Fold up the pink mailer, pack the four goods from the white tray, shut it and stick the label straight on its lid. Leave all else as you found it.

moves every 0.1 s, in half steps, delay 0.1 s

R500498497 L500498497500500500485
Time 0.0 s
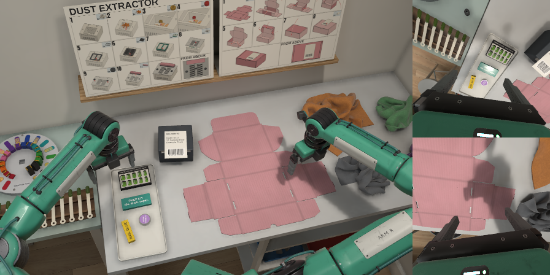C553 R587785436500600500586500551110e643715364 L437771417500600499586500551110e390729337

L484502485500516500500
L462506468500540500469
L437510450500562500500
L427512441500574500480
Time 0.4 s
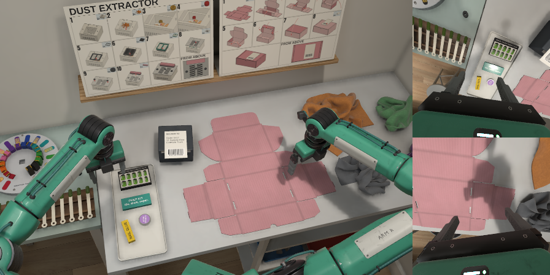C553 R587785436500600500586500551110e643715364 L430773411500600499596500528075e383731331

L422512437500580500500e438520438
L422514437500582500479e442518436
L422514437500582500500e445520433
L422514437500582500480e449524431
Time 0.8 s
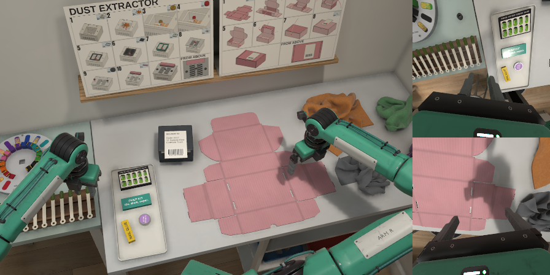C553 R587785436500600500586500551110e643715364 L414776399500600500595500470034e370735317

L422514437501582501500e453524430
L422514437501582501485e457524428
L428512442499576501500e465520435
L436510449499566501500e472516442
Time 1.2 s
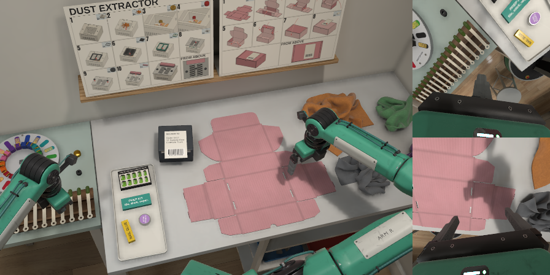C553 R587785436500600500586500551110e643715364 L398779386500600500564500423000e361740301

L456506465499546501500
L479504481500522500500
hold
hold
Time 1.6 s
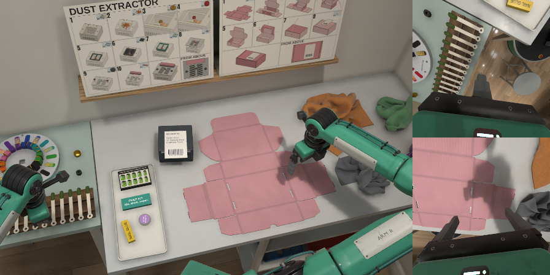C553 R587785436500600500586500551110e643715364 L392780382500600500546500411000e359742296

hold
hold
hold
L498496496
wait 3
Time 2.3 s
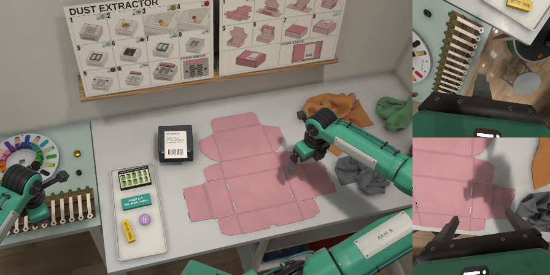C553 R587785436500600500586500551110e643715364 L392780382500600500546500411000e359741296

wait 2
R497500497500498503500
R496504499499496504500e509522505
R493510499499494507500e512538511
R490514499498492509500e513550515
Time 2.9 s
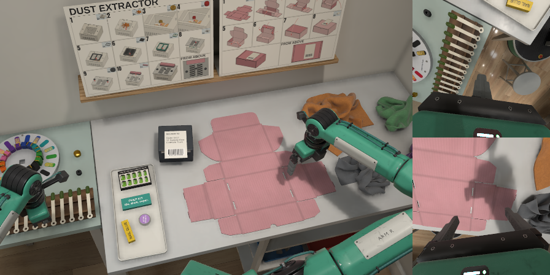C553 R586786436497600499585503553110e645719365 L392780382500600500546500411000e359741296

R486516501498488511500e512554516
R479520502496486513500e512562519
R470522503495484514500e510576528
R461522504495480517500e506582532
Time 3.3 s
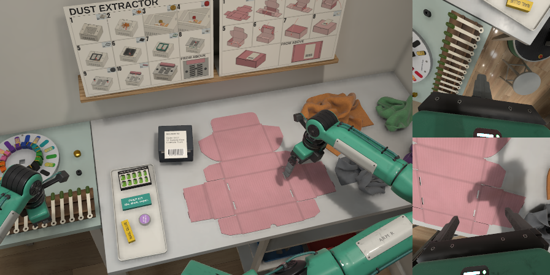C553 R582791437488599495579512561110e648731368 L392780382500600500546500411000e359741296

R451522506497476519500e496590543
R439522507498472517500e489590547
R427516509498466517500
R414512508498462517500
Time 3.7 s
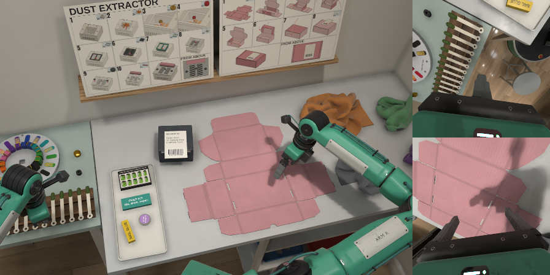C553 R570795439477597489562523575110e646748377 L392780382500600500546500411000e359742296

R403504508501460517500e454584574
R393498507504458517500e440570578
R384492499503458514500e435548576
R379496487503460511500e427538577
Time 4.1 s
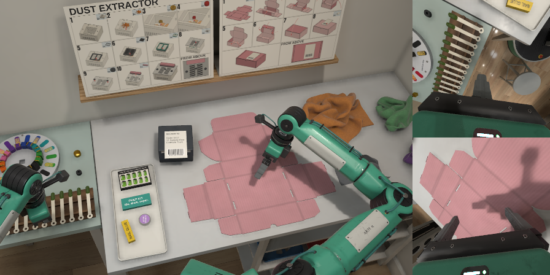C553 R548796441471594482534528590110e634763392 L392780382500600500546500411000e359741296

R377492480503464508500e427524571
R379488473505464507500e419512570
R383480471507464504500e416498567
R387476467510462501500e414482565
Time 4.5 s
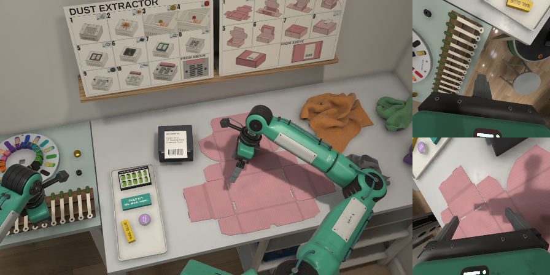C553 R523793436472593477508526596110e618766407 L392780382500600500546500411000e359741296

R395474463511464500500e415472557
R404470463514466497500e414464552
R414468464514466494500e417454546 Le502502504
R422470464515468492500e420448540
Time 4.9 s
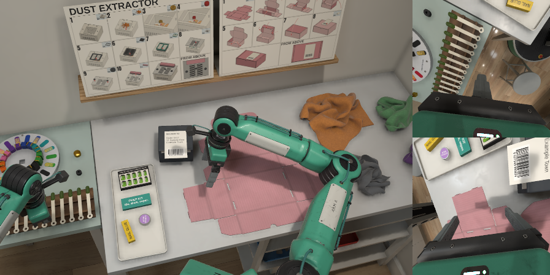C553 R503788429481596480483517597110e601758417 L392780382500600500546500411000e359741296

R432470465515472492500e428442529 L500498497
R443472467517474491500e430442523
R453474471517478491500e440442515
R461476475514480491500e444448511
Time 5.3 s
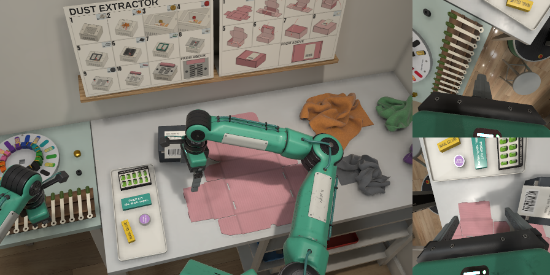C553 R490782423491599489466508594110e587745422 L392780382500600500546500411000e358741295

R468480479514484491500e451452506
R475482483512486492500e459456503
R482484487511488494500e465460500
R488486489508490494500e473472500
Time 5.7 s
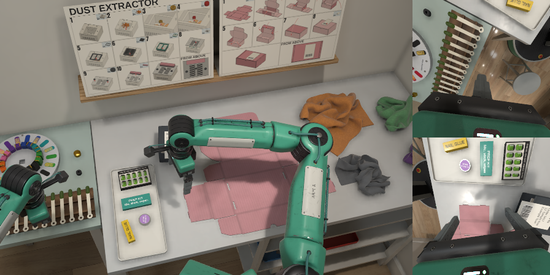C553 R485779419498600497456502590110e578736423 L392780382500600500546500411000e359741295

R491490492506494497500e479482499
R494494495504498498500e486490501
Re492496500
hold
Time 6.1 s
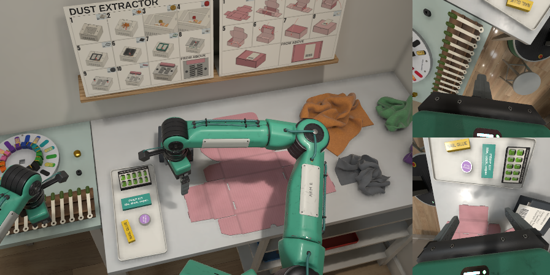C553 R483777419500600500454500589110e576733423 L392780382500600500546500411000e359741295

hold
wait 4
R503498497
hold
hold
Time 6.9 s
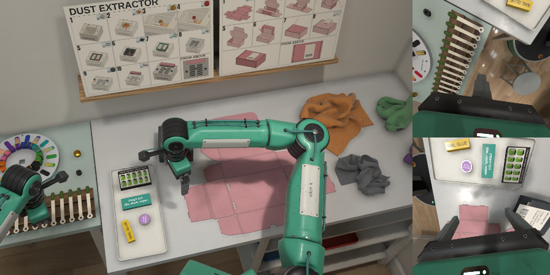C553 R483778418500600500454500589110e576733423 L392780382500600500546500411000e359741295

hold
R501496499
Re494504500 L501496499e503506506
Re494510500 Le503512506
Re493516499 Le505516507
Re494520497 Le505518507
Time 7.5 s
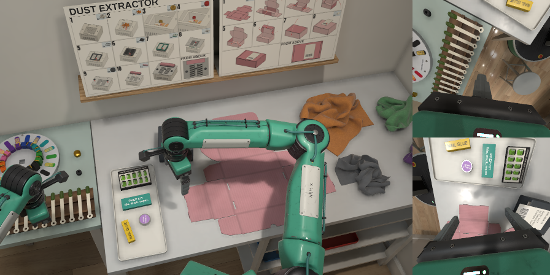C553 R484777418500600500454500589110e576734422 L392780382500600500546500411000e359743296

Re493522496 Le506522508
Re491522498 L503496497e506522508
Re491520498 Le505520507
Re493516499 L501498499e505514507
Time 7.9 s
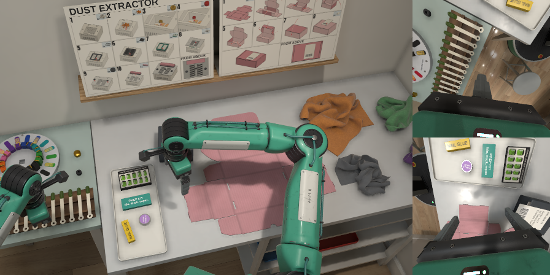C553 R484777418500600500454500589110e575739422 L392780382500600500546500411000e360747296

R501500499 L501500499e503512506
hold
hold
hold
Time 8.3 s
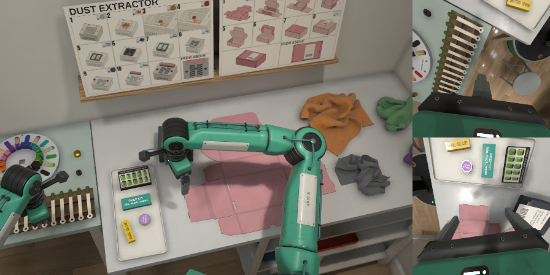C553 R484777418500600500454500589110e575740421 L392780382500600500546500411000e360748297

hold
B500499500
B499494497
B496484493
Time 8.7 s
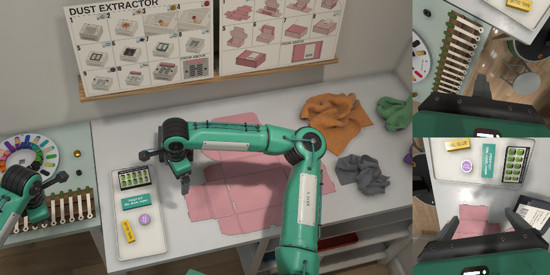C553 R484777419500600500454500589110e576740422 L393780382501600500546500411000e361748297

B493472488
B491461484
R507498501 B489452480
L503498500 B487445477
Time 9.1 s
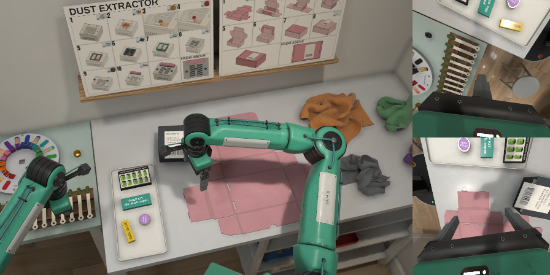C553 R505777424500600500458500591110e597740423 L413780392500600500542500409000e376748309

B485439475
B484435473
B484432471
B484432471
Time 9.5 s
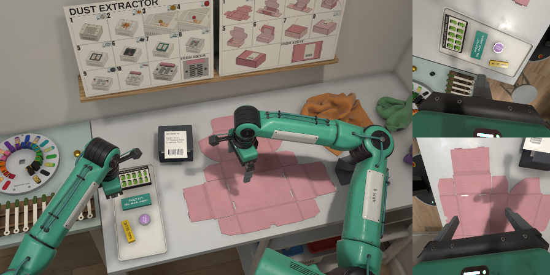C553 R543777432500600500465500594110e634740424 L448780407500600500535500406000e405748327

B484434472
B485439474
B487445476
B489452480
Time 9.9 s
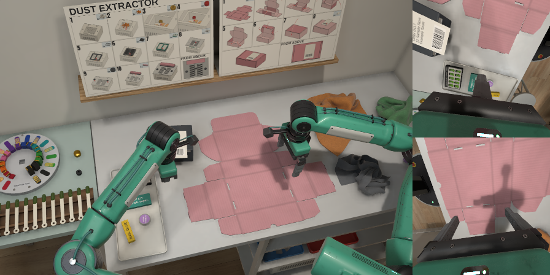C553 R580777437500600500473500596110e670740422 L483780419500600500528500404000e434748342

B491461484
B494471488
B496483492
hold
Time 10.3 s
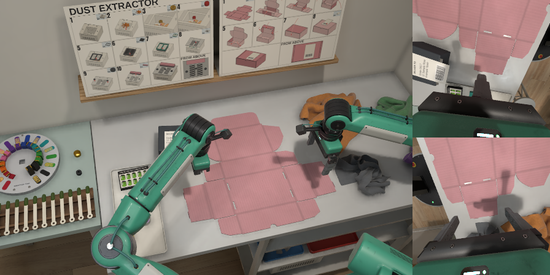C553 R599778439499600500476500597110e688740420 L501780425500600500524500403000e449749349

hold
hold
hold
hold
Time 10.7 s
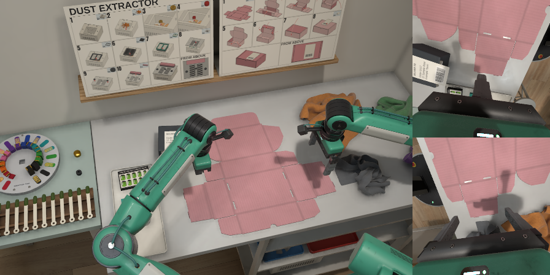C553 R598777439500600500476500597110e688740420 L501780424500600500524500403000e450749349

hold
hold
R498512517501500499475 L500508508500500503500
R496524537501500496460 L502520518499500504500
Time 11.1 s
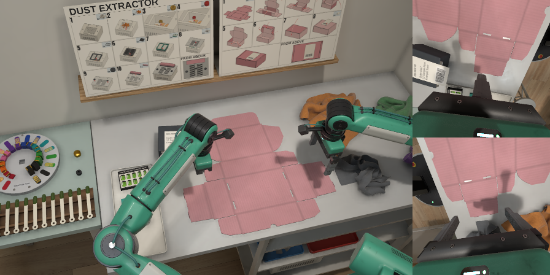C553 R598778440500600501476499597095e688741420 L501780425500600500524500403000e450749350

R494532548500500494463 L506534532497500506500
R492532550501500493460 L504544539498500509500
R494534548503500494474 L506556544499502510500
R494532548503500494471 L506566541498502511500
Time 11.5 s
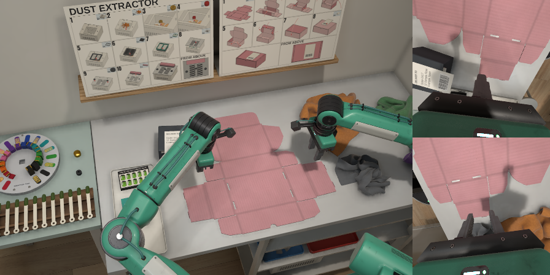C553 R597785450505600501476500597032e682744423 L502790433494600498524500403000e454752357

R495534544503500494500e474510511 L505572529498500511500
R495542538503500494489e474512511 L504572517499500510500
R493566529505500491500e471524514 L503568506499500510500
R494590519504500487500e470534515 L503560500500500508500
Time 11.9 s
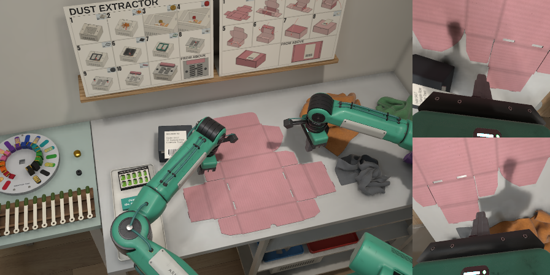C553 R595795459510600502476500597000e677747425 L503805437487599496523500403000e458757362

R496594510504500487500e471534514 L503548500499500507500
R499576501504500490500 L501536499
R498550496 L501524499500500503500e506508508
R498526496 L500516497e501502501
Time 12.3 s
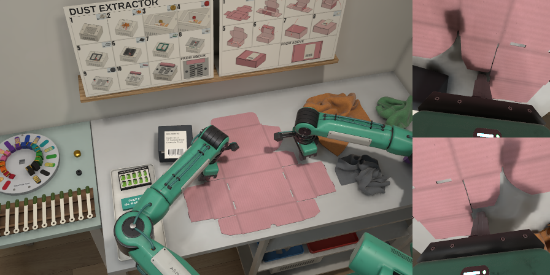C553 R594810461517599505477499597000e673752427 L503813438483598496523500403000e458760363

R500522497 L501516499
hold
hold
R486512492 L516510501
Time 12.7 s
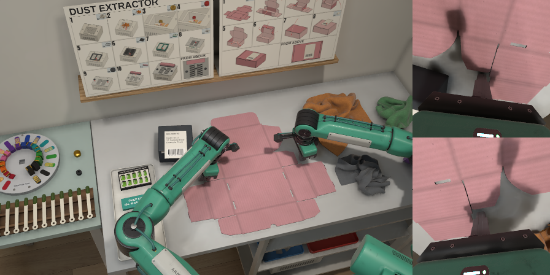C553 R594810461516599505477499597000e673752427 L503813438483598497524501403000e459759363

R474504490 L526504505
R471504490 L528504504
R481502494 L516502501
R487496493 L514496499
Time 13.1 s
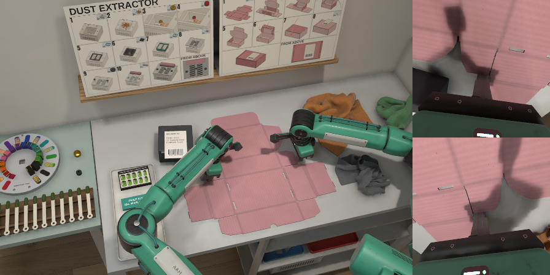C553 R592810460518598505477500597000e670752428 L505813438481598496524500403000e460759365

R488488492 L514488497
R491486478 L518486484
R496488461 L521490468
R498492452 L524494459
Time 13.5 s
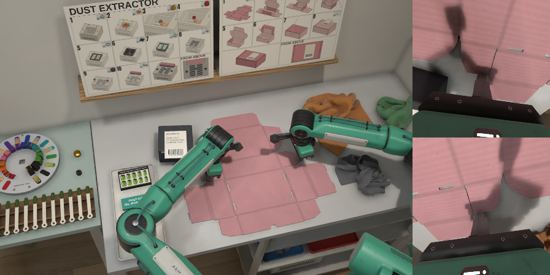C553 R593809457519598505477500597000e671751428 L506811435481598496524500403000e459758363

R498494452 L525498458
R498496452e514496497 L525498458
R498496455497498503500e511494497 L522498461
R494488468500498497500 L520490475499500501500
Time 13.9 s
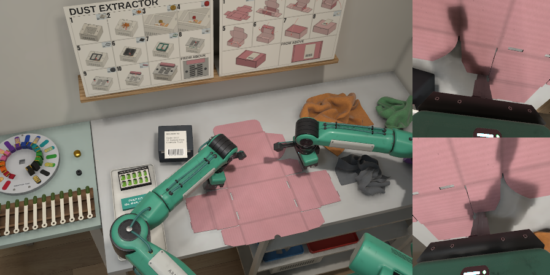C553 R595808449519598505477499597000e675750427 L508811427481598496524501403000e456758360

R488482484501500490500 L519484491496500510500
R486478492503500481500 L518480501495502517500e535464532
R484480494503498479500 L520480502495502520500e541446532
R481480491503498481500e445474504 L523478502495500520500e542446531
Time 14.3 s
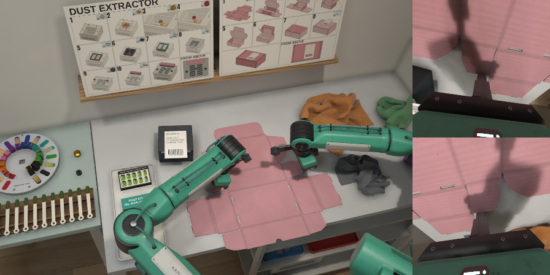C553 R594805447533594508477500597000e667746427 L509808426467594492524500403000e461751364

R481480491504500487500e452472499 L523480502495500514500e538462527
R483486492503500494500e469482498 L520488502497502506500e523480516
hold
L514502499
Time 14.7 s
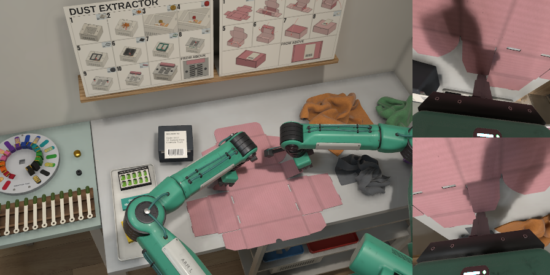C553 R593802447542590511477499597000e661741427 L510804426458590490524500403000e466745367

hold
R491504495 L511504500501502493500
R507512498495498514500 L498512496504502484500e481500482
R520522502494498524500 L483522492506500476500
R520532502491500533500 L483532492507500469500
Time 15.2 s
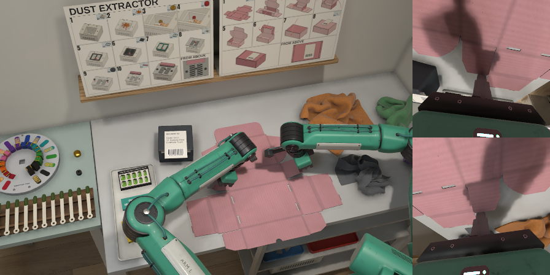C553 R594804447537593509476500597000e667744427 L509806426463593491523500403000e462746363

R510536498492502536500 L493536496508500464500
R493524496490502537500 L508526500510500463500
R484504496493500534500 L517508502508500464500
R483478495496500528500 L517480502506500473500
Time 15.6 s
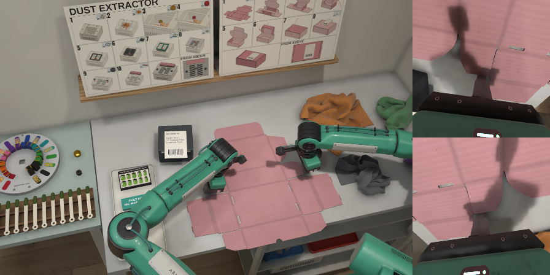C553 R595810447513599503477500597000e680751425 L508812425487599497524500403000e453753355

R476456491495500523500e517494494 L524456503506502479500
R460442488495500520500e493480499 L543442507506502481500
R441442484495498517500 L560444512505502483500
R426460480496498516500 L577460517502500483500e528484531
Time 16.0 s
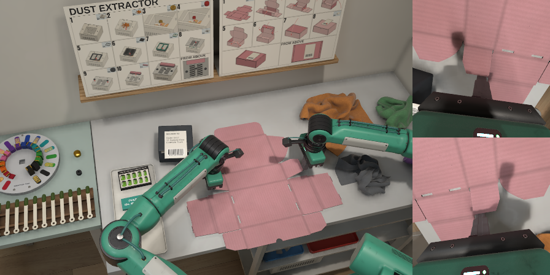C553 R590800446498600500477500597000e681748425 L513803427502600501524501403000e453752355

R418480479496500516500 L583480519502500486500
R420506478496502516500 L581506518502500486500
R426530480496500513500 L576530515504500484500
R443546485498500511500 L557546512
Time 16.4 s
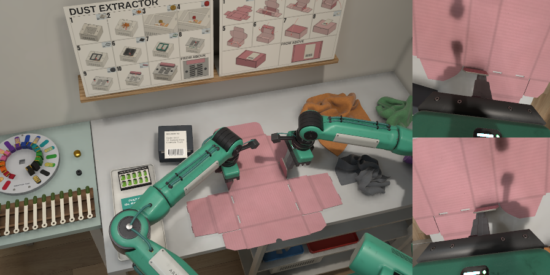C553 R574799442487599497477500597000e671751428 L530802431512599502524499403000e459753362

R460550488 L540550507503500494500
R481538491e487518505 L521538503
R494524495e496506502 L508524500
Re500502500 L501508499501500499500
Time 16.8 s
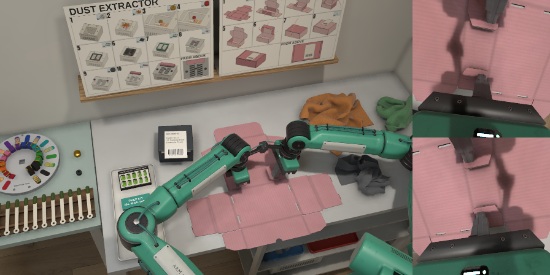C553 R566808440484599496477500597000e668755429 L537811432516599504524500403000e461757365

R501502499 L500506497
hold
hold
R503470500500500497500 L499474499499500504500e507478504
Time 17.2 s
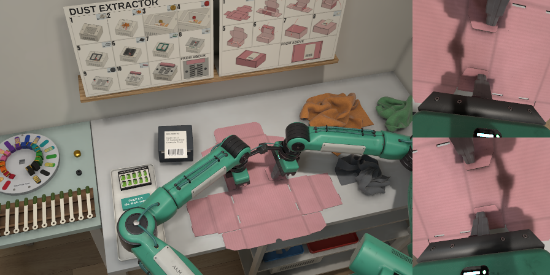C553 R566808440483599496476500597000e668755429 L537811432517598504524500403000e460758365

R506438505501500493500 L494440500498500509500
R515408519504500487500 L481408509498500514500
R527408541505500483500 L457406523495500517500
R543438583505500480500 L422436553495500517500e523464513
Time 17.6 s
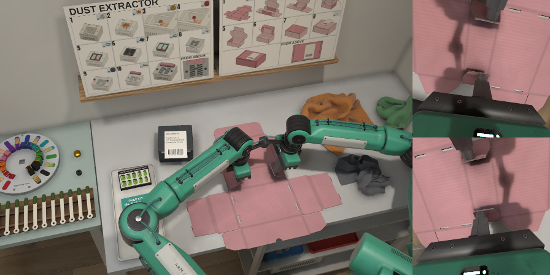C553 R569795443490599498476500597000e665746428 L534798434510600503524500403000e464748366

R562478619503500481500 L393478578495500517500e522482515
R569502637505500483500 L376502590497500519500e525494520
R569514634506500481500 L381510589497500519500e532502527
R554546601508500480500 L408540568495500520500
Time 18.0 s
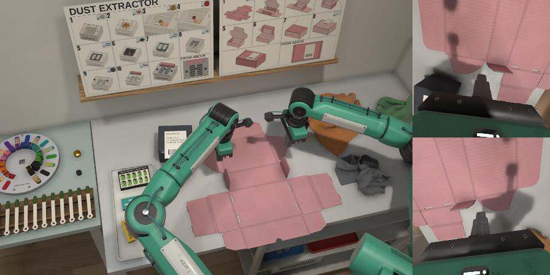C553 R580790468502600500477500597000e662745428 L512793450498600499524499403000e469746370

R535580565508498480500e466528510 L440580545497500521500
R515594530505498483500 L473594521498500520500
R503580508504500487500 L492578506499500513500
R500552497 L501552499
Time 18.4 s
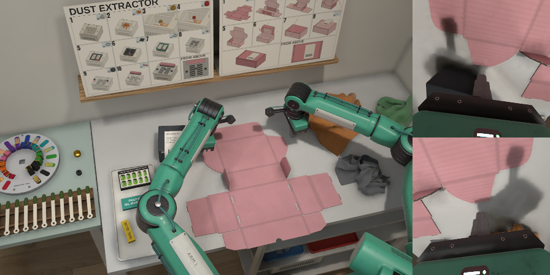C553 R586805480515599503476501597000e657751430 L501808459485599496524499403000e473752374

R500528497 L501530499500500503500
R500510497 L500512497
hold
hold
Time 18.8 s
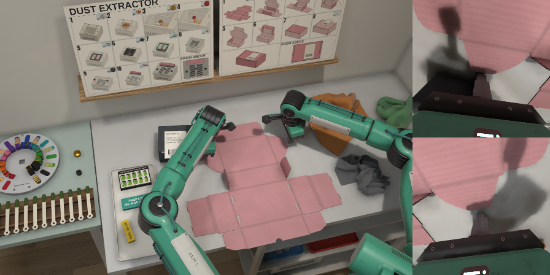C553 R586809480517599504477500597000e657752430 L501813459483598496524500403000e473754375

R488506495 L513506501
R479502494 L523504505
R476502494 L526504505
L516502501
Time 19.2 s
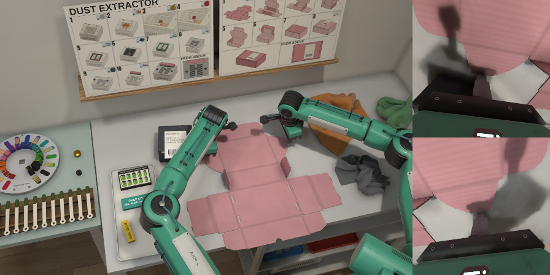C553 R584809480518598504477500597000e654752430 L503813459482598495524500403000e475754376

R488494495 L513496501
R488488495 L513488501501502499500e510490507
R487480493501498496500 L514480499500502506500
R488476492504498487500 L515476498498502511500
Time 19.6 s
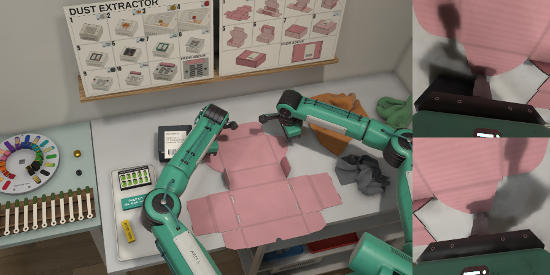C553 R584808480520598504477500597000e653751430 L503811460479598495524500403000e476752376

R486476492506498481500 L517478499495500517500
R484480494506500479500 L517480502494500521500
R484480494505500480500e443482494 L520480502495500520500
R483482492504498484500 L520482502496502516500
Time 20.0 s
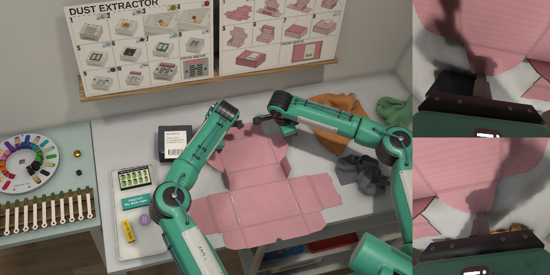C553 R583804480537593509477500597000e644747429 L504807460464593491524500403000e483748380

R483486492501498493500 L518488501499502507500
hold
hold
R490502493
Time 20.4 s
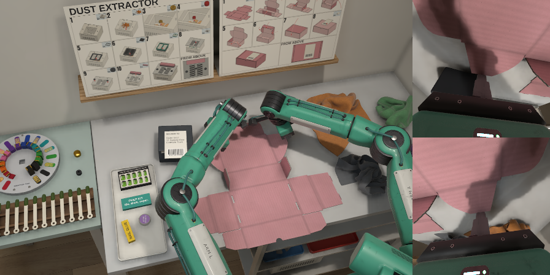C553 R583802480541591510477500597000e641746428 L504805460459591490524500403000e485747381

R493504493 L511504500
R506510497498500514500 L498510496504502487500
R518518501494500524500 L484518494505502477500
R518530501491500533500 L483530492507500469500
R510536498492500536500 L491536495508500464500
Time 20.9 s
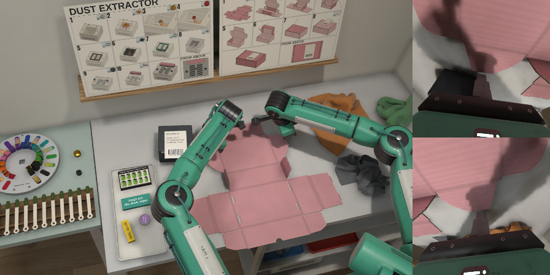C553 R585805480532595508477500597000e650749429 L502808459468594492523500403000e478750378

R494524495492500536500 L507528498510500463500e461530480
R484504496493500534500 L517506502508500464500
R483478495494500527500 L520478502507500471500
R480460492494500521500e510494498 L524460503506500479500
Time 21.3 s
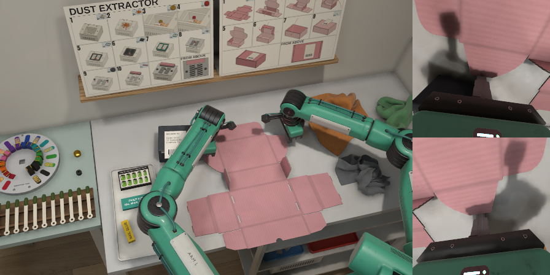C553 R584809480508600502477500597000e660753430 L503812459492600498524500403000e471755373

R463446487497500519500 L540446507505502483500
R444444484497500519500 L557444512504502484500
R426460480496500516500 L574460514504502484500
R420482481495500514500 L580484516504500484500
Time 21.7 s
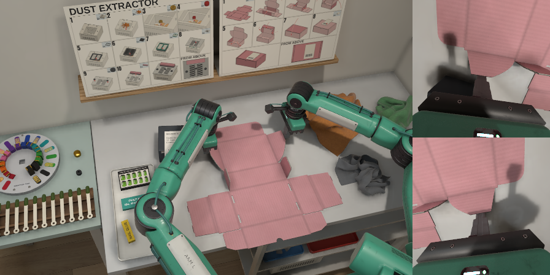C553 R576798478495600499477500597000e657751430 L511801461504600501523500403000e473752375

R421508479496500516500e453514503 L580510516504500484500e534516528
R428528480498500514500 L573528515502500486500e532520524
R445542482498500511500 L557540512502500489500
R463546487499500507500 L539546508
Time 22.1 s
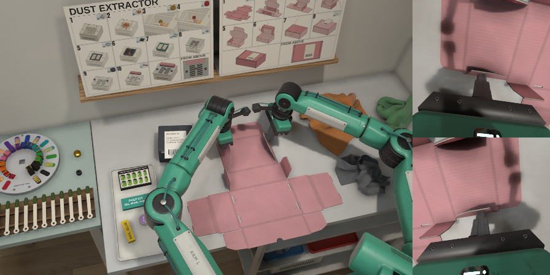C553 R561801474486599497477500597000e649754430 L526804465514599503523500403000e478756379

R481536494 L521538503503500497500
R493524496 L508524500
hold
hold
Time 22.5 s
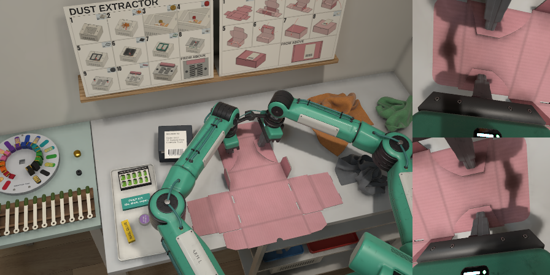C553 R557808473483599496477500597000e648758431 L530811466517598505524501403000e479759379

L500504497
hold
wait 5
R501474499500500497500 L497476497497500503500
R506442497501500493500 L495444493496500507500
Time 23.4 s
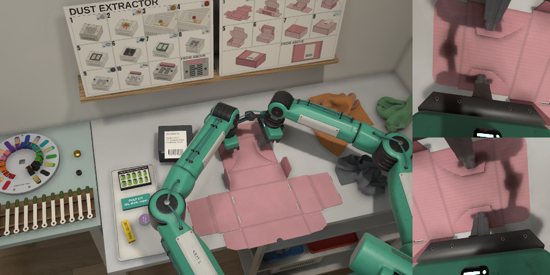C553 R557807473484599496477500597000e648757430 L530810466516599504523500403000e479758380

R515410487502500489500e488446492 L494410480498500511500e511446500
R527402468505500486500e501438490 L493402458498500514500e497438489
R549430431504500487500e546454491 L485430416498500514500e457454464
R572470398501500490500e586476492 L478472376498500511500e421476438
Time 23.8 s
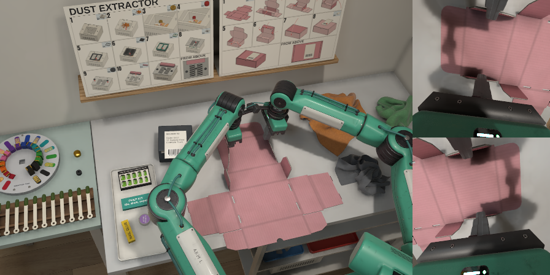C553 R563790466493600499477499597000e651746429 L528793457507600502523501403000e476747376

R587496382501500490500e603486489 L475498355498500509500e409492427
R588498377501498490500e597488483 L477500351496500507500e418494427
R587498376500498492500e588490481 L478500349495500509500e427496425
R587498376500500492500e583492478 L477502351495500509500e434496424
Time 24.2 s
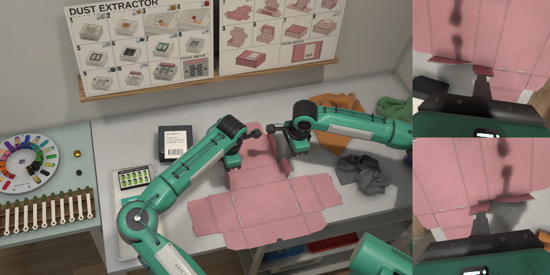C553 R581789442499600501476499597000e673742425 L523792427500600501524501403000e458745359

R587498376500500492500e577492476 L480502351496500507500e441494422
R587498376498500490500e571490473 L480500351496500507500
R587500376498500490500e567492472 L477502351495500509500
R581508382500500489500e558496475 L478512358496500510500
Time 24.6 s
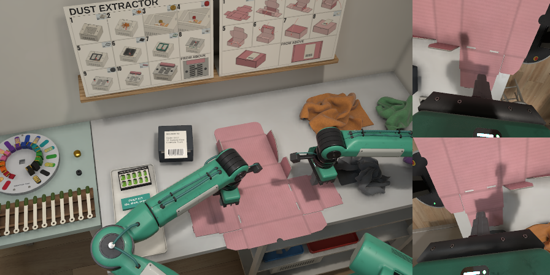C553 R599790417505600502476499597000e689740419 L519793397494600500524501403000e446743342

R561546410501500487500e529508489 L487550393495500512500
R536582443501500484500 L494584435495500514500
R513592474499500486500 L499590475493500513500
R501576490500500489500 L502574491495500509500
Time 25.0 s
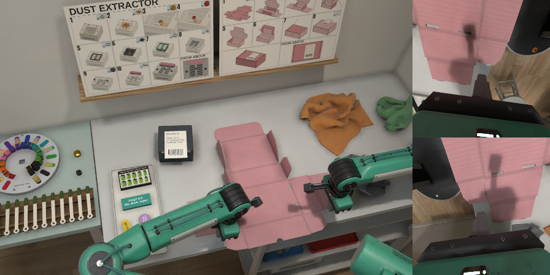C553 R608803404514599504476500597000e690743420 L517806381485599497523501403000e443748338

R500548494 L503548497497500506500
R501526496 L503528497
R503510497
hold
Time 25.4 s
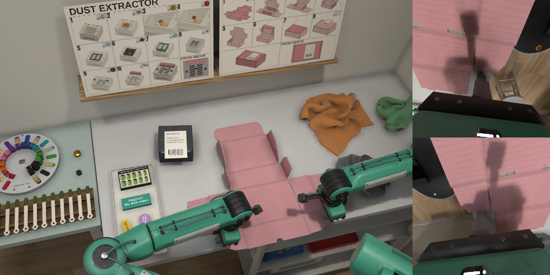C553 R608810404517599504476500597000e688747422 L517812381482598496524501403000e444751341

R500500500
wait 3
R499504499 L503508497
R500508497
L503506497
R501508499500500500500
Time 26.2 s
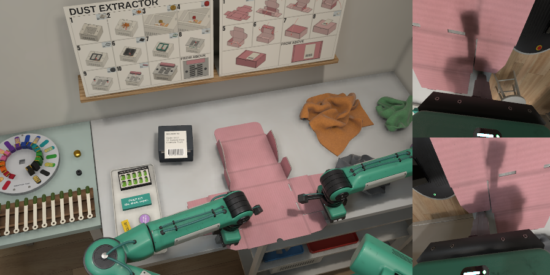C553 R608811404517598504476500597000e688747422 L517812381482598496524501403000e444751341

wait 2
R488506495 L514504499
R479504494 L523502502
R479504494 L523502502
R486502495 L517502502
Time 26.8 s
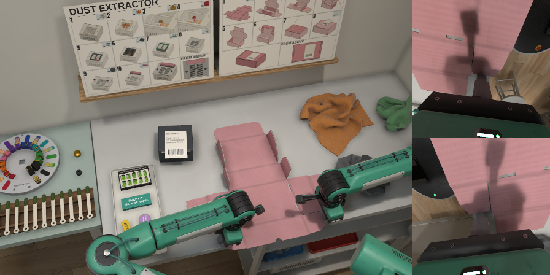C553 R606811403518598504477500597000e685747423 L518812381481598496524500403000e445750343

R486496495 L517496502
R486488495 L517488502
R484480496501500499500 L517480502500500500500
R483476495502500491500 L519474503499500510500
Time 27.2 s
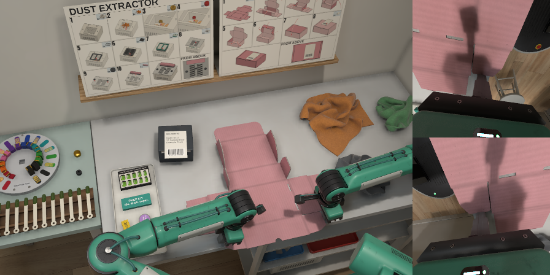C553 R606809403522598505477500597000e683745423 L519811381479598495524500403000e446749345

R481478494504498484500e444468511 L519478503496500516500e540468545
R481482494503498481500e437468510 L521480503497500519500e544454546
R479482494505500483500e438466505 L523480505496502516500e546450542
R479484494504500487500e446466502 L523482505496502513500e542456534
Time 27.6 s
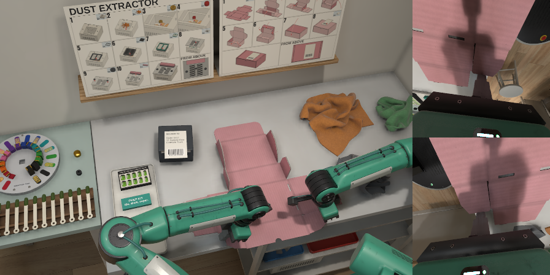C553 R605804403538592509477500597000e671738424 L520806382462592491524500403000e455740353

R481490494 L521490503
hold
R486504495499500507500 L514504502503500494500
L514504502
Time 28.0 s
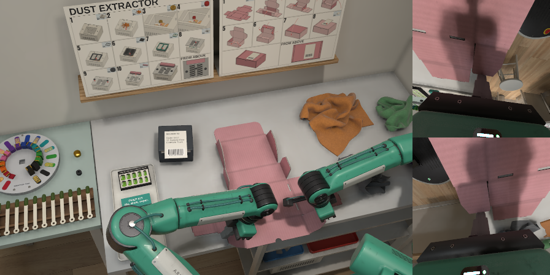C553 R604802403542590510477500597000e667734424 L520804382457590490524500403000e458736356

hold
hold
R506514500496500516500 L497514497503502481500
R520524505494500527500 L481526494506502473500
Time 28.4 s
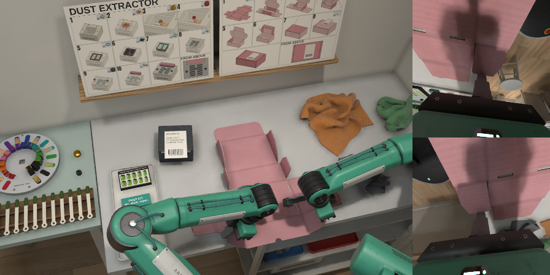C553 R605803403540591510477500597000e670735424 L520805382460591490524500403000e456737354

R520536502492500536500 L481536494508500464500
R510536498492500539500 L493536496510500463500
R496526496492500536500 L508526500510500463500
R484506496491500533500 L517506505509500467500
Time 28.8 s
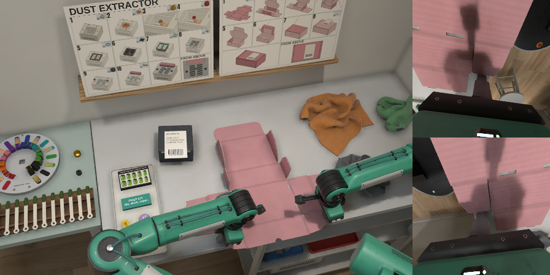C553 R606810403516599504476500597000e687745421 L518812381484599496524500403000e445747341

R481480497494500527500 L519478503506500473500
R476458494495500523500e526492486 L524458503505502477500e488494475
R458444489495500520500 L541446508505502480500e504480498
R440442486497500519500 L558444510505500483500e518474522
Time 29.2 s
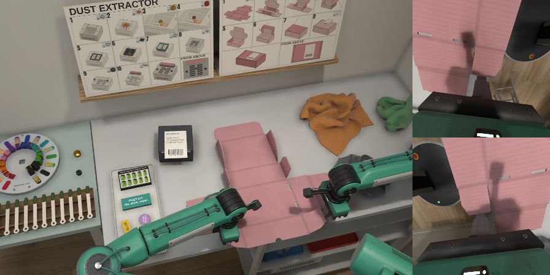C553 R603803402500600500476500597000e694744418 L522805382500600500524500403000e442747335

R424460482495500517500 L576460515504500484500
R418480479496500516500 L583480519504500484500
R420508478496500516500 L583508519504500484500
R426530480496502516500 L576530515504500484500
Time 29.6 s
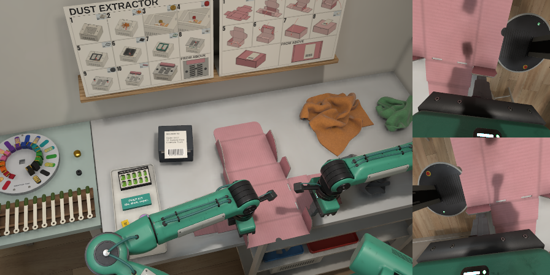C553 R586799399489599498476500597000e682743423 L538800386511599503524500403000e448744345

R444546484498502511500e454524520 L557546512502500489500e522522542
R463550487499500507500e465520514 L540550507502500491500
R481538491e481520509 L521538503
R493524496 L508524500
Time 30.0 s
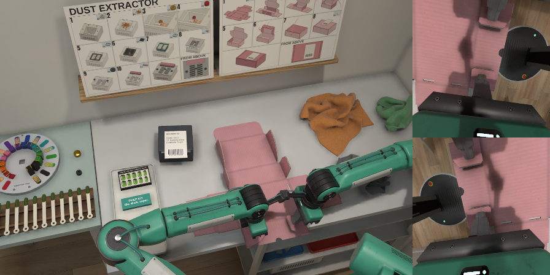C553 R577808396484599496476500597000e675747426 L547810388517598504524500403000e451749352

R501510499 L501510499
R501504499
hold
hold
R503474500501500496500 L499474499499500504500
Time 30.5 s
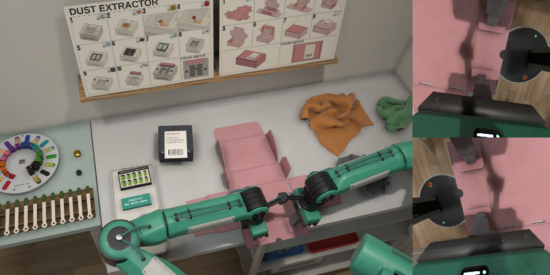C553 R577809396483598496476500597000e675748426 L547811388517598505524500403000e451749352

R507440504502500491500 L493442499498500509500
R519410515502500489500 L479412502496500513500
R538406527504500484500e522448479 L455406505496500516500e499446477
R573438554504500484500e558470475 L411436514496500516500e478470450
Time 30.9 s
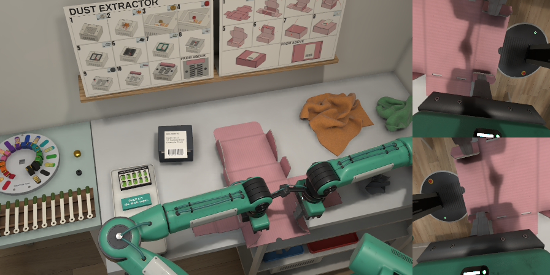C553 R581794400491600498477500597000e676739424 L542796389509600502524500403000e452740350

R604476576504500484500e594504469 L372474521496500516500e453504433
R620500591502500486500e606524464 L352498525495500514500e449524426
R623502594504500487500e602526460 L350500528498500514500e456524427
R626502591505500486500e590526458 L350500525498500514500e463522434
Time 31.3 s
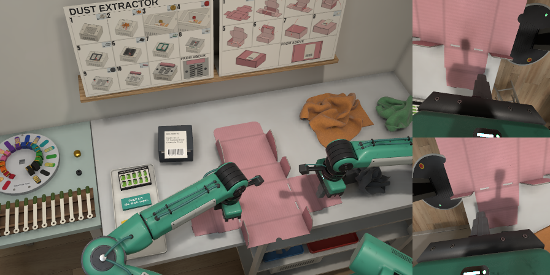C553 R604791417500600500477500597000e696741416 L514792394500600500524500403000e443743335

R620510586505500486500e576526461 L357508523496500516500e472524447
R592548565505500483500e544530478 L390546519495500517500e482526472
R558584543505500480500e514534499 L431584513497500519500e493532499
R526594519505498483500e493532513 L469592507498500517500e501528514
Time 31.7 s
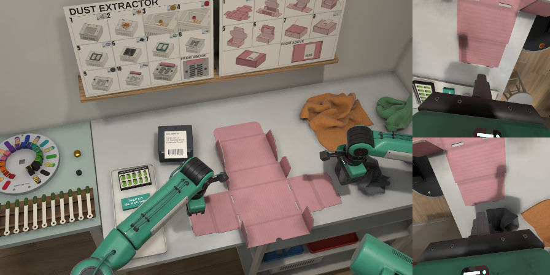C553 R622799431511599502477501597000e707747411 L492801398489599497524499403000e439748328

R507578504505498488500e482526516 L490578502499500513500
R500550497503500494500 L501550499
R500528497 L503528497500500503500
R501512499 L501510499
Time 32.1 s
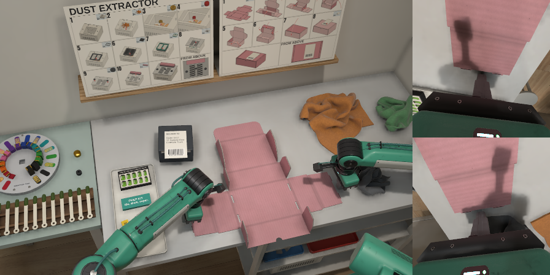C553 R623810432517599504476500597000e705751413 L490812399483599496524500403000e439751330

hold
hold
R488506495 L511504502
R479504494 L523502505
R479502494 L523502505
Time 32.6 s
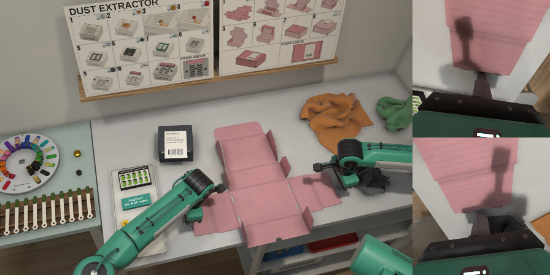C553 R622810431517598504477500597000e704751414 L491812399483598496524500403000e440751332

R486502495
R490492496 L510492501
R488482495 L510482501
R488474495501500496500 L511474500499500504500
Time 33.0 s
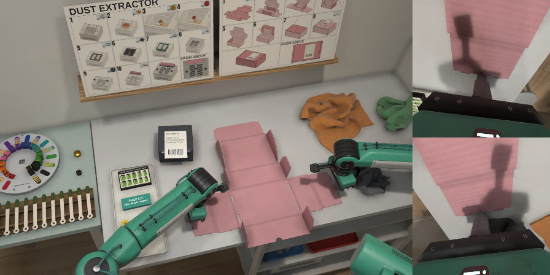C553 R621810432518598504477500597000e703750415 L492812400482598495524500403000e440751333

R487472493504498487500 L514472499498500511500
R486474495505498480500 L514474502497502519500
R486478495506500479500e444468522 L516476504495502523500e532466545
R484480494506500476500e436454520 L517478502494502527500e540454551
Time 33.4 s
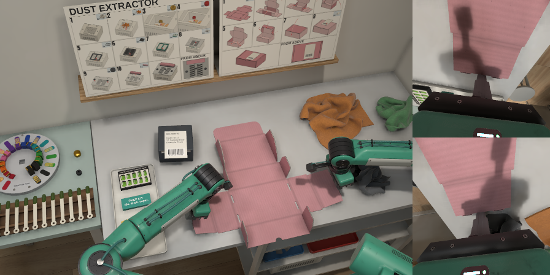C553 R620804431531595507476500597000e694745418 L493807400470595493524500403000e444745339

R483482495506498473500e427442514 L520480502494500527500e546444553
R481482494507498471500e421438512 L520484502493500529500e553440552
R481484494507500474500e422442508 L520484502493500526500e556444549
R484490494504500484500e448464504 L517490502496500516500e538466532
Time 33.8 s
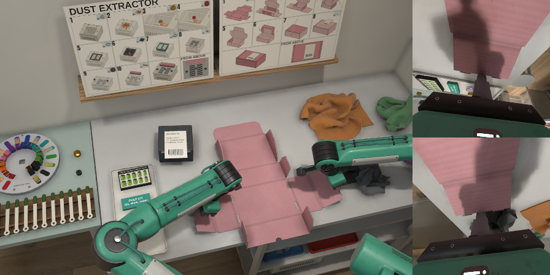C553 R619800431551585513476500597000e679732420 L495802400449585488524500403000e454733349

Re479488502 Le515488514
hold
hold
R510508501498500509500e519492491 L491508495501502490500e489498482
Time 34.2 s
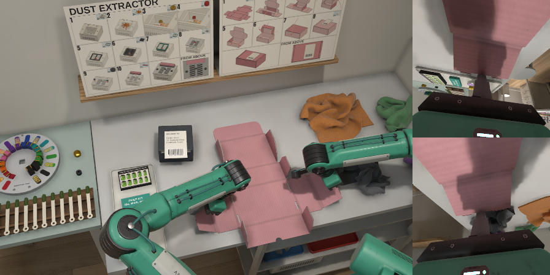C553 R618799431556581514477500597000e676730420 L495801400444582486524501403000e456731351

R526516505496500516500e542488481 L476516491502502486500e473502464
R526524505494500524500e563504479 L476526491506500476500e458520454
R516532501493500534500 L486534495509500467500
R507540498492500539500 L494540497510500463500
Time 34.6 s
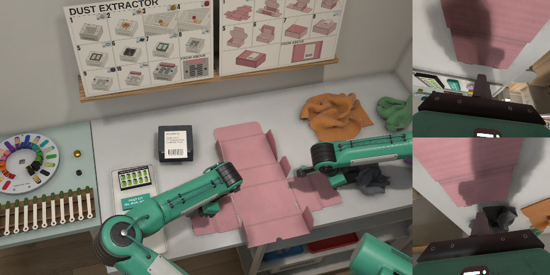C553 R622803432546588511477500597000e688731417 L491806399454588489524500403000e449734342

R501536499492500539500e573556486 L500538500510500463500
R491522498492500539500e563554485 L508522500508500461500
R486506495492500536500e554538482 L517506502508500461500
R486484495493500531500 L516484501509500467500
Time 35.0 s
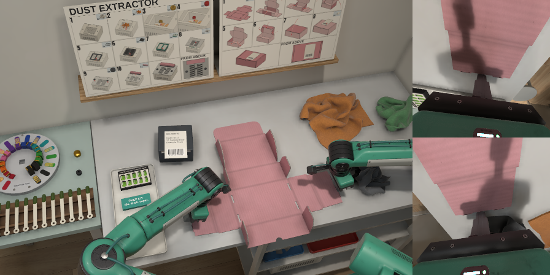C553 R621810432520598505476500597000e702741413 L492812399480598495524500403000e442742332

R486466495494500527500 L516468501507502474500
R474450493495500523500 L526452505506502479500
R463444490497500519500 L537444507505502483500
R449448488498500511500 L553448511502500489500
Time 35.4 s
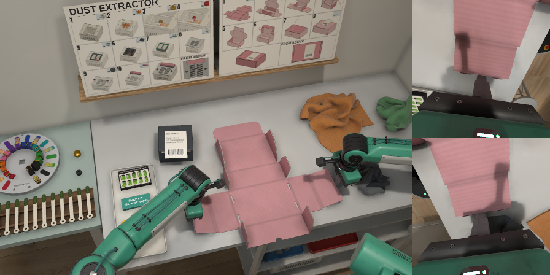C553 R619802431504600501477500597000e707741410 L494805400496600499524500403000e439742326

R440458486497500506500e456472519 L561460513e524472539
R441470484e450470522 L560470514e526472540
R448480485 L553480511e524478539
R467490489 L534490504
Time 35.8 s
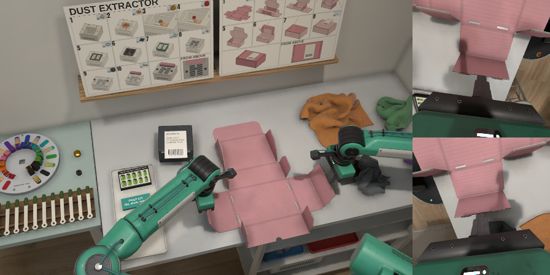C553 R608795428500600500476500597000e698736413 L506797403500600500524500403000e444737334

hold
hold
hold
hold
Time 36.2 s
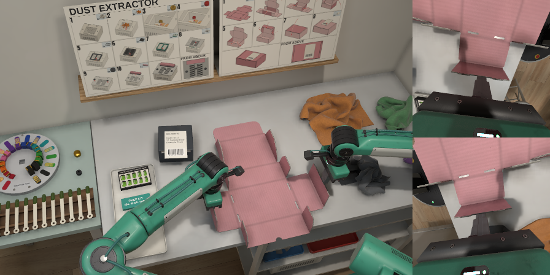C553 R605794427500600500477500597000e697735414 L509796403500600500524500403000e445737335

hold
R517504502 L484504496
R534508507 L467508491
R540510510 L460510490
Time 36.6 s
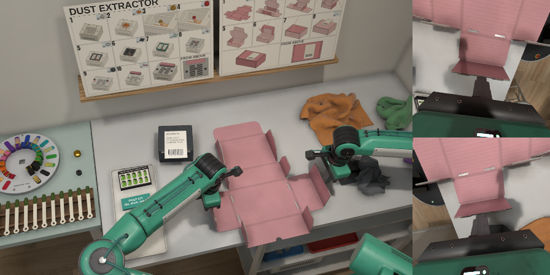C553 R608795428500600500476500597000e700737413 L505797403500600500524500403000e443738333

R539508508 L461508489
R539508508 L463508490
R539508508 L463508490
R537508507 L464508489
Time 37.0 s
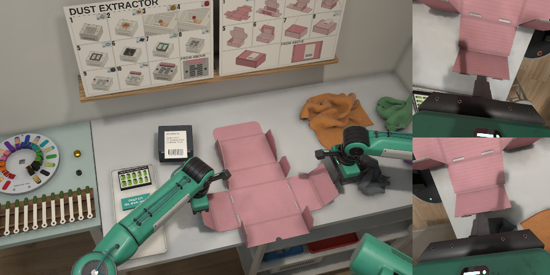C553 R616797430500600500476500597000e707740409 L497799401500600500524500403000e440741327

R533502506e522504485 L468504490e491504478
R514484502 L486484495
R496464499 L506462500
R487454496 L516452501
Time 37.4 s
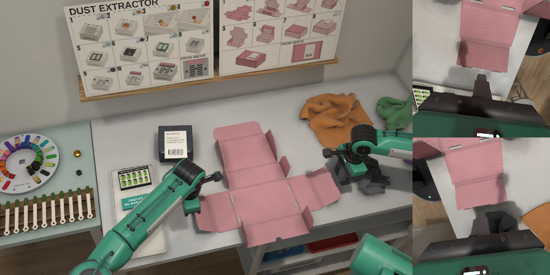C553 R619794431500600500476500597000e709740407 L494797400500600500524500403000e439741324

R483456495500500500514 L520456499501500501510
R463472490500500503500 L541472491503500500500
R439488487500500506538e454482526 L567486483507500501517e516478521
R410498483498500509500e435480535 L597494475509500502500e523470532
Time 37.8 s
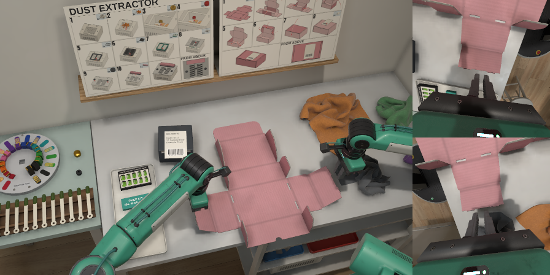C553 R612789430498600500477500597035e703736410 L502790399500600502524502403025e441737327

R390498478498500511527e420482540 L616492468511500502516e532464545
R380500474496500513500e413486542 L626492464511502502500e541460556
R379500475498500514528e410490539 L630492462513502501515e551456563
R381502475498500514500e411498535 L630494462513500501500e564450569
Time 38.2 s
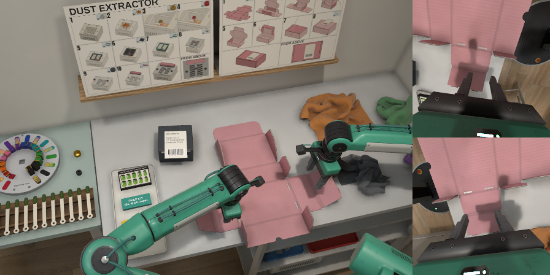C553 R588789425490599498476500597084e686732418 L527789392497599511523511403056e450728337

R390512478498500514507e415506530 L629496463514500502514
R421550482496500510500e437522527 L620514467514500502500
R456584489e461538524 L606540473513500501500
R483590495500500503500e480542519 L567574483510500501500
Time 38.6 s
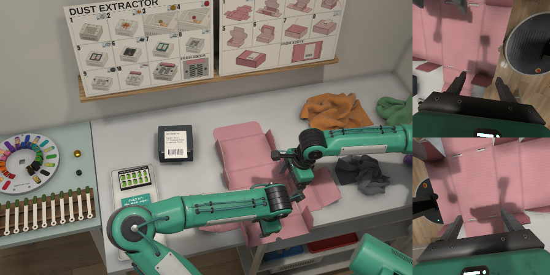C553 R571798422484599495476501597091e672736424 L551793385494598520523521405070e466718353

R496574499e493536513 L528594493510500501500
R500548497 L504582498
R500528497 L499554501
R500518497 L500536503
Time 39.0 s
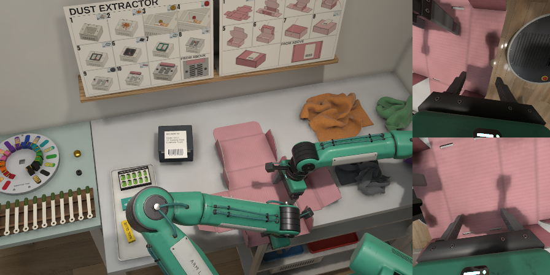C553 R570810422483599496476500597090e671741425 L555809385494597525523525406070e472723362

R501516499 L499530504
R501518499 L499518504
hold
hold
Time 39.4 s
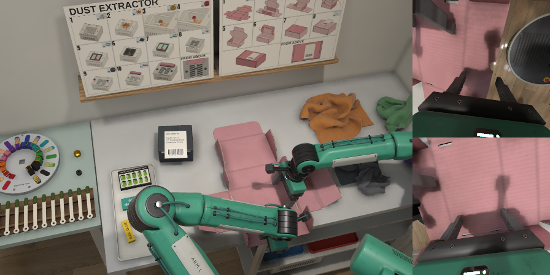C553 R570810422483598497476499597090e671741425 L555813386494597525523525406070e472726364

hold
hold
hold
L501498501
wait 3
L498498514
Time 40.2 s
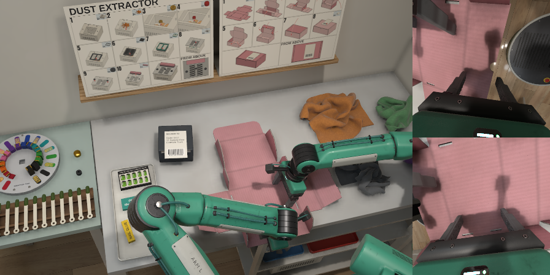C553 R570810422483598497476499597090e671741426 L555813386494597525523525406070e472726364

L495494526
L494482521
L496468510
L498458511500500500500
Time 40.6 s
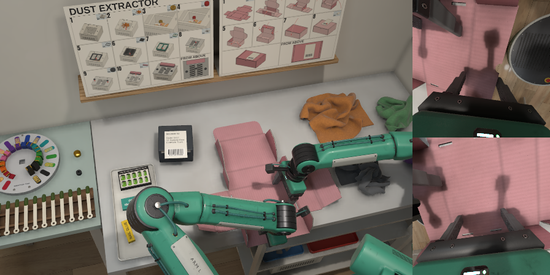C553 R570810422483598497477499597090e671741426 L554811389494597524523525406071e471726362

L498456514496500499493
L497454521491500498500
L494456527487500496486e491492486
L493472537483500495500
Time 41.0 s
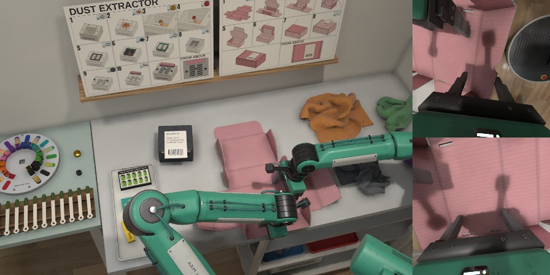C553 R570810422483598497477499597090e671741425 L553802392495598519523520405057e469723359

L490496543480500495495
L490522540480500495500
L491540533483500495500
L495548523487500496500
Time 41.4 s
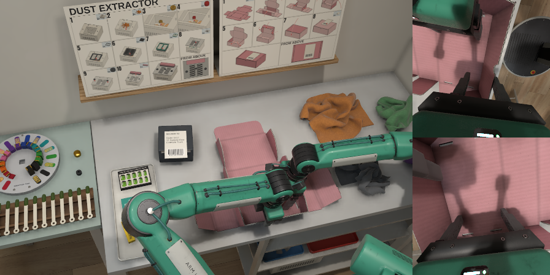C553 R570810422483598497477499597090e671741426 L552802399499600504523504403052e468729362

L496550516491500498500
L498532509496500499500
L497512503
L500500500
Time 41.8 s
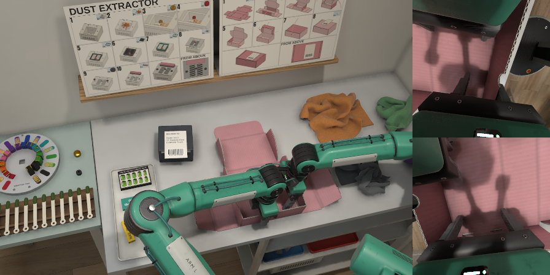C553 R570810422483598497477499597090e671741425 L551810402501600498523498403052e468734365

hold
L500500500
hold
L499504504497500500500e504500504
L498510509
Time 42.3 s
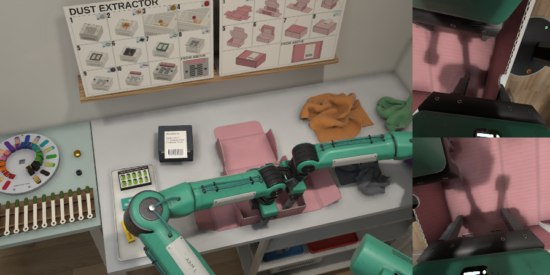C553 R570810422483598497477499597090e671741426 L551810402501600498523498403052e468734365

L499514507497500500500
R501512496 L499516501
R501488496 L500516500
R501456499497500500504 L500522500
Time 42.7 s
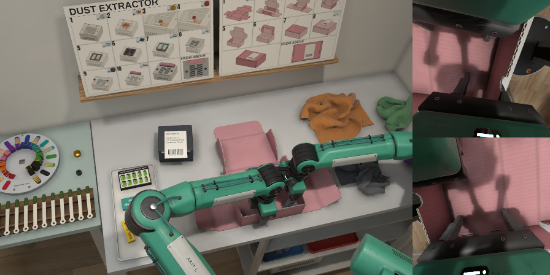C553 R570810422483599497477499597091e671741425 L551812403501600497523497403051e469735366

R500414503e507462487
R503394514500500500504e508454483
R513414548e512472487
R525450585e518498495
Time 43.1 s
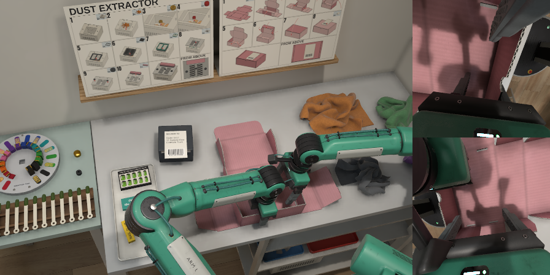C553 R571793423483598497477499597098e673734423 L551812403500600499523499403051e469735366

R531486605500498500500e517516502
R533512601e512524505
R523540567e507528507
R513560533500500500503e503532508
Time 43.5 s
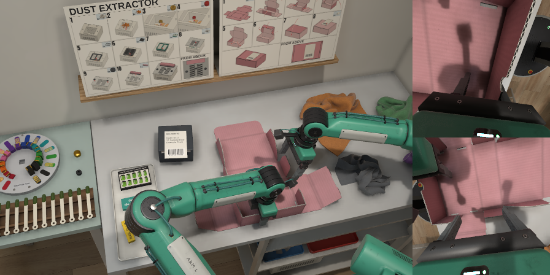C553 R577791443483598496476500597098e676738423 L551812403500600499523499403051e469735366

R503566508e500530508
R501558499
R504528490
R505500483501498501500
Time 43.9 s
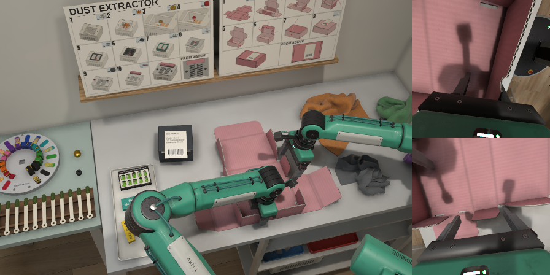C553 R578803445483598495476500597101e677743424 L551812403500600499523499403051e469735366

R506478481500494503500
R508476483500490506500
R510478480499486510500
R512480478496482516500
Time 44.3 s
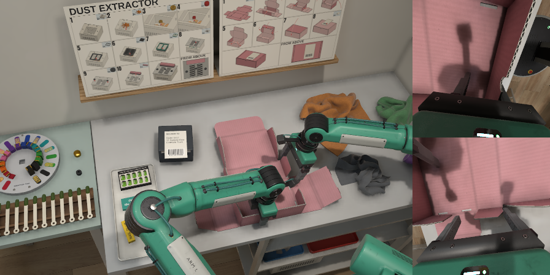C553 R579799442480598496471498596101e681742423 L551812403500600499523499403051e469735366

R516482477495476517500
R516484477496472516500
R517488475499470513500e529514492
R516490477500470508500e524508492
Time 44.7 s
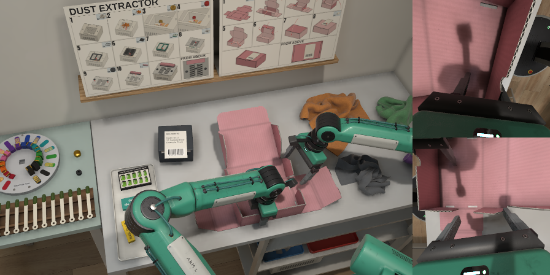C553 R582795438470595490456495590101e689746421 L551812403500600499523499403051e468735366

R516494477501472501500
R512494475500480497500
R507494471491492495500
R503492467483504495500
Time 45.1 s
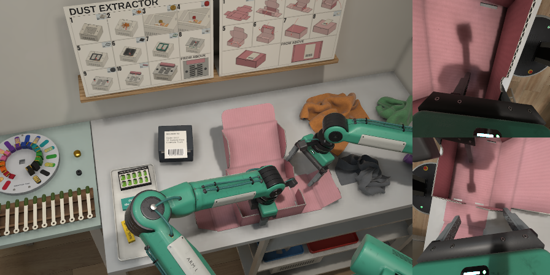C553 R585793434470595487442493582101e691746420 L551812403500600499523499403051e469735366

R500494465477516495500
R497496465477524495500
R496500466480528495500
R494504468484528494500e500488497
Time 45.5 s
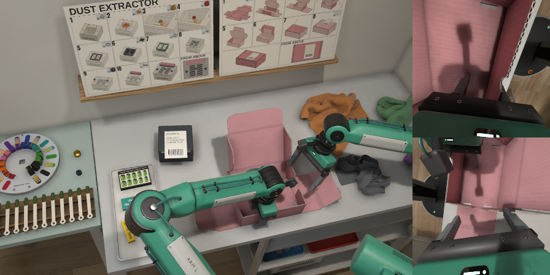C553 R585791428470593479454505588101e692746420 L551812403500600499523499403051e469735366

R492508471495528493500
R492514473505528494497
R495520479511522500500
R498524485511514502490
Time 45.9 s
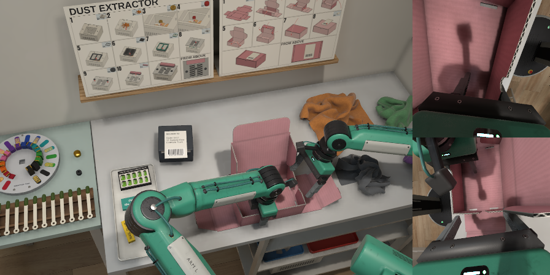C553 R583792423468594486472504596098e693742418 L551812403500600499523499403051e469735366

R500522492506508500500
R499516499
hold
hold
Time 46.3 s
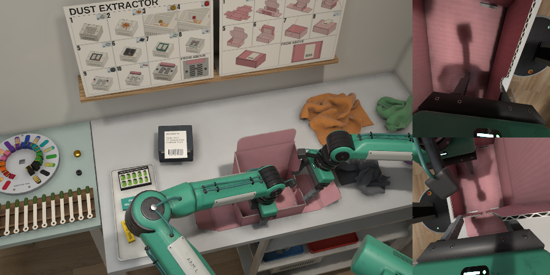C553 R583794422466594493477499597088e694741417 L551812403500600499523499403051e469735366

L500490500
L501456501496500499500e500480492
L503410503500500500500e502454480
L504380501503500500503e505442474
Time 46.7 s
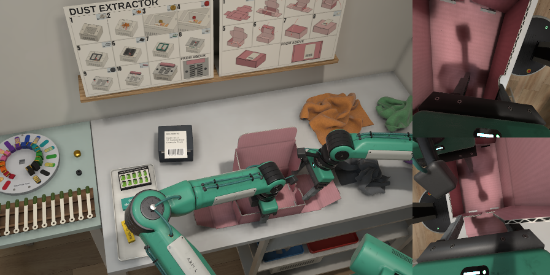C553 R583794422466594493477499597088e694741417 L551804404500600498523498403052e469731364

L506366505503500500500e509444476
L508362512e518444481
L511358521e528446488
L512356525500500500505e535446491
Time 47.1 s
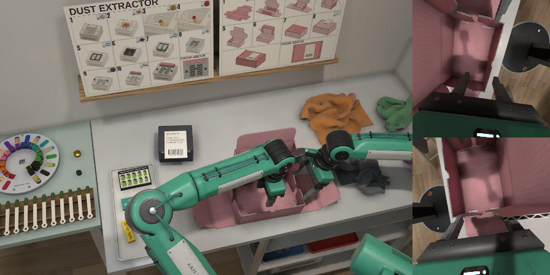C553 R583794422466594493477499597088e694741417 L552775407500600500524500403055e472718359

L514354529e544448497
L512358538500500500511e552452502
L510382560e562466516
L504412585501500501505e568482533
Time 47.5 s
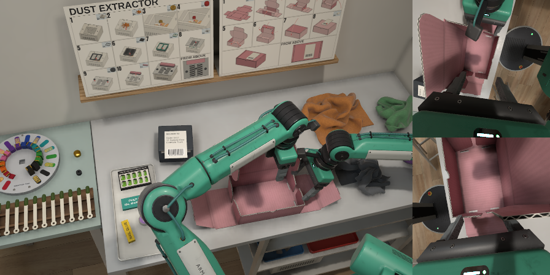C553 R583794422466594493477499597088e694741417 L555747415501600500523500403071e482709359

L497454598e564498543
R501514499500500497500 L491494595e551514545
L490540567500500500500e524526536
L493568537500500500478
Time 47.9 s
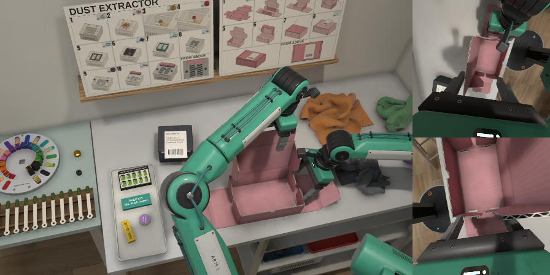C553 R583794422465594493477499597088e694741417 L554743433500600499523499403076e492710367

L496564513
L496542504501500501462
L497524500
L499520504500500500479
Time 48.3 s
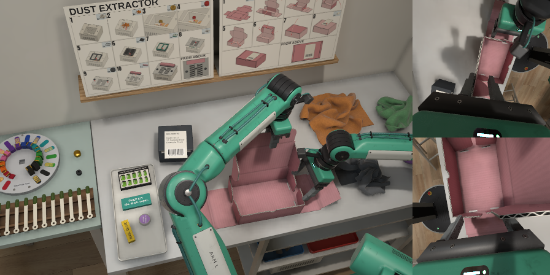C553 R583794422466594493477499597088e694741417 L554753435500600500523500403027e490715369

L493522529
L487526556e522522526
L482532573e531526531
L482538576e534532534
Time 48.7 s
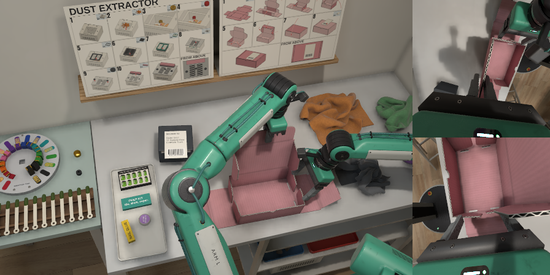C553 R583794422466594493477499597088e694741417 L551758445500600499523499403012e493718373

L482550573e533538535
L482566567501500501503
L484578559504500501500
L485584549507498501500
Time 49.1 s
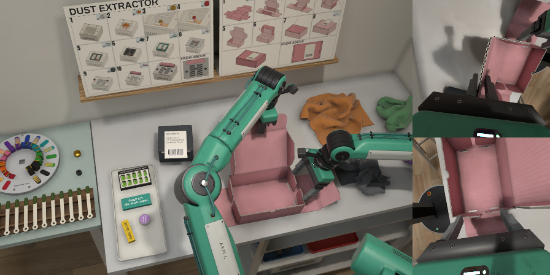C553 R583794422465594493477499597088e694741417 L548769459500600500523499403016e499726380

L487590537509498502500e498542517
L491596527511500502500e489540512
L495596514513500504500e482536508
L499594504511500502500
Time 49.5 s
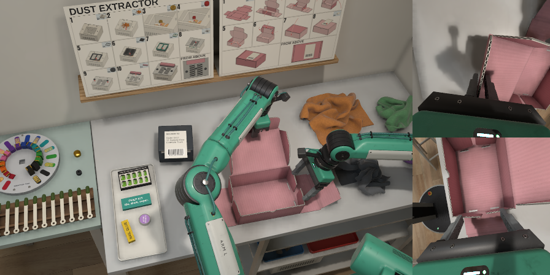C553 R583794422466594492477500597087e694741417 L546787466499600506523506403016e498734383

L501580496509500502500
L504564490
L502552486
L504544484
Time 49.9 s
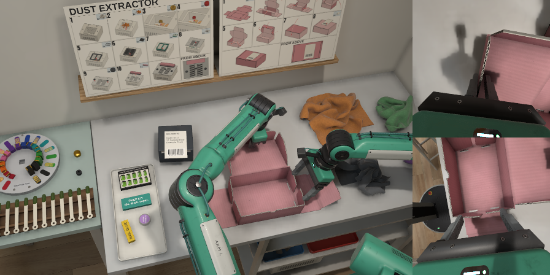C553 R583794422466594492477500597088e694741417 L546801466497600510523510403016e494740383

L503540481e490512499
L505536480
L504522487
L502510491
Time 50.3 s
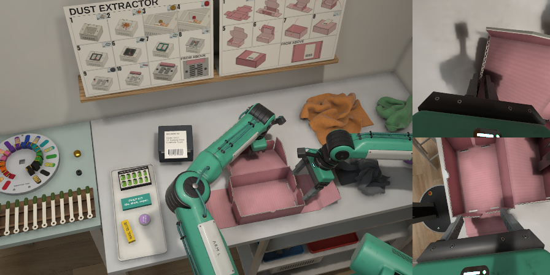C553 R583794422466594492477500597088e694741417 L547808463497600509523510403016e492742383

hold
hold
hold
L499470504490500496515
L498440511480500495524
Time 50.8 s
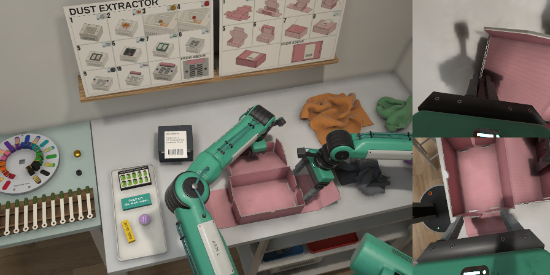C553 R583794422466594492477500597088e694741417 L547808463497600509523509403016e493742384

L499414510484500496500
L500404503494500497504e530464500
L497392497e521452492
L500390494e524452492
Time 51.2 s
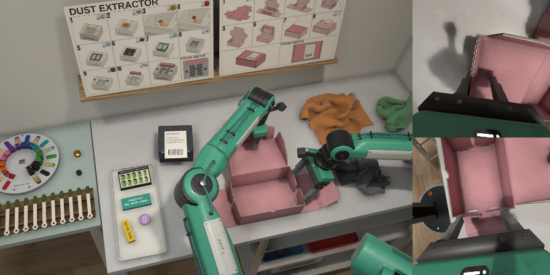C553 R583794422466594492477500597088e694741417 L547790465500600500523500403044e499735384

R498514496502500491500 L501382493e529452492
R498514496502500486500 L498380487500498500494e528452488
R500514494503500481500 L482392467500486500500e499452477
R500514494503500481500 L462418446500470500486e462454465
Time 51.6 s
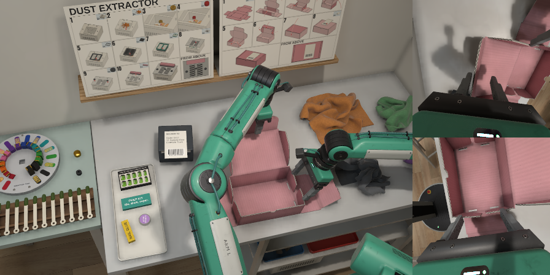C553 R583794422471595493477500597088e691739418 L547766463500600500524500403038e502724380

R497514494503498481500 L433454419500448500500e411462443
R497514494503498481500 L411488399500432500487e381472426
R497514494503500481500 L400506387500422500500e372480409
R498514496505500483503 L402514385499422499496e383486403
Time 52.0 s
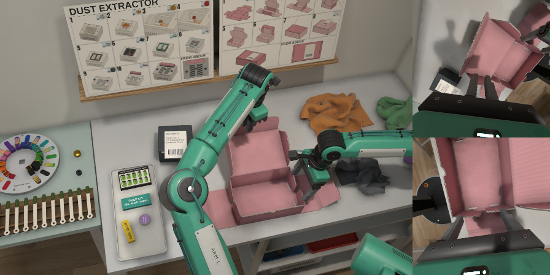C553 R583794422482598496477500597088e684735419 L532758446500600501560501420013e480717364

R501514496505500483500 L409532386492426500500e399498409
R501514496505500483500 L416552387485430502500e414510419
R501516496503500481500 L423570391479434502500e426520430
R501516496505500483500 L430582393478438504497e432528435
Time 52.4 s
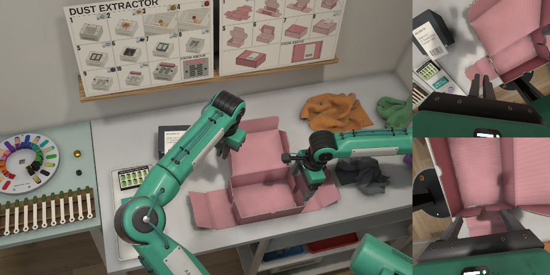C553 R583793422493600498477500597091e678731420 L514766423499600495592499461009e461718346

L432588394475440504500e436534436
L435590397475440504495e441540435
R501516496501500499500 L441590402476442502500e446542437
L448590414479448502500
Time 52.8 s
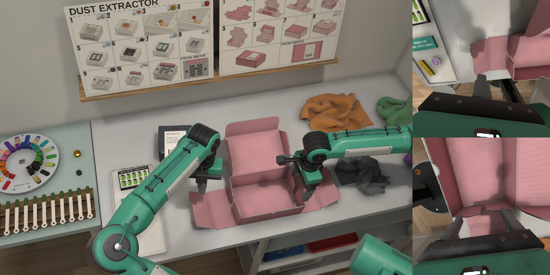C553 R583793422499600499477500597091e676730420 L500783401503598479600498504000e448725332

L467592445486468501500
L488594475494488500500
R501516499 L501586493e495528514
L504570498
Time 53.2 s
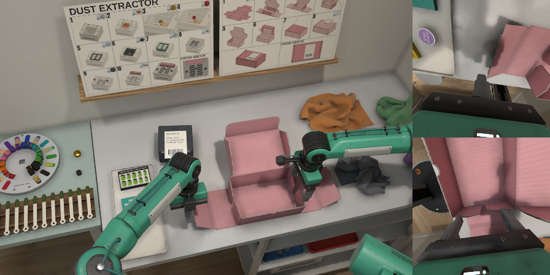C553 R583793421500600499477501597091e675730420 L494803391507596472597499523000e443734328

L503540500
hold
hold
hold
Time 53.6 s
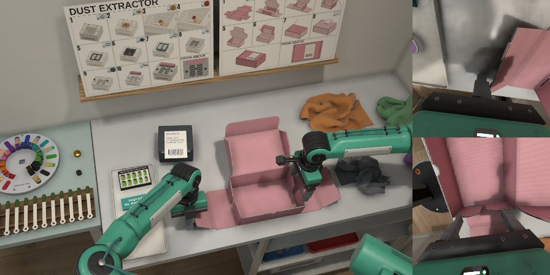C553 R583793421500600499477501597091e675730420 L494810391507596472597500523000e443735329

hold
R501516499 L512484505501500501500
R501516499501500499497 L522470512506502503500
L529464516507504501500
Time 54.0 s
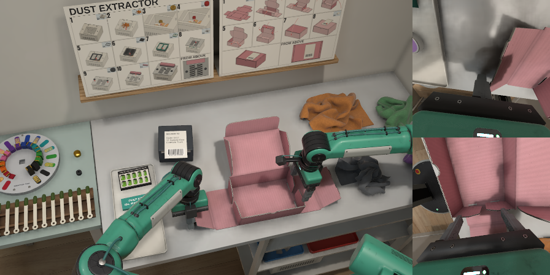C553 R583793421500600499477501597088e675730420 L496807392506596473597500522000e444734330

R503516500501502501500 L532466516509504502500
R501516501 L543468515513502504500
R501516501501502499497 L556470513519500503500e519472515
R503516500501502499500 L564472513519500503500e522470517
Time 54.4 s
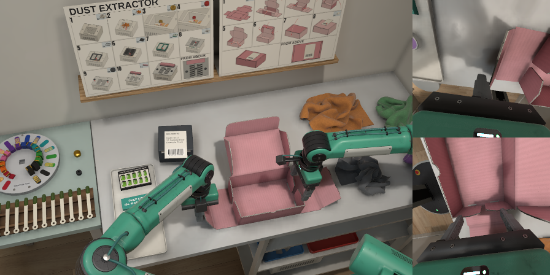C553 R583794422500600500478500597085e675730420 L505801396504598482598500521000e447729333

L564472513516500504500e525470523
R503516500 L560466512511500502500e527472524
L556456510508500500513e526470522
L553450511506500500500e528470520
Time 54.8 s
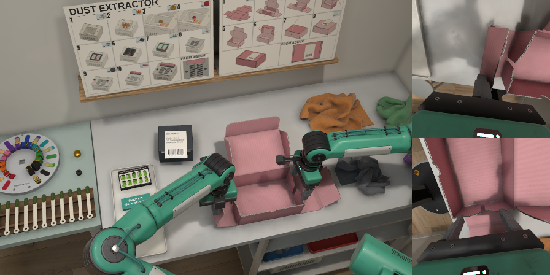C553 R583794422499600500478500598085e675729420 L517794398502600491598500521010e452722337

L551452509503500500529e529472521
L553466511e534476528
L554484509497500500515
L546502509493500499500
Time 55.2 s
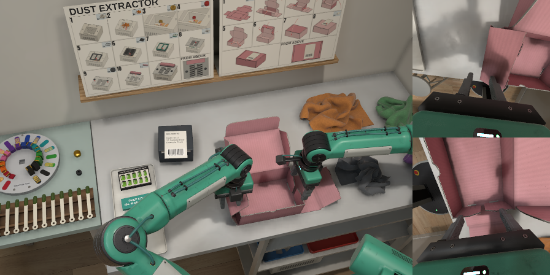C553 R583794422499600500478500598085e675730420 L527787401501600492598501521049e459717342

L534514507490500496509
R501516499500502497500 L523524505486500495500
L516528504483500495500
L510532501479500497500
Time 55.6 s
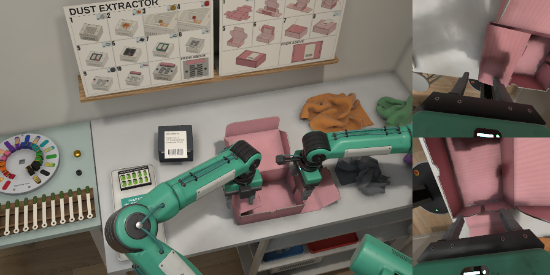C553 R583794422500600500478500598085e675729420 L533791402504598482598500521058e463720350

L507532501477500495484
L506532500473500494500
L504534501473500494470e516532539
L500536500473500494500e514532535
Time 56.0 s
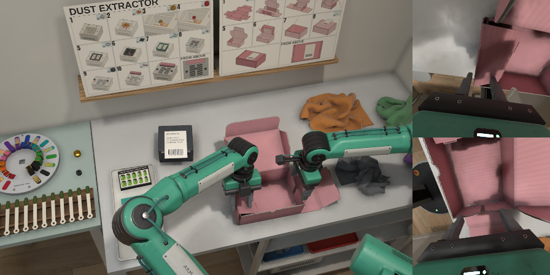C553 R583793422500600500479499598085e675729420 L534797402508593464598500521024e465726357

R501516499500500500494 L497536497474500495491
L496538499481500497500
L497544497489500498491
L497538497
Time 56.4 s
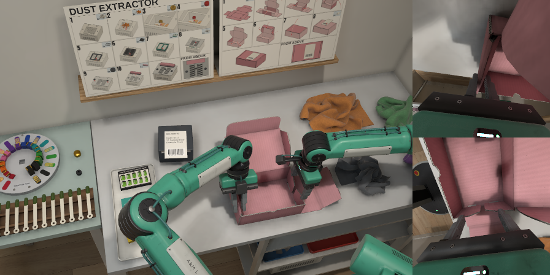C553 R583794422499600500479500598079e675730421 L533801402510587452598501521012e466731362

L501534499
L503528497
L503528497
L504528498
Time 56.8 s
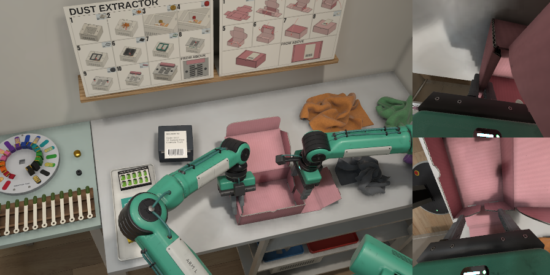C553 R583794422499600500479500598079e675730420 L532805402510587451598500521010e466733362

L504530498
L506528497
L506530497
L506530497
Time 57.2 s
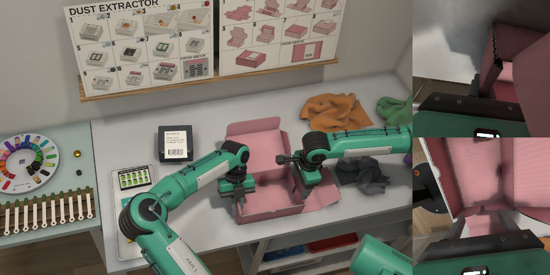C553 R583794422499600500479500598079e675730420 L532808402510587452598501521010e466734363

L504534496
L505538494e503516511
L505540494
hold
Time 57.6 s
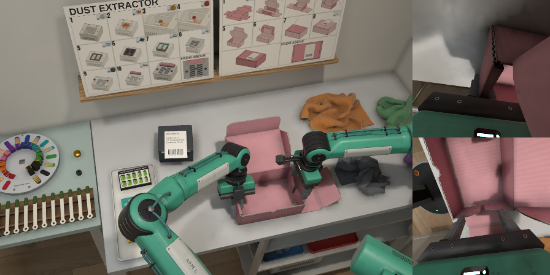C553 R583794422499600500479500598079e675730421 L532810403509589456598501521010e466733363

hold
hold
L507532490
R503510500500500500495
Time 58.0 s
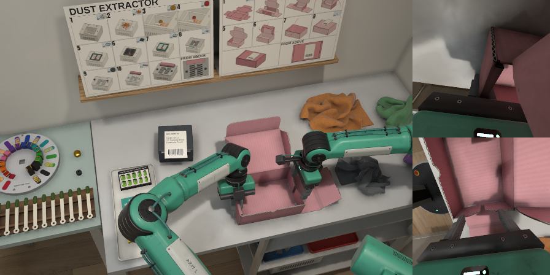C553 R583794422499600500479500598078e675730421 L532810403509590457598501521010e466733362

R504486501499500504500 L505526488
R507458504499504510484 L505518488
R526444502499522510500e544484478 L504512487
R545450498499542504482e555476469 L502506489
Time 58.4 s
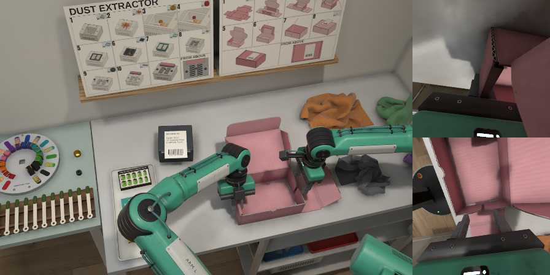C553 R585787422494600499485500599058e681729418 L532810403509590457598500522009e466733362

R566468493497562497500e558478466 L501504487
R576482491497574492482e558482466
R580492490497578492500e557486465
R578498492497578489492e552490467
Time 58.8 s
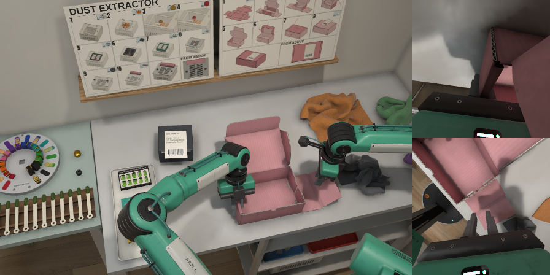C553 R600783421497600500533501594021e694724411 L532809403510589456598500522009e465733362

R572506496489576485500e541498476
R564512499481574482495e526504486
R558518502478574483500e522508491 L501510490
R555522502475574483494e521512492
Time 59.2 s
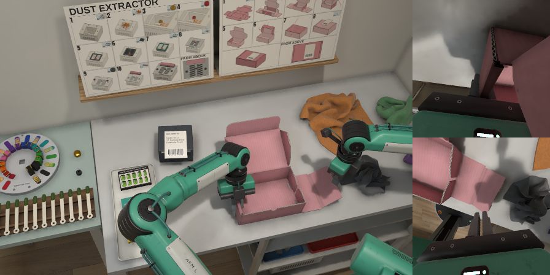C553 R614785421505599489578503563007e701725406 L532809403510589455598500522009e466733362

R551528501475574483500e521516495
R543536501477568484500e518520498
R528560499485542489500e512526505
R515584498496516496500e505532513
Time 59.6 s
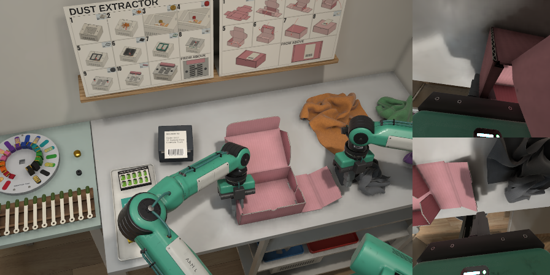C553 R623793421506596472598501522000e705729405 L533809403510589455598500522009e466733362

R506586497
R500572497
R497542497
hold
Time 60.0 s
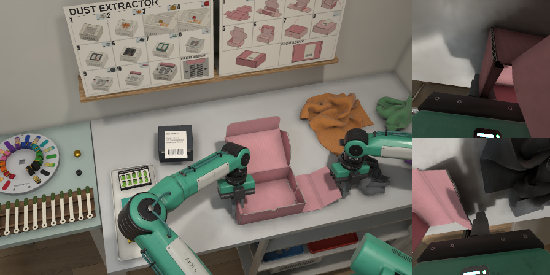C553 R623808421506596471598500521000e705734408 L533809403510589455598500522009e466733362

R499500499500500500500
hold
R497496500
R489484498503500500500
R477470495507500501500
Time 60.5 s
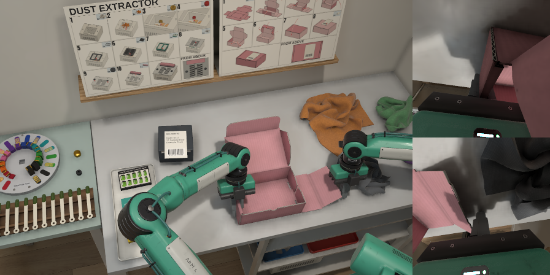C553 R623808421506596471598500521000e705734408 L533809403510589455598500522009e466733362

R471462493509500502500
R467462491509500502500e477472501
R456468489513500504500
R441472487519500503500
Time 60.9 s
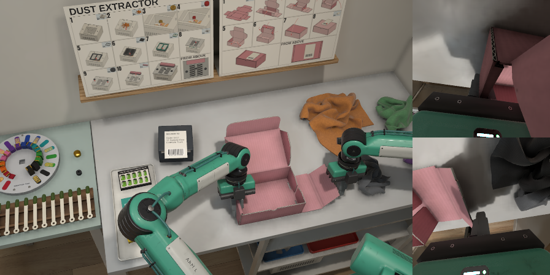C553 R617801420505597478598500521000e701728408 L533809403509589455598500521009e466733362

R436474484519500503500
R436472484514500502500
R441464487510500504500e451466506
R446456488509500502514
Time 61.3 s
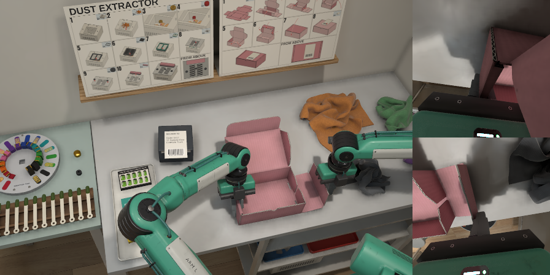C553 R604795417503599489598500521000e691721410 L532809403509589455598500521009e466733362

R449450488506500503500
R451452488504500501539
R449466488500500500500
R446486488496500499515
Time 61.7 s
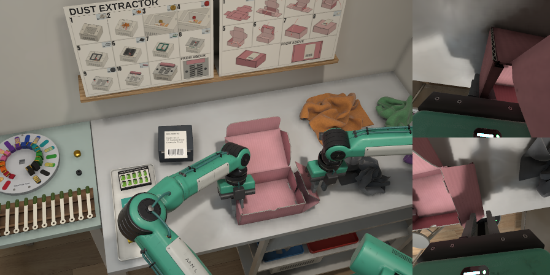C553 R594785415502600494598500521039e682715410 L532809403509589456598500521009e466733362

R456506489492500500500e450498516
R469516493489500500508
R480524495486500498500
R487528496483500495500
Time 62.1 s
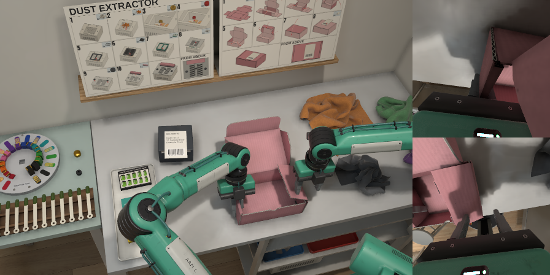C553 R585786413503599487598500521058e674716414 L533809403510589456598500521009e466733362

R490532496480500495500
R494534497477500495484
R496534499474500495500
R496534499473500494465
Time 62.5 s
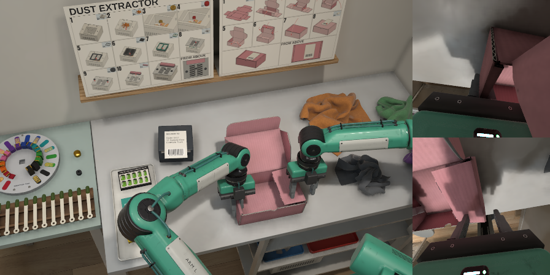C553 R583793413506596471598500521045e670723419 L533810403510589456598500522009e466733362

R500534500473500494500
R506536500476500494490e485538519
R507538501481500497500e489532515
R504544498490500499492
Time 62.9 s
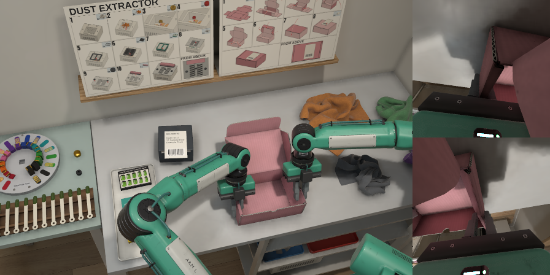C553 R584797413510588454598500521016e667730423 L532810403509589456598500521009e466733362

R504540498496500499493
R500532497
R500528497
R500528497
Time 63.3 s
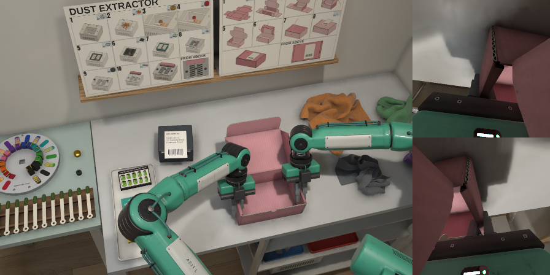C553 R584802413511586451598500522010e666732424 L533809402509589455598500521009e466733362

R498528496
R498528496
R498528496
R498528496
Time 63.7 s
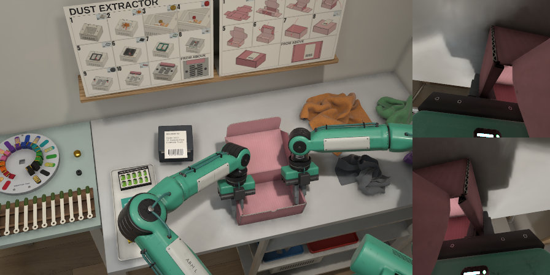C553 R584805413512587451598499522010e666734424 L533809402509589455598500521009e466733362

R498530496
R498534496
R498538496
R500538494
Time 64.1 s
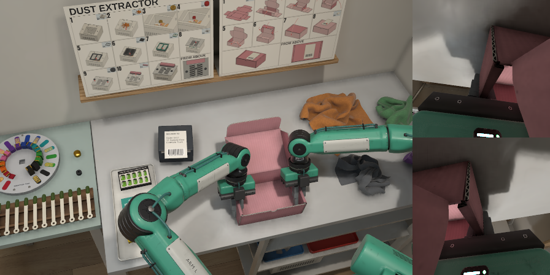C553 R584807414511588454598499522010e666734424 L533809402509589455598500521009e466734362

R498538493
R500536492
hold
hold
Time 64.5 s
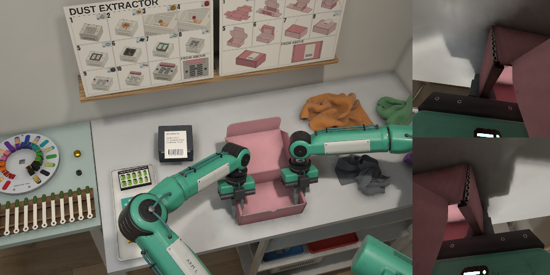C553 R584808414511590457598499522010e666734424 L533809402509589455598500521009e466734363

R500512489484502499512 L503490494491500498517
R500490489486502498517e499504501 L504468493491500498518
R502460489490502499500e503486494 L503434494499500499500
R502432491497500500500e505470488 L500414494510502501500
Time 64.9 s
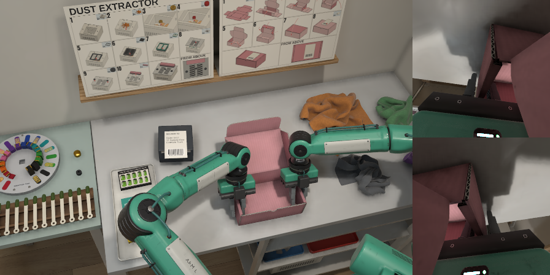C553 R584806414510589455598499522027e667732423 L533806402510588453598500522027e466731361

R504412493506496503500e513460482 L487414488523512502500
R508412497513490507513e517456478 L471430487531526502500
R516436501520468513500e522466479 L451450485541540500500
R523462502529446519510e529478483 L441464484547550499503
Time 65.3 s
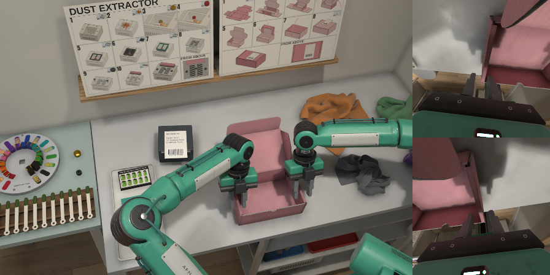C553 R585790413509592462596502527040e671723419 L529790401505595469600498509027e460723349

R527478500532434521500e538490486 L427476488547556499500
R528480502534432523510e545494484 L415486495540558498504
R523484505534432523500e549502485 L393506510523560499500
R516486509532434524510e550510487 L375520524508562500506
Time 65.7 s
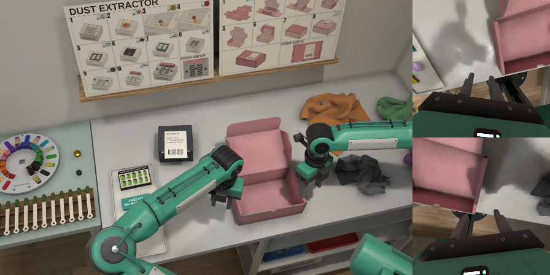C553 R591785414506599488573504568060e680722415 L513785399500600499595499468034e446728331

R506492517524434530500e556530492 L364530533501564501500
R498496520514434535509e562550497 L363532534499564501505
R490504523509432538500e558562502 L363532534499562501500
R484506526507432539510e551566504 L364532533500562503505
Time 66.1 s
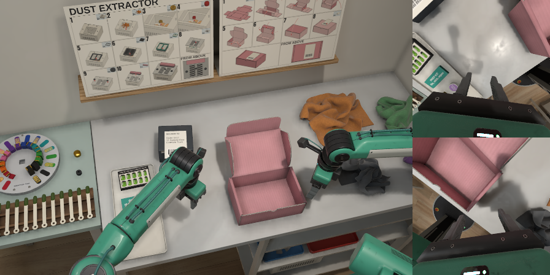C553 R591783417486599501532503595079e693730414 L484792406501600500571499430045e439739322

R480508528507434539500e541570505 L367532533500562503500
R477512525509438538500e533568506 L374530531500558503500
R477524517507456528500 L398524526500546503500
R476532505502476515500 L426516519501534501500
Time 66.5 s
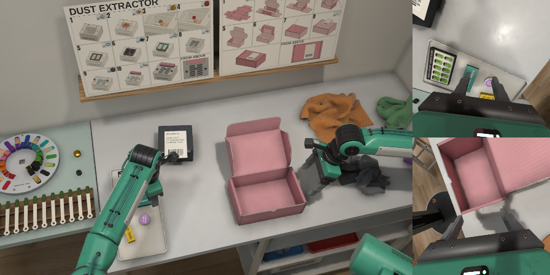C553 R586786423462592493485501599089e699743415 L457798412500600500536500407050e437745321

R483528498 L462508509501518501500
R493518499501498501500 L487502502501506501503
R501512499
R504512498
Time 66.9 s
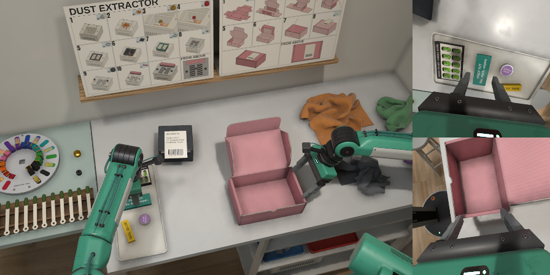C553 R583791423459591491478500598089e698746417 L450800414500600500525500403053e437746321

R501514499
R501512499
R501508499
hold
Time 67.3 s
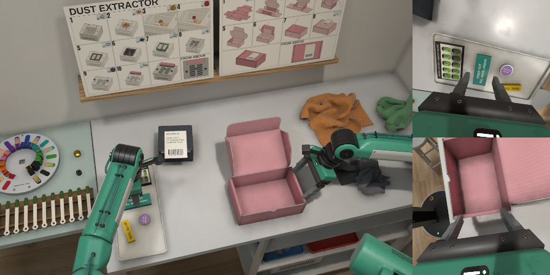C553 R583793423458591491478499598089e698747417 L450800414500600500525500403053e437746321

hold
hold
L503520500
L506542500500498500500e500508508
L504550498
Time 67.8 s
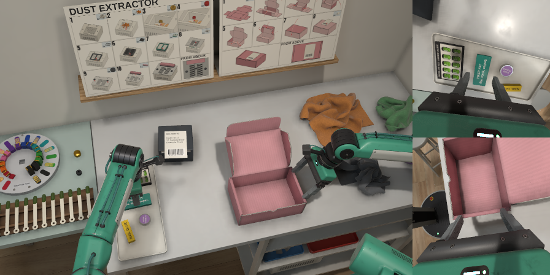C553 R583793423458590491478499598089e698747417 L450803414500600500525500403053e437747321

L503542500
L501530499
L501516499
L501504499
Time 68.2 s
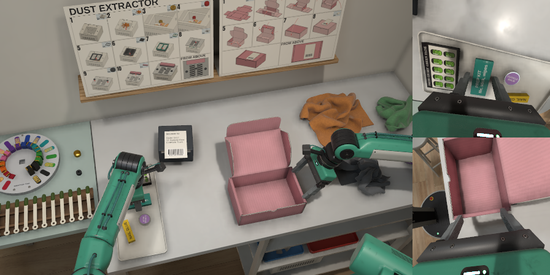C553 R583793423458590491478499598089e698747417 L451811414500600500526500403053e436749321

hold
L501498499500500500479
hold
hold
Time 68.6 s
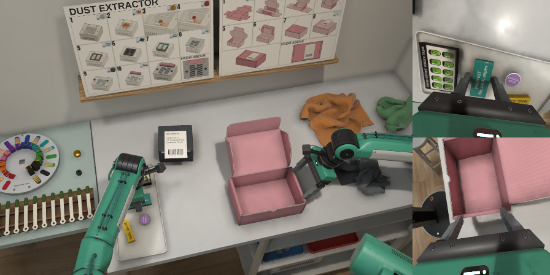C553 R583793423458590491478499598089e698747417 L451811414500600500526500403039e436749321

hold
hold
L500498500500500500493
L500498500500500500504
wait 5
L504472498
L515446498
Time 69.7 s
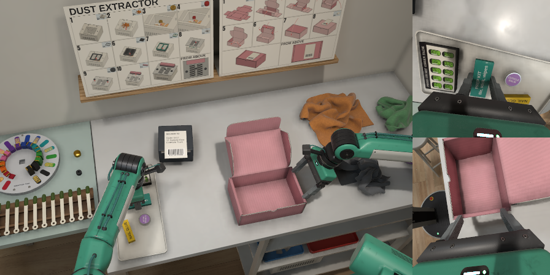C553 R583793423458590491478499598089e698747417 L451811414500600500526500403038e436749321

L554438498e509474511
L596450499499502501500e515468525
L627458500499504501500e520466537
L642460500e523468543
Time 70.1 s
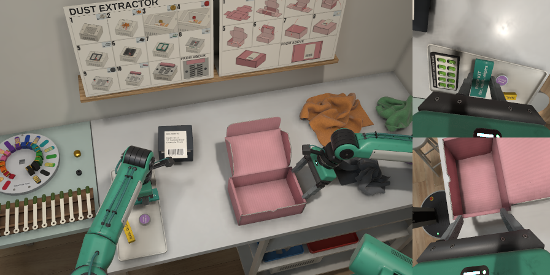C553 R583793423458590491478499598089e698747417 L464800414499600500525500403038e439743325

L646460498500504497500e529466551
L644462497e535464557
L646462498e542462563
L646466501500502500500e550462570
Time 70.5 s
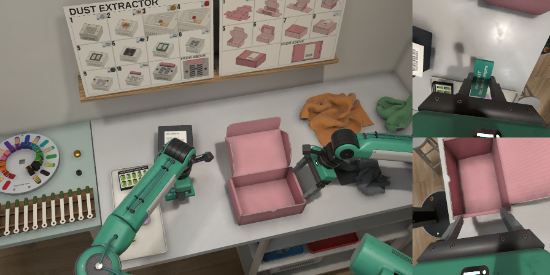C553 R583793423458590491478499598089e698747417 L494792414500600500523500403038e446735336

L643476510e559468578
L638484518e567468581
L634492523500502497500e576474583
L631494526e580478582
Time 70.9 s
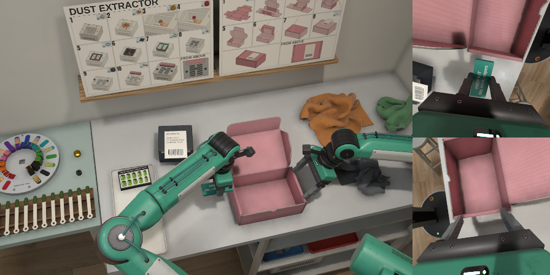C553 R583793423458590491478499598089e698747417 L523788416499600500522500402038e459728352

L631498528e586486581
L627504527e590490577
L601530520e573504562
L569558514
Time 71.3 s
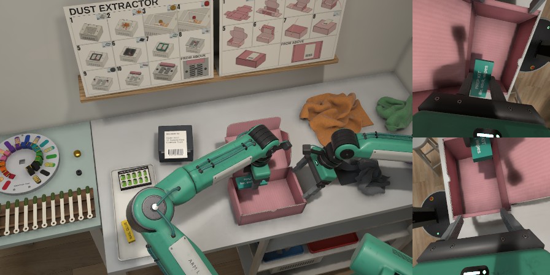C553 R583793423458590491478499598089e698747417 L550788422500600500521500402038e477725367

R500508497 L536576508
L516578504
L504572498e504532517
L500562497
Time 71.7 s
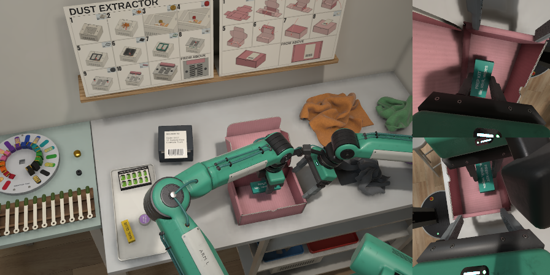C553 R583793423458590491478499598089e698747417 L557804424500600500522500402038e480732373

L499542499
L499524499
L499508499
hold
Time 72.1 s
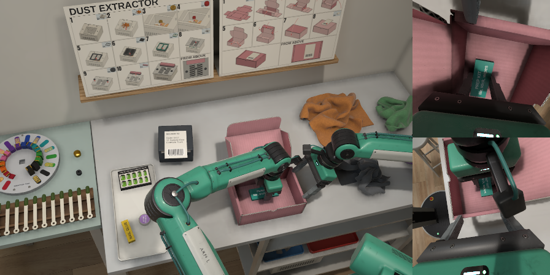C553 R583793423458590491478499598089e698747417 L557812424500600500521500402038e480735374

hold
L499502499500500500510
hold
hold
hold
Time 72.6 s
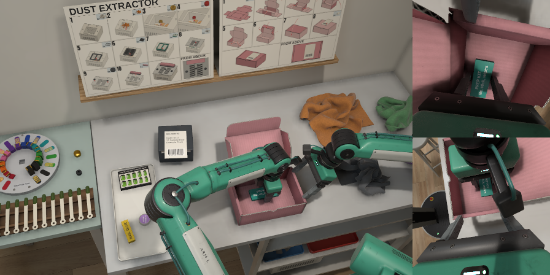C553 R583793423458590491478499598089e698747417 L557812424500600500521500402048e480735375

L501482499
L500452497
L495418493e498462482
L491392483e493448472
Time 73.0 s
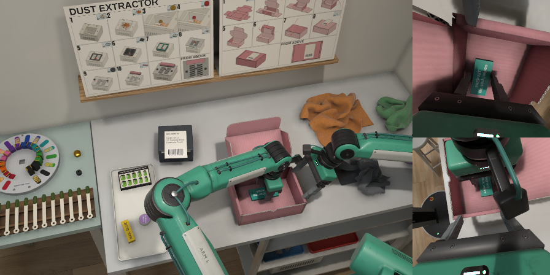C553 R583793423458590491478499598089e698747417 L557806424500600500521500402048e480731372

L465398468e468454455
L420430448e431476434
L380466439e403498414
L361490435e395514401
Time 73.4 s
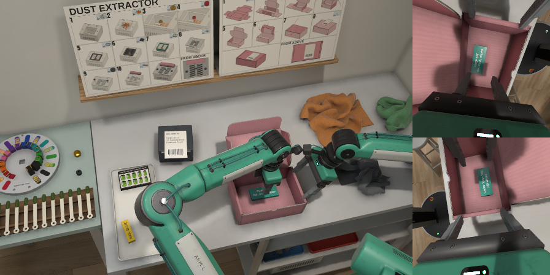C553 R583793423458590491478499598089e698747417 L546788416500600501521501402048e467725359

L360504439499492501500e401526398
L365510446499478501500e412530398
L372512456499458501497e427528403
L378516464500436500500e439526406
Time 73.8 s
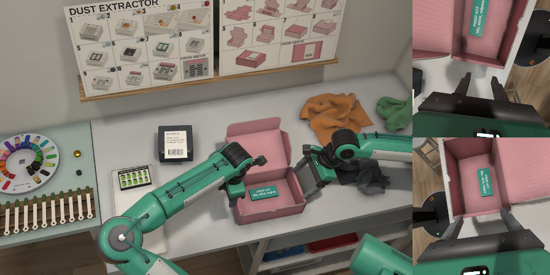C553 R583793423458590491478499598089e698747417 L518789404500600500531500405048e448730337

L383518471500422500500e451526414
L384518472499420499500e458532421
L386516474497420500494e464530424
L384518475499420501500e470530426
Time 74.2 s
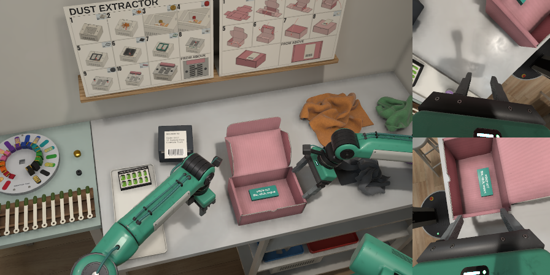C553 R583793423458590491478499598089e698747417 L493792398501600500576499435039e439736319

L384518475499418501500e474532430
L386516474500418500500e479534434
L386518474500420500495e483532438
L386518474500420500500e488528445
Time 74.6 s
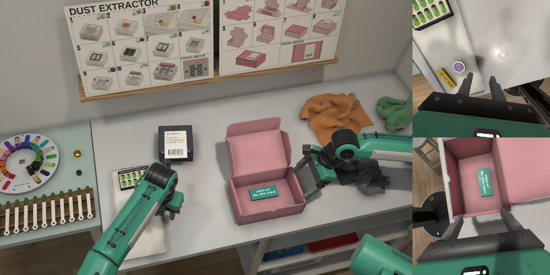C553 R583793423458590491478499598089e698747417 L469796393501600500599499489034e434743304

L396516475499426501500
L413512480500438503500
L441508487500458503500
L473502494
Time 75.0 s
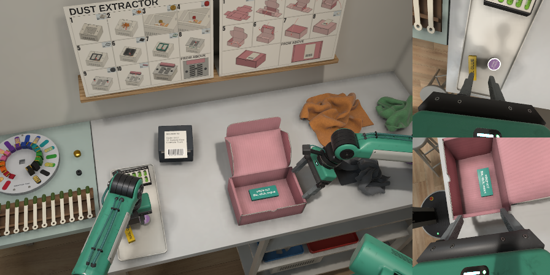C553 R583793423458590491478499598089e698747417 L448800388500600500593500537035e433748296

L496498499500496500500
hold
hold
L500520500
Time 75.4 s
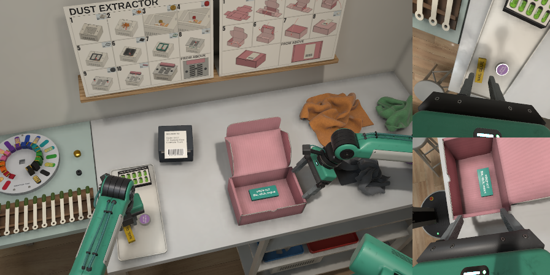C553 R583793423458590491478499598089e698747417 L447800388500600500591500541035e433749295

L497540503
L497548503
L499542501
L501530499
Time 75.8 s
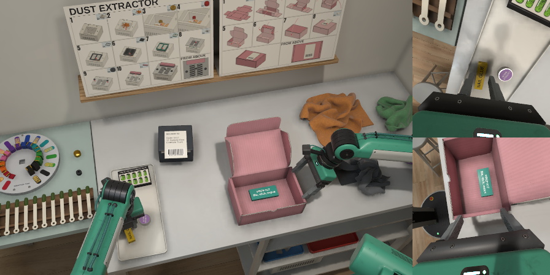C553 R583793423458590491478499598089e698747417 L446809389500600500591500541035e432751296

L501516499
L501506499
hold
hold
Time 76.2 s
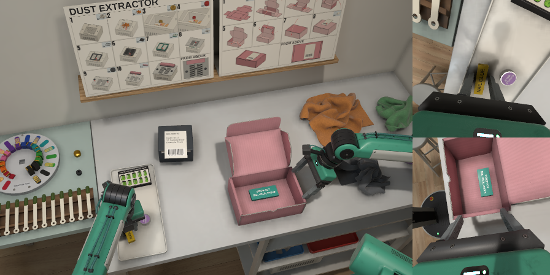C553 R583793423458590491478499598089e698747417 L446811389500600500591500541035e432752296

L503498500500500500481
hold
hold
L500498500
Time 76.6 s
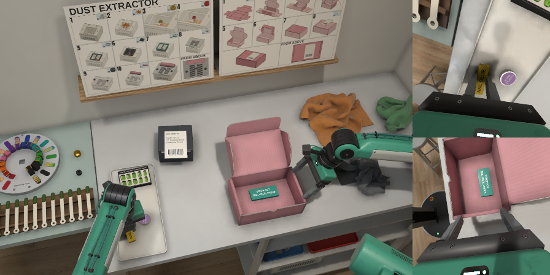C553 R583793423458590491478499598089e698747417 L446811389500600500591500541021e432752296

hold
L501498499500500500494
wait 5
L503496500
hold
hold
hold
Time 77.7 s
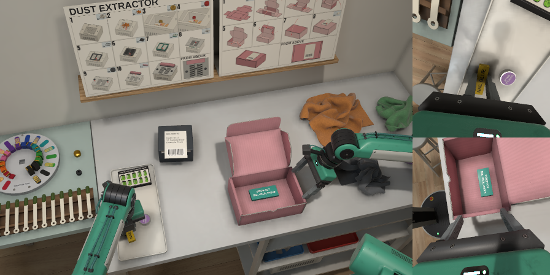C553 R583793423458590491478499598089e698747417 L446811389500600500591500541021e432752296

L506470500e503484503
L516446501501506501500
L547442508501532501500
L580458516499560501500
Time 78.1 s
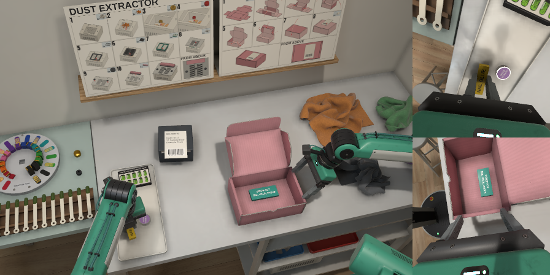C553 R583793423458590491478499598089e698747417 L450803389500600501594500533021e433749297

L603468521499576501500
L609472524500580500500e512468558
L610476522500580500500e515464560
L608476521500578500500e520462564
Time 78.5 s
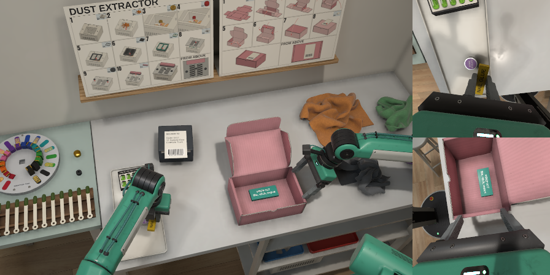C553 R583793423458590491478499598089e698747417 L471797394499600500597501477021e435742308

L608474521500578500500e524466568
L609474524500578500500e529466572
L609474524500578500500
L607474522500578500500
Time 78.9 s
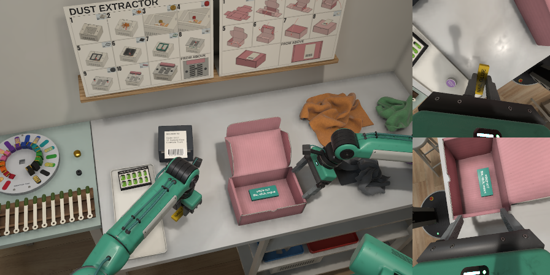C553 R583793423458590491478499598089e698747417 L494792399499600500570501428021e441735323

L608476521499580499500
L611478521500576500500e546474580
L618482522500554500500e556470584
L627488522501528499500e566468588
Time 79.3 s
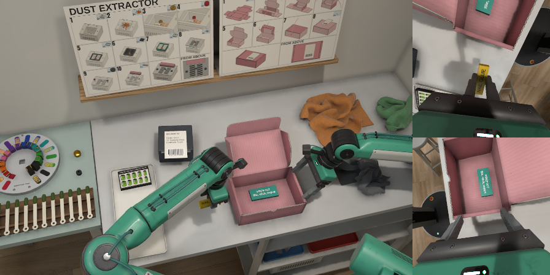C553 R583793423458590491478499598089e698747417 L517788404499600500526500403021e450729339

L633494521500510497500e575472590
L634496520e584472588
L635498518e593476585
L632502518e595482579
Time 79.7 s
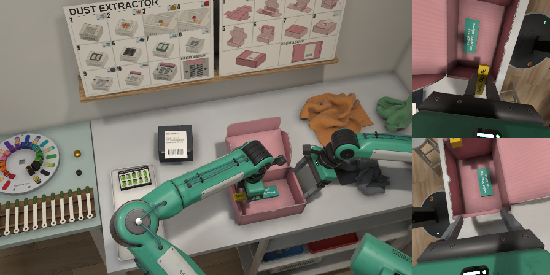C553 R583793423458590491478499598089e698747417 L545787409500600499521500402021e467723358

L608526515
L577554511
L540574507
L519580503e517534529
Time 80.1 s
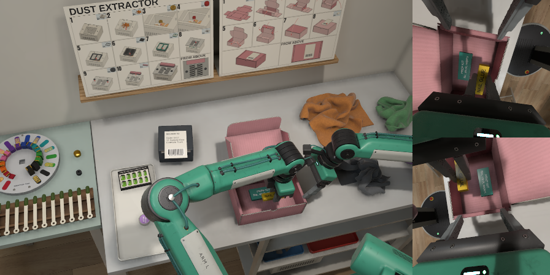C553 R583793423458590491478499598089e698747417 L563797411500600500522500402021e481725370

L506576500e508532521
L500564500e504530517
L497542500
L499524499
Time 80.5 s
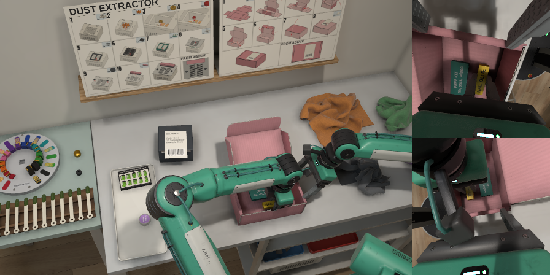C553 R583793423458590491478499598089e698747417 L563811412500600500522500402021e482731373

L500508497
hold
L499500499
hold
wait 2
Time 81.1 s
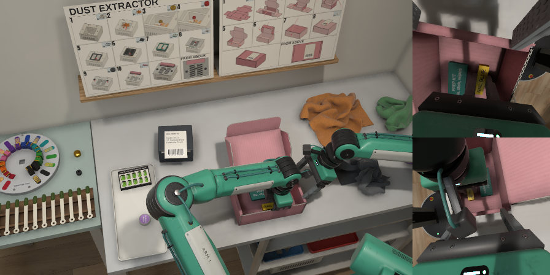C553 R583793423458590491479499598089e698747417 L563812412500600500522500402021e482731374

L499500499500500500510
hold
hold
hold
L500480497
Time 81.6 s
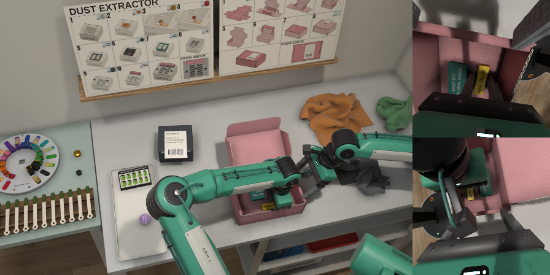C553 R583793423458590491478499598089e698747417 L563812412500600500522500402031e482731374

L500450497
L494414497e495462479
L484390496e492450468
L452396496
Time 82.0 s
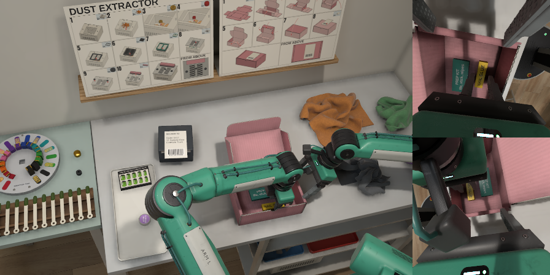C553 R583793423458590491478499598089e698747417 L563800411500600500522500402031e480724369

L402434497
L358472500e405514426
L342494501e403522419
L341502498501500501503
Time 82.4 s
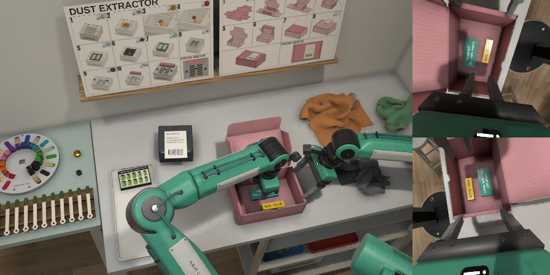C553 R583793423458590491478500598089e698747417 L541788411501600500522500402031e463725354

L344510492
L344518484499500501504e423542413
L345524474e431542407
L347526468500500503506e438544405
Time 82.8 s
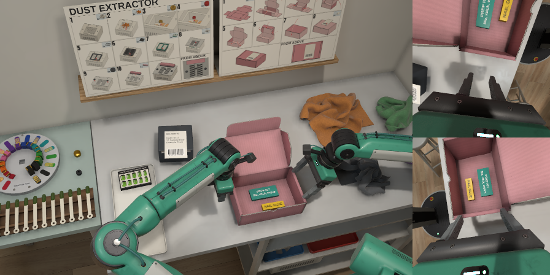C553 R583793423458590491478499598089e698747417 L509790409501600500522500402038e446733335

L349530467e447548407
L349530467500500503505e455546410
L351528467e464544415
L369524472e475538433
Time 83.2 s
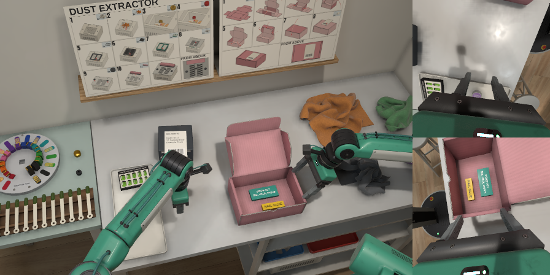C553 R583793423458590491478499598089e698747417 L477796402500600500522500402049e436743315

L399520477e484530453
L436512484e492518473
L471504493e498502490
L496500499499500501503e500498500
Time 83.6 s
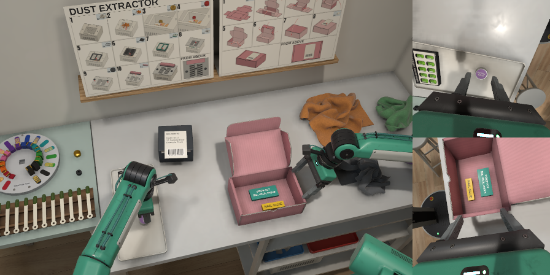C553 R583793423458590491478499598089e698747417 L458800398500600500522500402049e434747308

hold
L503498500500500500500
hold
hold
L503520497
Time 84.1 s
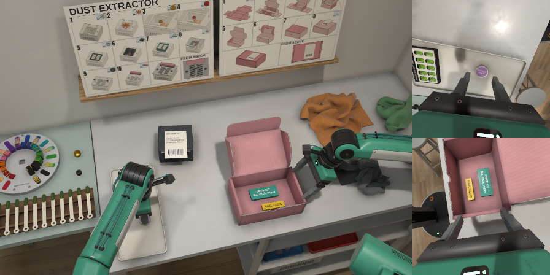C553 R583793423458590491478499598089e698747417 L458800398500600500522500402052e434747308

L504542496
L504550496
L503542497
L501528499
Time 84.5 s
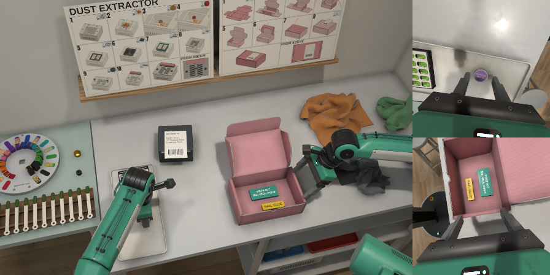C553 R583793423458590491478499598089e698747417 L459808398500600500522500402052e433750308

L503516500
L503506500
hold
hold
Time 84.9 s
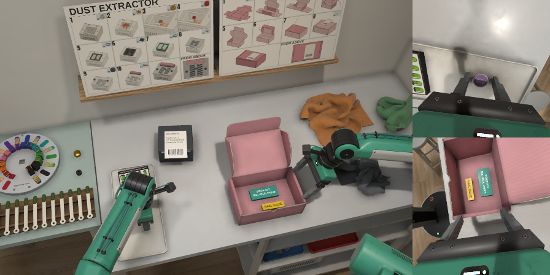C553 R583793423458590491478499598089e698747417 L459811398500600500522500402052e433751308

L501498499500500500479
hold
hold
hold
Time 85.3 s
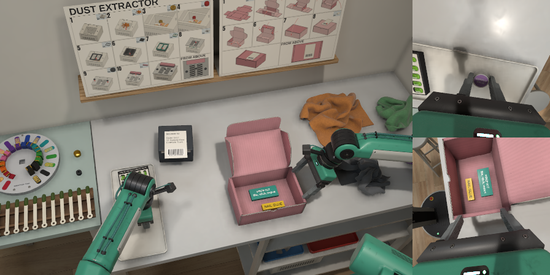C553 R583793423458590491478499598089e698747417 L459811398500600500522500402036e433751308

hold
L501498499500500500494
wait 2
L506468500
L519442503e506476511
L559438513e511464529
L603450521e519460559
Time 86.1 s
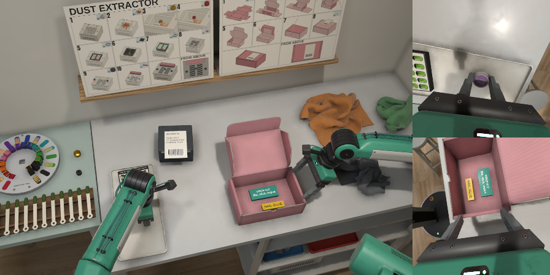C553 R583793423458590491479499598089e698747417 L461804398500600500522500402036e434747310

L634458528e527458580
L646460531e536454590
L650460532e545452596
L651460530e554454598
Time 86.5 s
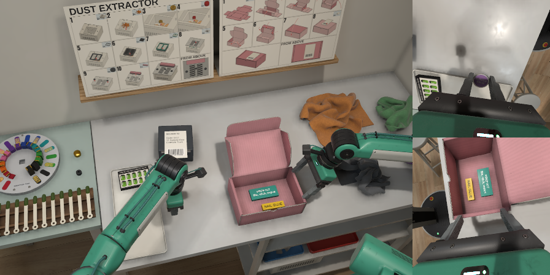C553 R583793423458590491478499598089e698747417 L489795404500600500522500402036e441737327

L651462528e562456598
L651466522e569454593
L647476505e571456582
L640490490e567468572
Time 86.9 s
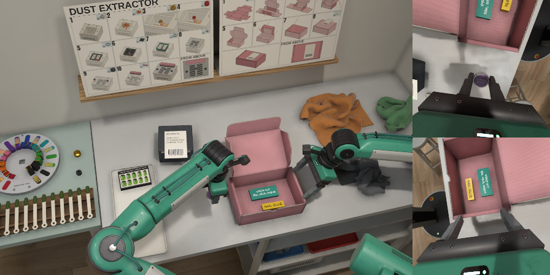C553 R583793423458590491478499598089e698747417 L520788410499600500522500402036e455727346

L613520484e555488561
L583550487e542504552
L546574494
L518582498
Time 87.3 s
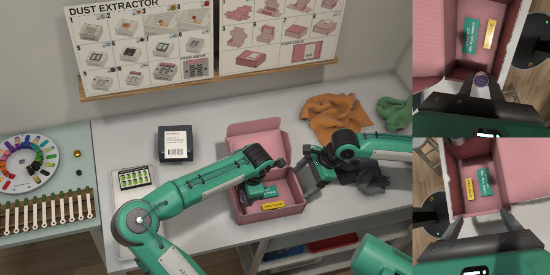C553 R583793423458590491479499598089e698747417 L541794407499600500522500402036e465727357

L503578500
L500566500
L501544499e500518511
L500526497
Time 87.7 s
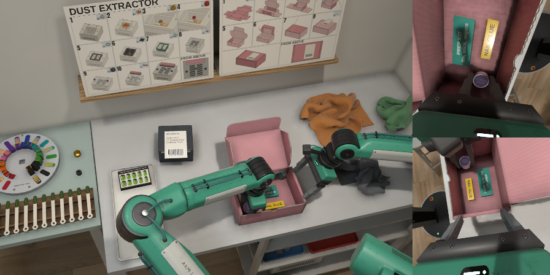C553 R583793423458590491478499598089e698747417 L543810407500600499522499402036e464734361

hold
hold
L499502499500500500510
hold
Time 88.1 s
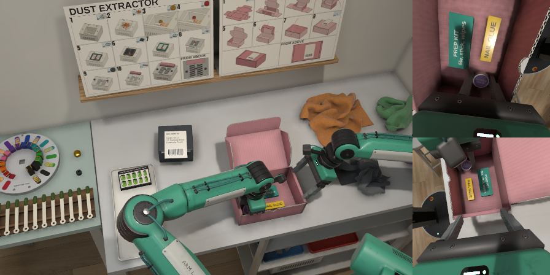C553 R583793423458590491479499598089e698747417 L543812407500600500522500402036e464734361

hold
hold
L500494500
L500468500
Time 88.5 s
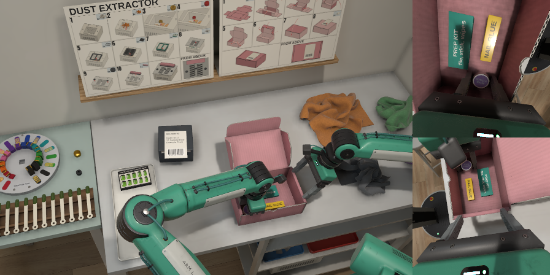C553 R583793423458590491479499598089e698747417 L542812407500600500522500402046e464734361

L499436499
L493406496e497458473
L480394495e491456465
L439412507e468480452
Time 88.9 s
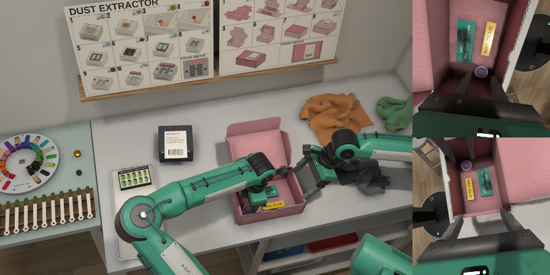C553 R583793423458590491479499598089e698747417 L541795407500600500522500402046e463726356

L395446520500500500503e449506443
L364484530e442526442
L357504537500500500507e447534448
L356518541499498501500e456538459
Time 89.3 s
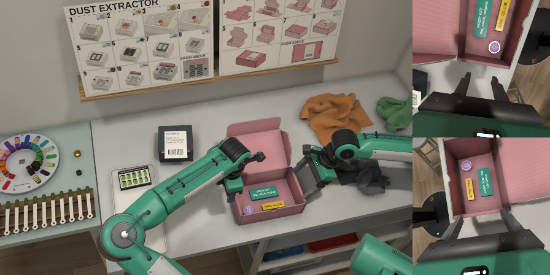C553 R583793423458590491479499598089e698747417 L516789413501600500522500402056e452730344

L358520546499496501507e465536468
L359524547e473534476
L359524547501498501507e480532484
L358524548e486528492
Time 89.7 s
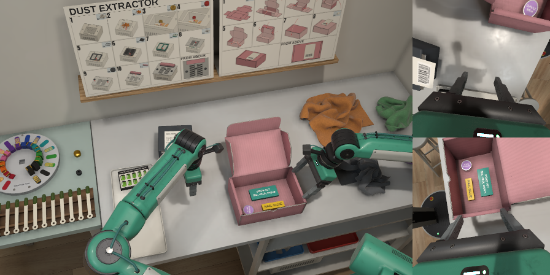C553 R583793423458590491479499598089e698747417 L487793422501600499523499403070e446737338

L358522548501498501507e493526505
L362524547500496503500e499526513
L370522544500496503503e505524524
L394518536e508518527
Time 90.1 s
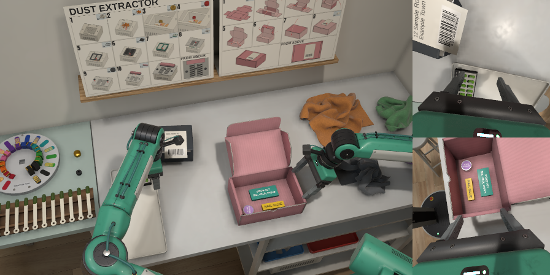C553 R583793423458590491479499598089e698747417 L458798432501600499525499403080e445742339

L423514527
L460506514
L486502506
hold
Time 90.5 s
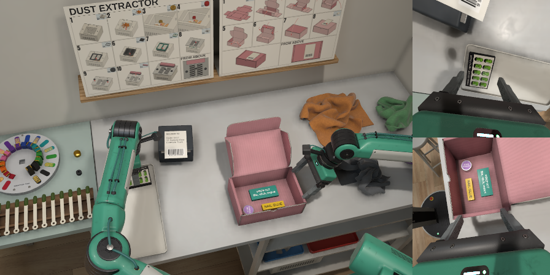C553 R583793423458590491479499598089e698747417 L447800436500600500525499403080e446744342

hold
L503518500
L501536501
L500544500
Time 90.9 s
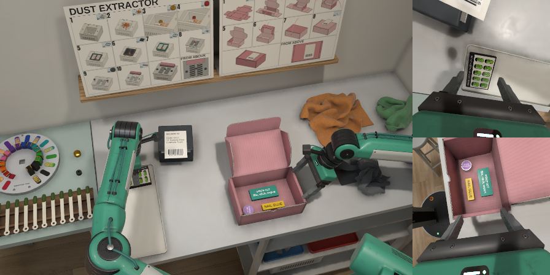C553 R583793423458590491479499598089e698747417 L447803436500600500525500403080e446746342

L501538499
L501526499
L501516499
L501510499
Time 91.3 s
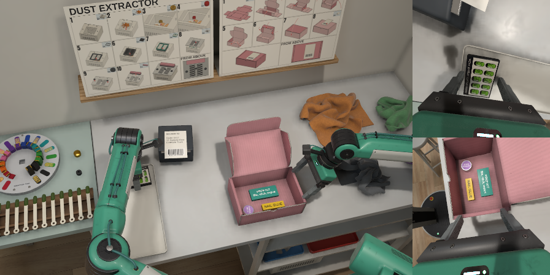C553 R583793423458590491479499598089e698747417 L447810436500600500525500403080e445748342

L501508499
L501508499
hold
hold
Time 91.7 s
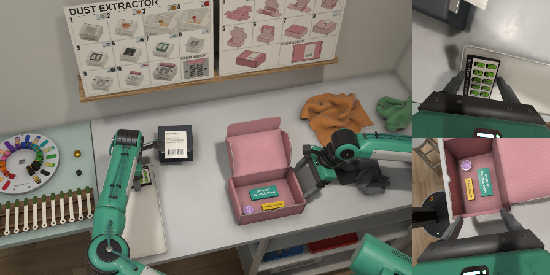C553 R583793423458590491479499598089e698747417 L447810436499600501525501403080e445749342

L501502499
L500500497e506492505
L501498493e503494503
L502500489
L504504490
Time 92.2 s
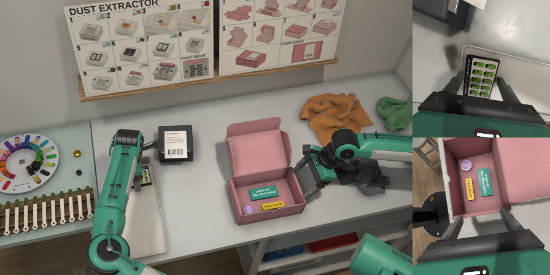C553 R583793423458590491479500598089e698747417 L448810435500600500525500403080e445748341

L503506494
L501504499
hold
L501498499
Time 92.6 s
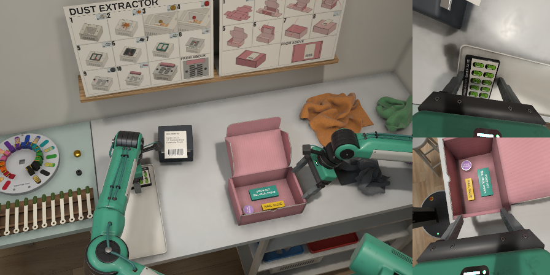C553 R583793423458590491479500598089e698747417 L448811435500600500525500403080e444748341

L501498499500500500484
hold
L501498499
hold
L501498499500500500494
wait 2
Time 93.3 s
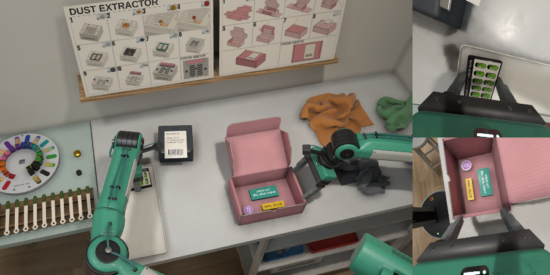C553 R583793423458590491479499598089e698747417 L448811434500600500525500403069e444748341

L502470491
L509442481
L531430472
L561438466500502500500e498468479
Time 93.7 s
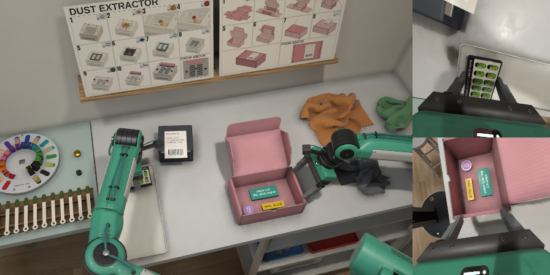C553 R583793423458590491479499598089e698747417 L450802431500600500526500403069e443745338

L599452460e501466482
L627464456500502500500e502474489
L642472454500504500500e506478497
L645472451e512476508
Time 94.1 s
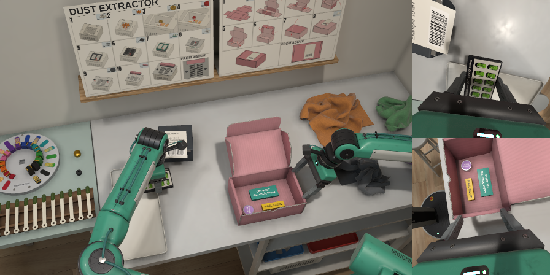C553 R583793423458590491479500598089e698747417 L474794423499600501524501403069e444739334

L647472453499502499500e518474519
L647472453499502499500e525470529
L647476461499504499500e534466540
L646480474e546466556
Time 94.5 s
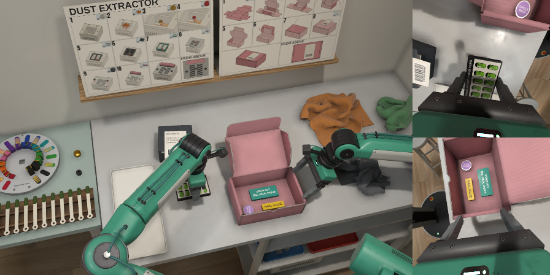C553 R583793423458590491479499598089e698747417 L504789414499600500522501402069e448732338

L646488495e558468573
L642494511e571472582
L640498520500500497500e581476586
L638500521e587482583
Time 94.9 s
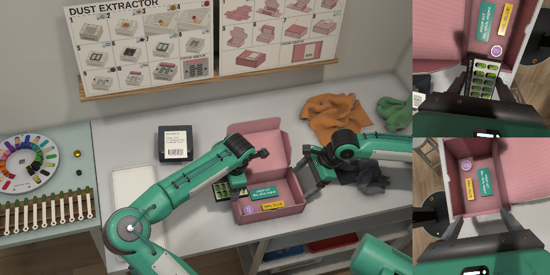C553 R583793423458590491479500598089e698747417 L533787415499600500522500402069e462726354

L628510520e587490577
L611528518e578502569
L574554514e552520553
L539576508e527534538
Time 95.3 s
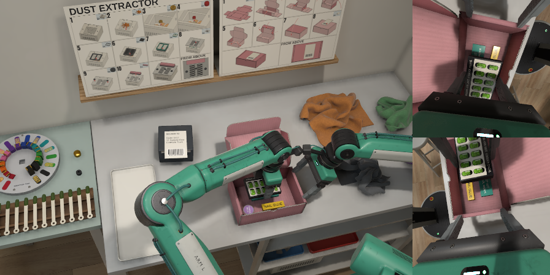C553 R583793423458590491479499598089e698747417 L556793419499600500522500402069e478725368

L514580502e510538525
L503566500e502534518
L499544499e500524511
L499526499e502512507
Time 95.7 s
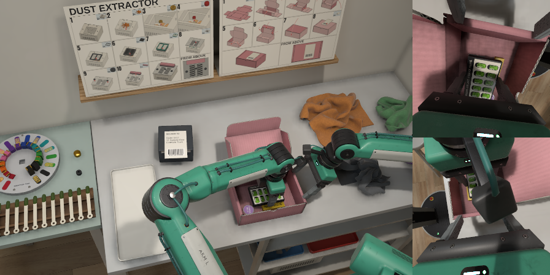C553 R583793423458590491479500598089e698747417 L557807419500600500522500402069e479731372

Le500506503
hold
hold
L499498499
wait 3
L500500500500500500510
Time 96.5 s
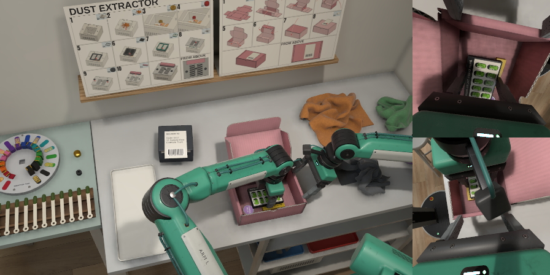C553 R583793423458590491479500598089e698747417 L557808419500600500522500402069e479732372

hold
hold
L500498497
L500488497
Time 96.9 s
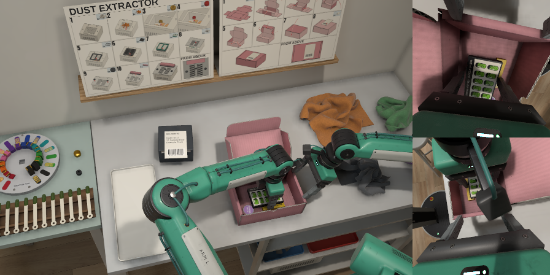C553 R583793423458590491479500598089e698747417 L557808419500600500522500402079e479732372

L500460500
L499426504500500500506
L498392509e508454483
L501370520499500499509e518448484
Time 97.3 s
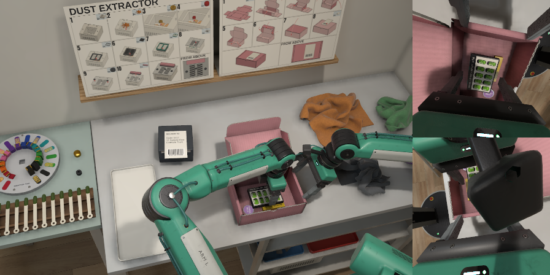C553 R583793423458590491479500598089e698747417 L557795420500600500522500402085e480726370

L506362541497500500500e537452496
L510368563496500499508e554466512
L506378582494500500500e570474524
L498396596494500500503e581488533
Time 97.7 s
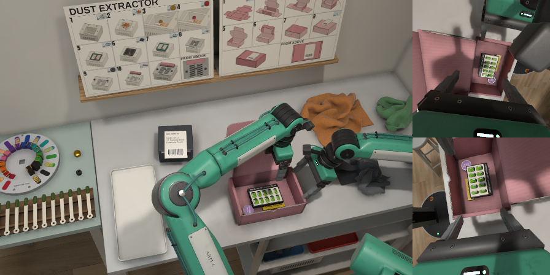C553 R583793423458590491479499598089e698747417 L559767433501600497522497402101e489718371

L486422610496500499500e590502542
L479454611491500498500e597522548
L477500596483500498500e603546557
L482540570474500495500
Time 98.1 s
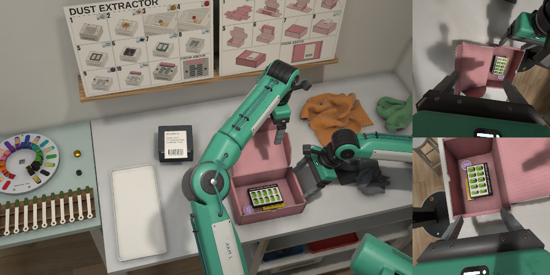C553 R583793423458590491479499598089e698747417 L556757454503599489521489403104e509721380

L490572532469500493500
L498586496466500493500
L500584476469500496500
L503568473474500495500e506542514
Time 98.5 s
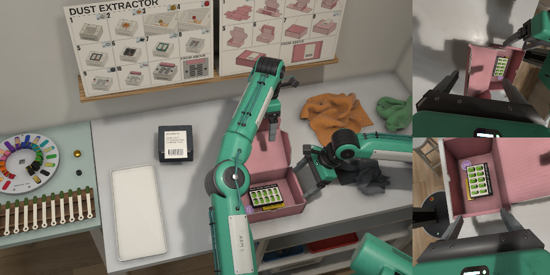C553 R583793423458590491479500598089e698747417 L555772457507594466520466408104e518736389

L502540480486500498500
hold
hold
hold
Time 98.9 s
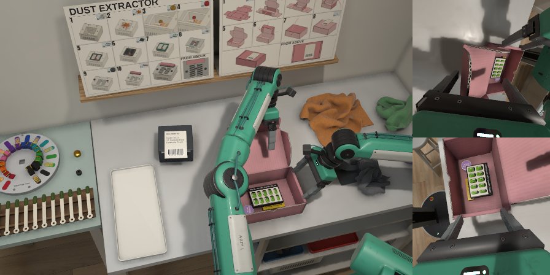C553 R583793423458590491479500598089e698747417 L555777454508591460520460411104e517737389

hold
hold
L496500496
L494500495
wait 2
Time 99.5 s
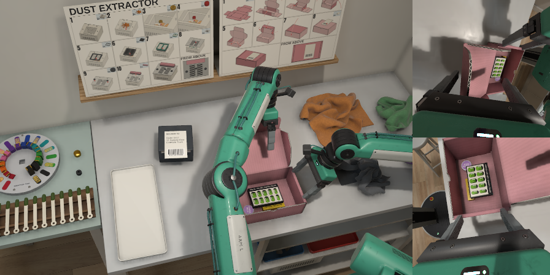C553 R583793423458590491479500598089e698747417 L555778454508592461520460411104e516737389

hold
L503490479
L507478460503500500500
L509456443506500500500
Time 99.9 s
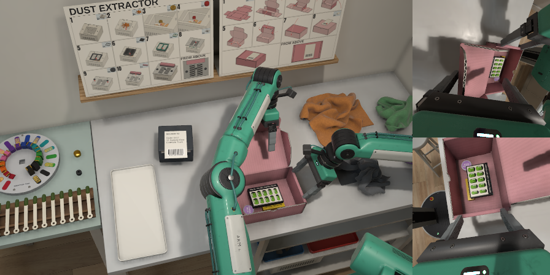C553 R583793423458590491479499598089e698747417 L556776451508592461520460410104e512735387

L513444433507500501500
L517442423507500501500e446448461
L516450414507500501500e446450458
L517462407e449462461
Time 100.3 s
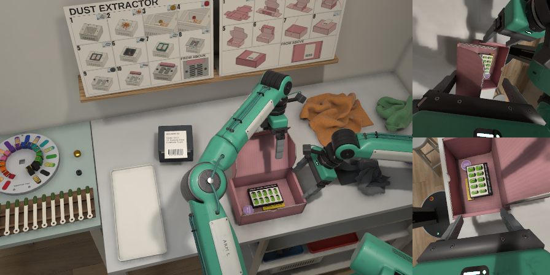C553 R583793423458590491478500598089e698747417 L559765436507594467520466408104e499724379

L519478403e453476468
L521498403491500498500e459490476
L520516407487500496483e464504486
L514532429487500496500e473514494
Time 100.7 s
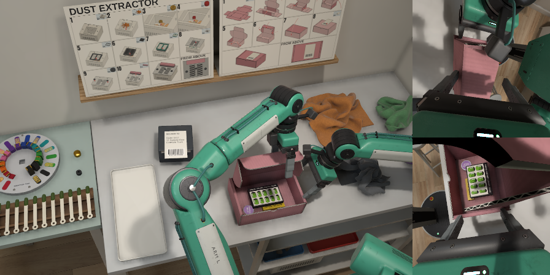C553 R583793423458590491478500598089e698747417 L563764416508593464520463409103e490721373

L507538454493500499467
L503534479510500501500
L501528493530500506500
L500526494549500509500
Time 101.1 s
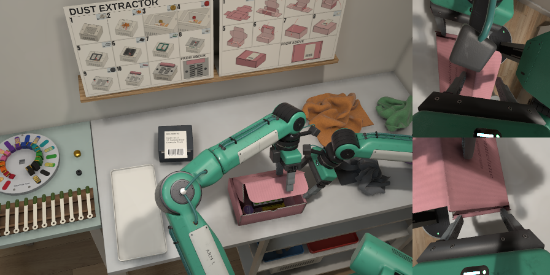C553 R583793423458590491478500598089e698747417 L565771410506595470520469407070e486721371

L501530493554500512500e480462463
L499534499546500509500e486470471
L498538509533500506500
L494538519521500503500
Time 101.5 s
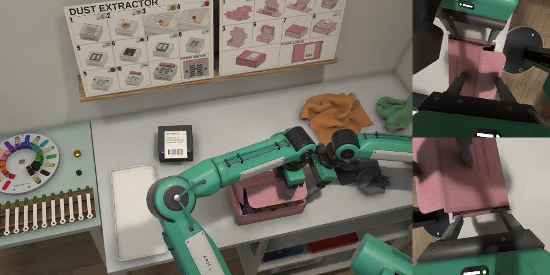C553 R583793423458590491479500598089e698747417 L565778410499600502521502402070e483715365

L494534521511500502500
L494530519
L495528517
L496528510511500502500
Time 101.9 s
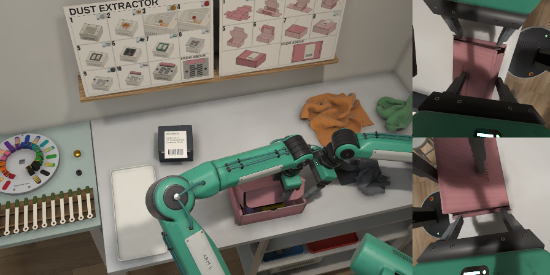C553 R583793423458590491479500598089e698747417 L564785415498600507521507403070e483718367

L499530501520500505500e501492496
L501526490514500502500e500494497
L502524483499500499505e499508504
L503518476484500496500e499518510
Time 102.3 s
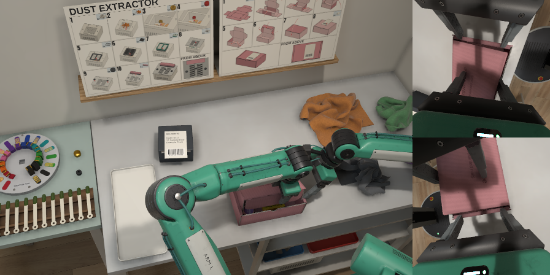C553 R583793423458590491479500598088e698747417 L564790414497599515521515403072e482717366

L506512470477500495507e498520511
L506510470477500495500
L505512474480500495500
L502514480484500496500
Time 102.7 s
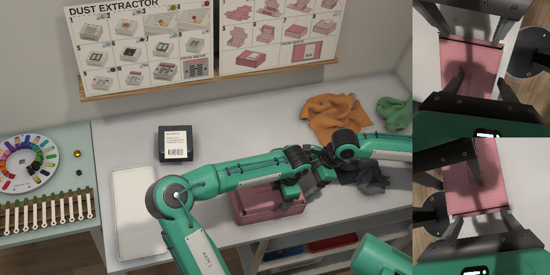C553 R583793423458590491478500598089e698747417 L565793409500600501522501402080e482721368

L501516487487500496500
L500512492
L500506494496500499503
hold
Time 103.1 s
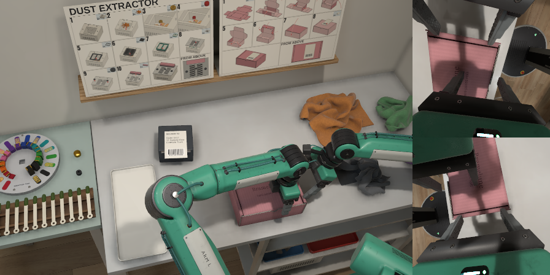C553 R583793423458590491478500598089e698747417 L565795407501600496522496403083e482723369

hold
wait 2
L497476497497500500487
L487450499501502501481
L451450512514502502500e466476460
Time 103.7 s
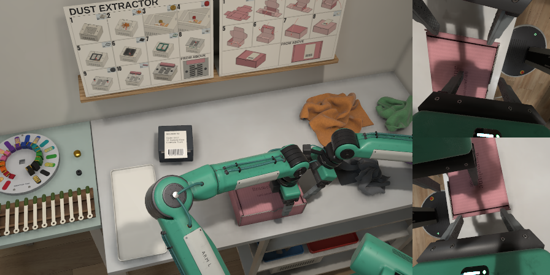C553 R583793423458590491479500598089e698747417 L565792407501600495522495402070e481721368

R500502497500500497497 L413468526530504503494e438484440
R501478499501500493500 L387482535537506504500e419498428
R507454501502504489491 L380488539538506505494e418508427
R507448507496524483500 L380490539541504505500
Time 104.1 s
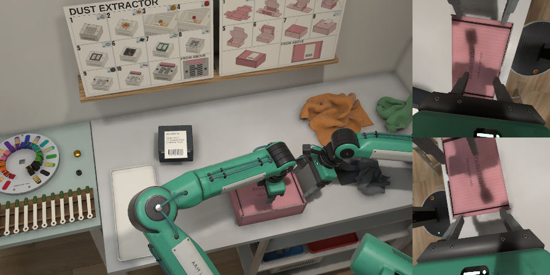C553 R584791423461591491479500598077e697744416 L547786413499599516518516403052e466720354

R507464510489546479491 L381490538541504505494
R506480511485562475500 L380490539540506507500
R509486514483568474490e466452501 L381492540540506507494e430540419
R509488514483570474500e463452499 L384496540540506507500e439544422
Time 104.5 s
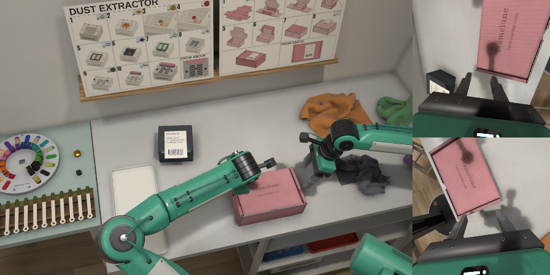C553 R586784426473596496514508599058e692735416 L522784422496590543513543411040e450727337

R508490515485572475490e462458500 L390498540540504507496e445550427
R508490515485572475500e460464502 L403508541536504506500e455554442
R509490517483572474490e460466502 L415516542531504504497e466552455
R511492515483572474500e458470502 L424520541531504504500e473550464
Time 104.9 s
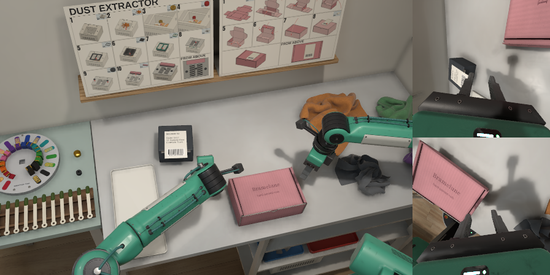C553 R587782429488599495563511577038e684727416 L500785431495575565508566425033e440737324

R511490515483572474491e459472500 L430522541530504506497
R508490515485572475500e460476502 L435522538527504503500
R508490515485566478500e463480502 L446518532523502502500
R506494508489542485500e476490502 L470510518514502502500
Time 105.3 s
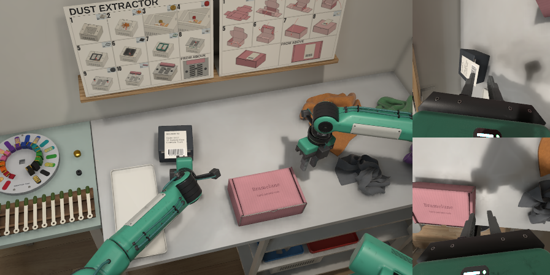C553 R589780433501599486594503534028e677721416 L485790439495561579504579439030e436746318

L492502506
hold
hold
hold
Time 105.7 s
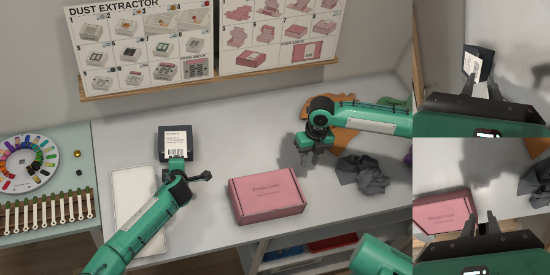C553 R589779434504598483598500522028e676721416 L482791441495557582503582443030e436747317

hold
L503498500
hold
L503498500
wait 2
L500506511
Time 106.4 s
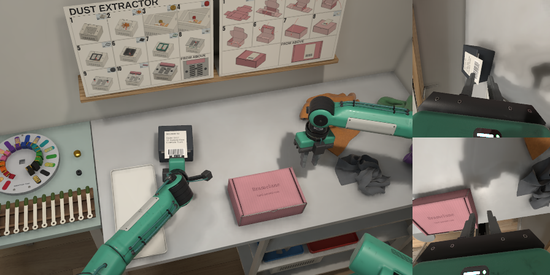C553 R589779434504598483598500522028e676721416 L483791441495558582503582443030e436747317

L500514524500500500503
L498514531
L498508531
L498502528
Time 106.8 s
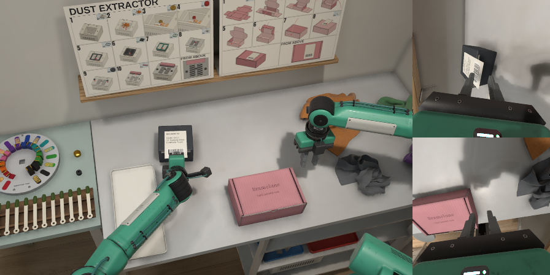C553 R589779434504598483598500522028e676721416 L482794447495558582503582442033e437748322

L501498525
L501486517
L502478507
L500480500
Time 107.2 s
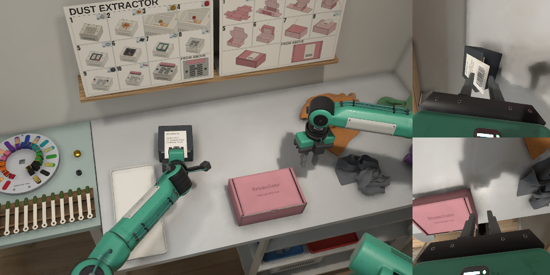C553 R589779434504598483598500522028e676721416 L482792451495558582503582442033e438747326

hold
hold
L501498499500500500483
hold
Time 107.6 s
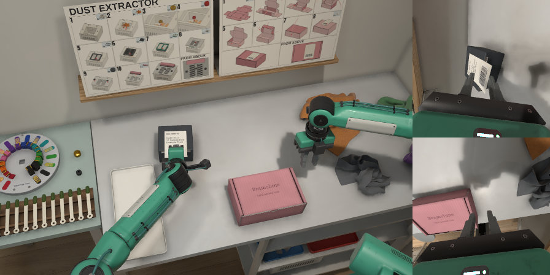C553 R589779434504598483598500522028e676721416 L482791451495558582503582442024e438746325

hold
hold
L503498497500500500484
hold
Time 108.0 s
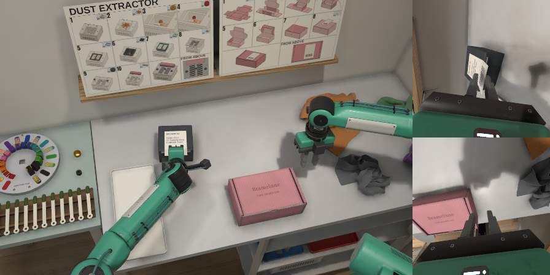C553 R589779434504598483598500522028e676721416 L482791451495557582503582443001e438746325

hold
L503500497500500500500
hold
hold
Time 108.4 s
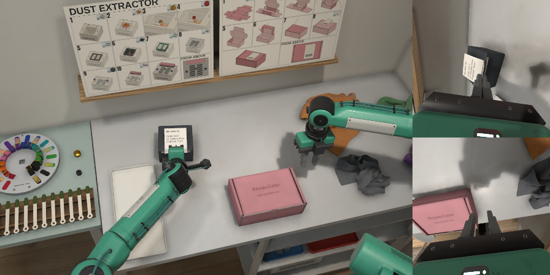C553 R589779434504598483598500522028e676721416 L482791451495557582503582443000e438747325

L501480501
L500458506
L502438513e512468511
L501434517e515464514
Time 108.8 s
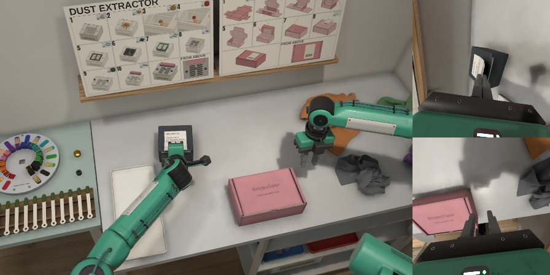C553 R589779434504598483598500522028e676721416 L482784453495557582503582443000e439743326

L501428514
L509424505
L537436483500496500500
L572458463500494500500
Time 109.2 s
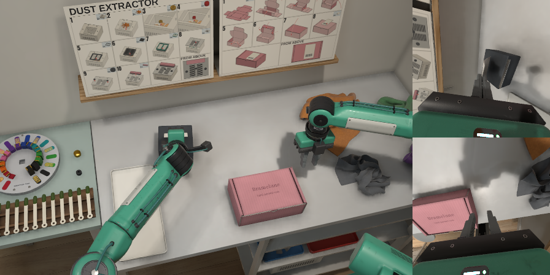C553 R589779434504598483598500522028e676721416 L484770453495558582504582443000e441737327

L598478452500492500500e519468520
L610490449500492500500e525466531
L615496446500492500500e531464540
L614496444500492500500e539462546
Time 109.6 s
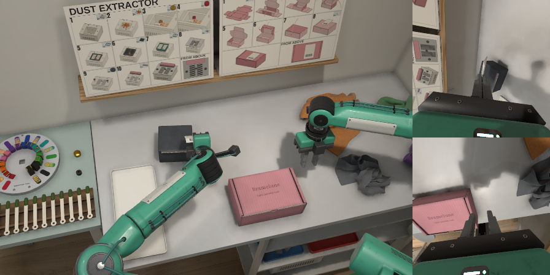C553 R589779434504598483598500522028e676720416 L506767443490557581507582443000e446730332

L612494446500490500500e546458553
L612496446500490500500e555456559
L614496444500492500500e565456562
L612498446500492500500e573452562
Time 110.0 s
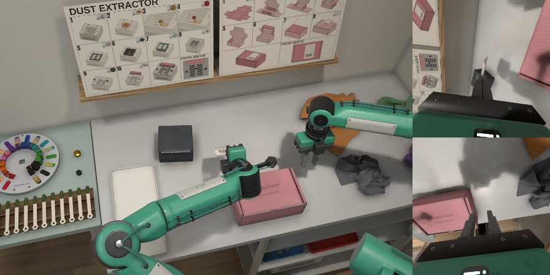C553 R589779434504598483598500522028e676721416 L529767432484557581511582444000e457720343

L605502447
L597506451500496500500
L589512454
L584516455
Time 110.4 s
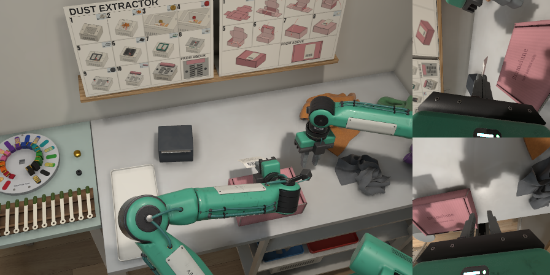C553 R589779434504598483598500522028e676721416 L550768422481557580513582445000e473713355

L576516459
L562512465e559484533
L536506479e536488517
hold
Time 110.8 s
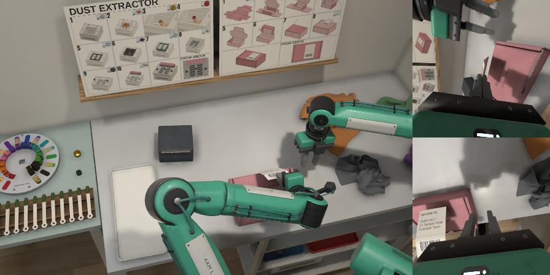C553 R590779434504598483598500522028e676721416 L563771415481557580513582445000e485709362

hold
hold
hold
hold
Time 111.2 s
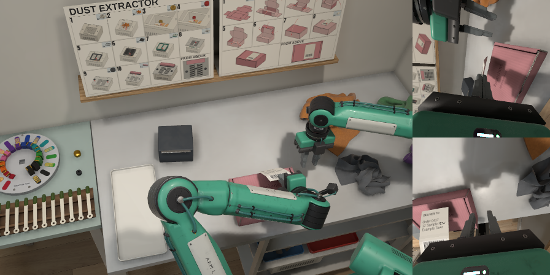C553 R589779434504598483598500522028e676721416 L563771415481557580513582444000e485709362

L500498497
L498498496
hold
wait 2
R488500495 L500518497
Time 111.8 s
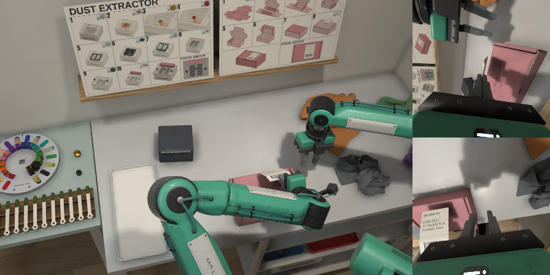C553 R590779434504598483598500522028e676721416 L562771415482557580513582444000e485709362

R473502491 L500536494
R457506488 L501540487
R447508484 L503530481
R438510479e441498511 L505524477
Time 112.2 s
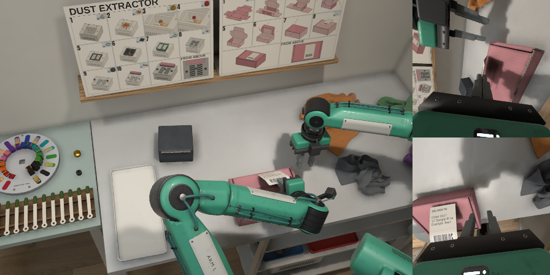C553 R583780432504598483598500522028e669721418 L563777414481557580513582444000e487712365

R434510477e438496508 L503524479
R437510480 L503528481
R445510482 L504530484
R457508485 L504530487
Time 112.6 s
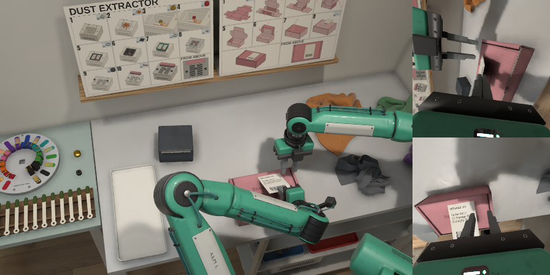C553 R570783428504598483598500522028e657720419 L564783410482557580513582445000e489714368

R467506489 L501530490
R473512488500498503500 L502530491499500499500e509514514
R474522487499498504500 L501530493
R477528487499500504500 L501518496
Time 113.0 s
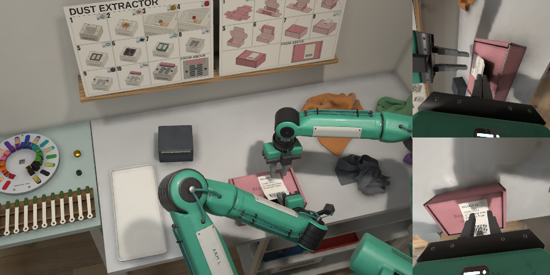C553 R563786426503598483597501523028e652722420 L564790408482557580513582444000e491717371

R480528487499500504500e483512506
R487522491500500503500
R494514495
R500512497
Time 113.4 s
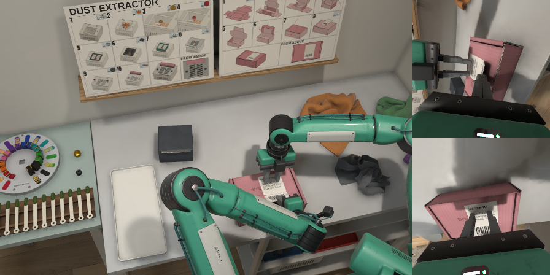C553 R560791424501598482597503523028e650723421 L564791408482557580513582444000e492717372

R501512499
R501508499503500494500
R501508499504500487500
hold
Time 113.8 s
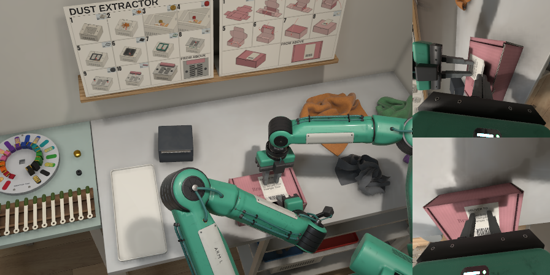C553 R560792424504599484597500523028e647723421 L564791408482558580513582444000e492717372

hold
hold
L501498499500500500510
hold
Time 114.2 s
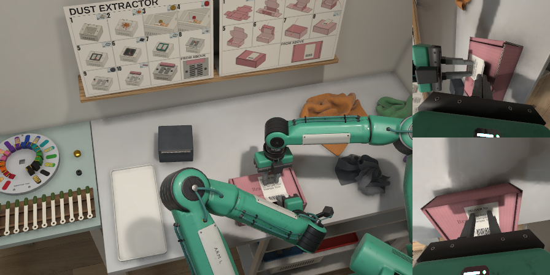C553 R559792424506599484597498523028e647723421 L564791408482558580513582444000e491717372

hold
hold
R501500499 L502496489
R501486499 L506492473
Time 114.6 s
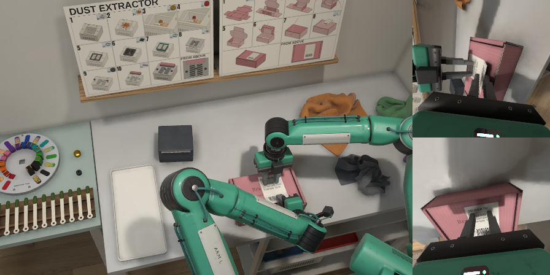C553 R560792424506599484597498523028e647723421 L564791408482558580513582444010e492717372

R504480487 L510484460496500499515
R507486469 L511472456486500498500
R511498456e505488494 L486468465480500495510
R509502454e505488494 L443472480479500494500
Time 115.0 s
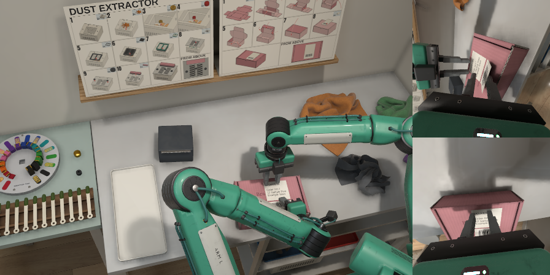C553 R561790420506599484597497523028e648721420 L565787401482563576514578439034e489714368

R506504464499500499500 L401482493480500495507
R502508480 L378488497481500497500
R501512493 L371492501483500498507e359544384
R501514499 L371492504484500496500e376550375
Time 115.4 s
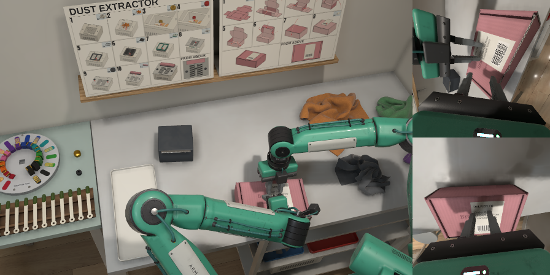C553 R562792415507598484597497523028e649720419 L545784399485574566516568428049e461720348

R501510499500500503500 L376492514489500498513
R501508499499500510500 L380494533493498499500
R504500498498500511500 L396496545496498502508
R504488498 L420496546
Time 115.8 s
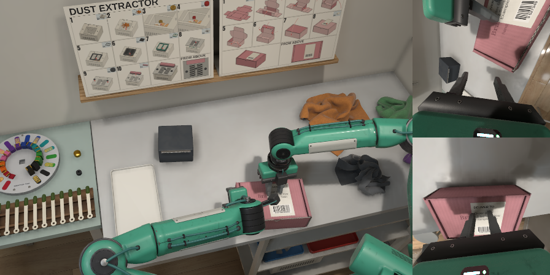C553 R562792415503599484597501523028e652721420 L519783404487579560518561423070e443732327

R505482488 L449496532
R509486470499500501500
R512498457 L497496500
R512502454e505490494
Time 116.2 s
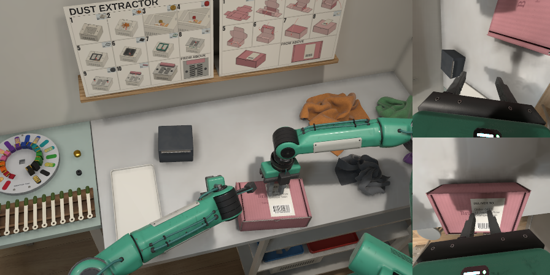C553 R563790411501598483597503523028e654720419 L510783409486579560518561423070e441735323

R507504466
R505508483
R503512494
R503514500 L503498500
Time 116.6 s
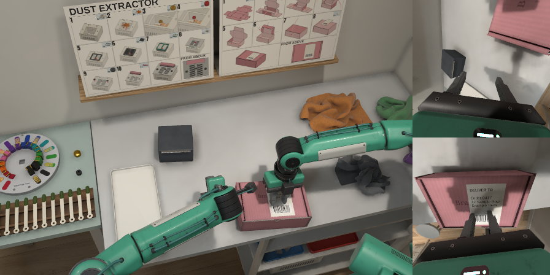C553 R564792406501598483597503523028e654719419 L510783409486579560518561423070e441735324

R501510499501500496500
R501508499502500489500
R501508499502500489500
hold
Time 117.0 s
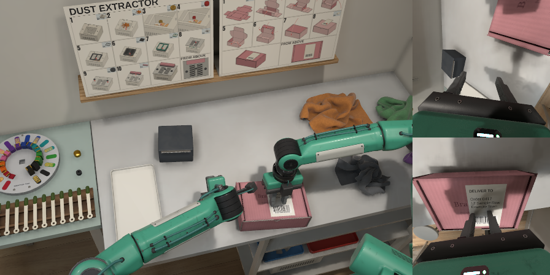C553 R564793406506599484597498522029e650718418 L510783409486579560518561423070e441735324

hold
hold
hold
hold
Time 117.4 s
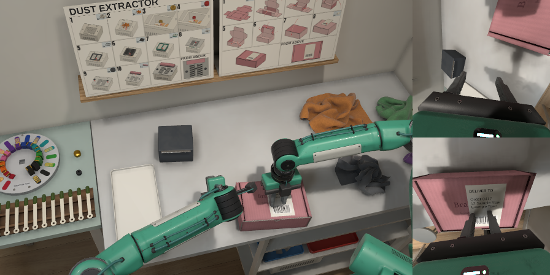C553 R564793406506599484597497522028e650718418 L510783409486579560518561423070e441735324

L503498500
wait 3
R503494500
R504482496
R508482483499508501500
R513490465499516507500e524486492
R517498458498520509500e529486492
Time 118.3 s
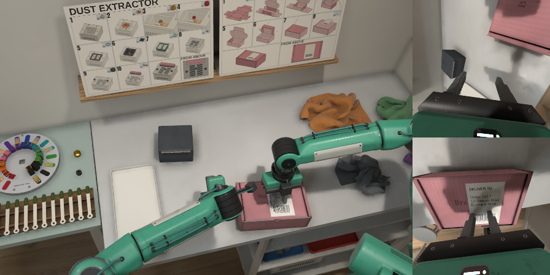C553 R564791403505598483598498519028e653716417 L510783410486579560518561423070e441735324

R517500461499518507500
R509506476499512504500
R504510490
R501514499
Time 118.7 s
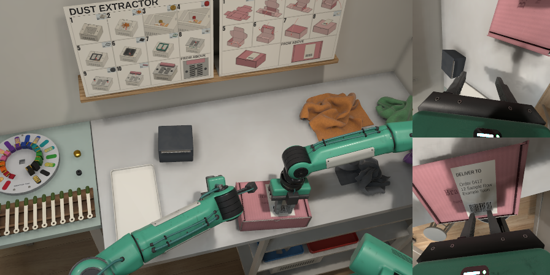C553 R567791397499598483600503508028e657715416 L510783409486579560518561423070e441735324

R503512500
R501506499501500493500
R501504499502500489500
R501504499501500490500
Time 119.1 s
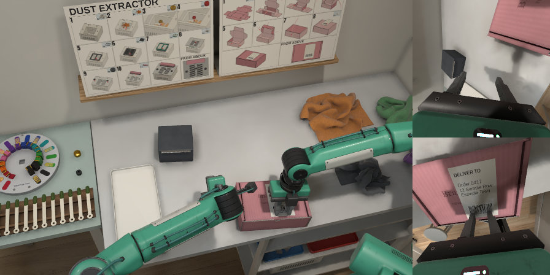C553 R567793397502599483600500508028e654715416 L510783409486579560518561423070e441735324

hold
L503498500
hold
R501500499
R503478500500500503500
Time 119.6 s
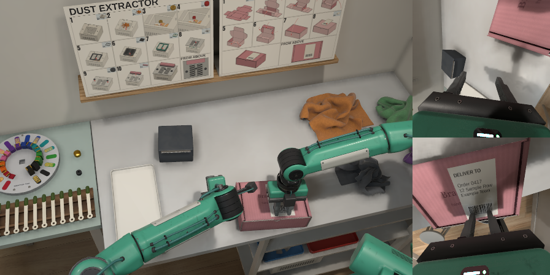C553 R567793397504598483600497508028e653715416 L510783410486579560518561423070e441735324

R507454504499500504507
R527444524499500504500e542490490
R546452550500500503511e559498492
R565462574e572510496
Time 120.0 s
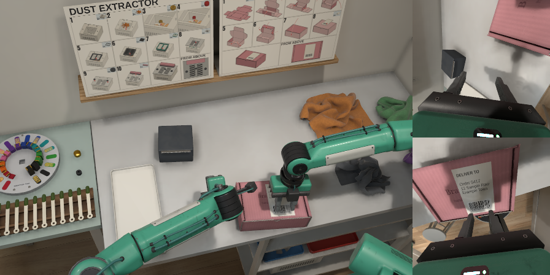C553 R570785401502598483600499508045e661713414 L510783409486579560518561423070e441735324

R577472584500500500510e576518497
R582476589e575520495 Le501496499
R582474589501500499509e568520494
R582474589e558520493
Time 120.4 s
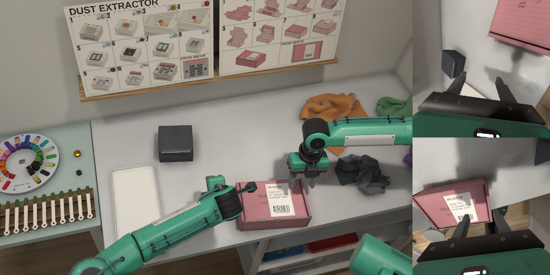C553 R585779418501598482600500508064e677717413 L510783410486579560518561423070e441734324

R577476587501500499506e551518492
R565480574e537516496
R549484553e524510498
R527490527
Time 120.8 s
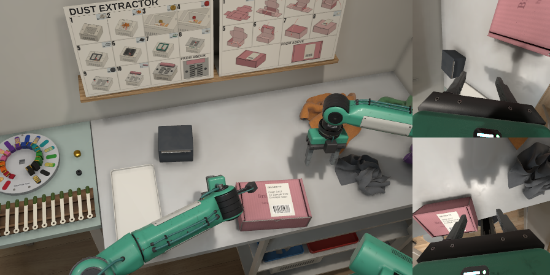C553 R599774435501598482600500508070e686720412 L510783410486579560518561423070e441734324

R509496508
R500498500
hold
hold
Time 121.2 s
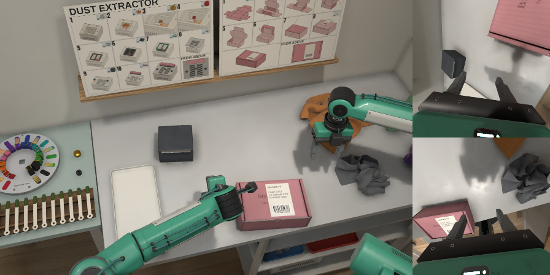C553 R601773437502598482600500508070e686720412 L510783410486579560518561423070e441734324

hold
hold
hold
hold
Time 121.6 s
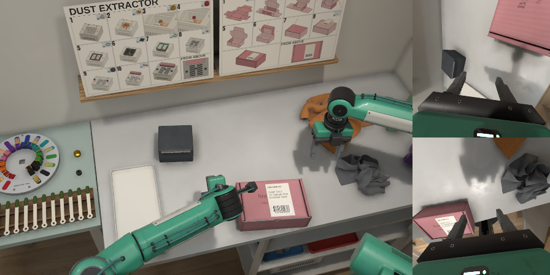C553 R601773437502598482600500508070e686720412 L510783410486579560518561423070e441734324

hold
hold
hold
hold
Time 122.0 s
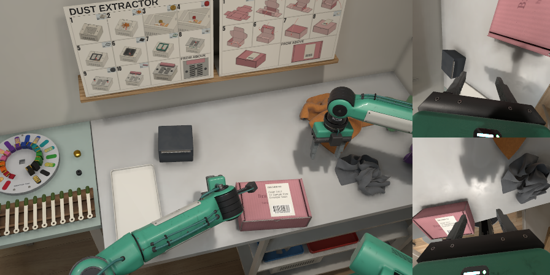C553 R601773437502598482600500508070e686720412 L510783410486579560518561423070e441734324

done
